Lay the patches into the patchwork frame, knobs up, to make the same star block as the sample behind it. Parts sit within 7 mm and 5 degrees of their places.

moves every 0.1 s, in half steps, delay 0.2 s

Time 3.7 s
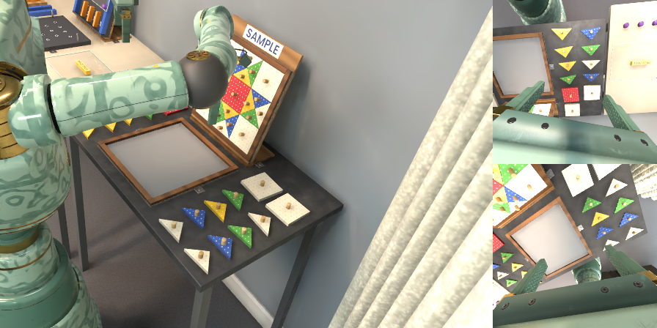C538 R497648489499600500539500408110e496588417 L430641567500600500461500592110e359572572

hold
B500500505
B500500519
L498500500 B500500536
B500500551
R496498500 B500500561
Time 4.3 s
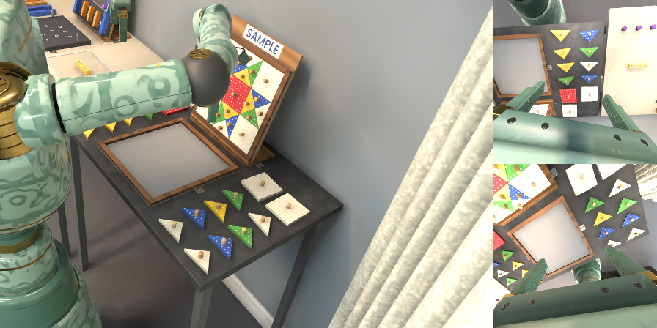C538 R495648493499600500542500409110e496588419 L426641568500600500457500590110e356572571

B500500564
L500498498 B500500560
B500500550
B500500536
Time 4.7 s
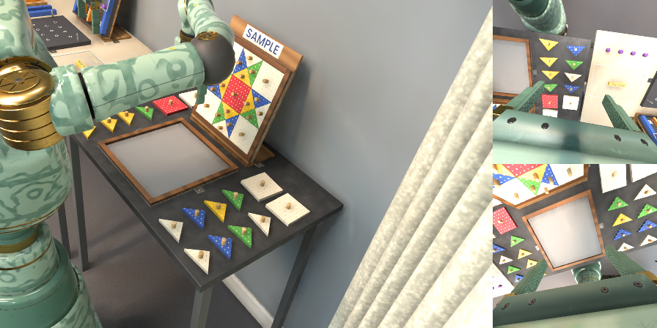C538 R484648511499600500558500418110e498588438 L402641573500600500442500581110e335572564

B500500519
hold
hold
hold
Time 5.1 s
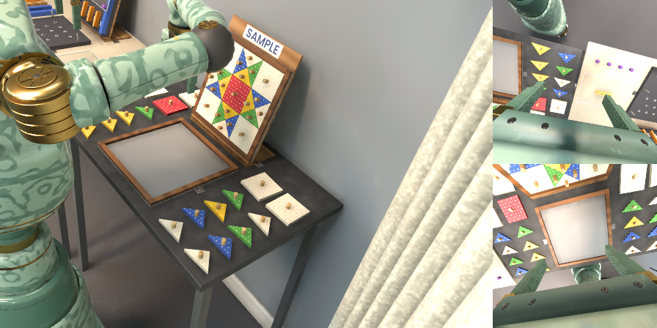C538 R477648520500600500565500424110e498588451 L390641573500600500435501576110e321572557

hold
hold
R500506500 L500506500e506490496
R502520500e500504502 L502518500e513482489
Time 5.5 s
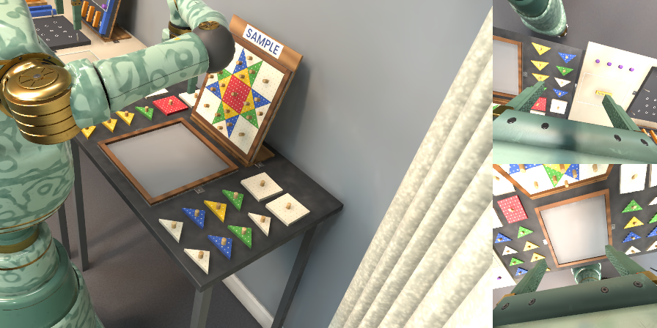C538 R477648520500600500565500424110e498588450 L390641573500600500435500576110e321572557

R502534500e502512504 L502534500e517488487
R500546500e504524504 L500546500e517500489
R500552500e506534506 L498552500e518510493
R498546500e506532506 L500544500500500500500e514518495
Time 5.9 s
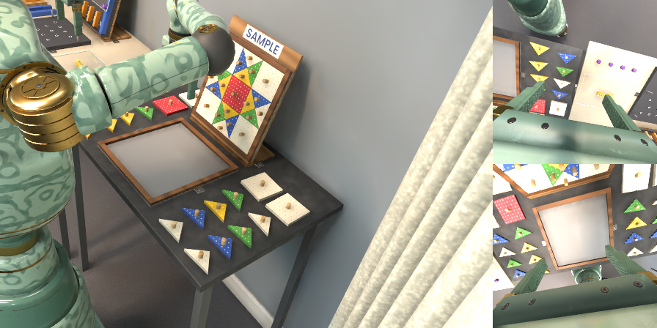C538 R478654520500600500565500424110e498590451 L391647573500600500435500576110e324570555

R500542498e508532503 L500540500e512522495
R500540498e508532503 L500540498e510524495
R500536500e508532503 L500536498e508526496
R500534500e508530503 L500534500e508524494
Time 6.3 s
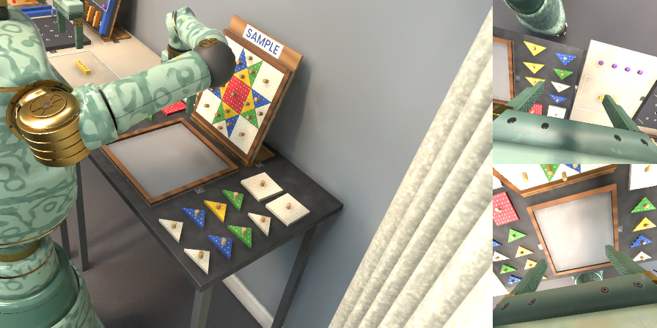C538 R478664520500600500565500424110e500597452 L391657573500600499435500576110e327573554

R498534498e508530503 L498536500e507522492
R498528498e508526503 L498528498e505520488
R500512498e504510502 L498512498e505508488
Le503496492
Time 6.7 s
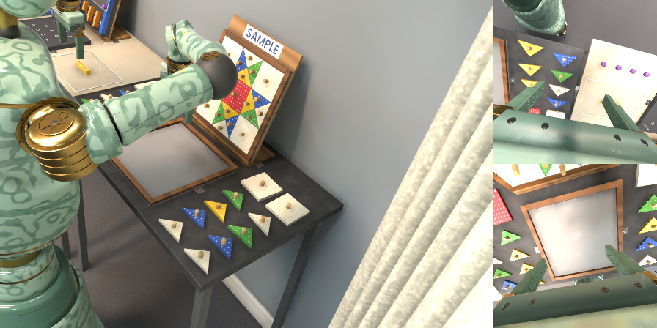C538 R477672520500600500565500424110e502604453 L391665573500600499435500576110e328578553

hold
hold
hold
R500500500
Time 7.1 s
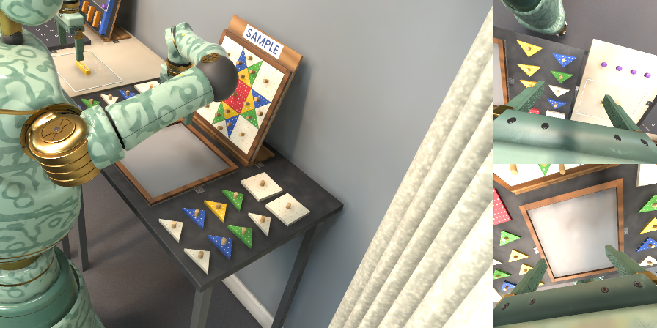C538 R477673519500600500565500424110e502605453 L390666573500600500435500576110e329579551

hold
L496500500500500498500
L490500505500500496500
L487500509500500496500
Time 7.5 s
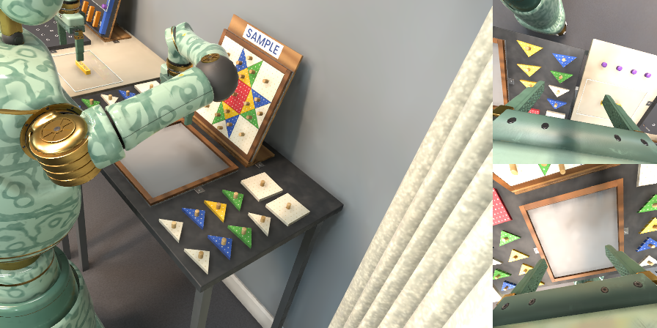C538 R477673519500600500565500424110e502605453 L390666573500600499435500576110e329579551

L481500511500498494500
L479502511499500492500e462528494
L477506511497502492500e458538497
L477510511495502490500e458544497
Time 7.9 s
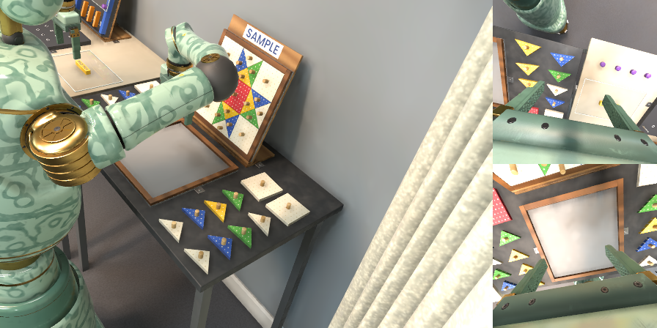C538 R477673519499600500565500424110e502605453 L387666575504600499435504575110e325581550

L479514511495504488500e458550497
L482520507495508488500e460556501
L488526503493512486500e464564504
L498530500493516486500e470570508
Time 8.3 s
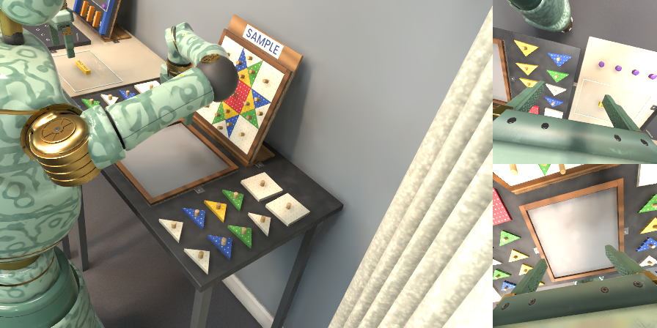C538 R477673520499600500565500424110e502605453 L383669578513599495438511577110e315591549

L508534496493520486500e481574513
L520536493493524486500e493576520
L529536490493528486500e502572524
L539534487495534488500e516570531
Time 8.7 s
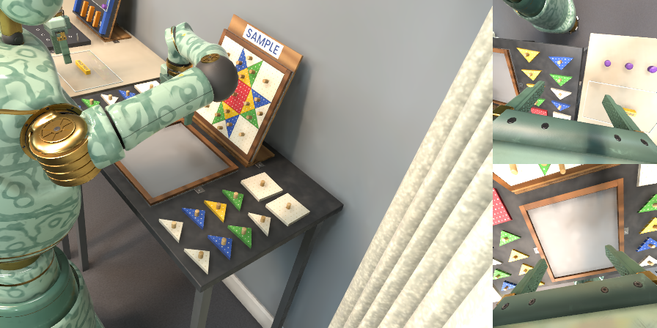C538 R477673520500600500565500424110e502605453 L383675578522597488450522584110e309606550

L547530487499538490500e528564536
L553524487501540492500e534552538
L555518486506542494500e544540537
L555512488508546496500e546532537
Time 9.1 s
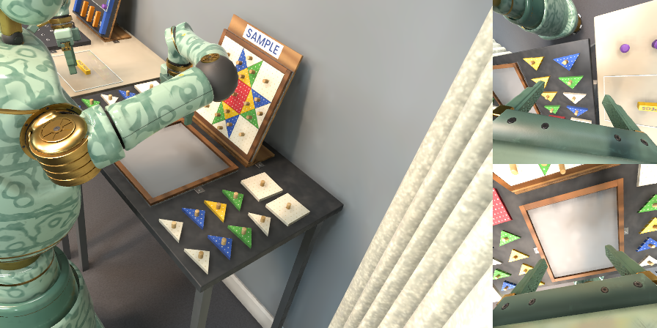C538 R477673520500600500565500424110e502605453 L393683575526594479476528593110e311621557

L552504493510546497500
L548500497512544501500e554518535
L544496501516542503500e554498533
L539488508518540505500e550470529
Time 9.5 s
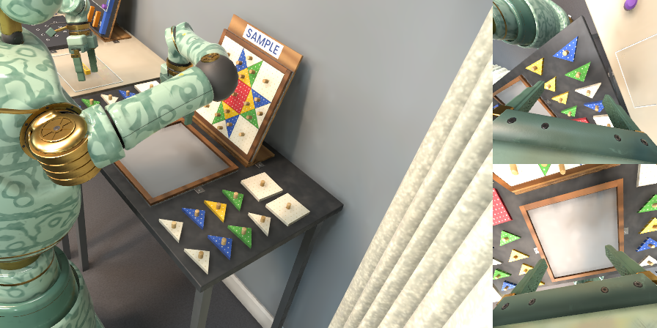C538 R477673519500600500565500424110e502605453 L404685573520595476509522597110e322628565

L529484510518536507500e548464523
L523480515518532507500e541466517
L519482517518528507500e539470514
L515482517517524509500e531472510
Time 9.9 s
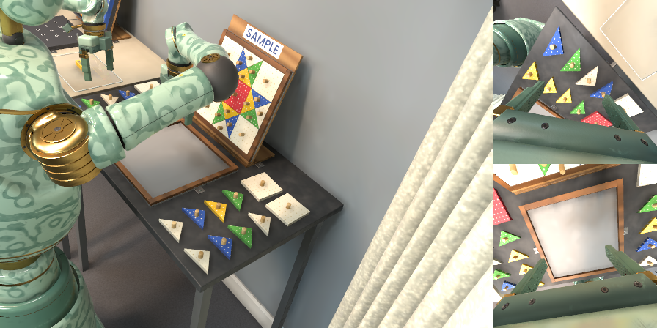C538 R477673519500600500565500424110e502605453 L412683575510598485537511592110e333625571

L509482515515520509500e529474508
L505482516512516507500e518476505
L505484514510512505500e514482503
L503488508508508503500e510486503
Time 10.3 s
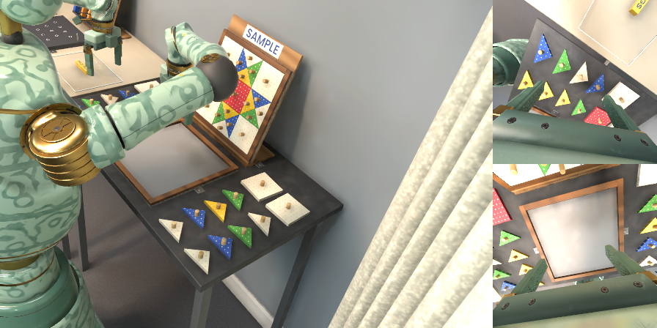C538 R477673519500600499565500424110e502605453 L414679579502600495552503585110e341619573

L500494504e504492500
L500498500502502500500e502496500
hold
hold
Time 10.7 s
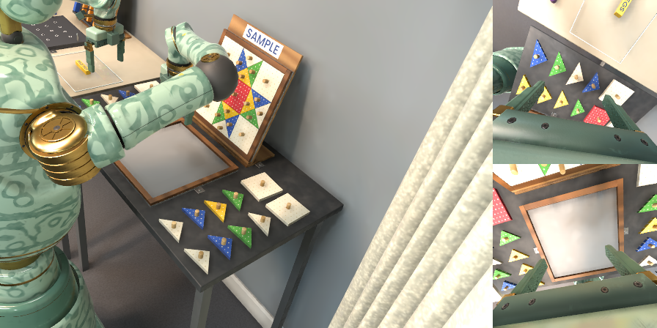C538 R477673519500600500565500424110e502605453 L415677581500600500556500583110e343615573

hold
hold
L498498500
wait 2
R500500498500500500460 L500498498500500500460
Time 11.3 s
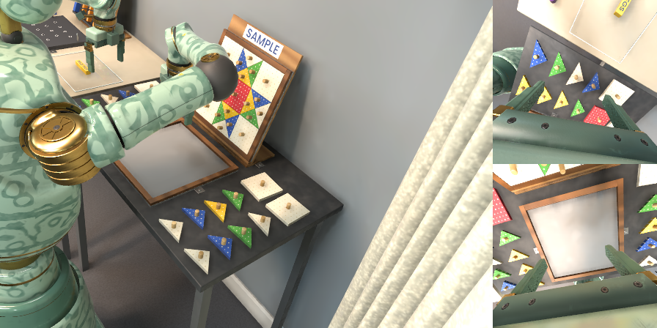C538 R477673520500600500565500424110e502605453 L415677581500600500556500583110e343615573

R508500496500502500460 L502498500500500500460
R519502489500506500460 L506500504500500500460
R545506475500516500460 L517504513500500500460
R570512462500524500469 L525508522
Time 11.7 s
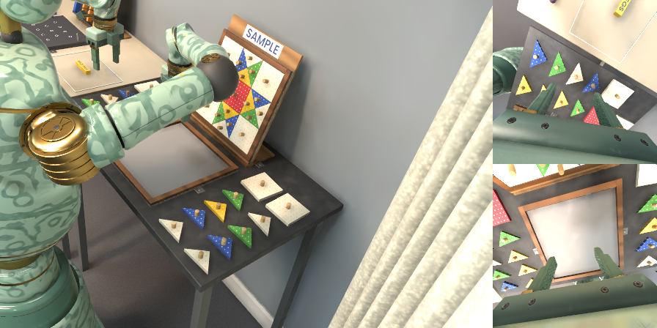C538 R479673519500600500564500423070e502605452 L415677581500600500556500583070e343615573

R589516452500530500500 L532512528
R597516448500534500500 L536516530
R599518448500536500500 L536516532
R599520448500534498500 L536516532
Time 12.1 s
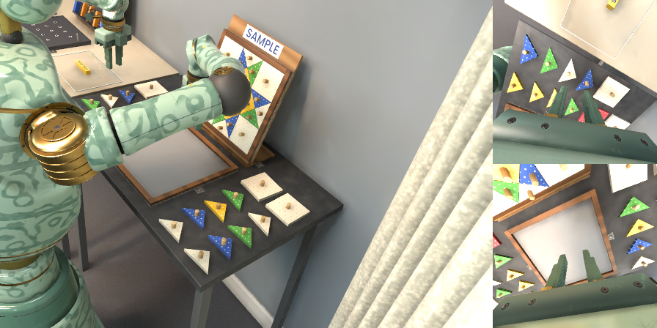C538 R494676511499600500549500413030e509606443 L421679586500600500557500582030e349615575

R601524446500534498500 L536518532
R601524446500534500500 L536520532
R599528446500534500500 L536522532
R599528448500534498500 L536524532
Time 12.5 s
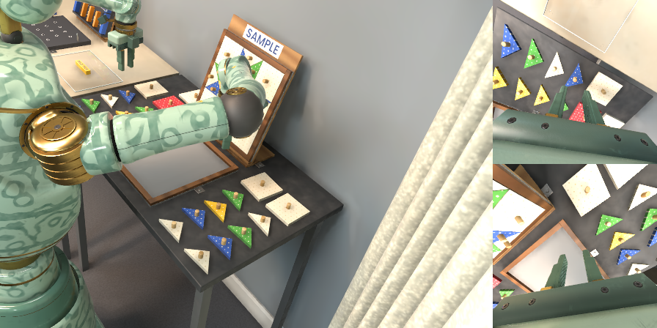C538 R516681499499600500524500403030e515609430 L429683593500600499556500583030e358617576

R599530446500536498500 L534524532e550508501
R599530446500534498500 L534526532
R599532448500534498500 L536526532
R597532448500534498500 L536528530
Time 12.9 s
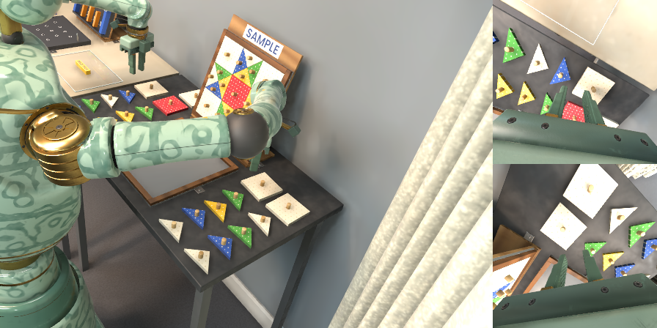C538 R538688488500600500498500400030e519614421 L437689600500600499556501583030e369619576

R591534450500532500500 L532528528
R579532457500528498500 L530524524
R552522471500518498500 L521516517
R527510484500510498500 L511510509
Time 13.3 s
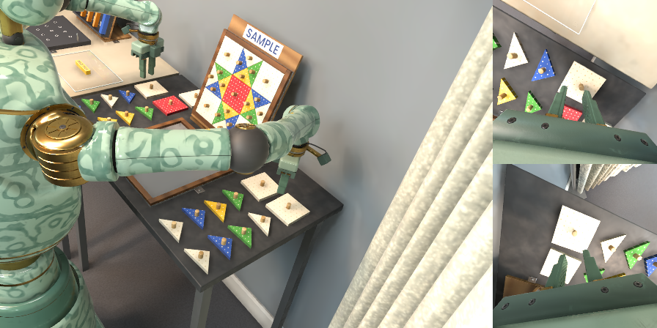C538 R558695477499600500474500404030e520621418 L445695606500600499556501583030e380624575

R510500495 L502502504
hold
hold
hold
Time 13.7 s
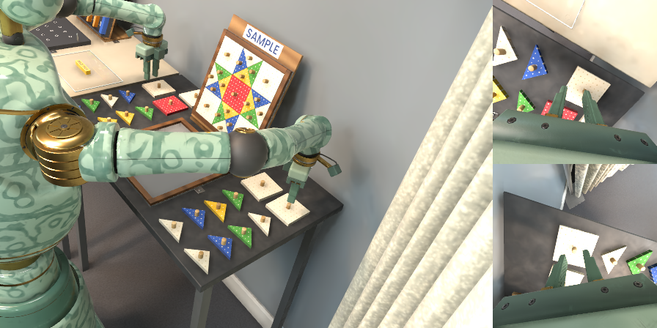C538 R564697474500600500467500406030e520624419 L447697608500600500557500582030e385626574

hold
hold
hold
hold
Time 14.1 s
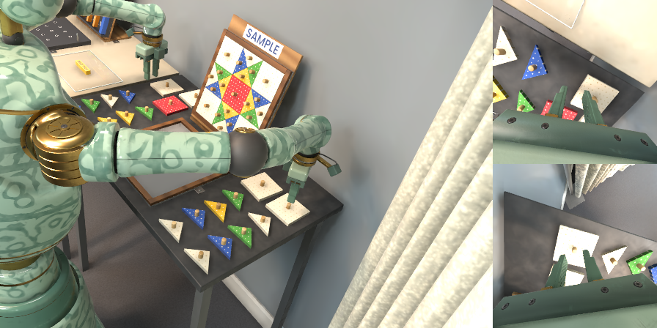C538 R564697474500600500467500406030e520624419 L447697608500600500557500583030e385626574

L500496500
L500492500500502502500
L506492504502512504500
L515494509506528508500
L529500518515552513500
L542504525521574517500
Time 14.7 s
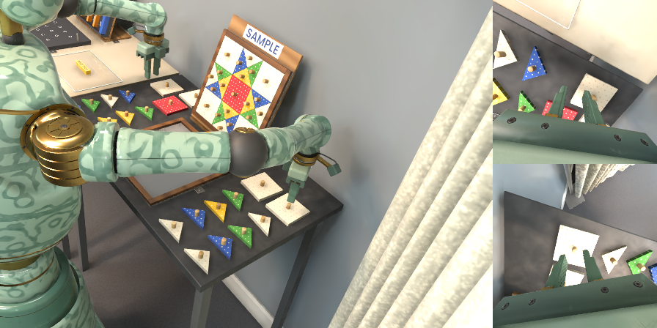C538 R564697474500600500467500406030e520624419 L448696609498600501562500579030e386626574

L548510529525580516500
L544514527525574512500e547512479
L531512520518552507500
L517508511512530503500
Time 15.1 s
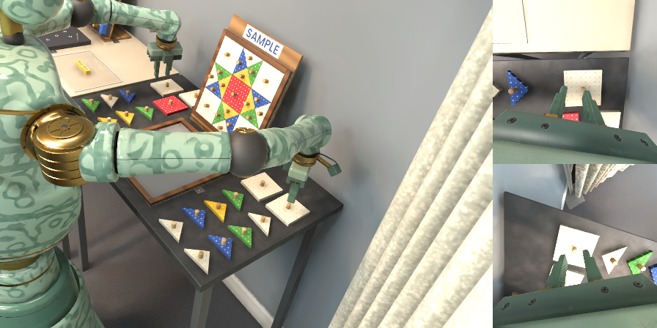C538 R564697474500600500467500406030e520624419 L457698615492598519593500538030e399629569

L506506504
hold
L500498500
hold
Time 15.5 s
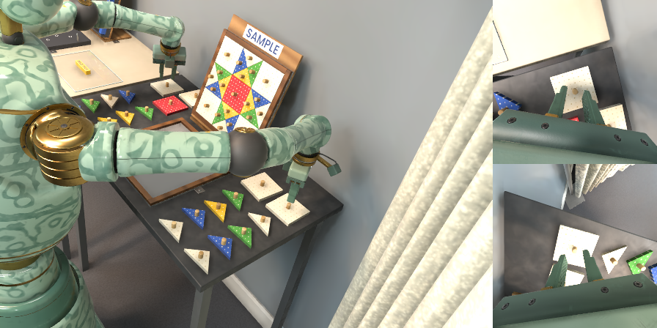C538 R564697474500600500467500406030e520624419 L461699617494596527598501519030e402631567

hold
L500510500
L500520500
L500526500
L498526500
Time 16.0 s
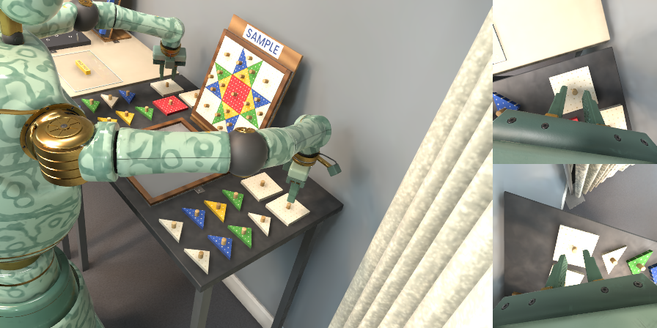C538 R564697474500600500467500406030e520624419 L461701617494596527598501519030e402631567

L498520500
L498514500500502500470
hold
hold
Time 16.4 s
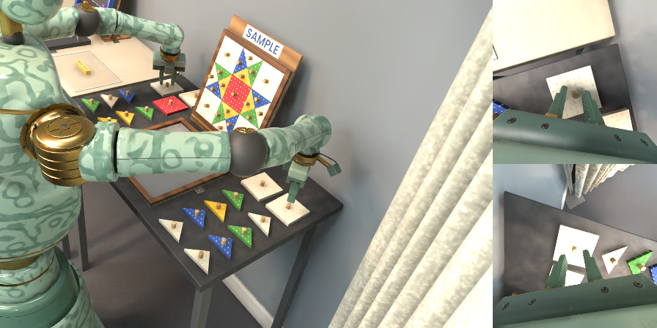C538 R564697474500600500467500406030e520624419 L461706617494596527598501519027e404634566

hold
L500496498
L500470498
L500442496
L497436482
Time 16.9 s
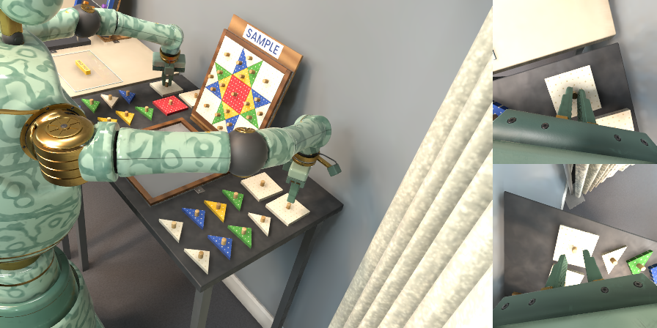C538 R564697474500600500467500406030e520624419 L461706617494596527598501518011e404635566

L493448460
L489468427e453454521
L485486397e455458519
L480496379498498500500e461462513
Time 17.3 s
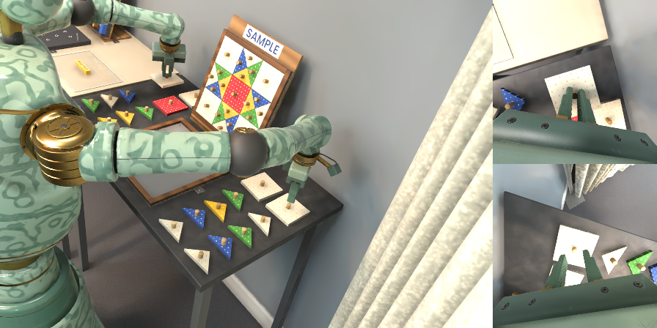C538 R564697474500600500467500406030e520624419 L460695613495596528598500518011e398627569

L480500371
L480502369
L480502369
L482502369
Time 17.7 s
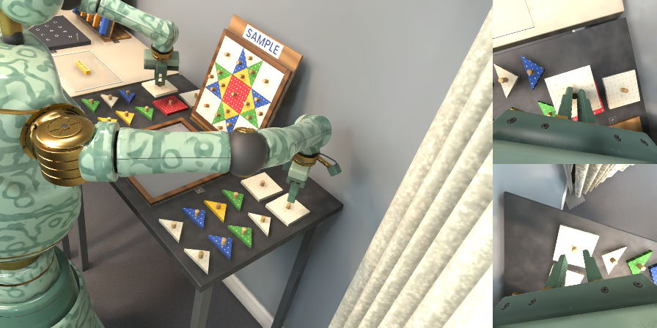C538 R564697474500600500467500406030e520624419 L457693589495596528598499519011e389619572

L482502369
L482504369
L480504369
L480504367
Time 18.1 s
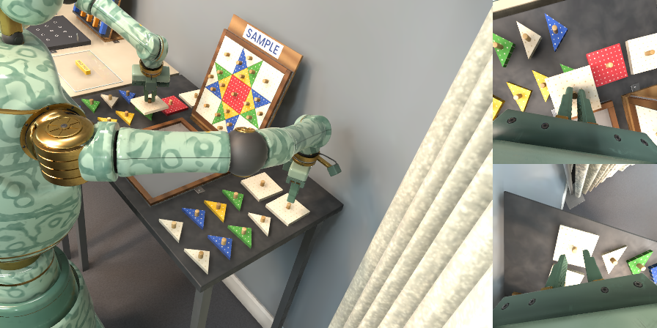C538 R564697474500600500467500406030e520624419 L452693561495596527598500519011e392614571

L482504369
L482506377
L483506391
L489504425
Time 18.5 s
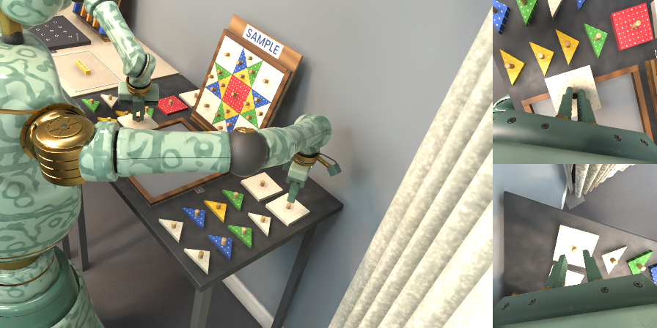C538 R564697474500600500467500406030e520624419 L448694534495596527598500519011e404609564

R498498500 L495502460500500500500
L497502484
L498500494
hold
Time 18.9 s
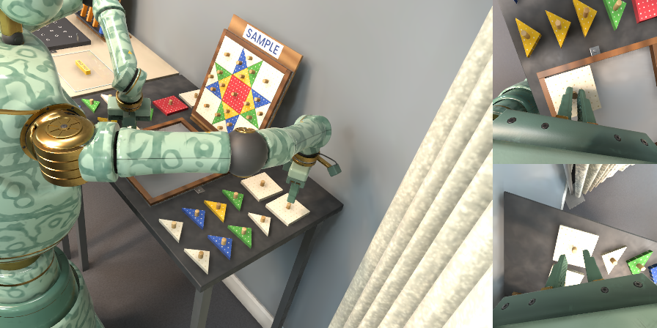C538 R564697474500600500467500406030e520624419 L445695517495596527598500519011e414608556

hold
R500510500 L496514500
R498520500 L492530503498500502500
R498528500 L492536503
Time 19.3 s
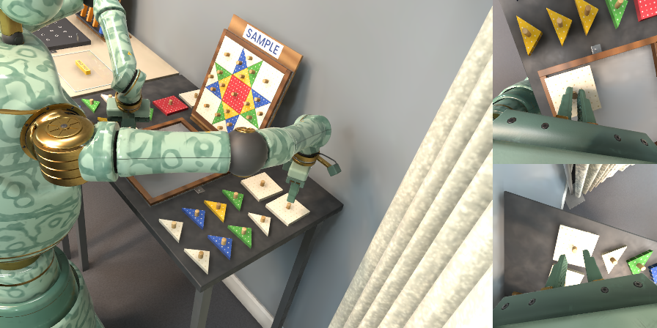C538 R564697474500600500467500406030e520624419 L445695517495596527598500519011e414608556

R498530502 L496534500
R498528500 L494524498
R500522500 L492514501
R500516498 L492508501
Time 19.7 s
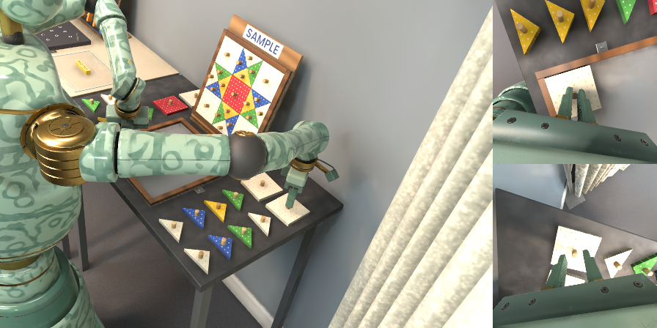C538 R564703474500600500467500406030e520627421 L444702517493596526598502519011e415613556

R498510500500500500470 L496506500500500500520
hold
hold
R500498498
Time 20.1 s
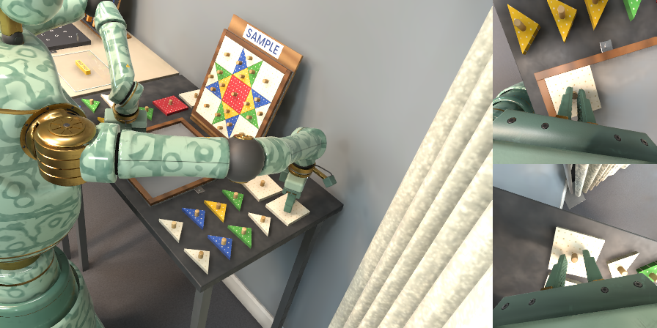C538 R564707474500600500467500406030e519630421 L443705517494596526598501519015e415615557

R500494498 L500494498
R500468500 L500478498
R496442500 L498460502500498498500
R484436507 L491458515498488498500
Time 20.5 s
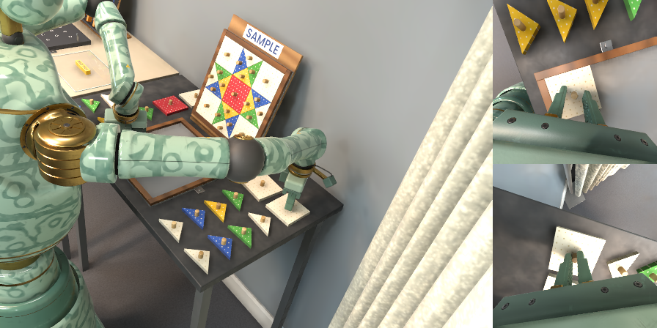C538 R564707474500600500467500406010e519629421 L443704517494596526598501519031e415615557

R467448520 L484466533496476498500
R440470540 L472480564494456498500
R417486555500502502500 L460492591490436497500
R404496562 L453500605490426493500
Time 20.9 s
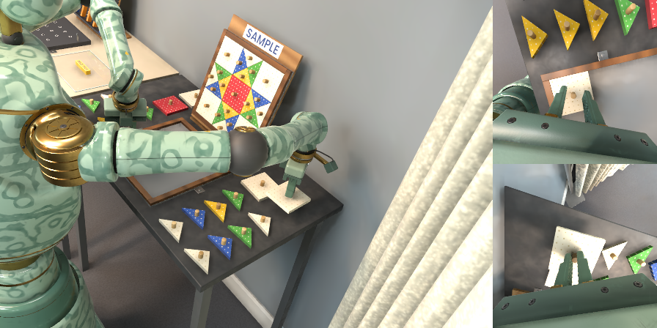C538 R561695476501600500467500406010e520622419 L442697520493597524596500528031e410608560

R398498567500502500500 L449502609489422491500
R398500565 L451502609491420491500
R398502565 L453504609493420488500e374534530
R398504565502502502500 L453508609497422488500e379540520
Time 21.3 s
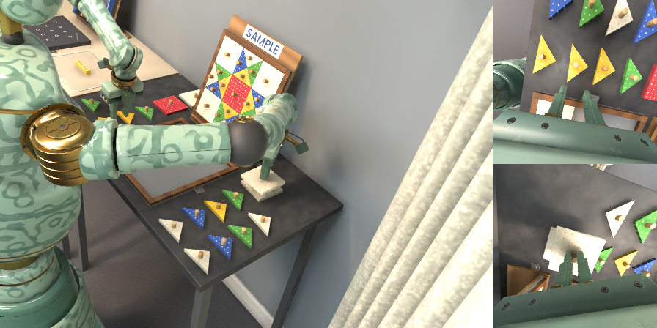C538 R541693489501600500466500406010e519619423 L432696542488599511569501572031e385608572

R398504565 L453510609497422488500
R406504560 L456510603499428488500e412534500
R417506553 L462512591501436488500
R444504536 L476508562503456492500
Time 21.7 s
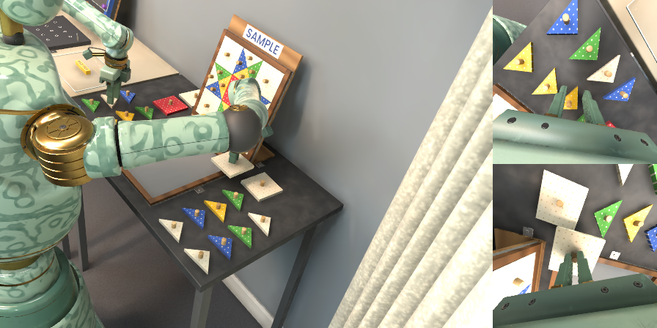C538 R519694503501600500465500406010e516620433 L423697566493600500517501599031e360615576

R471500518 L488502533504476496500
R490500505 L497500510
hold
R500500500
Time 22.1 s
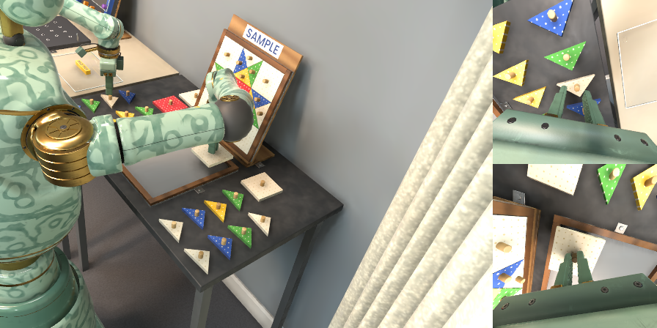C538 R507695511500600500465500406010e513621442 L417699580500600500482500598031e349620575

hold
L500498498500500500500
hold
hold
R500498498500502500500 L500500500
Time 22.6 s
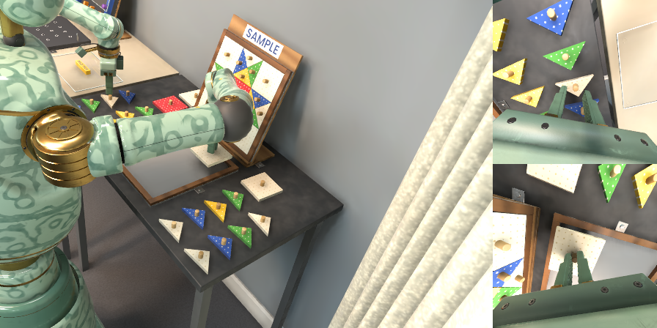C538 R506695512500600500465500406010e513621442 L417699580500600500481500598031e349620575

hold
R500498498500500500500
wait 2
R500518500 L500506500
R498534498498498498500 L500514502
R498540498 L500522502
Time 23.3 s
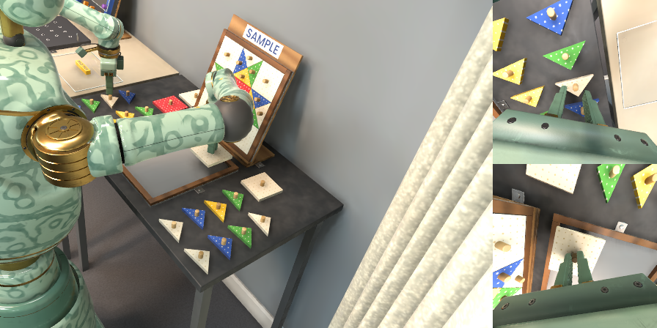C538 R506695512500600500464500407010e513621442 L417700580500600500481500598031e349620575

R500532500 L498522502
R504524500 L498520500
R506514500 L500516500
R504508498 L500512498
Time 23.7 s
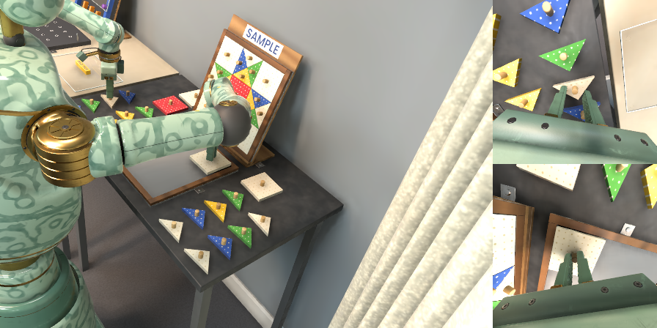C538 R506703511501600499465499406010e512625443 L417704581500600500481500598031e350621576

R502504498500500500520 L500506498500500500469
R502502498
hold
hold
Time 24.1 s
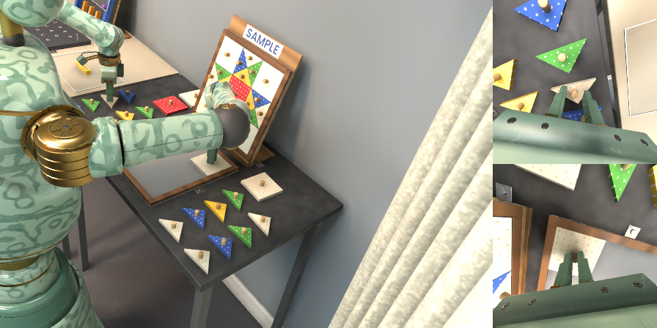C538 R507705511501600499465500406025e512627443 L417707581500600500481500598022e351622576

R500494500 L500494500
R500476500 L500470500
R500458498 L502446496500502500500
R507456488500496500500 L511444483500514500500
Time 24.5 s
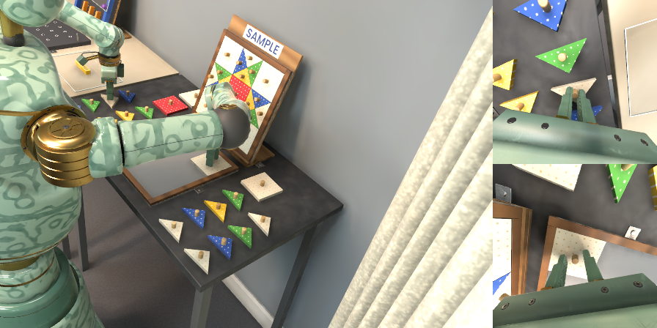C538 R507705511501600499465500406030e512627443 L418706581500600500481500598011e351622576

R519464477500490500500 L524454468500530500500
R540480459500480500500 L549472445500554500500
R557492444500472502500 L571488423500576500500
R572498439500468502500 L582496409500588500500
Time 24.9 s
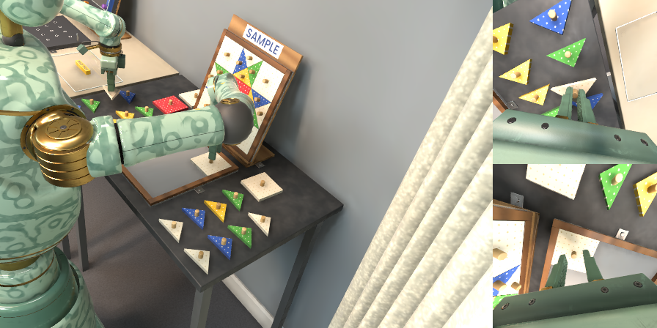C538 R509697509501600499468500405030e513621440 L420696577500600500492500600011e351619576

R579502445500466500500 L584498402498594500500e602494498
R586504459500466500500 L584502402498596500500
R588508470498468500500 L584506402500594498500
R585512485498470500500 L578508409500588498500
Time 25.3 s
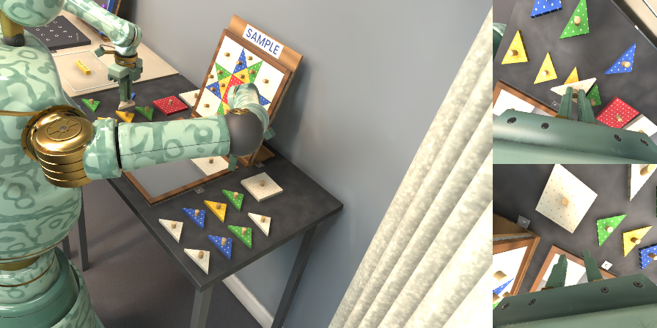C538 R524696497500600500491500400030e518620428 L436694559499600500553500585011e370617576

R578510499500472498500 L569506421498578498500
R552508505500480498500 L545504447498552498500
R526504506500488498500 L520502471500528498500
R508500503 L507500488
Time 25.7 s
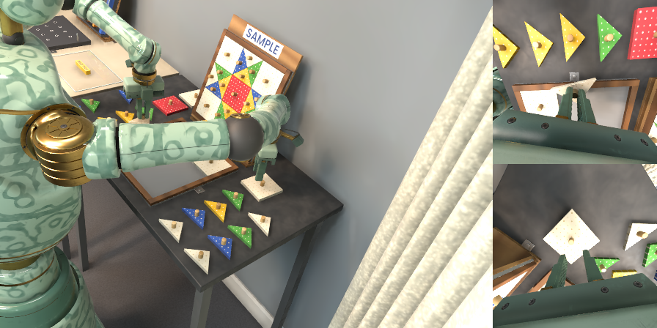C538 R542699494500600500513500401030e517622429 L453696540500600500594500535011e391620572

L502500498500502500500
hold
R500498500
L498502500
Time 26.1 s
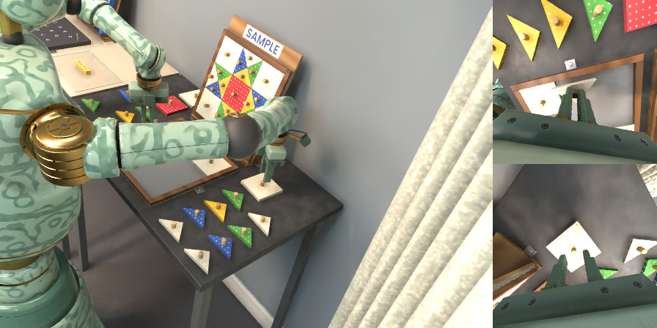C538 R546699495500600500519500402030e517624432 L456696536500600500597500523011e395621570

R498506502 L500514500
R498516504 L502526500
R498522502 L502534500502500500500
R500522500 L500534500
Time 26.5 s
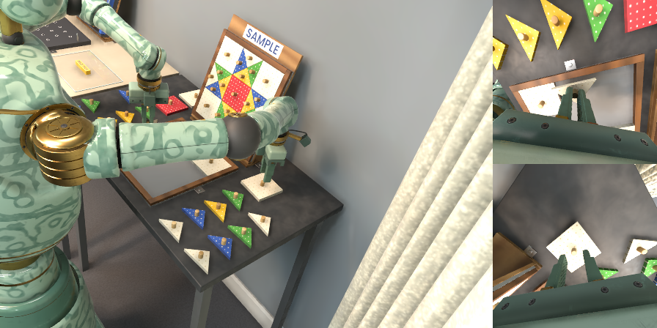C538 R546700495500600500519500402030e517624432 L456697536500600500597500523011e395622570

R500520498 L498522500
R498516500 L496514502
R498510500 L496508502
R500506500502500500469 L496504502500500500520
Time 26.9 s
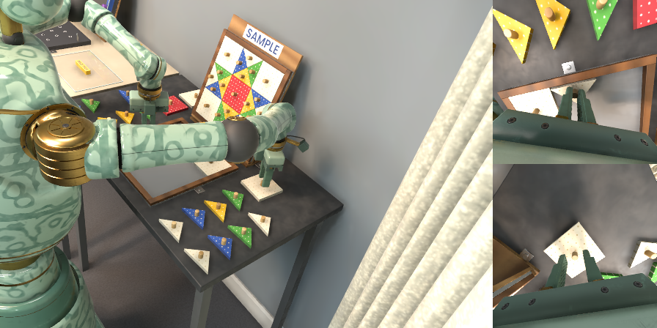C538 R546705495500600500519500402030e516627433 L456704536500600500597500523011e396626570

L498502500
hold
hold
R498494498 L498494498
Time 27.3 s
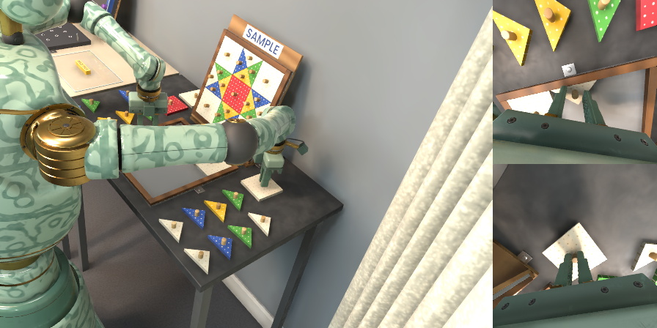C538 R546707495500600500519500402011e516628433 L456705536500600500597500523031e396627570

R498472498 L498476498
R496446498 L500458502500502500500
R482440497 L503456518504512502500
R460454495 L505464540510528501500
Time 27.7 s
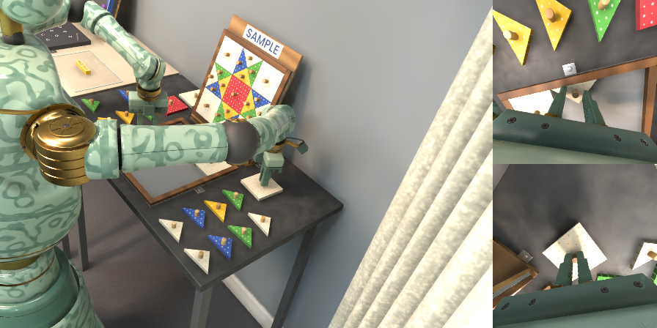C538 R546705495500600500519500402010e517627432 L456704536500600500597500523031e396626570

R427474489498498502500 L513478577518550501500
R395488483498496502500 L521490609526570498500
R376496480 L530496626530582496500
R370500478500496502500 L538500630532586492500e467528512
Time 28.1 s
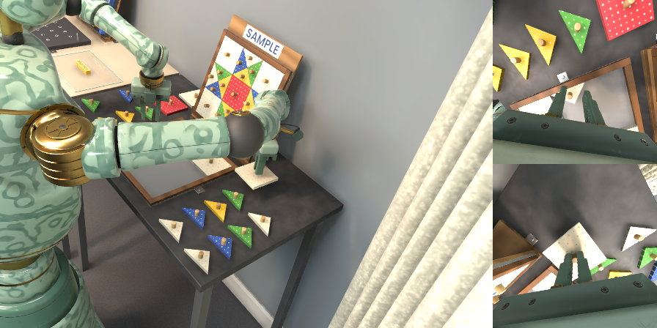C538 R537695494500600500519500402010e518619427 L458696545500600508600500502031e394622571

R368502478500496502500 L548502629527582486500e463532512
R368502478 L556502625523574485500e472536508
R368504478500496502500 L564506620517552487500e504532496
R370506478 L571506614511530489500
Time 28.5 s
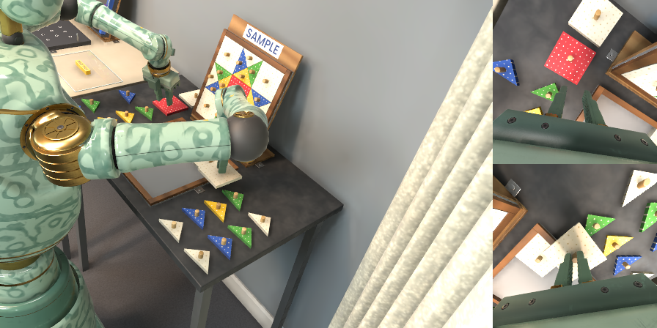C538 R510694489501600500522500402010e519616421 L466696573516596523583500444031e388628573

R378508480498496502500 L577508601
R393508483 L571510584
R425504489500498502500 L554508555
R457502493 L530504526
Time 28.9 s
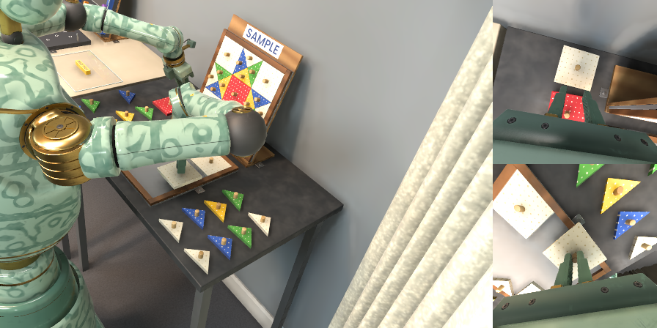C538 R484695484501600500524500403010e518616426 L481698597529592525565500424031e395635570

R482500495 L513500509502500498500
R494500498
hold
hold
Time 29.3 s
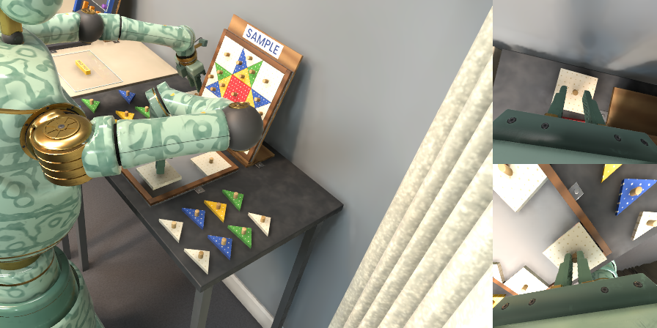C538 R473696483500600500525500403010e517617430 L489699605529592525565500424031e407637563

R502512500500500498500 L502506498
R502524500 L504514496
R502530500 L504522496
R500530498 L500524498
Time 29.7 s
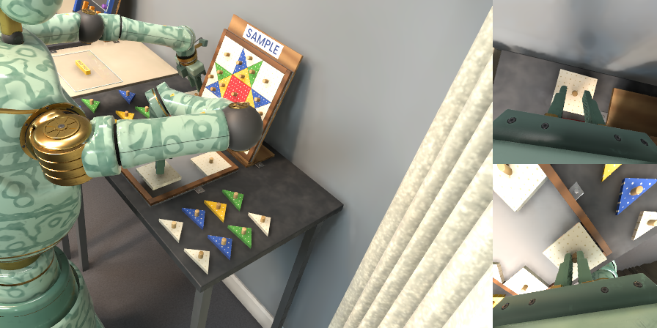C538 R473697483500600500525500403010e517618431 L489699605530592525565500424031e407638563

R500524494 L500522498
R497514492 L500516500
R500508494 L500510500
R500504496500500500520 L498506500500500500469
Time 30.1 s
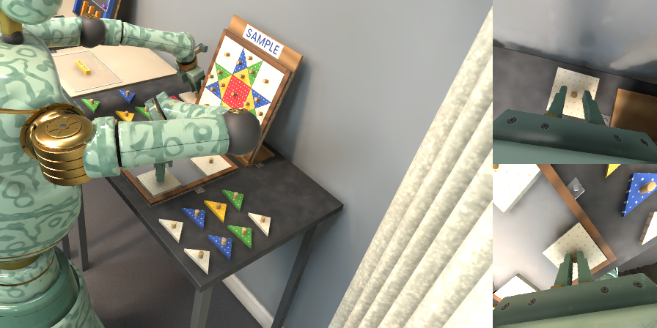C538 R473704482501600500525500403010e517622431 L490705604530592525565500424031e408640561

R500502496
L500500498
hold
R500496500 L500494498
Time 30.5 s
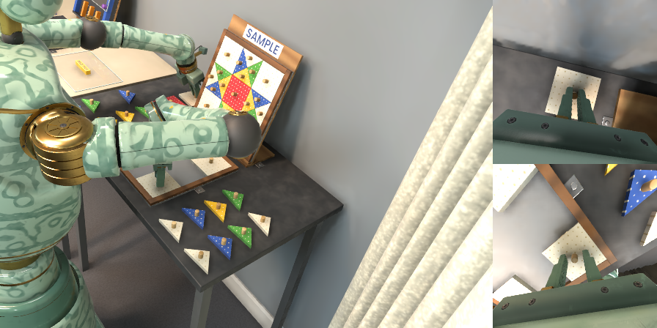C538 R473705482501600500525500403030e517622431 L490706604530592525565500424010e409641561

R500478500 L500472498
R500458498 L498446498
R501456490 L485440489
R507466478 L472452474e448464537
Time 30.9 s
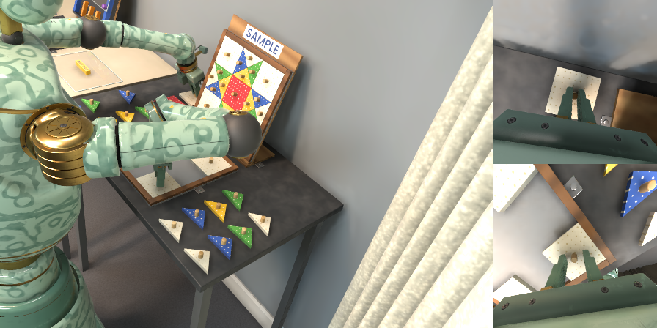C538 R473703482501600500525500403030e517621431 L490704604530592525565500424010e408640561

R514480461498502504500 L451472451500498500500
R519490445498502506500 L433488428
R522498434499504508500 L432496408498498500500
R524500432499504508500 L439500396498498500500
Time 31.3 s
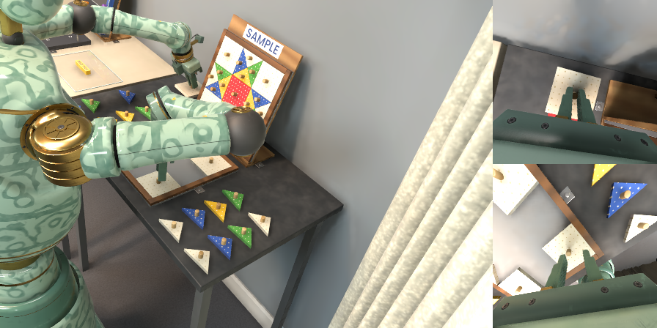C538 R475696477500600500525500403030e518617424 L484694599530592526566500425010e397633569

R526502432496504506500 L457502389498498502500
R526506430496504506500 L477504383498498502500
R524508430497504508500 L501506382500496502500
R524508430499504508500 L521506382e561490480
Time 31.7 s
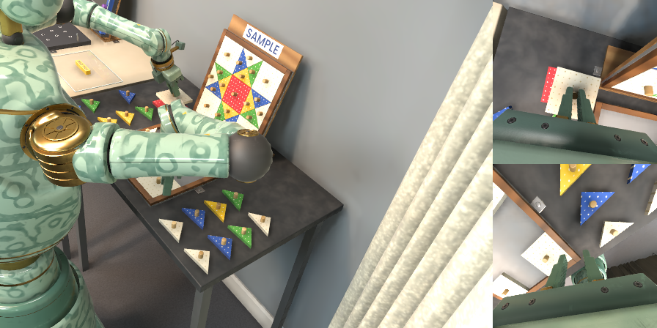C538 R480696463494600499522500402030e520617406 L472694577530592526567500425010e384631574

R524510436498504506500 L535506394e574490471
R521510445498502504500 L540506411498498500500
R512508463498502502500 L530504440
R507504480498502502500 L516504469
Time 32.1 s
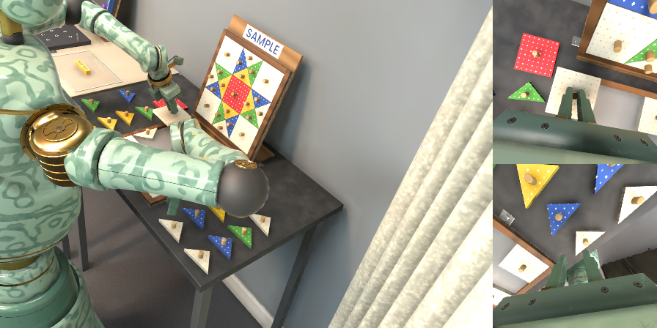C538 R485698448488599499519501402030e518619386 L475695553529592527568500427010e395629570

L505500490
hold
hold
hold
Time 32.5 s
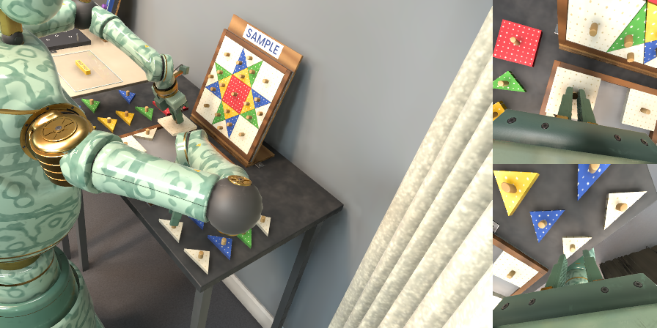C538 R487699443486599498518500402030e515621379 L479696545528592527569500427010e402629567

R500508502 L500512498
R502516506 L502526498
R502522504 L502532498
R500522502500498500500 L500530500
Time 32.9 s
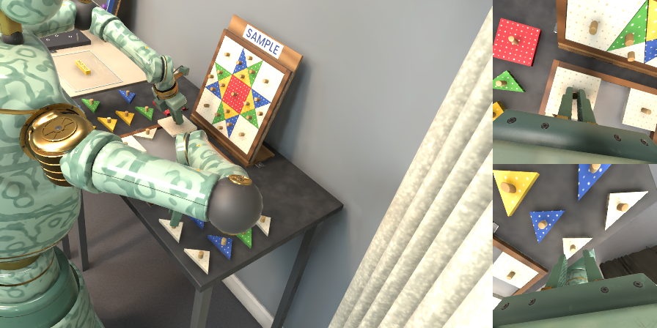C538 R487700443486599498518500402030e516621380 L479698545528592526569500427010e403630567

R500520500 L498522504
R500518500 L497514508
R500512500 L497508508
R498506500500500500469 L498504504500500500520
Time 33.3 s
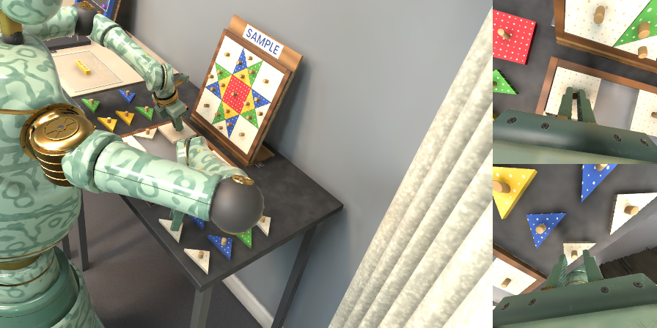C538 R488705444486599497519500402030e517623382 L479704545528592526569500427010e403634566

R498502498
hold
hold
hold
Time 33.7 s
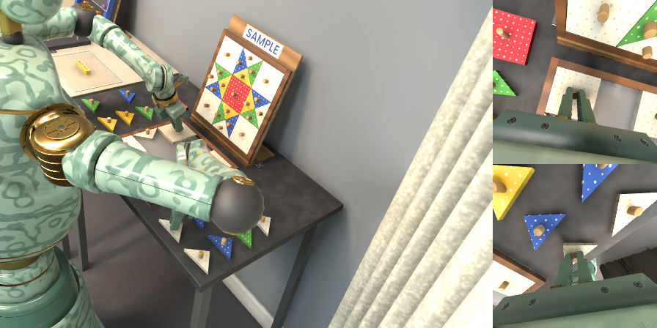C538 R488706444486599497519500402010e517624382 L479705546529592526569499427010e403635566

L500500500
R500494500 L500496500
R500470500 L500478498
R496446502 L498458500
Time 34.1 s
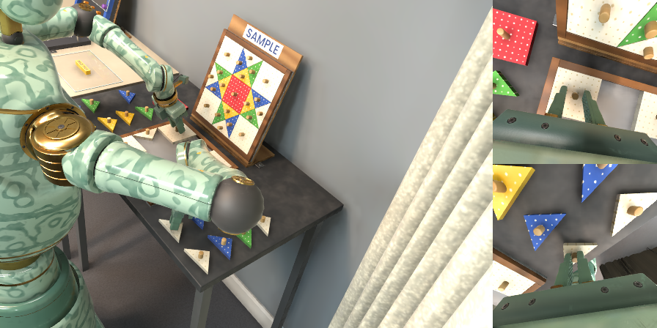C538 R488706444486599497519500402010e517624382 L479705546528592526569500427030e402635566

R487444515 L488456505498498502500
R476454534e511472539 L479466515494496506500
R456472565500502500500e520476591 L462480530489492511500
R438488592 L447492543485490513500
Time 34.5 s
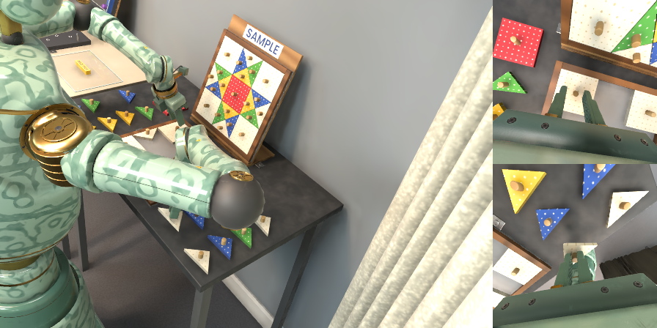C538 R486697446486599497519500402010e516620382 L478697547527593526569500428030e401631567

R424498605500502500500 L437500550483488515500
R421502609 L435504550481486517500
R421504609502502502500 L435506550481486517500
R421506609 L435508550481486515500
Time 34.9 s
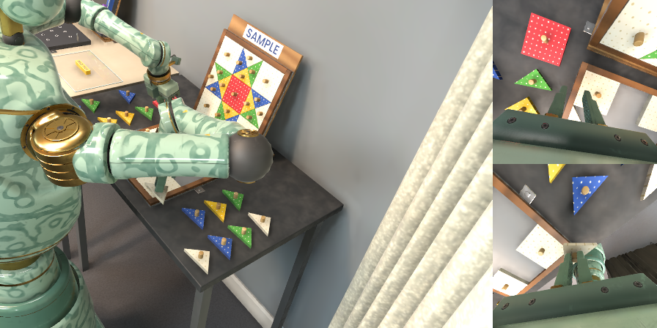C538 R473694465487599496518499402010e520617407 L466696556516597517575499434030e392628572

R426506603502502502500 L439512548481488515500
R434506590 L447514541483490513500
R456506561502502500500 L464510526491492509500
R476504532 L481504513496496504500
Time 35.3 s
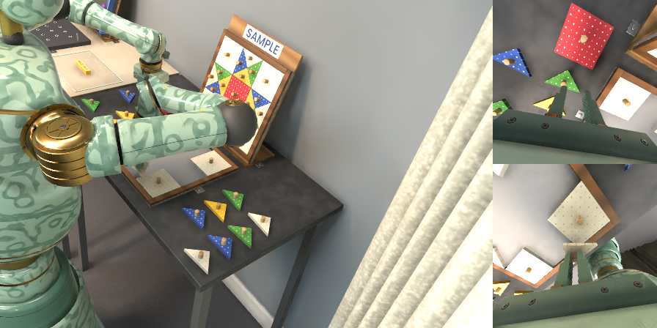C538 R457695488486599496516499401010e514620437 L453698567503600504581499441030e382629575

R491502513 L492500504498498502500
hold
R500500500
hold
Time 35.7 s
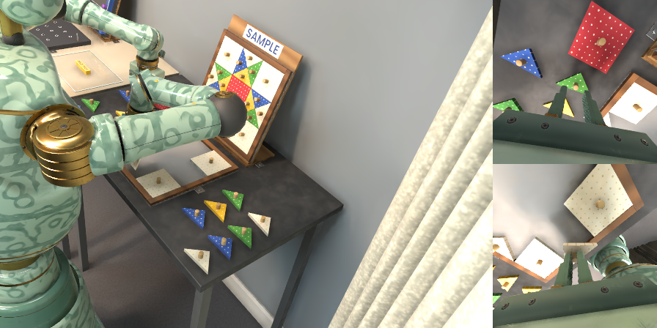C538 R452696494487599497516499401010e510622447 L449699570500600500583500444030e378630576

R500502498 L500500498
R502512498502500500500 L502506498
R502524500 L504514498
R502532500 L504520500
R500532500 L502524500
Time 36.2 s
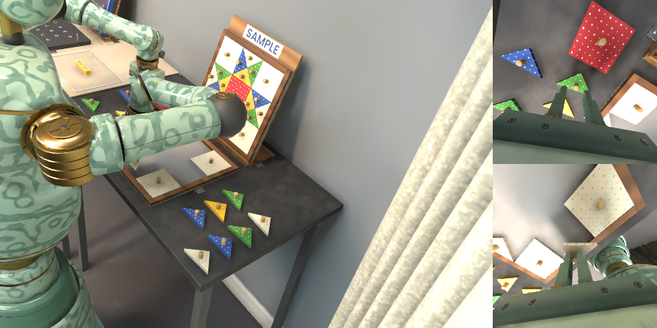C538 R452697494487599498516500401010e510623447 L449700570500600500583500444030e378630576

R498524498 L500522500e504504498
R496516496 L500516498
R496508496 L498510498
R498506498500500500520 L498508500500500500470
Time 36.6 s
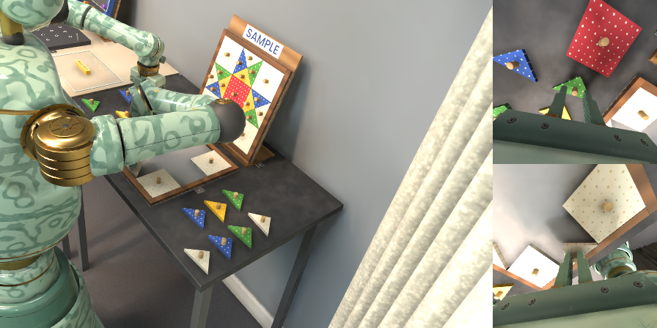C538 R453704494486599498516500401010e509627447 L450705570500600500583500444030e380632575

hold
hold
hold
R500494498 L500494498
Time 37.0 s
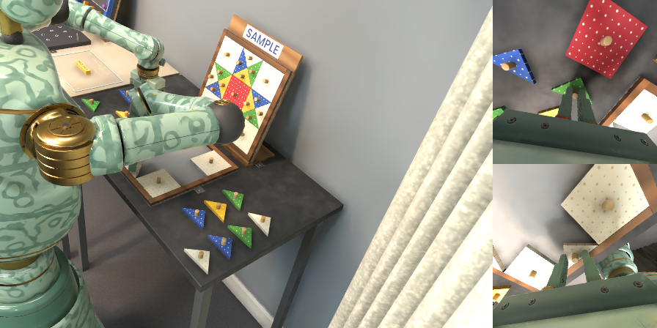C538 R452705494486599498516500401030e509627448 L450707570500600500583500444011e380633575

R500476498 L500470498
R502458498500502500500 L500446496500502500500
R509456489500512500500 L501442482500512500500
R525466478500524498500 L502454464500526500500
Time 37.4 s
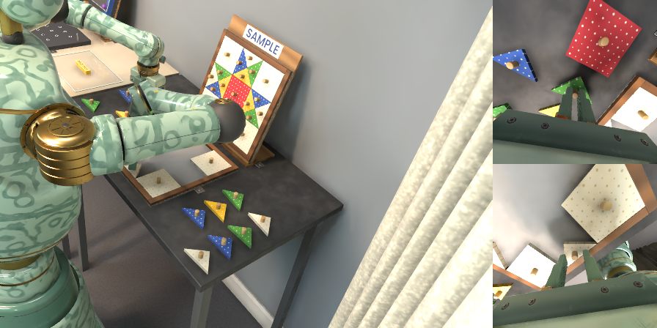C538 R452702494486599498516500401030e509626447 L450703570500600500583500444011e380631575

R550478463500544496500 L506472432500550500500
R571490447500562496500 L508488405500570502500
R582498435500574494500 L509496389500580502500
R586502432498576494500 L509500383498584500500
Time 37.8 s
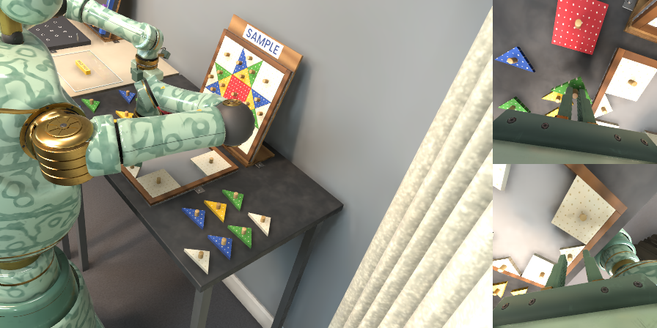C538 R460696488488599501491500400030e514622439 L451695559501600500564500423011e380627575

R586504432496578494500 L507502383498586500500
R586504432494578492500 L507502385500586500500
R586506432494578494500 L509504383500586502500e566510474
R586508432494576494500 L507506383498586502500e572512465
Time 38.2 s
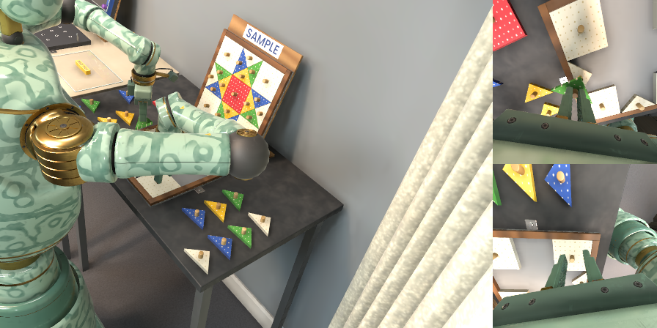C538 R478696474494600505438500422030e520622416 L452694535500600501506501400011e389629573

R580512435494572496500 L507506391498580500500
R571512443494564496500 L506506405498568500500
R548508463494544498500 L502504436500546500500
R525504480496522498500 L500502466500526500500
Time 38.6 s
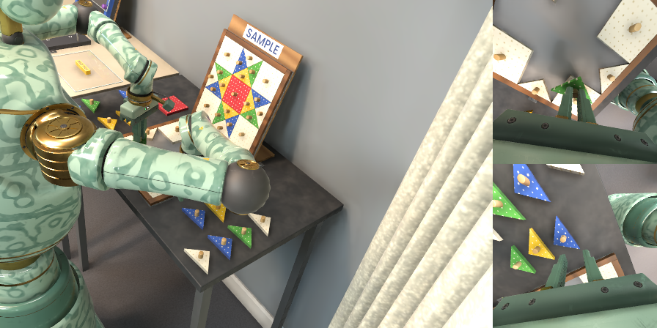C538 R496698460499600503406500466030e520624395 L454696511500600500447500415011e404632566

R508502494498508498500 L499500488
hold
hold
R500498500
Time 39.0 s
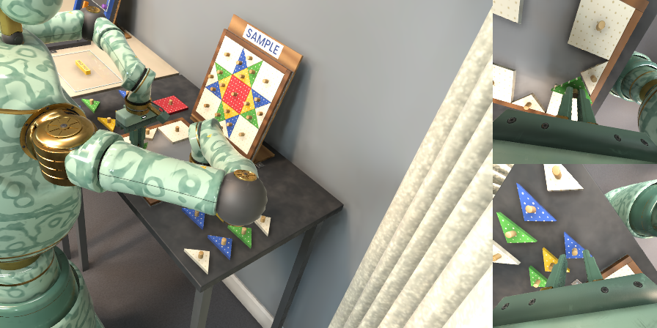C538 R501699456500600500402500482030e519625388 L454696504500600500433500426011e410634561

R500500500 L498502502
R500506502 L500512502498500498500
R500514502 L500524504
R500520502 L500532504
R500524500 L498532500
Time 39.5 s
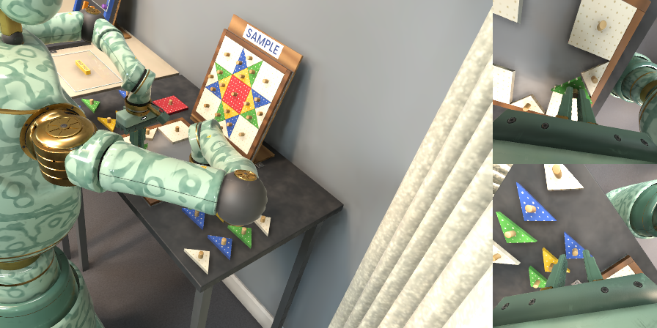C538 R501700456500600500402500481030e519625389 L454698504500600499433500426011e410635561

R500522500 L494524498
R500516500 L492514499
R500510500 L492508499
R498506498500500500470 L496506500500500500520
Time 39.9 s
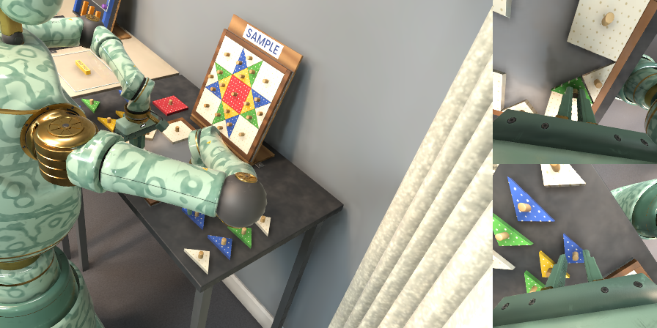C538 R502705457500600500402500481030e519628390 L454704504501600499433500426011e408640561

hold
R500500500
R500500500
hold
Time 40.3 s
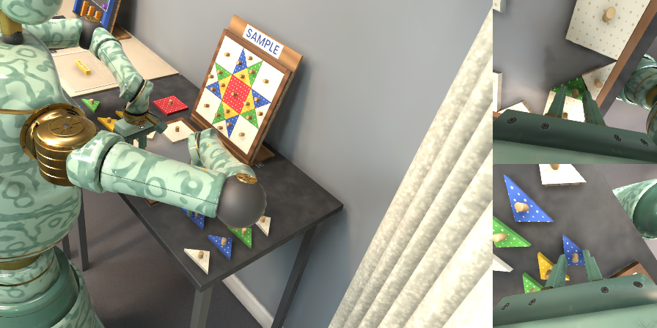C538 R501706457500600500402500481030e519628390 L453705505501600499433500426031e408641562

hold
hold
hold
R500494500 L498496498
R498470500 L498478498
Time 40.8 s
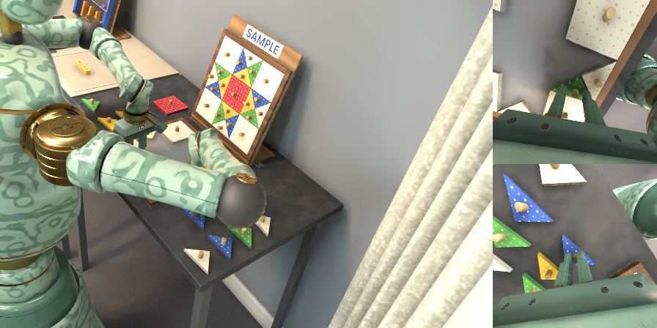C538 R502706457500600500402500481010e519628390 L453705505501600499433500426031e408641562

R496446502500498500500 L498458500
R487442511500488500500 L487456509500492500500
R473454524500472500500 L471464520502482502500
R453474549500446500500 L444478538502468506500
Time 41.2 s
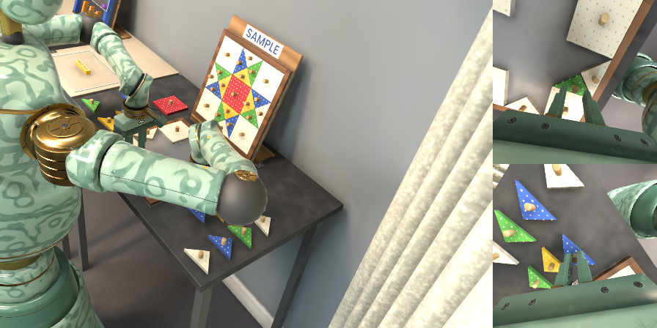C538 R501699457500600500402500480010e519626389 L452699505501600499433500425031e408638562

R434488568500424500500 L423492553503454508500
R421496579500414500500e504480620 L410500562504446508500
R417500581500410500500 L404502564504442508500
R417502583500406500500 L402506564503442510500
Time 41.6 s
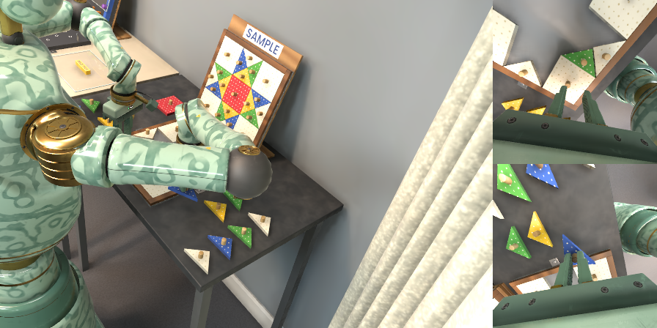C538 R490694468500600500420500439010e521622402 L440696514497600501456500410031e399631568

R417504581500406500500 L404510564501442512500
R423506575502414502500 L410512560501446510500
R434506566502426502500 L421512551501452508500
R455504545500448500500 L446510533501468508500
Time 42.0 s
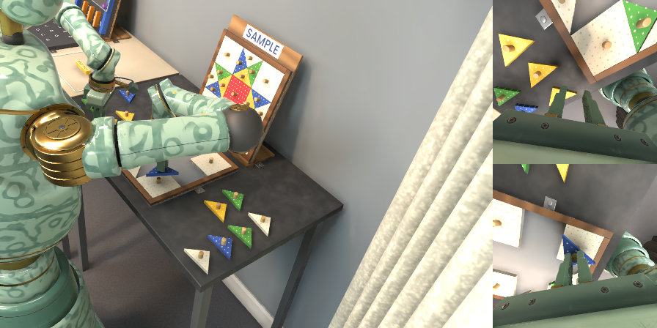C538 R472695486501600499478499403010e517618430 L419697528490600500498499400031e376628576

R475504524502472500500 L469506518500484506500
R493502508502490502500 L488502507502494502500
hold
R500498500500500500500
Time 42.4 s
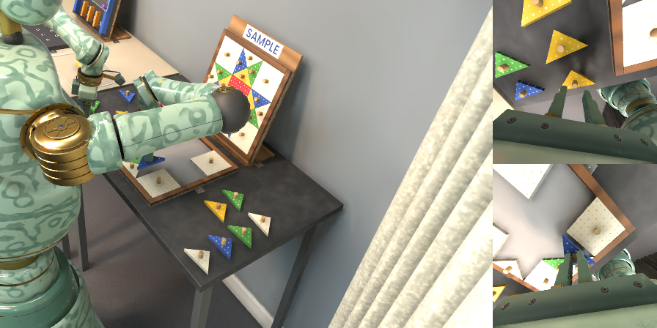C538 R464696494500600500511500401010e511617444 L409699534487599497518500402031e360629577

hold
hold
hold
R500514498 L500508500
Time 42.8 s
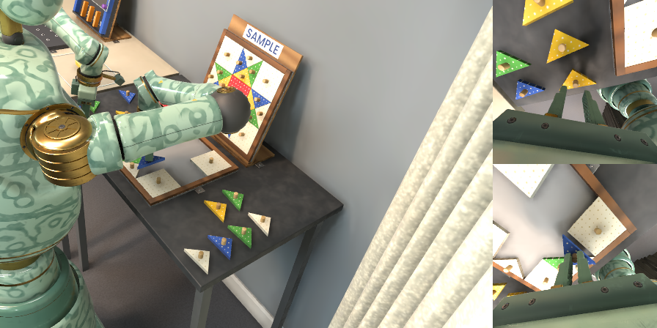C538 R464696495500600500511500401010e511618444 L409699534487599498518500402031e359629577

R500528498498498502500 L502516502
R500534500 L502522502
R500530500500500500500 L500524500
R496524494 L498522498500498500500
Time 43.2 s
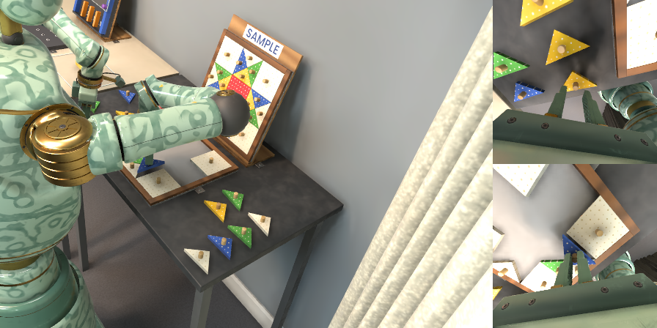C538 R464700494499600499512499401010e511620445 L410702535487599498518500402031e359630577

R493514488 L498516498
R495508490 L500510500500500500500
R498506496500500500520 L500506500500500500469
hold
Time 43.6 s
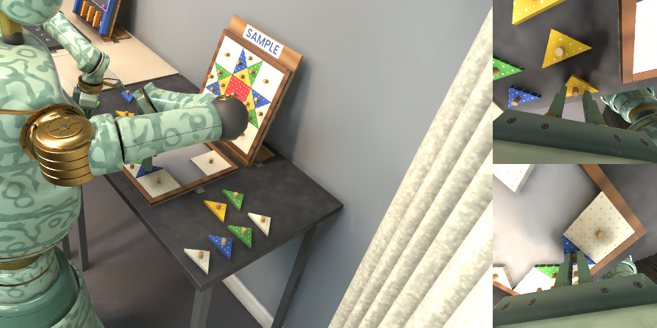C538 R463705493499600499511500401010e511623445 L410706534487599497519500402031e360632577

hold
R500498498
R500494498 L500496498
R500478498 L500472498
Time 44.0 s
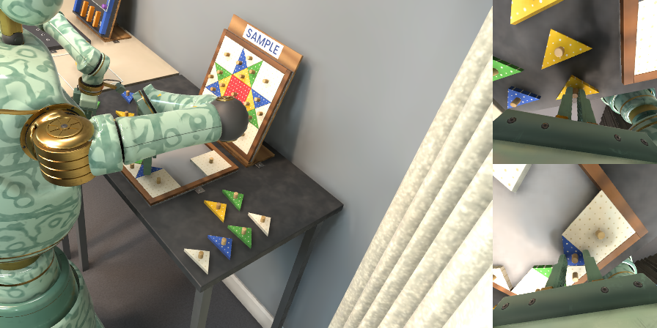C538 R463705493499600499511499401030e511623445 L410707535486599497519500402011e360633577

R500460498 L502446498500498500500
R512456495500508500500 L508442494500486500500
R527464488500520500500 L517454489500470500500
R553478477500538500500 L537472480500442500500
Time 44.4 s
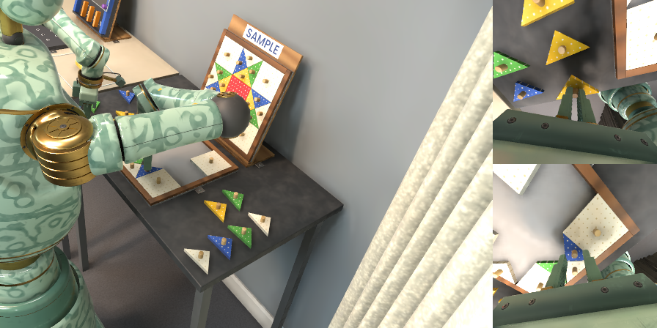C538 R463700493500600500511500401030e511620444 L410699534487599497521500402011e360630577

R576490467500554500500 L550488471500418500500
R588498462500562500500 L558496464500404500500
R592500460500564500500 L562498464500398500500
R592500460500564498500 L562500464500396498500
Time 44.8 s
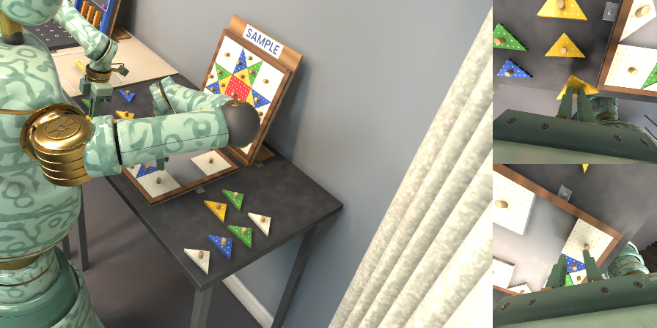C538 R476696487499600500479500402030e516618434 L418694529489599492564500423011e366625577

R592500460500564498500 L562500466500396498500
R592502460500564498500 L562500466500396498500
R592502460500564500500 L562500466500398498500e555478486
R592502460500566500500 L562500466500398498500
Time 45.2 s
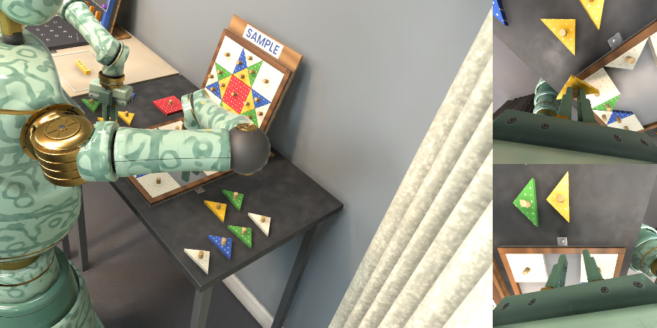C538 R496696479499600500436500423030e520619416 L432694522498599486599500490011e378622576

R590502460500566498500 L562500466500396498500
R590504460500564498500 L560502468500396498500
R592504460500564498500 L560502468500396498500
R592506460500564498500 L562502466500396500500
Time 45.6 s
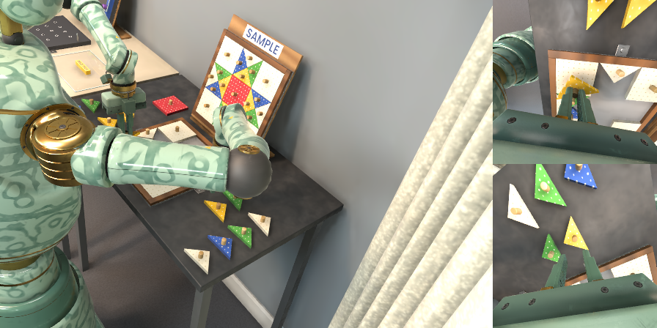C538 R516697471500600500407500463030e521622402 L445695514509599489579500562011e392618571

R590506460500564498500 L560502466500398498500
R584508463500560500500 L554502471500404498500
R574506469500552500500 L548502473500414498500
R549504479500534498500 L531502482498442498500
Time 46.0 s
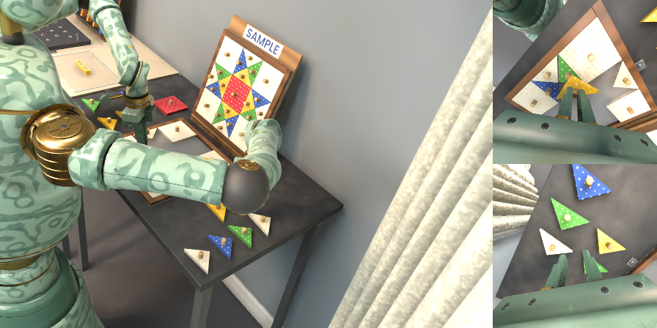C538 R536698462500600500401500511030e520624394 L458696507514599499514499599011e408612562

R525502488500518498500 L515500491500468498500
R508500497500508498500 L504498496
hold
L500500500
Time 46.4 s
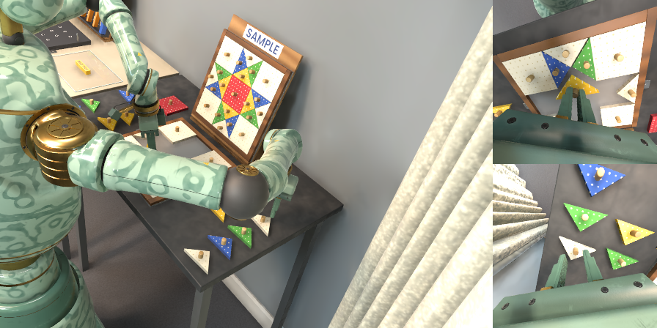C538 R545699458500600500406500533030e520626393 L464696504514599504476500597011e417609554

R500498500
L498502500498500500500
R498506502 L498512500
R496516502 L496526498498500500500
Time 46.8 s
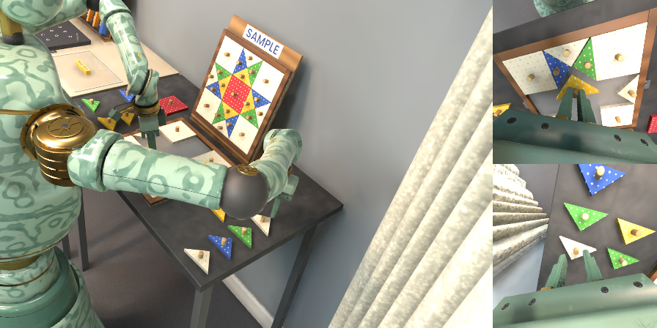C538 R545699458500600500406500533030e520626393 L465696504514599504477500597011e417609553

R496522500 L498532498
R498522500 L498532500
R500520500 L496524498
R500516500 L494516494
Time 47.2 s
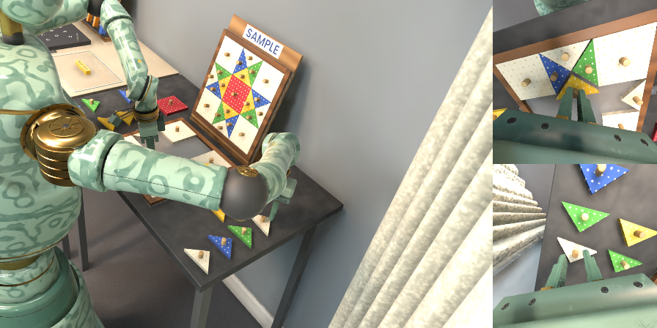C538 R545703459500600500406500533030e520627394 L464702504513599502476501597011e418613554

R498512498 L496508494
R498506500500500500470 L498504498500500502520
hold
hold
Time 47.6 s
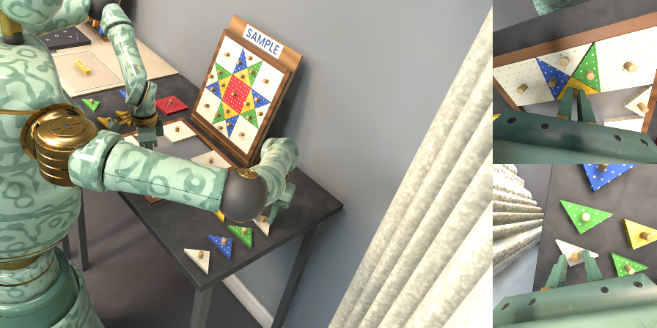C538 R545706459500600500406500533030e520629394 L464705503513599502476501597013e419615553

hold
R500494498 L500496498
R500470498 L498478498
R496446500500498500500 L496458500
R486442507500490500500 L485454511500504500500
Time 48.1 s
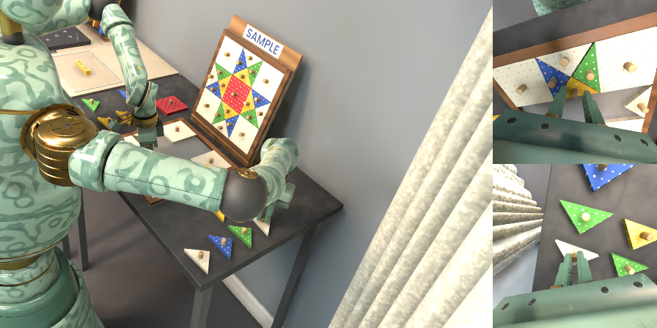C538 R545706459500600500406500533010e520629394 L464705503513599502476501597031e419616553

R475454516500478500500 L467464524498510500500
R458472529498460500500 L439480548498520502500
R438488540498444500500 L412492568500528506500
R427496547500436500500 L397498577500534506500
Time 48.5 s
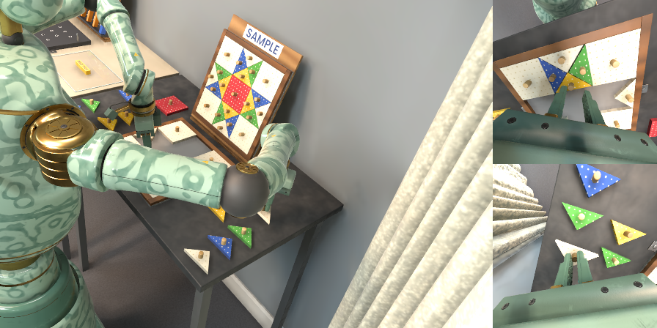C538 R543696460500600500403500525010e520624393 L460697506513599501480501598031e414610557

R425498549500432502500 L393500581500536506500
R425500549500430502500e503486544 L391502583503536508500
R425502549500430500500 L391504583503536508500
R425502547500430500500 L389506581503536508500
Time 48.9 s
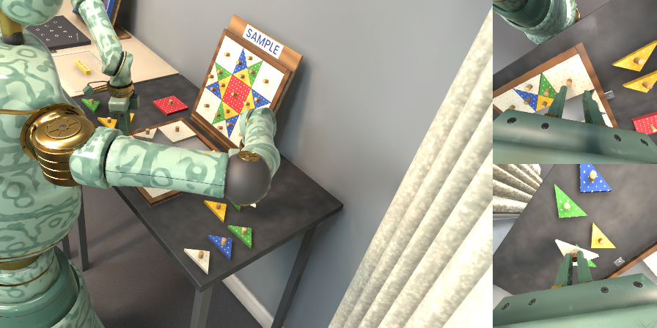C538 R528694470500600500402500480010e520622400 L440696521510599498503501600031e390610571

R425502547500430500500 L389508581503536508500e338546506
R425502549500432502500 L391508583503536508500e331558489
R427504547500432502500 L391510583503536508500e342556468
R431506544500436500500 L397512577504534506500
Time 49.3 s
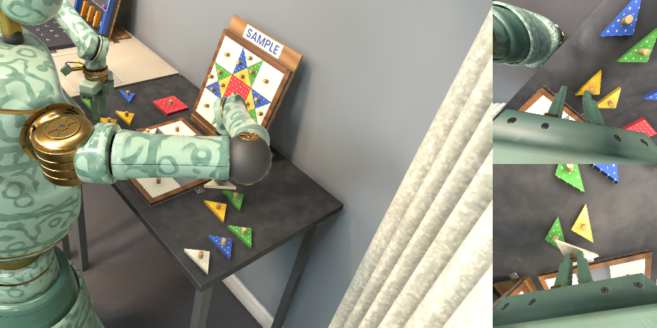C538 R512695480501600500426500433010e520619411 L417697539505600498530501595031e356616576

R440504538500444500500 L410510568504528506500
R459504525500462500500 L439506548504520506500
R479502513500480502500 L468504526502512504500
L487502511
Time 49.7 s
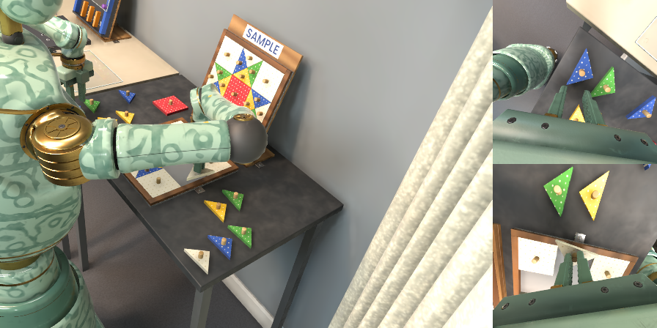C538 R497696489501600500465500406010e519619424 L396699555502600499552500586031e326626567

hold
R500498500502500500500
hold
hold
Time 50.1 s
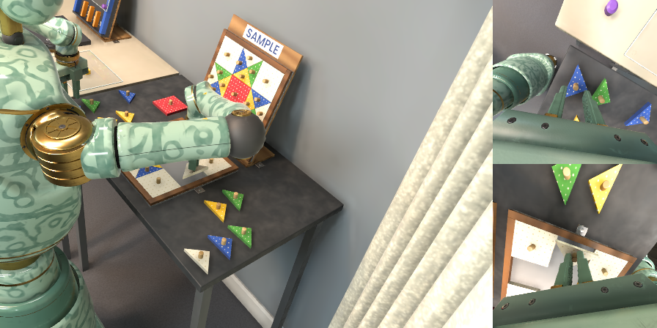C538 R495696491500600500474499403010e518619426 L392699559500600499556500583031e321627564

R498512498500502500500 L502508502
R498526500 L502516504
R498534500 L502520502
R500532498 L500522500
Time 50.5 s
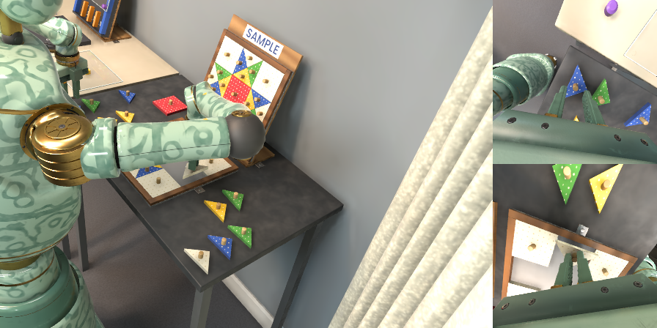C538 R494697491500600500474500404010e518619426 L392700559500600500556500583031e322627565

R500524496500500500500 L498520498
R502514496 L498516500
R500508498 L500512500
R500506498500500500520 L500508500502500500469
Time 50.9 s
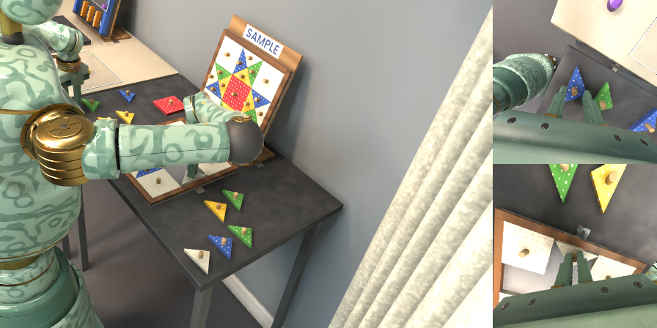C538 R494704491500600500473500404010e518623427 L392705559500600500556500583031e323628566

hold
L500498498500500500500
hold
R500494500 L500494500
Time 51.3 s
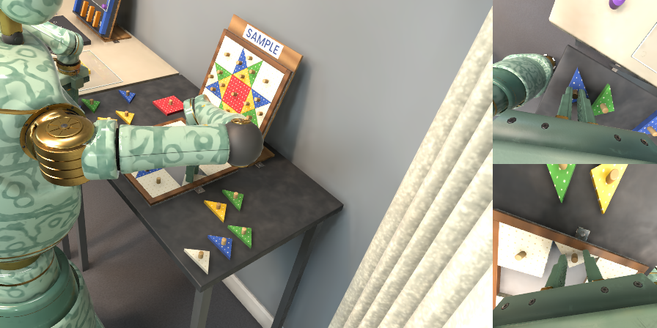C538 R495705491499600500473500404030e518624427 L392707559500600500556500583011e324628566

R500476500 L500470500
R502458498500502500500 L504446498
R507456488500506500500 L515444489
R518466475500512500500 L533456480
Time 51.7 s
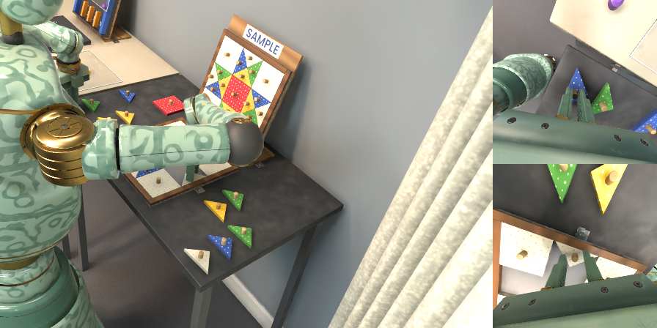C538 R495703491500600500473500404030e518623427 L393704560500600500556500583011e323628566

R539480453500524500500 L566472466500502500500
R556490434500536500500 L593488452500504500500
R563498424500542500500 L609496443500504500500
R565502420500542500500 L612500439500504500500
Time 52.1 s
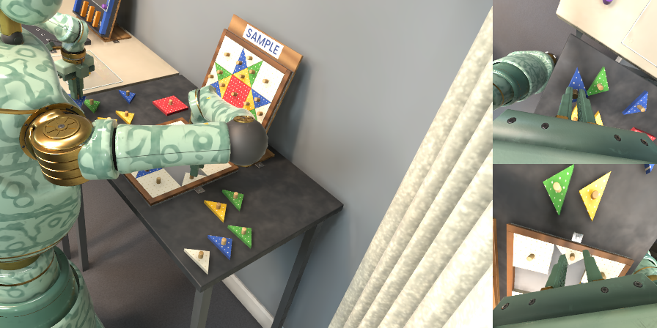C538 R499696486500600500464500407030e519619419 L400695556500600500557500582011e331625569

R565502420498542500500 L612502439500504498500
R565504420498542500500 L612502439498504498500
R565506420500544500500 L614502439498504498500
R565508422500542500500 L612506439500504498500
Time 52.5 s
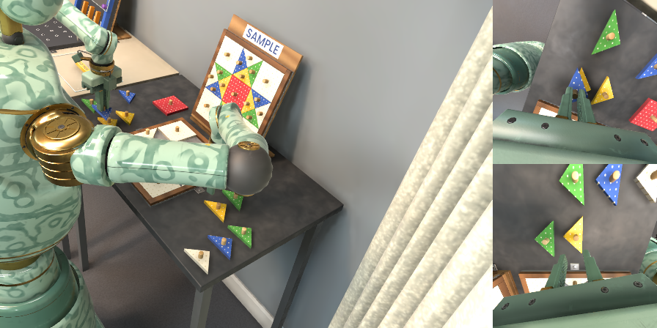C538 R513696469500600500437500423030e520620400 L423695543499600501559500581011e363620577

R561510426498540498500 L605506443500504498500
R552510435498534498500 L591506450
R533506456500524500500 L560504466
R517504477500512500500 L531502482
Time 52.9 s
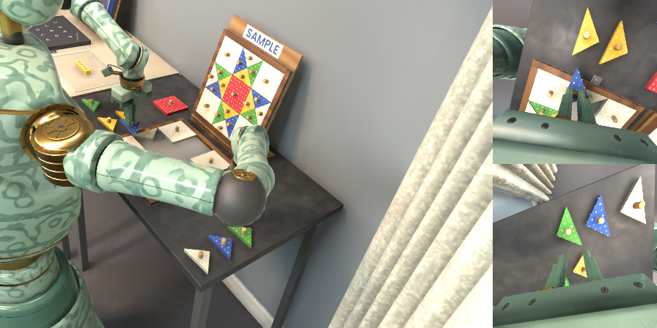C538 R527698452500600500416500446030e517622383 L447696530499600500562501579011e392619571

R505500492 L512502495500502498500
hold
hold
hold
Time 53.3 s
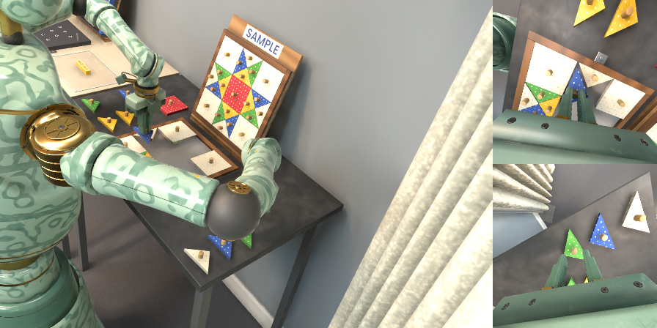C538 R532699446500600500410500456030e515623378 L456697525499600500562500578011e401620567

R500498500500502500500
hold
hold
R498500500 L498500502
hold
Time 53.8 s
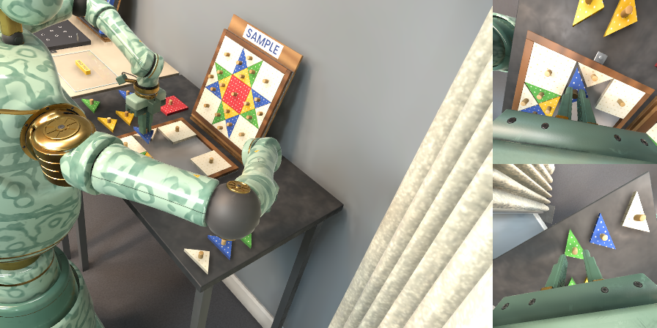C538 R532699446500600500410500457030e515623378 L456697525500600500563500578011e401620567

hold
hold
R500506500 L500512498500498498500
R500516500 L498524498
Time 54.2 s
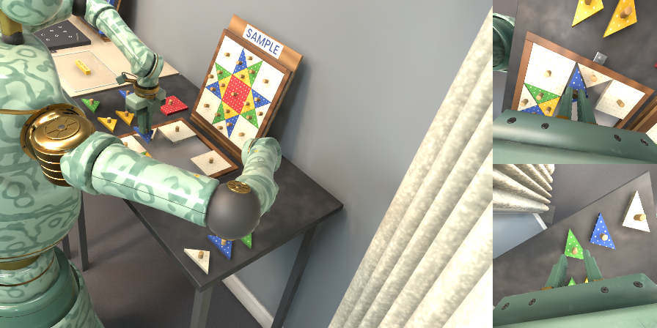C538 R532699446500600500410500457030e515623379 L456697525500600500563500578011e401620568

R500522500 L498530500
R500524500 L498530500
R500522500 L496524500
R500518500 L492514503
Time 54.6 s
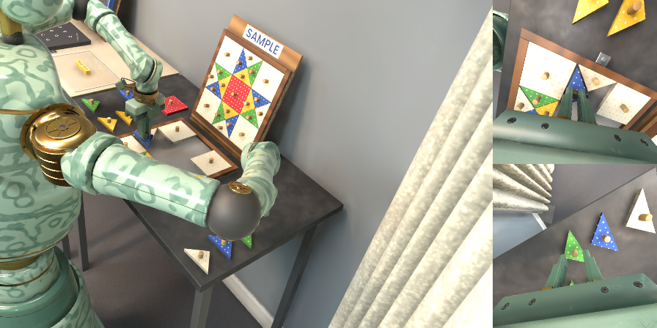C538 R532703446500600500410500457030e516624379 L455702525500600500562500579011e401623568

R500512498 L492508503
R500506498500498498470 L496506500500500500520
hold
R498500500500500500500
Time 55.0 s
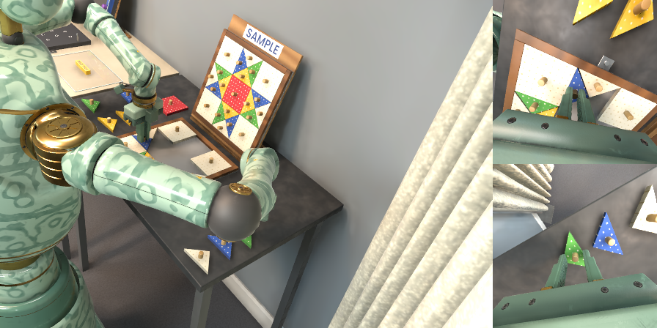C538 R533706446500600500410500457030e516626380 L454705526500600500562500579011e400626568

L500498500
R498494500 L500494500
R498470500 L500476500
R498446502 L496458500500502500500
R487442511e500476502 L487456509500510500500
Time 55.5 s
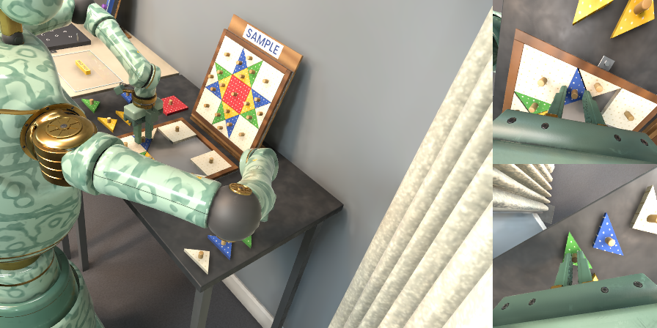C538 R532706446500600500410500457010e516626380 L454705526500600500562500578031e400626568

R471454524e503476514 L471464524500522500500e463476516
R451472549500502500500 L449478545500542500500
R430486569500504500500 L426490561500562502500
R417498579 L412500572500572502500
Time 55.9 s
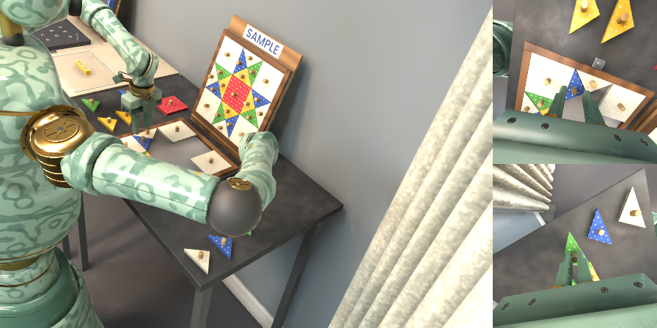C538 R530696448500600500410500457010e516621380 L452697528501600500568500573031e396621570

R415500582500504500500 L411502576500574502500
R413502582 L409504576500576502500
R413502582502502502500 L409504576500576500500
R413502584502504502500 L409508576500576500500
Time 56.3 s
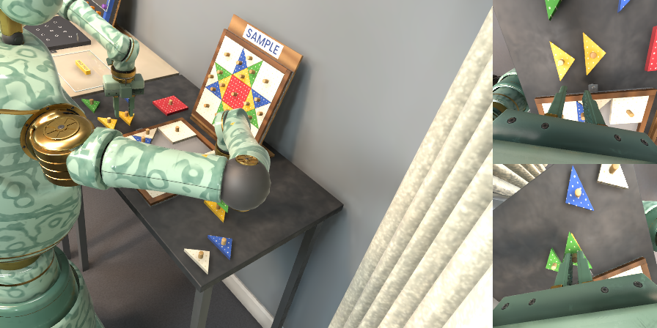C538 R513694465501600499409500459010e520621395 L435696543500600500595500531031e372623576

R415504582 L411510576500576502500
R421506575502502500500 L416510571502572502500
R430506567502502500500 L428510561502562500500
R453504545 L451508541500544500500
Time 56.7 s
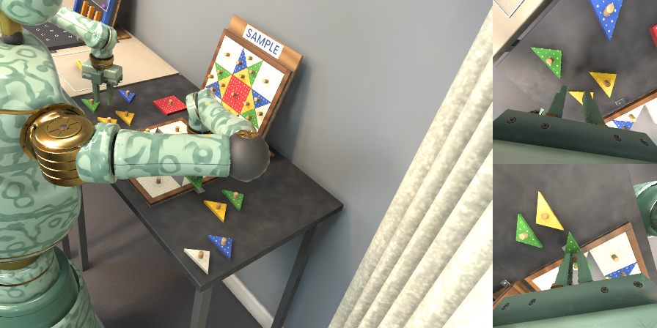C538 R495695482500600499408500461010e520622417 L416697559500600499597499475031e346628575

R475502524 L473504522500524502500
R492502506 L491500509500510502500
hold
R500498500500502500500 L500500500
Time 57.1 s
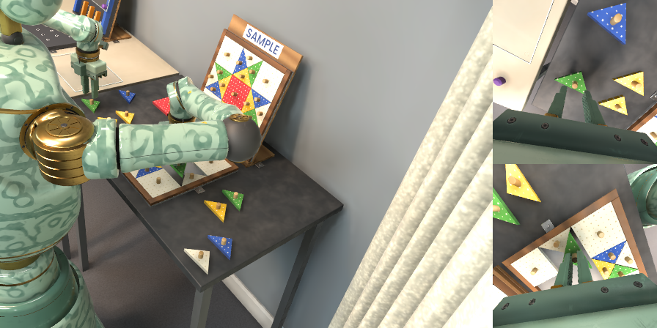C538 R484696493500600500407500462010e517624431 L404699569500600500583500445031e333629571

R500498500
hold
hold
hold
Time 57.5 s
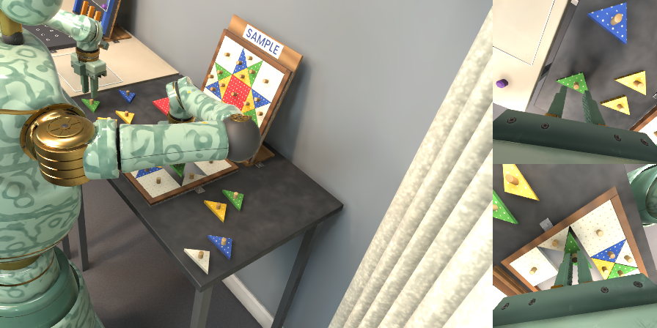C538 R484696493500600500407500463010e517624431 L404699570500600500583500444031e333629571

L502498498
L502498496
hold
hold
hold
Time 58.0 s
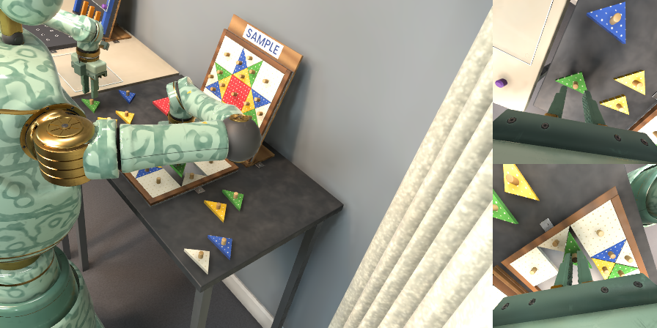C538 R484696493500600500407500463010e517624431 L404699569500600500583500444031e334629571

R498512498500498500500 L502508502
R498526498500498502500 L502516506
R498532498 L502522504
R500530498 L500522502
R502524494 L498522500502500500500
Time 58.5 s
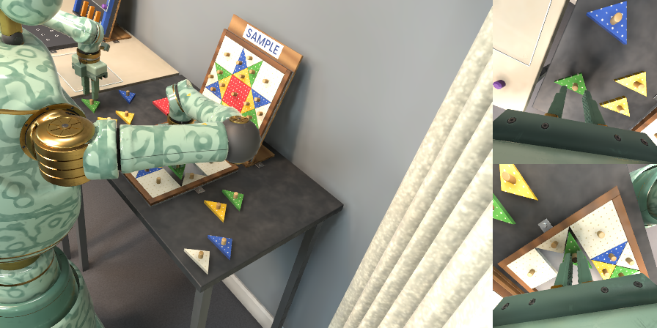C538 R483699493500600500407500462010e517626431 L405701570500600500583500444031e334629571

R503514490 L500518498
R501508490 L500512498
R500506494500500500520 L500506500500500498469
hold
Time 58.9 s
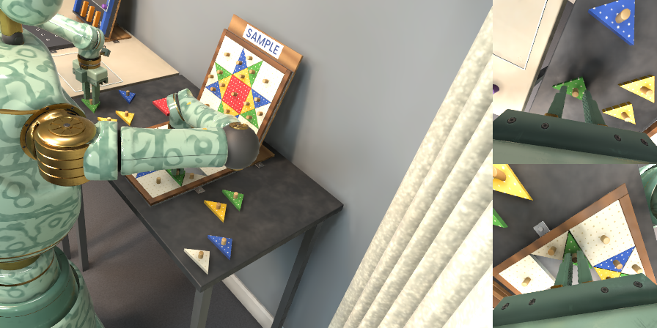C538 R484704492499600500407499462010e517629430 L405706570500600500583500444031e335631571

L500500498500500500500
L500500498
R500496500 L500494498
R500478500 L498470500
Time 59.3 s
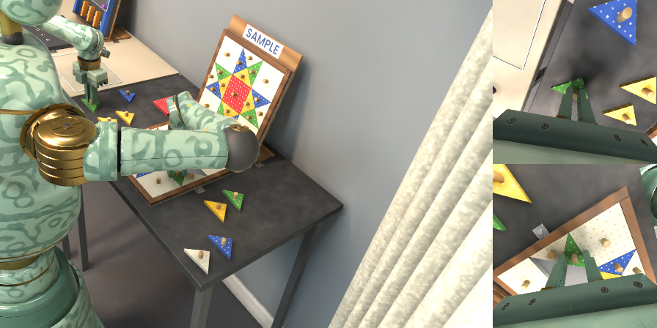C538 R484705491499600500407499462030e517630430 L405707570500600500583500444011e335631571

R500458498 L500446498500498500500
R503456488500506500500 L510444493500486500500
R506464476500512500500 L521454487500470500500e516482507
R515478457500522500500 L541472477500442500500e541482515
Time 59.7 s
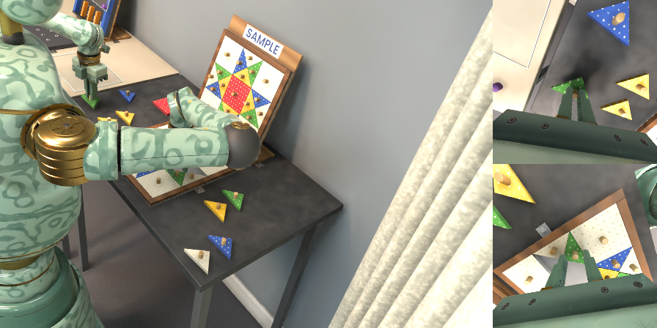C538 R484701491499600500407499462030e518627429 L405701570500600500583500444011e334629571

R520490437500532500500e514492433 L558486466500418500500
R523498426500538500500 L568496462500406500500
R525498424500540500500 L570498460500402500500
R525500422498540500500 L570500460500400498500
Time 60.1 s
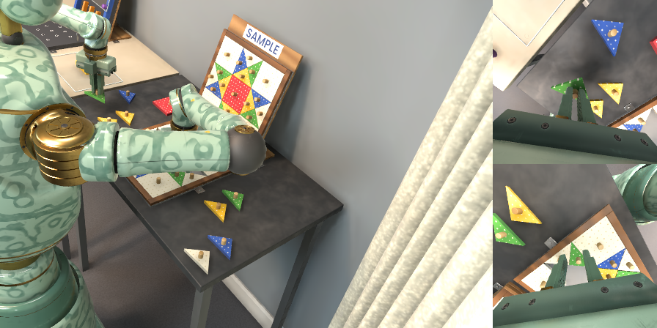C538 R487696482500600500403500477030e520624419 L413694565500600500598500481011e342626574

R525502422498540500500 L570500460500398498500
R525502422500540500500 L570500460500398498500
R525502422500540500500 L570498460500398500500
R525502422498540500500 L570500460500398500500
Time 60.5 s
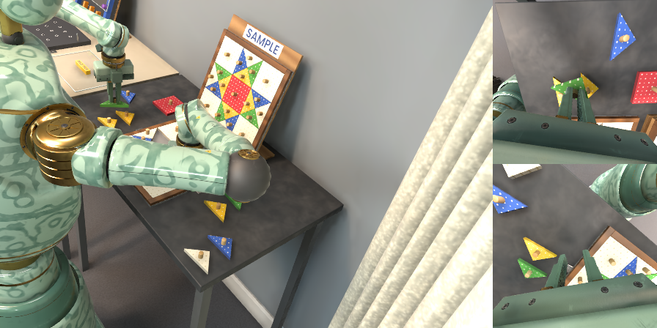C538 R493696466500600500400500507030e521625400 L428694557500600500585500552011e360624577

R523504422498540500500 L570500460500398498500e583474487
R523504422498540500500 L570502460500400498500e583472481
R525504422498540500500 L570502460500400498500
R525506424500540500500 L570502460500398498500
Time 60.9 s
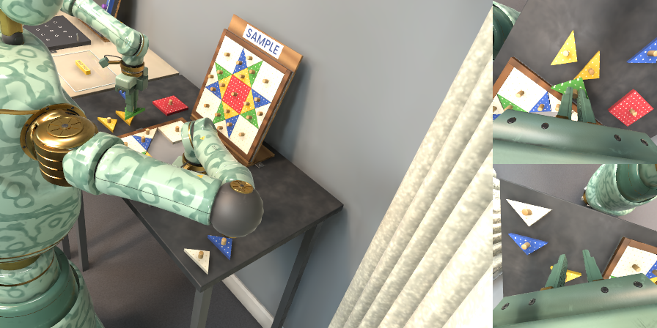C538 R498696449500600501407500537030e516627380 L443695548500600500525500597011e379619575

R523508424500538498500 L568502460500400498500
R522508428498536498500 L562502462500406498500
R520506437498532500500 L554502467500418498500
R515504457500522500500 L537502478500444498500
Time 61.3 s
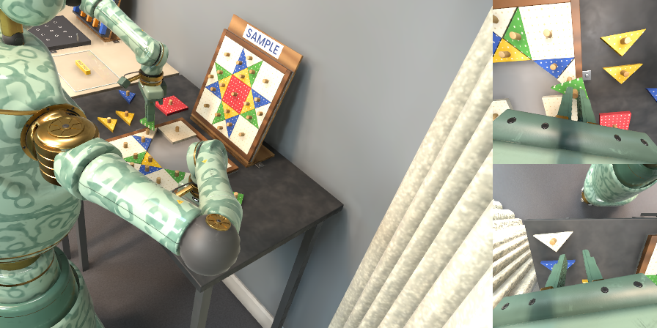C538 R504698433500600501422500563030e506628361 L458696539500600500453500588011e397614568

R507502480500512500500 L519500489500470498500
R502500494 L508500496500488500500
L500500500500496500500
hold
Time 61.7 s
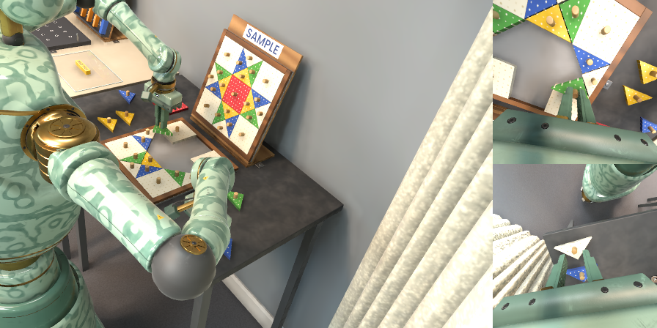C538 R507699423500600500434500575030e499629353 L467696534500600500420500559011e406612563

hold
hold
hold
hold
R498500500
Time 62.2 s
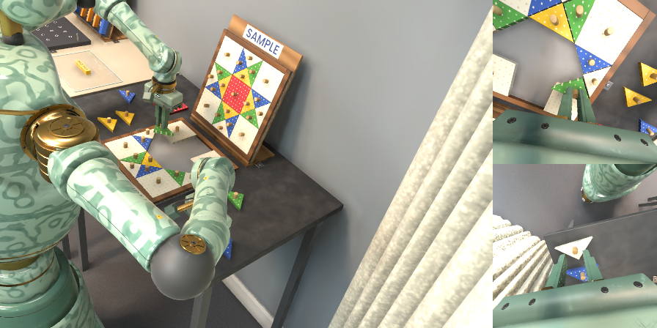C538 R507699423500600500435500576030e499629353 L467696534500600500418500558011e407612563

L498500500
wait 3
R498506500 L500512500
R498514498 L500526500498502500500
R498522498 L500534500
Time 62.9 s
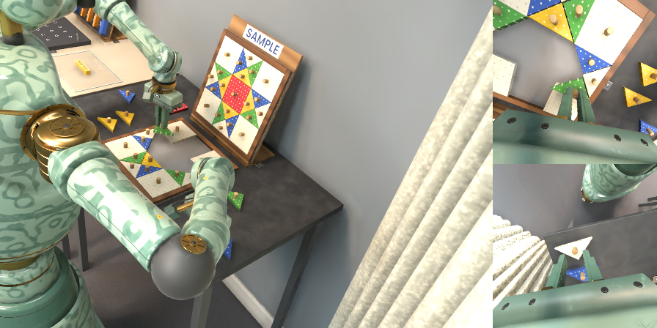C538 R507699423500600500435500576030e499629353 L467697534500600500418500558011e407612563

R498524498 L500532502
R500522498 L498524504
R500518500 L495514508
R500512500 L495508508
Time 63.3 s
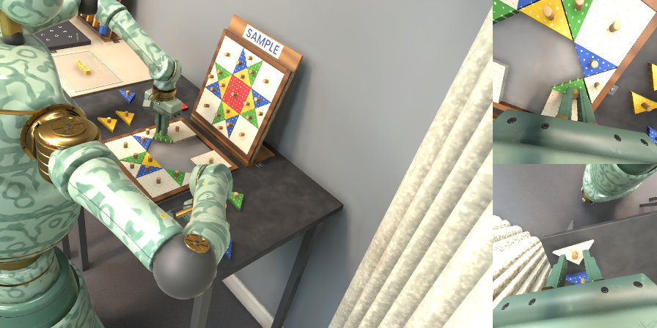C538 R506704423500600500435500576030e500629353 L467704534500600499419500559011e408617563

R500506500500500500470 L498504504500500500520
L500502502
hold
R498498500
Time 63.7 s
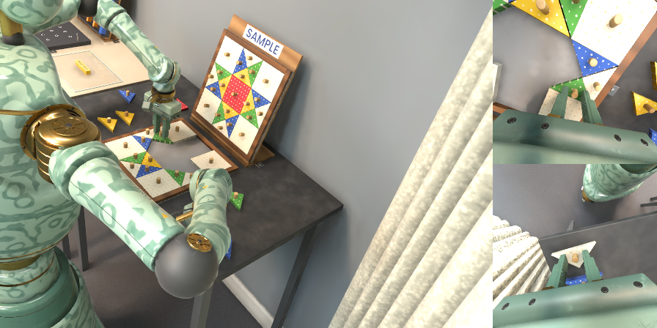C538 R507706423500600500435500576013e500630354 L466705536500600499419501559031e407618564

R498494500 L498494500
R498470500 L498476498
R498446504500498500500 L498458500
R497444516500486500500 L495456508500504498500
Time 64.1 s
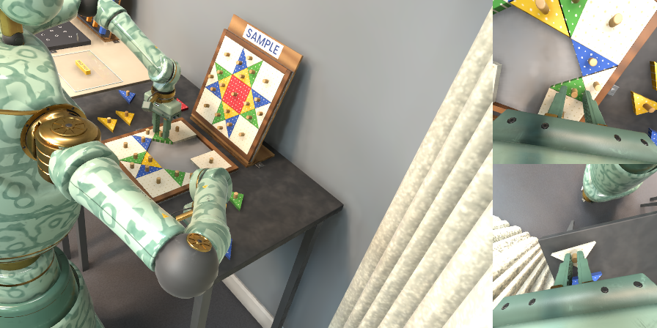C538 R507705423500600500435500576010e500629354 L466705536500600499419500559031e407618564

R496456536500470500500 L487464519500510500500
R495472572500444500500e554486567 L474480536500520500500
R492486603500422500500 L465490550500526500500
R491494619500408500500 L460498561500530500500
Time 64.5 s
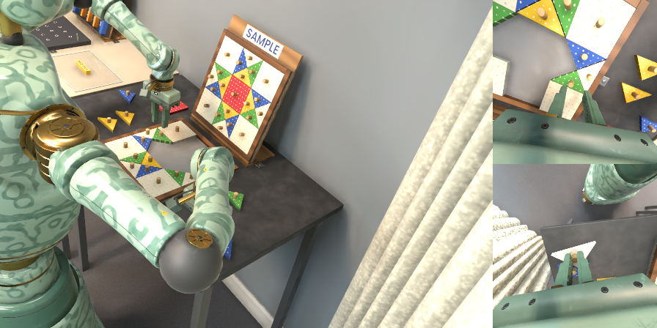C538 R506695428500600500423500564010e502628355 L464696538500600499422501563031e404613565

R488500623500404500500 L458500561500532502500
R488500623502402500500 L458500561500534502500
R488500625502402500500 L458502561500532500500
R488500625502402500500e517480635 L456502561502532500500
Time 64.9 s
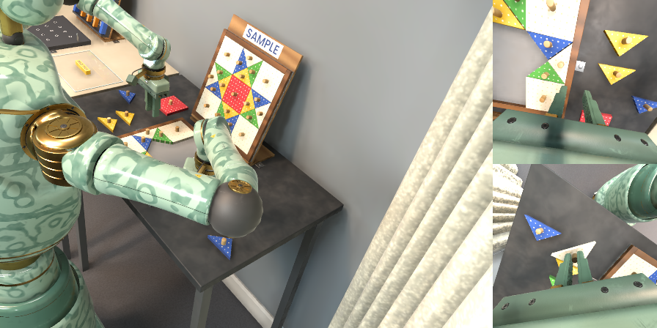C538 R504694454500600499400500501010e516625381 L456696551500600499439501579031e392615571

R490502625502400500500 L456502563502532500500
R490502625502400500500 L458502563500532500500
R490502625502402500500 L458504561500532500500
R490502625502402500500 L458504561500534500500
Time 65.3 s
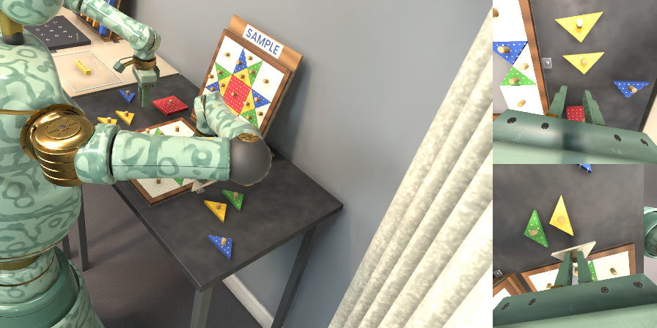C538 R502694481500600499426500433010e521621410 L447696565501600500460501592031e380618575

R490502625502400500500 L458504561502534502500
R490504625502400500500 L458506561502532502500e462506502
R492504623502402500500 L460506561500532500500
R491504615502408500500 L461506557500530500500
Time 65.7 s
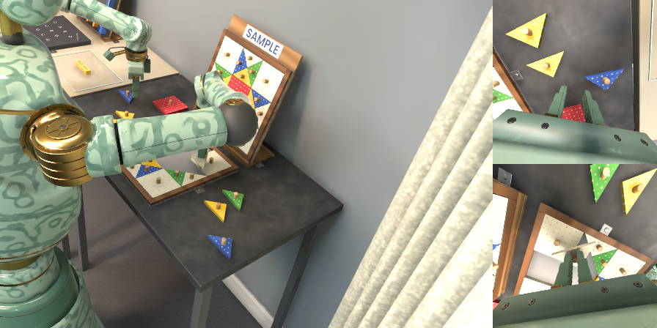C538 R499695507500600499491499400010e515619437 L438697578500600500484500599031e369622577

R492506601502420500500 L465508548502526500500
R496504568502446498500 L476506534502518500500
R498502536502470498500 L489500519500510500500
R501502512502486500500 L496498504
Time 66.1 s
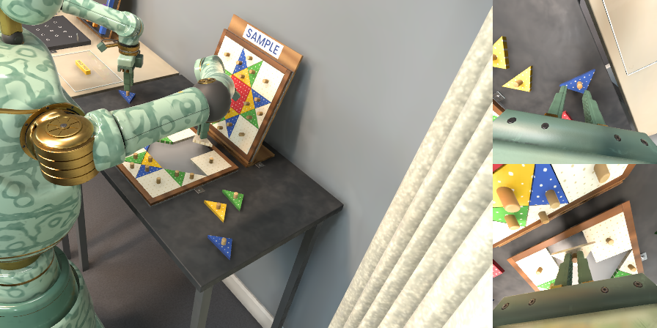C538 R497696531500600499551500414010e501622459 L431699590500600500505500600031e362624577

hold
L500500498
hold
R500498500
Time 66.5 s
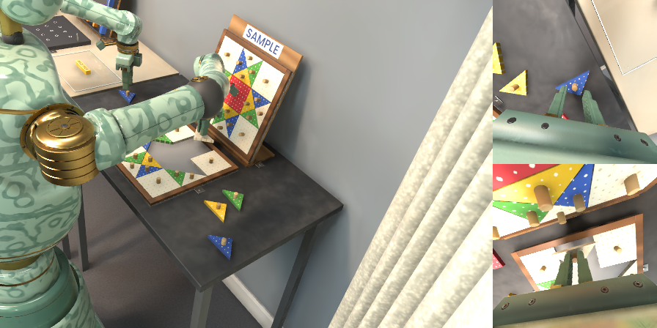C538 R497696533500600500559500419010e497624463 L430699591500600500507500600031e361624577

hold
L500498498
hold
L500498498
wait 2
R502514498 L502506498
R502528498500500502500 L502516498
R502534500 L500522500
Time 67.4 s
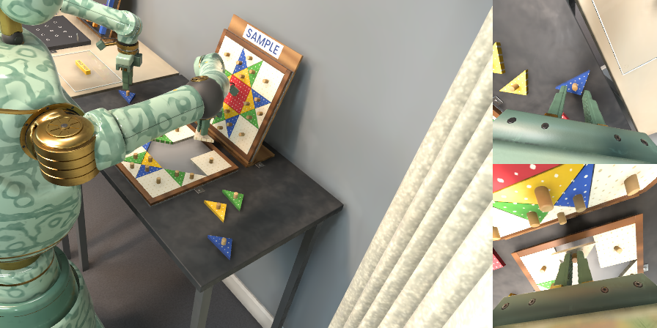C538 R497696534500600500559500419010e497624463 L430699591500600500507500600031e361624577

R500532500 L500522500502500500500
R500524500 L500520500
R502514500 L498518500
R502508500 L500512500
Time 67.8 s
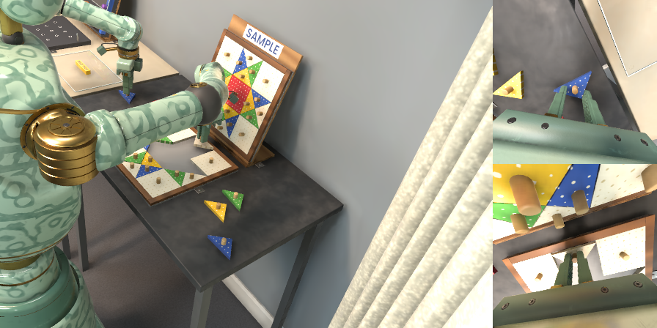C538 R498704534499600500559501419010e496628464 L431704591500600500507500600031e362626577

R500506500500500500520 L500506498500500500470
hold
hold
L498500500
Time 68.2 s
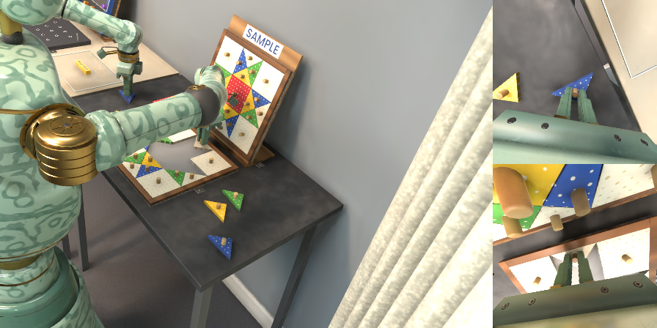C538 R498706534499600500559501419027e496630464 L431707591500600500507500600011e363628577

R500494500 L498496500
R500476500 L498472500
R500458498500502500500 L502446496500502500500
R503454486500510500500 L513440485500510500500
R512464473500522500500 L526452472500520500500
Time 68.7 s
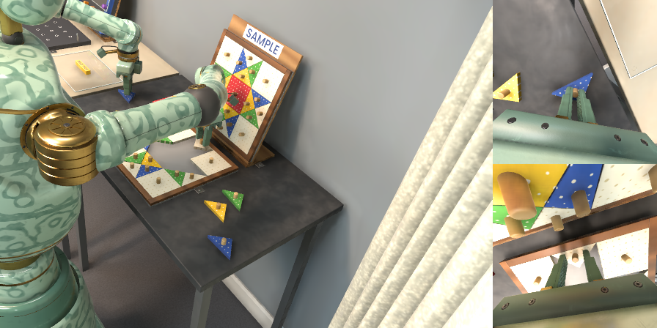C538 R498704534499600500559501419030e496629464 L430705591500600500507500600011e362627577

R525478452500542500500 L551472451500536500500e540484499
R534490434500560500500 L572488429500552500500e566492498
R541496421500570502500 L581496419500560502500e578498493
R543498417500574502500 L585498414500562500500
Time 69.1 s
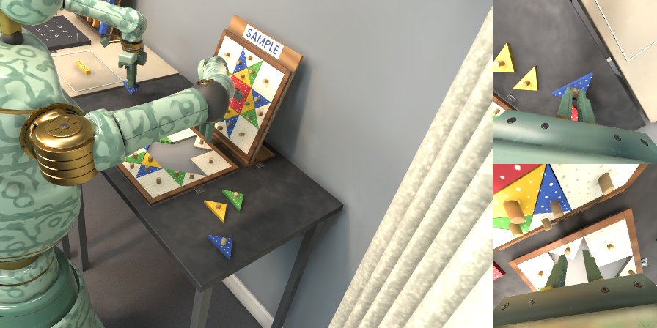C538 R501696528500600500544500410030e502623458 L436695585500600500523500597011e366622577

R541500415500576500500 L585500412500564500500
R539504417498576500500 L585502414500564498500
R541504417498574500500 L585502414498564498500
R541504417498574500500 L585502414500564500500
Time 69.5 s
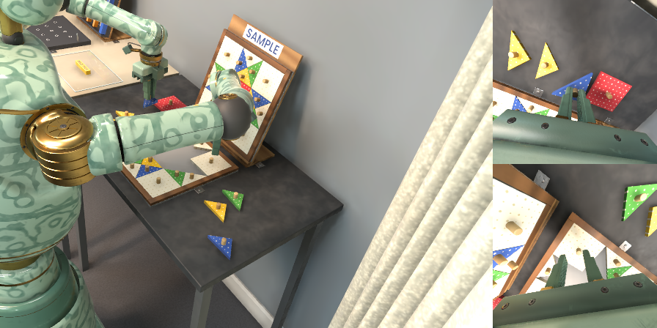C538 R510696511500600501491501400030e513620441 L454694567499600501564500577011e384623574

R541506417500574500500 L585502412500564500500
R539508417500574500500 L583502415500562498500
R537508423500570500500 L577504421500558498500
R532508434498560500500 L568504432500552498500e569512446
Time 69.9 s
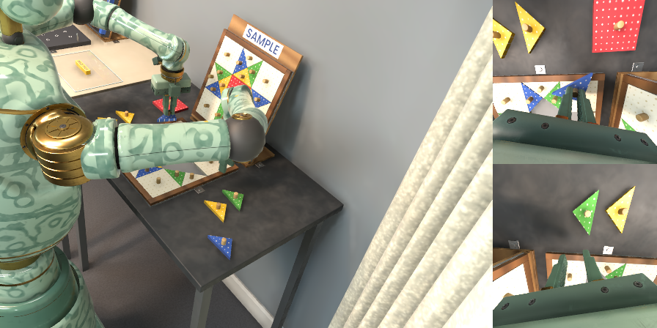C538 R519697493500600501440500420030e519621424 L472695549499600500593501538011e404627566

R521506455498542500500 L545504453500536498500
R510504475498522500500 L522502475500518498500
R503500492500508500500 L507500492
R500498498500502500500
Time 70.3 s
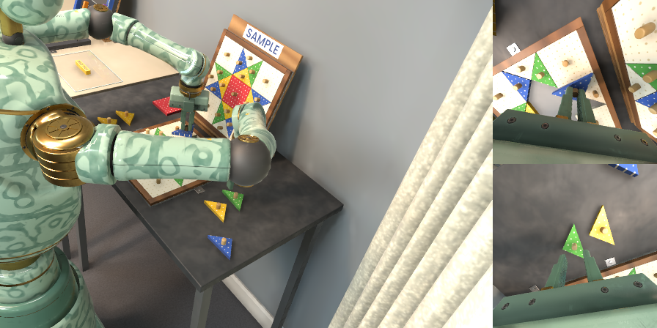C538 R526699479500600500412500453030e521622410 L487696534500600500600500501011e418630555

L500498500500500500500
hold
R498500500 L498502500
R500508498 L498512500502500500500
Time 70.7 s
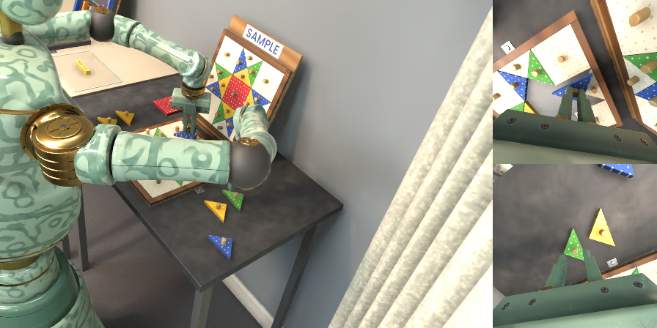C538 R526699478500600500410500457030e521623409 L488696533500600500600500498011e419630554

R500516498 L498524498
R500522498 L498530498
R500522500 L498530500
R498520500 L500524504
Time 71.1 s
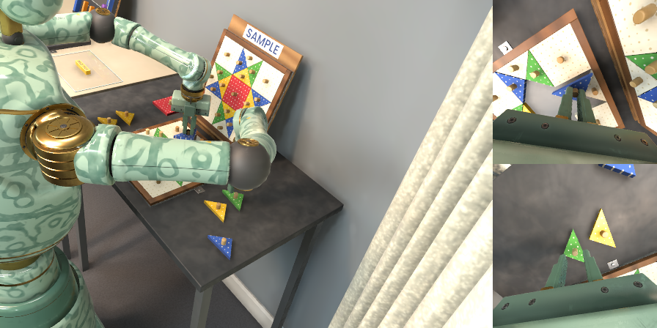C538 R526701478500600500410500457030e521624409 L488699533500600501600500498011e419632554

R498518500 L502516506
R500512498 L502508506
R500506498500500500470 L500504502502500500520
R498502500
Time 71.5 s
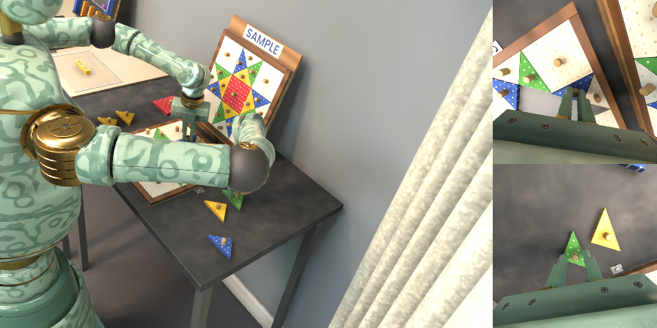C538 R526706478500600500410500457030e521626410 L488704533500600501600500498011e419635553

hold
hold
R500494498 L500496500
R500472498 L500478500
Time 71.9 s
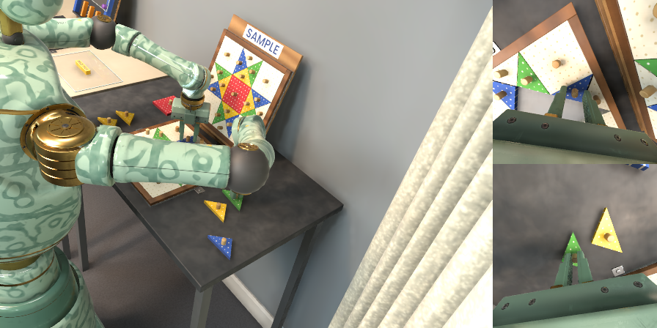C538 R526707478500600500410500457010e521627410 L488705534500600501600500498031e420636553

R496446502500498500500 L496458500500502500500
R489442515500486500500 L482454505500510500500
R478454529500468500500 L463464514498520500500
R461472557500442500500 L434480532498538500500
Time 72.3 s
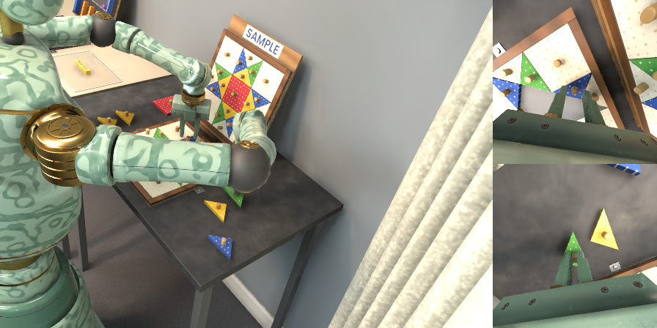C538 R526701478500600500410500456010e521624409 L488701534500600502600500498031e419633554

R447486580500418500500 L407492546500556500500
R436496592500404498500 L389500553500566500500
R432500594500398498500 L383504553498568502500
R432504594500398500500 L381506554498570504500
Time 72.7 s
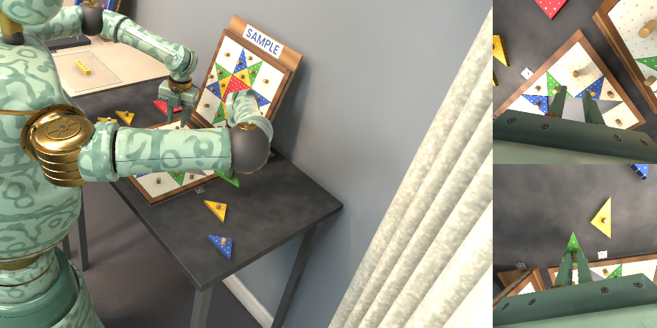C538 R519694489500600500435500424010e519619420 L475696540501600501596500471031e407631564

R434504594500398502500 L383510553498570504500
R439506588500404500500 L391512551500564502500
R445506578502416500500 L405514544500556502500
R463504552502442500500 L434510530500540502500e432500506
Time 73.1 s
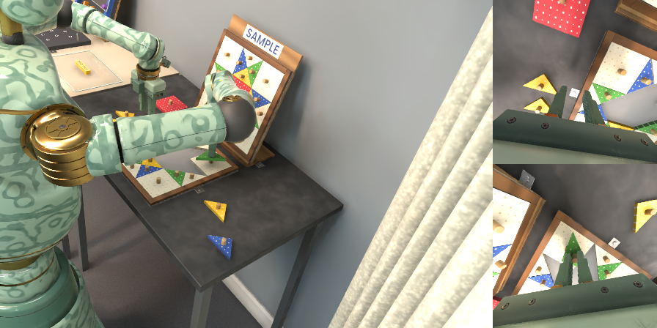C538 R504695510500600499506499400010e512619441 L450697552501600500569500428031e381635575

R482502527502468500500 L465506516500522502500
R495502508500488500500 L486500505
L496500500
hold
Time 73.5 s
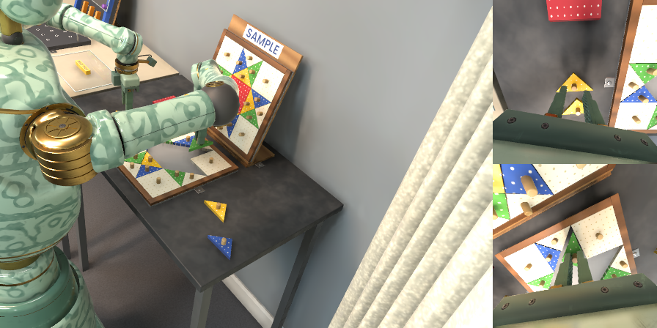C538 R496696522500600500549500413010e505620453 L436699559501600501544500410031e366636576

hold
hold
hold
R500498498
hold
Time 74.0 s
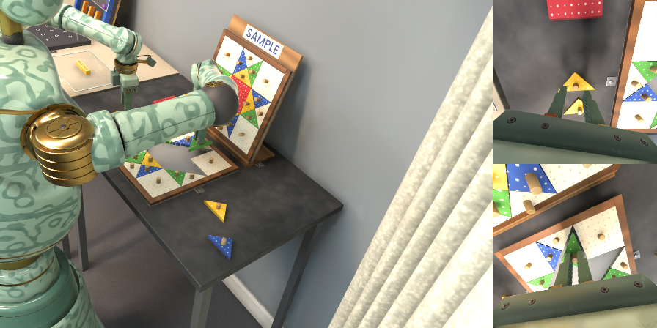C538 R496696523500600500550500413010e505620454 L435699559500600501544500410031e365636576

R500498498
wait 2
R500512500 L500508498
R500526502500500502500 L500516496
R500532502 L500522498
R502530500 L500522500
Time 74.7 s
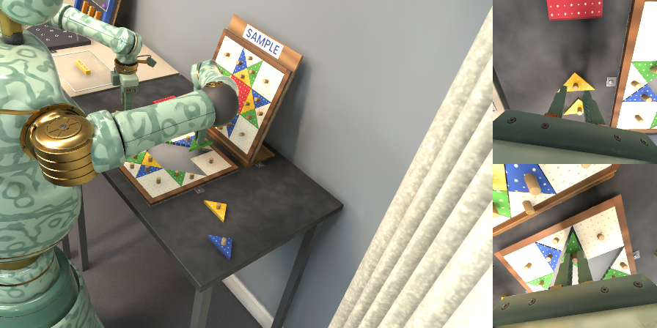C538 R496697522500600500550500413010e505621454 L435700559500600501544501410031e365636576

R506524500 L500520498
R510514503 L500516498500502500500
R506508504 L500512500
R502504500500498500520 L500508500500500500469
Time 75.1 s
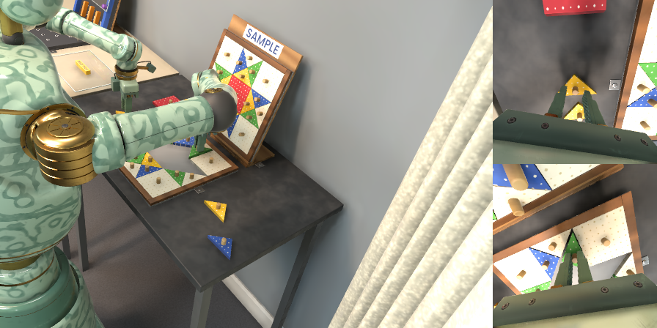C538 R497704523499600499550500413010e504625455 L435705559500600500544500410031e366638576

hold
R500500500
hold
R500496500 L498494498
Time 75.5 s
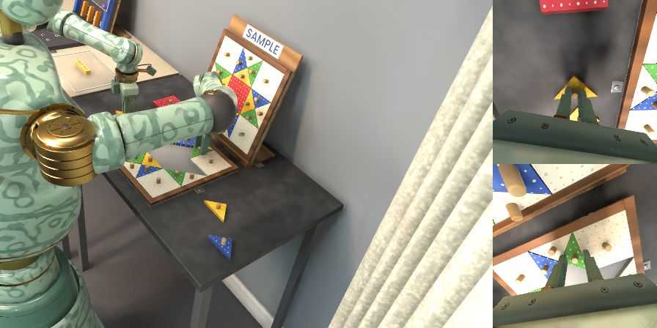C538 R498705523499600499550500414030e504626455 L436707559500600500543500410011e366640576

R500476498 L500470498
R500458496 L502446498
R503456480500504500500 L509442491
R507464459500508500500 L523454483
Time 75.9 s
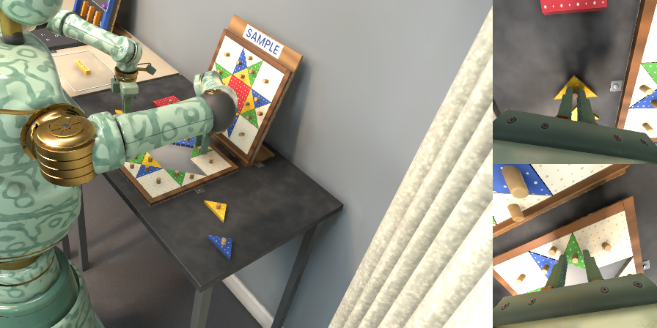C538 R498703523499600499550500414030e504625455 L436704559500600500543500410010e366638576

R519480425500516500500 L544472467
R527492394500522500500 L561488456500502500500
R532498376500524500500 L573496449
R532500368500524502500 L575498447500502498500
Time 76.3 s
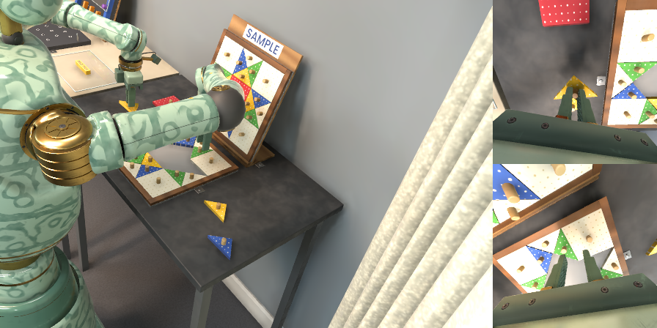C538 R500696515500600500545500411030e510619446 L441695555500600500543500410010e372634576

R532500368498526502500 L575500445500502498500
R532502368498526500500 L575500445500502498500
R534504368498526500500 L575500447
R534506366498526500500 L575502445500502500500
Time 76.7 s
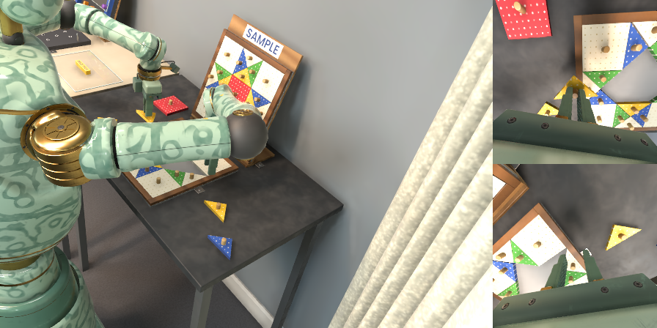C538 R507696487499600501528501404030e519616420 L457694544500600500542500409010e390634572

R534508366498526500500 L575504445
R532510368498526500500 L575504447500502498500
R528510376498524500500 L569506452
R525510390498520498500 L559506456500502498500
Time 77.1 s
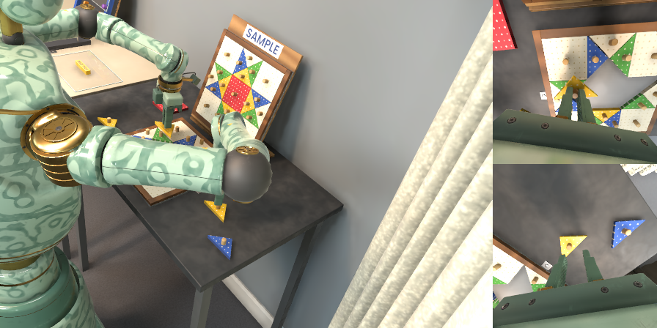C538 R514697459500600501509501400030e519617391 L473695532499600500540501409010e408635563

R517508425498514498500 L540504471
R509504459498508500500 L521502485
R503502484
hold
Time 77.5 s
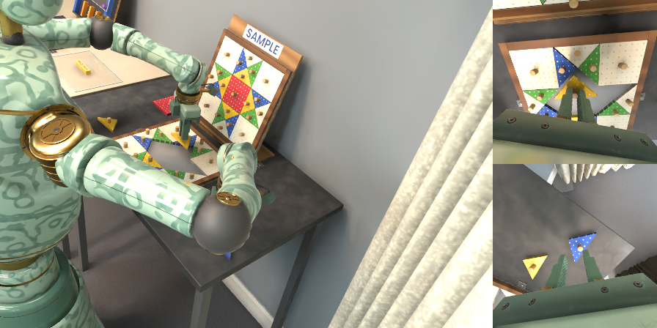C538 R519699437500600501494501400030e511622368 L486696523499600500539500408010e420636553

L500498500
L500498500
R500500500 L500500500
R502506500 L500512502502502500500
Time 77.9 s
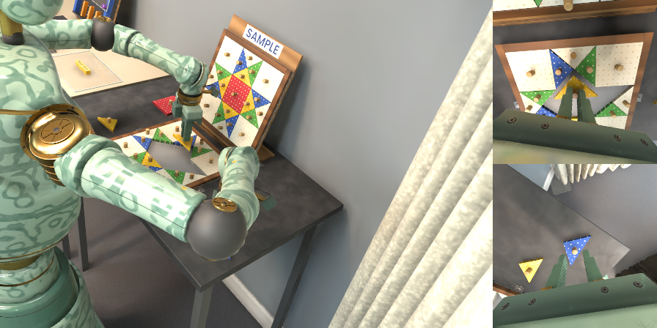C538 R520699435500600500493500400030e510622367 L487696522500600500539500408010e420636552

R502514500 L500524502
R500522500 L500532502
R500524500 L500532500500500498500
R500522498 L502522502
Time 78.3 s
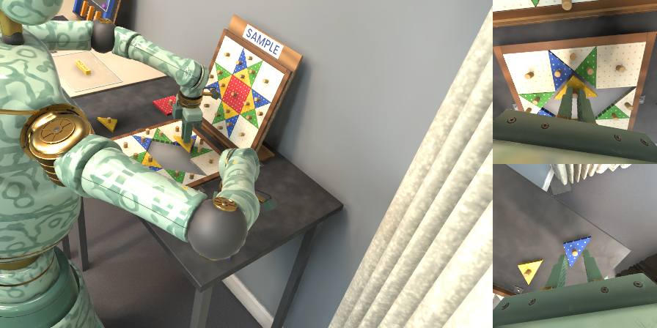C538 R520701435500600500493500400030e510623367 L487699523500600501538501408010e421638551

R500516498 L504514504
R500512498 L504508502
R500506500500500500469 L502504500500500500520
R498502500 L500502500
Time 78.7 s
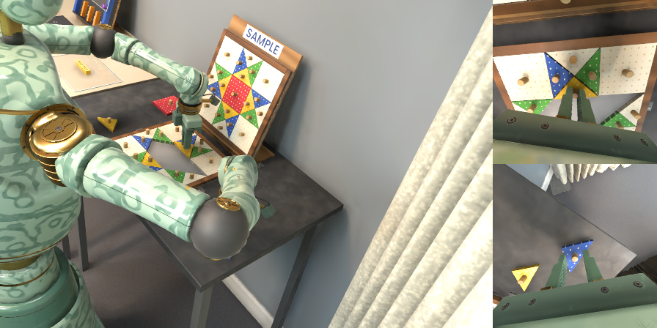C538 R520705435500600500493500400030e511624368 L488704523501600501538500408010e420641551

L498500500
hold
R500494500 L498496500
R500470500 L500478500
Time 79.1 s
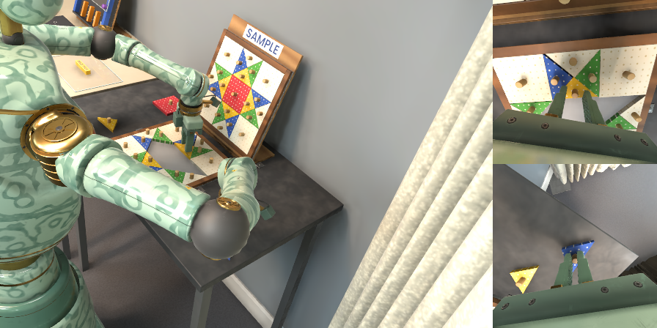C538 R520707435500600500493500400010e511624369 L488705523501600501538500408030e421642550

R498446502500502500500 L498458500
R493444510500514500500 L488454501
R489454523500532500500 L476466508500502500500
R483472543500558500500 L459480517500504500500e470480534
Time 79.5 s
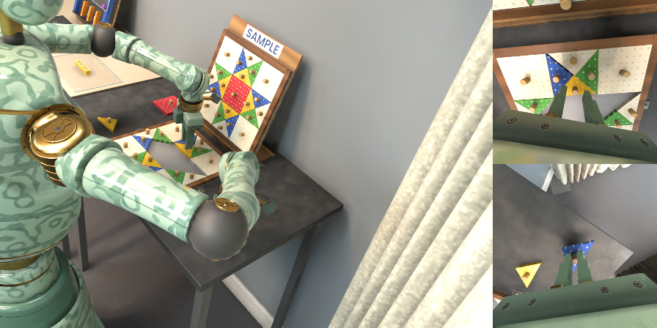C538 R520701435500600500492500400010e510623367 L488701523501600501538500408030e420639551

R476488562500582500500 L443490522500506502500
R472496572500596500500 L433496524500506502500
R471498576500600500500 L428500527498506500500
R471500576502602500500 L426502527498506500500
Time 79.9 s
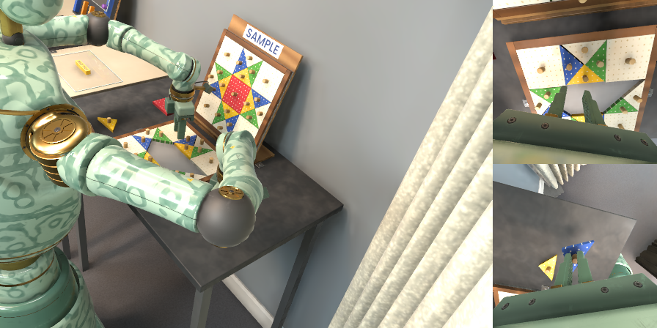C538 R517694444500600500453500412010e513620374 L480695526501600501536501407030e414635558

R471500574502604498500 L428502527500508502500
R471500574502604498500 L427502525500508502500
R471500574502602500500 L427502525500506502500
R471502574502602500500 L426504527500506502500
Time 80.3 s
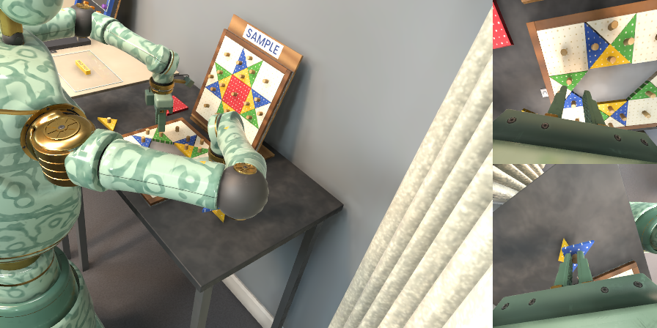C538 R511694460500600499405500468010e519622391 L464696532501600501531500405030e401635567

R471502574502604500500 L426504527500508502500
R471502574502604498500 L428504527498508502500
R471502574502602498500 L427506525498506502500
R471502574502602500500 L427508525500506502500
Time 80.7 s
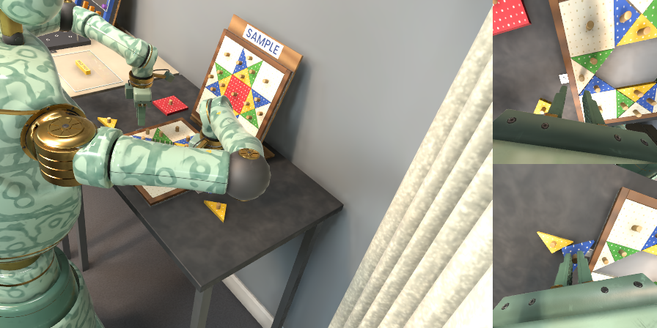C538 R505695476500600499410500543010e521627407 L449696538501600501526501403030e385635573

R470504572502602500500 L429508525500506500500
R472504568500596500500 L433506524500506500500
R476504560500584500500 L441506522500506502500
R484502539502558500500 L461504515500504502500
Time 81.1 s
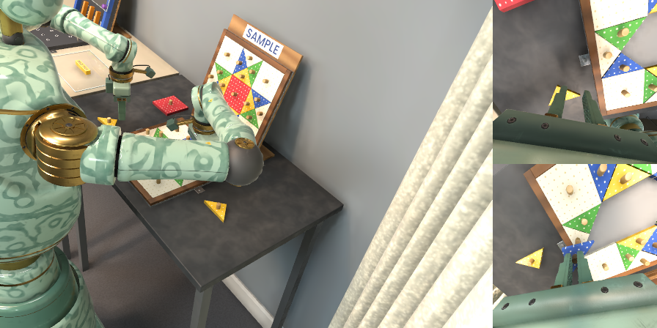C538 R498695492500600500465500594010e519633423 L433698544501600500521500402030e369636576

R491502519502530500500 L478504507
R499500508502512498500
hold
R498498498500500500500
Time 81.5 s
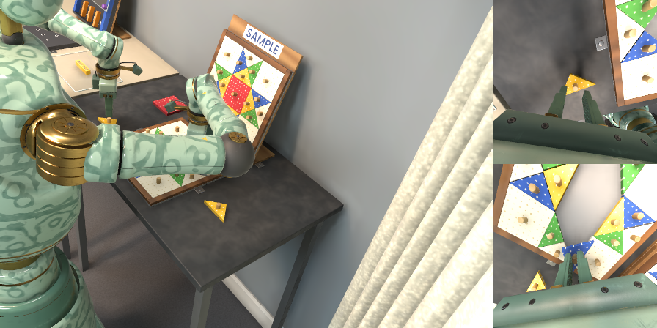C538 R495696502500600500509500600010e516637432 L424699547500600500518500402030e358636576

hold
R500502498
R498512500 L500506498
R494524500498498500500 L500516496
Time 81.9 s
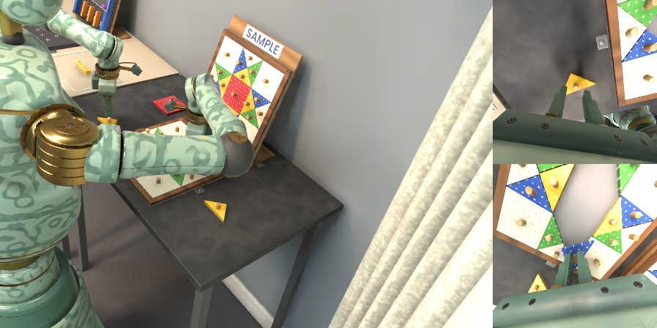C538 R495696502500600500511500599010e516637433 L424699547500600500519500402030e358636576

R494530500 L500522496
R498530500 L498524498
R504522498 L498522500
R508514496 L500516500
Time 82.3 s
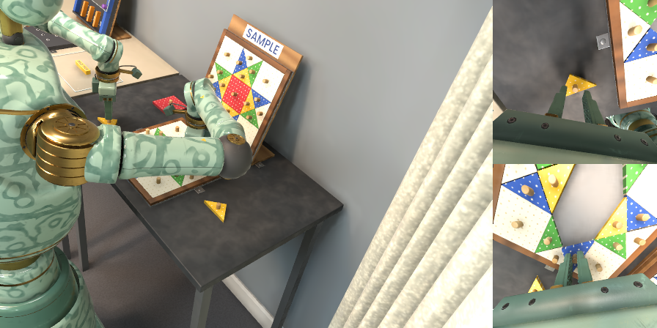C538 R494701502500600499510501600010e515639434 L424702547500600500519500402030e359638576

R506508496 L500510498
R502504496500500500520 L500506500500502500470
hold
R500500498
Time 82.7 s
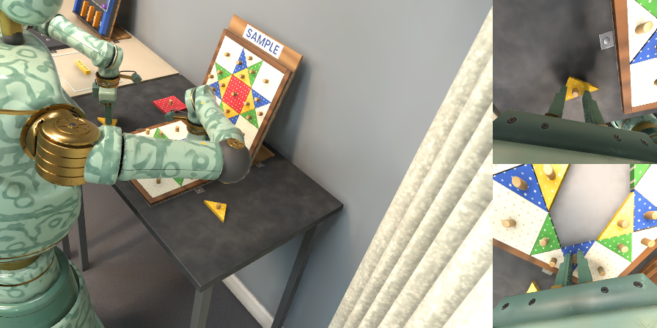C538 R495705502500600500510500600010e515641433 L424706547500600500519500402030e359640576

hold
R500496500 L498496498
R500478500 L500472498
R500460498 L502446498500496500500
R505456488500490500500 L511442491500486500500
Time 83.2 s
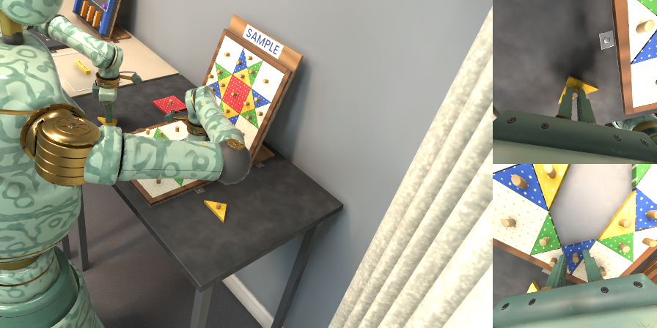C538 R495705501500600499510501600030e515641433 L424706547500600500518500402010e359640576

R512464475500480500500 L527454484500472500500
R523478456500462502500 L554472471500448500500
R536492438500446502500 L576488459500426500500
R541500425500438500500 L585496453502414500500
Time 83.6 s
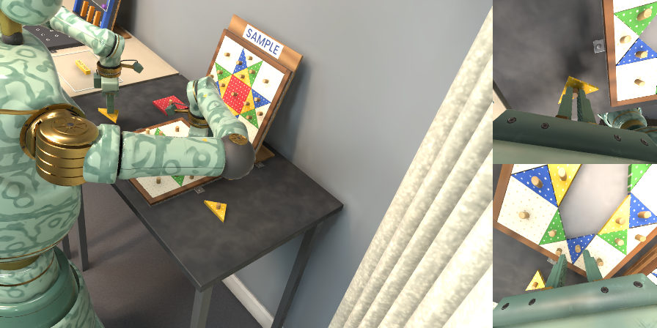C538 R496697499500600499503501600030e517636430 L427696545500600500528500404010e362635577

R541502421500434500500 L589500450502410498500
R541504421500432500500 L589502450500408498500
R541508423500434500500 L589504452500408498500
R539510427500438500500 L583506455502414498500
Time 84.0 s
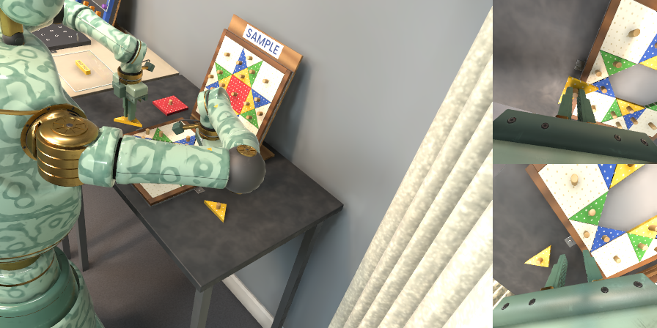C538 R505696484500600500459500591030e520632414 L444694536499600501578501437010e384631574

R534512436498446500500 L574506459502424498500
R523508456498462500500 L550504473500448498500
R513504477500480500500 L525504486500472498500
R503502490500492500500 L508502496500488498500
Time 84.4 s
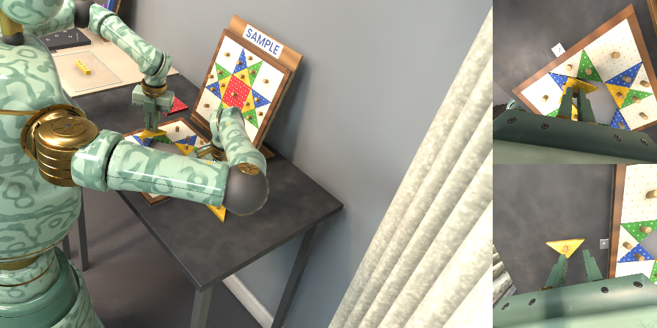C538 R513698469500600500423500564030e520629398 L462696526499600501600501496010e404628566

hold
hold
hold
hold
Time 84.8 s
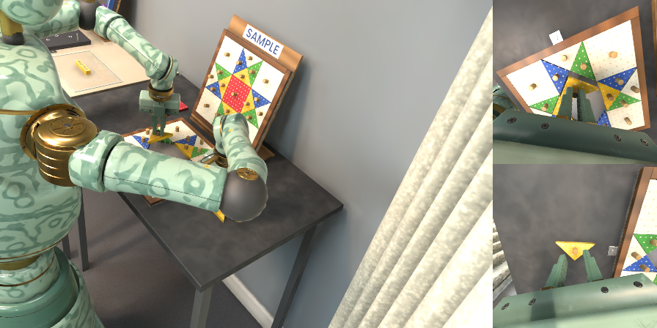C538 R515699466500600500417500556030e520629395 L466696524500600500600500509010e407628564

hold
R498498502 L498500502
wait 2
R500500500
hold
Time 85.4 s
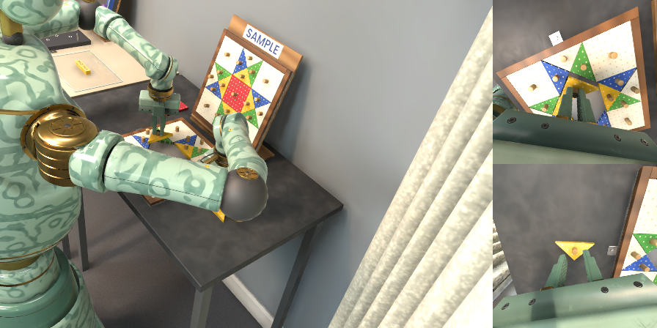C538 R515699466500600500417500556030e520629395 L466696524500600500600500508010e407628564

L498500500
R498506498 L500512498
R500516498 L502524498498500500500
R500522498e500504504 L502530498
R500524498 L500530500
R498522500 L496524502
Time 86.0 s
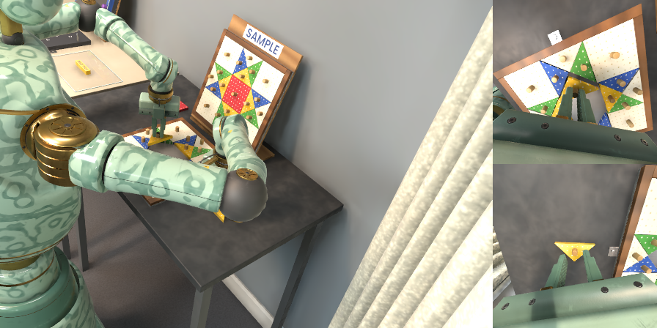C538 R515701466500600500417500556030e520630395 L466699524500600500600500508010e407630564

R498518500 L494514504
R500512500 L496508504
R500506500500500498469 L496506500500500500520
hold
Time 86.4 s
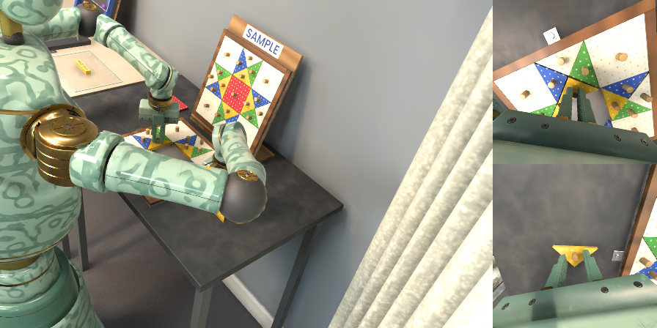C538 R515706466500600500417500556030e520631396 L466704525500600500600500508010e406633564

R500500498500500500500
L500498500
R500494498 L500494500
R498470500 L500476500
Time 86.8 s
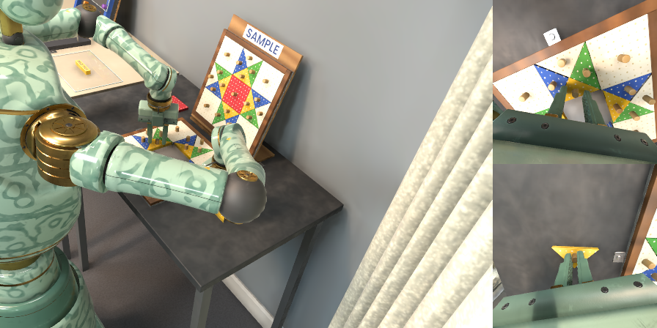C538 R515707466500600500417500556010e520632396 L465705525500600499600500508030e406634564

R496446502500502500500 L498460502
R489442511500514500500 L495456518500496500500
R480454525500530500500 L491464541500492500500
R461472549500554500500 L487480577500488500500
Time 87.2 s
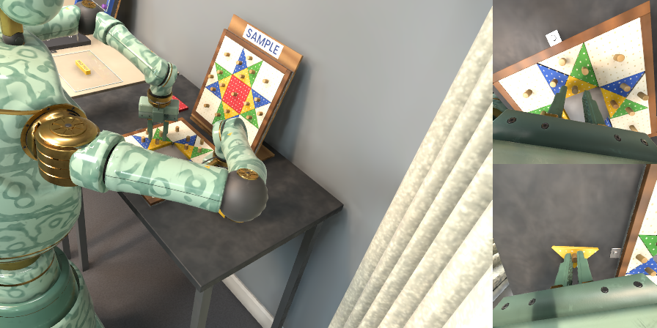C538 R515701466500600500418500557010e520629395 L465701525500600500600500508030e406631565

R444488568500578500500 L483492609500482500500
R435496578500592500500 L482500627500478500500
R433500580500596500500 L488502633500478500500
R433504578502598500500 L496506634502478500500
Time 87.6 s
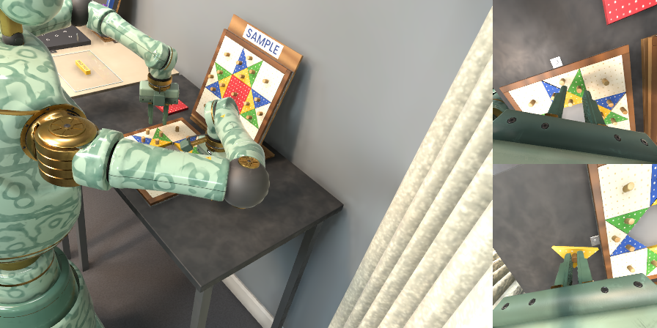C538 R507694475500600500445500584010e521629405 L463696540500600500598500518030e397628569

R435506578502598500500 L506508634502478500500
R439506574502592500500 L518510623502480500500e518508493
R444506566502580500500 L527512605502482500500
R461504545502556500500 L525508571502488498500
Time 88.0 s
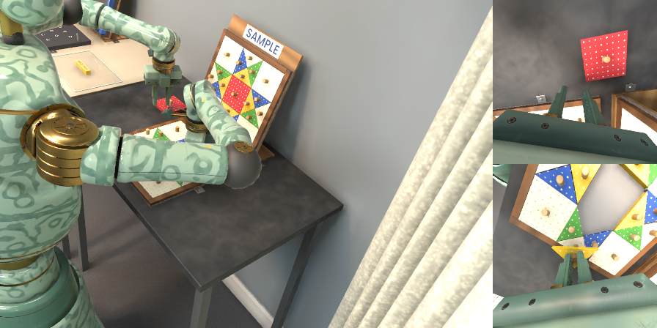C538 R493695492500600499515501599010e518636425 L463697570500600499594500534030e391630572

R479502521500530500500 L518506535502492498500
R493498508500512500500 L511502511
L504500502
R500500498
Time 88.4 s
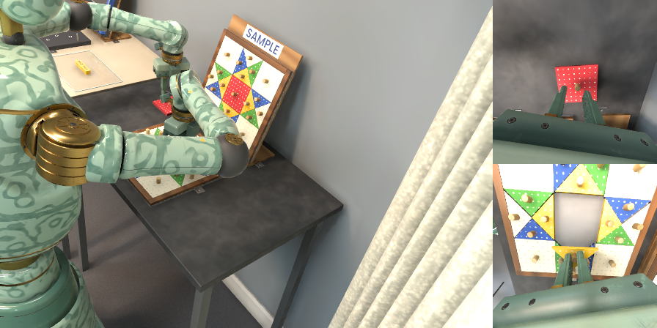C538 R484696503500600500555500584010e514641437 L467699586500600499590500543030e397633569

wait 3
L500498498
R500498498
L500498498
L500498498
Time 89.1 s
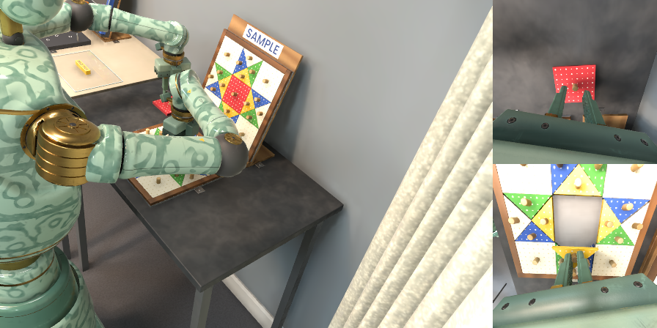C538 R484696503500600500556500583010e513641437 L468699586500600500590500543030e398633569

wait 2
R500514498 L500506498
R500528498502502500500 L502516498
R500534500 L502522498
R500530500 L500522500
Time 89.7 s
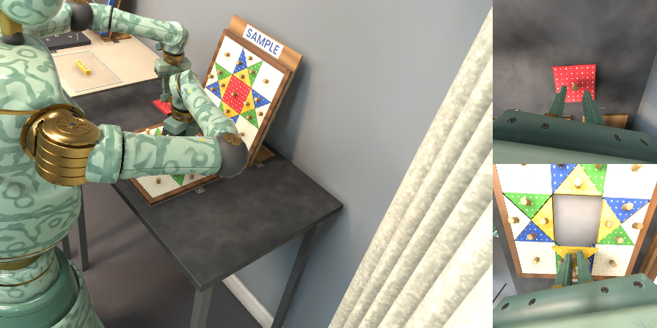C538 R484697503500600499556500583010e513641437 L468700586500600500590500543030e398633569

R500522496 L498520500
R502514494 L498518500
R504508494 L500512500
R502506496500500500520 L500506498500500500470
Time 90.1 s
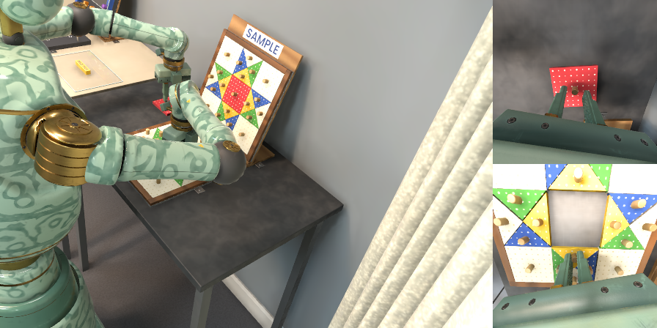C538 R484704503500600500557500582010e513645436 L468705586500600500590500543030e399636568

hold
hold
hold
R500488500 L500494500
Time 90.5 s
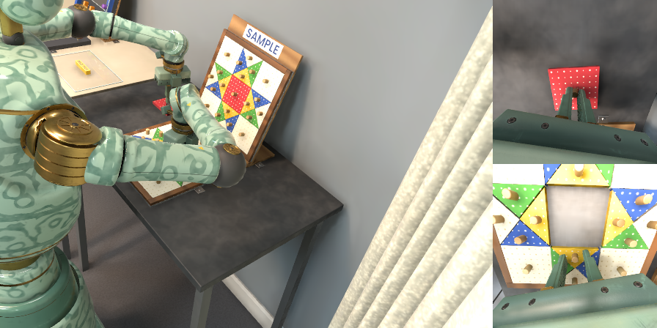C538 R485705502500600500557500582030e513646435 L468707586500600500590500543011e399637568

R498440500 L500470500
R500390498 L498446496
R507380490 L493442480
R516404475498500500540 L489454461
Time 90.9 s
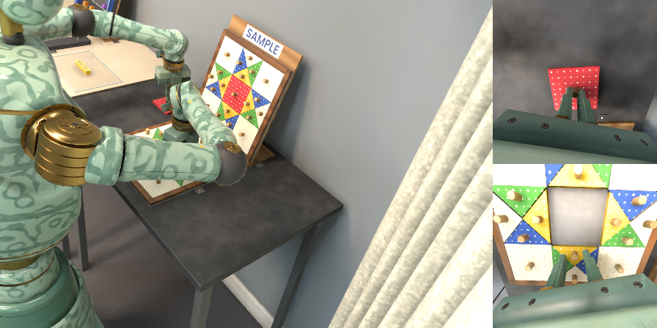C538 R485700502500600500557500582030e514643435 L468704586500600500590500543010e399636568

R535442454498500500540 L487472427500502502500e477470511
R550474435500500500540 L485486395
R559490424500500502540 L488494375
R561496420500500500535 L496498366
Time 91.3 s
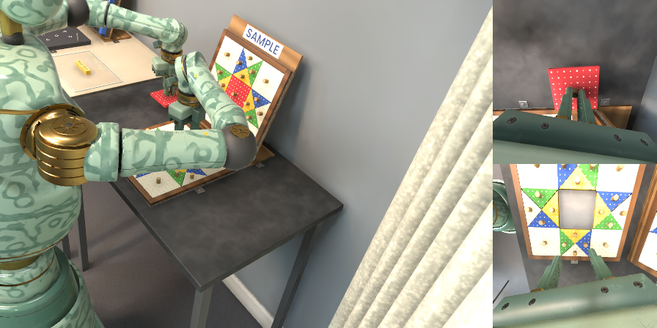C538 R489680497500600500557500582066e517631430 L466695577500600500590499543010e394629571

R561500420 L508502365498502500500
R561500422498500500500 L516504367
R561500422 L526504368
R561500422 L532502372
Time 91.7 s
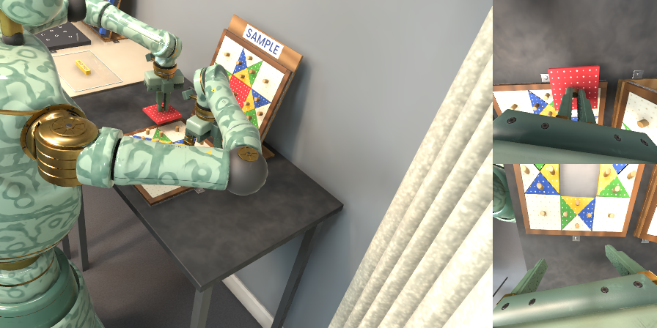C538 R502679480500600501557499582110e521630410 L465694550500600501591500542010e396626570

R555500426 L537504381500502500500
R548498435 L538504397
R533498456 L526504430
R517500477 L514502463
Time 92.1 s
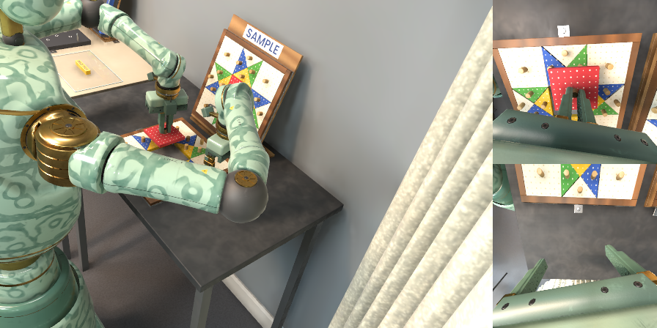C538 R515679464500600500557500582110e519628392 L471695523500600501591500542010e411625561

R505500492 L503500488
hold
hold
hold
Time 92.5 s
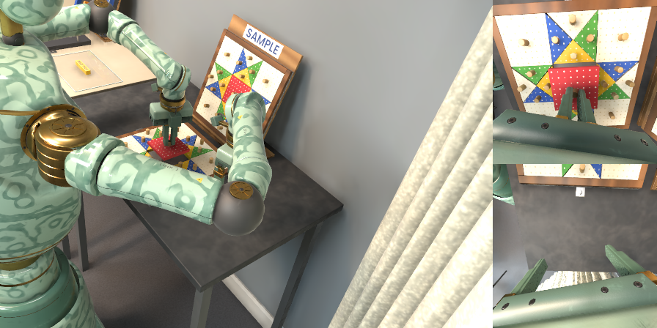C538 R520679457500600500557500582110e518628385 L475696513500600500591500541010e418626555

L500514500498502500500
L502528500
L502534500
L500530500
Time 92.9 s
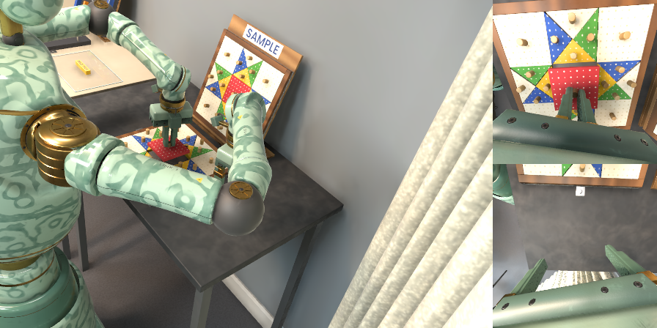C538 R520679457500600500557500582110e518628385 L475698513500600499591501541010e418627555

L498522500
L498514500
L500508500
L500506500500500498520
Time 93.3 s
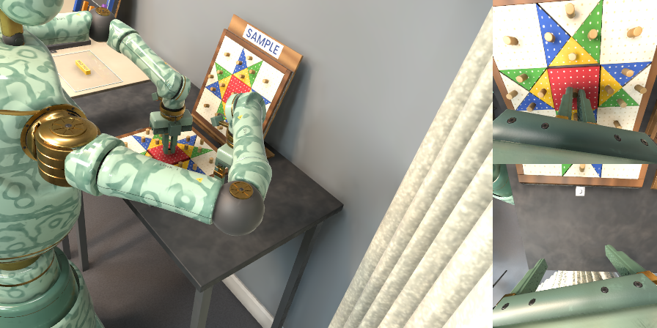C538 R520679457500600500557500582110e518628385 L475704513500600499591501540010e418631555

hold
L498500498500500500500
hold
L500490500
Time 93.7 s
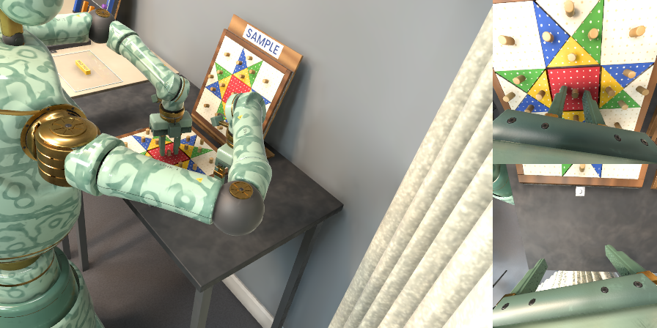C538 R520679457500600500557500582110e518628385 L476705513501600499591500540030e418632555

L500440500
L496388502
L487380511
L474404526500500500540
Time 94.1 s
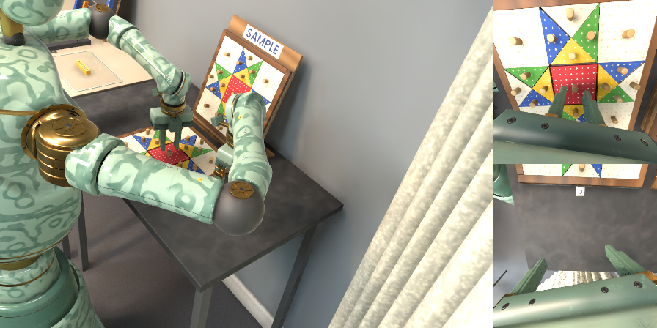C538 R520679457500600500557500582110e518628385 L476697513500600499591500540030e418629555

L449442553500500500540
L429472579500500502540
L415490590500500502540
L412496594500500502538
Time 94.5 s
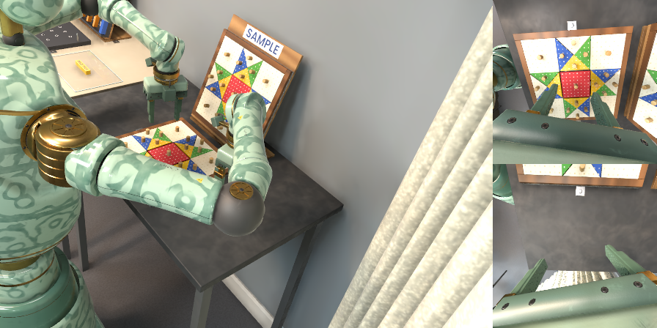C538 R520679457500600500557500582110e518628385 L468680521501600500591499540071e410616561

L410500596
L410500596
L410500596
L412500594
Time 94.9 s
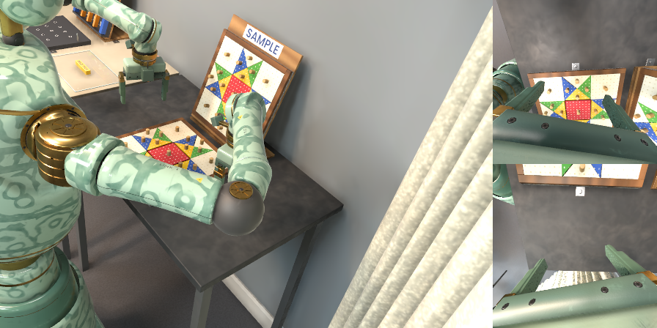C538 R520679457500600500557500582110e518628385 L450679542501600499591500540110e387616573

L415500588
L427500577e412506500
L449500553
L472500530
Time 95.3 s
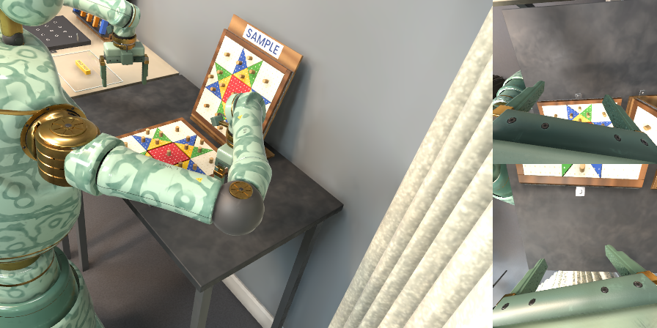C538 R520679457500600500557500582110e518628385 L432679561501600499591500541110e363619577

L489500513
hold
hold
hold
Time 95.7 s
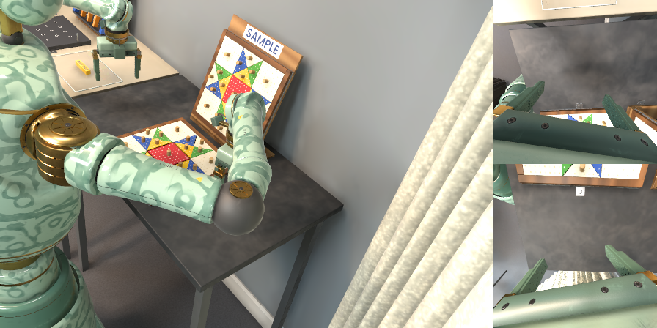C538 R520679457500600500557500582110e518628385 L427679567500600500591500540110e355620576

hold
hold
hold
hold
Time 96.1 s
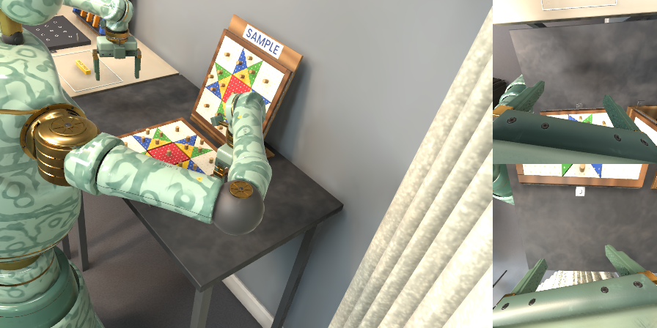C538 R520679457500600500557500582110e518628385 L427679567500600500591500540110e355620576

hold
hold
hold
hold
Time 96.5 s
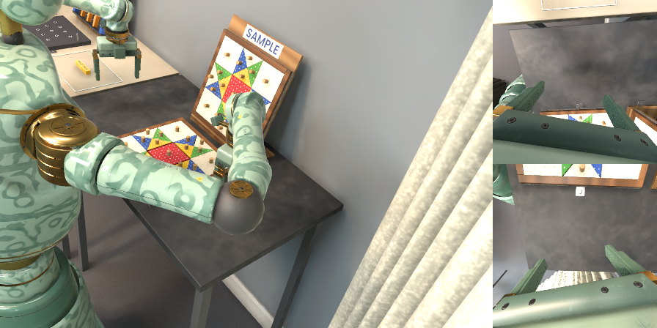C538 R520679457500600500557500582110e518628385 L427679567500600500591500540110e355620576

done
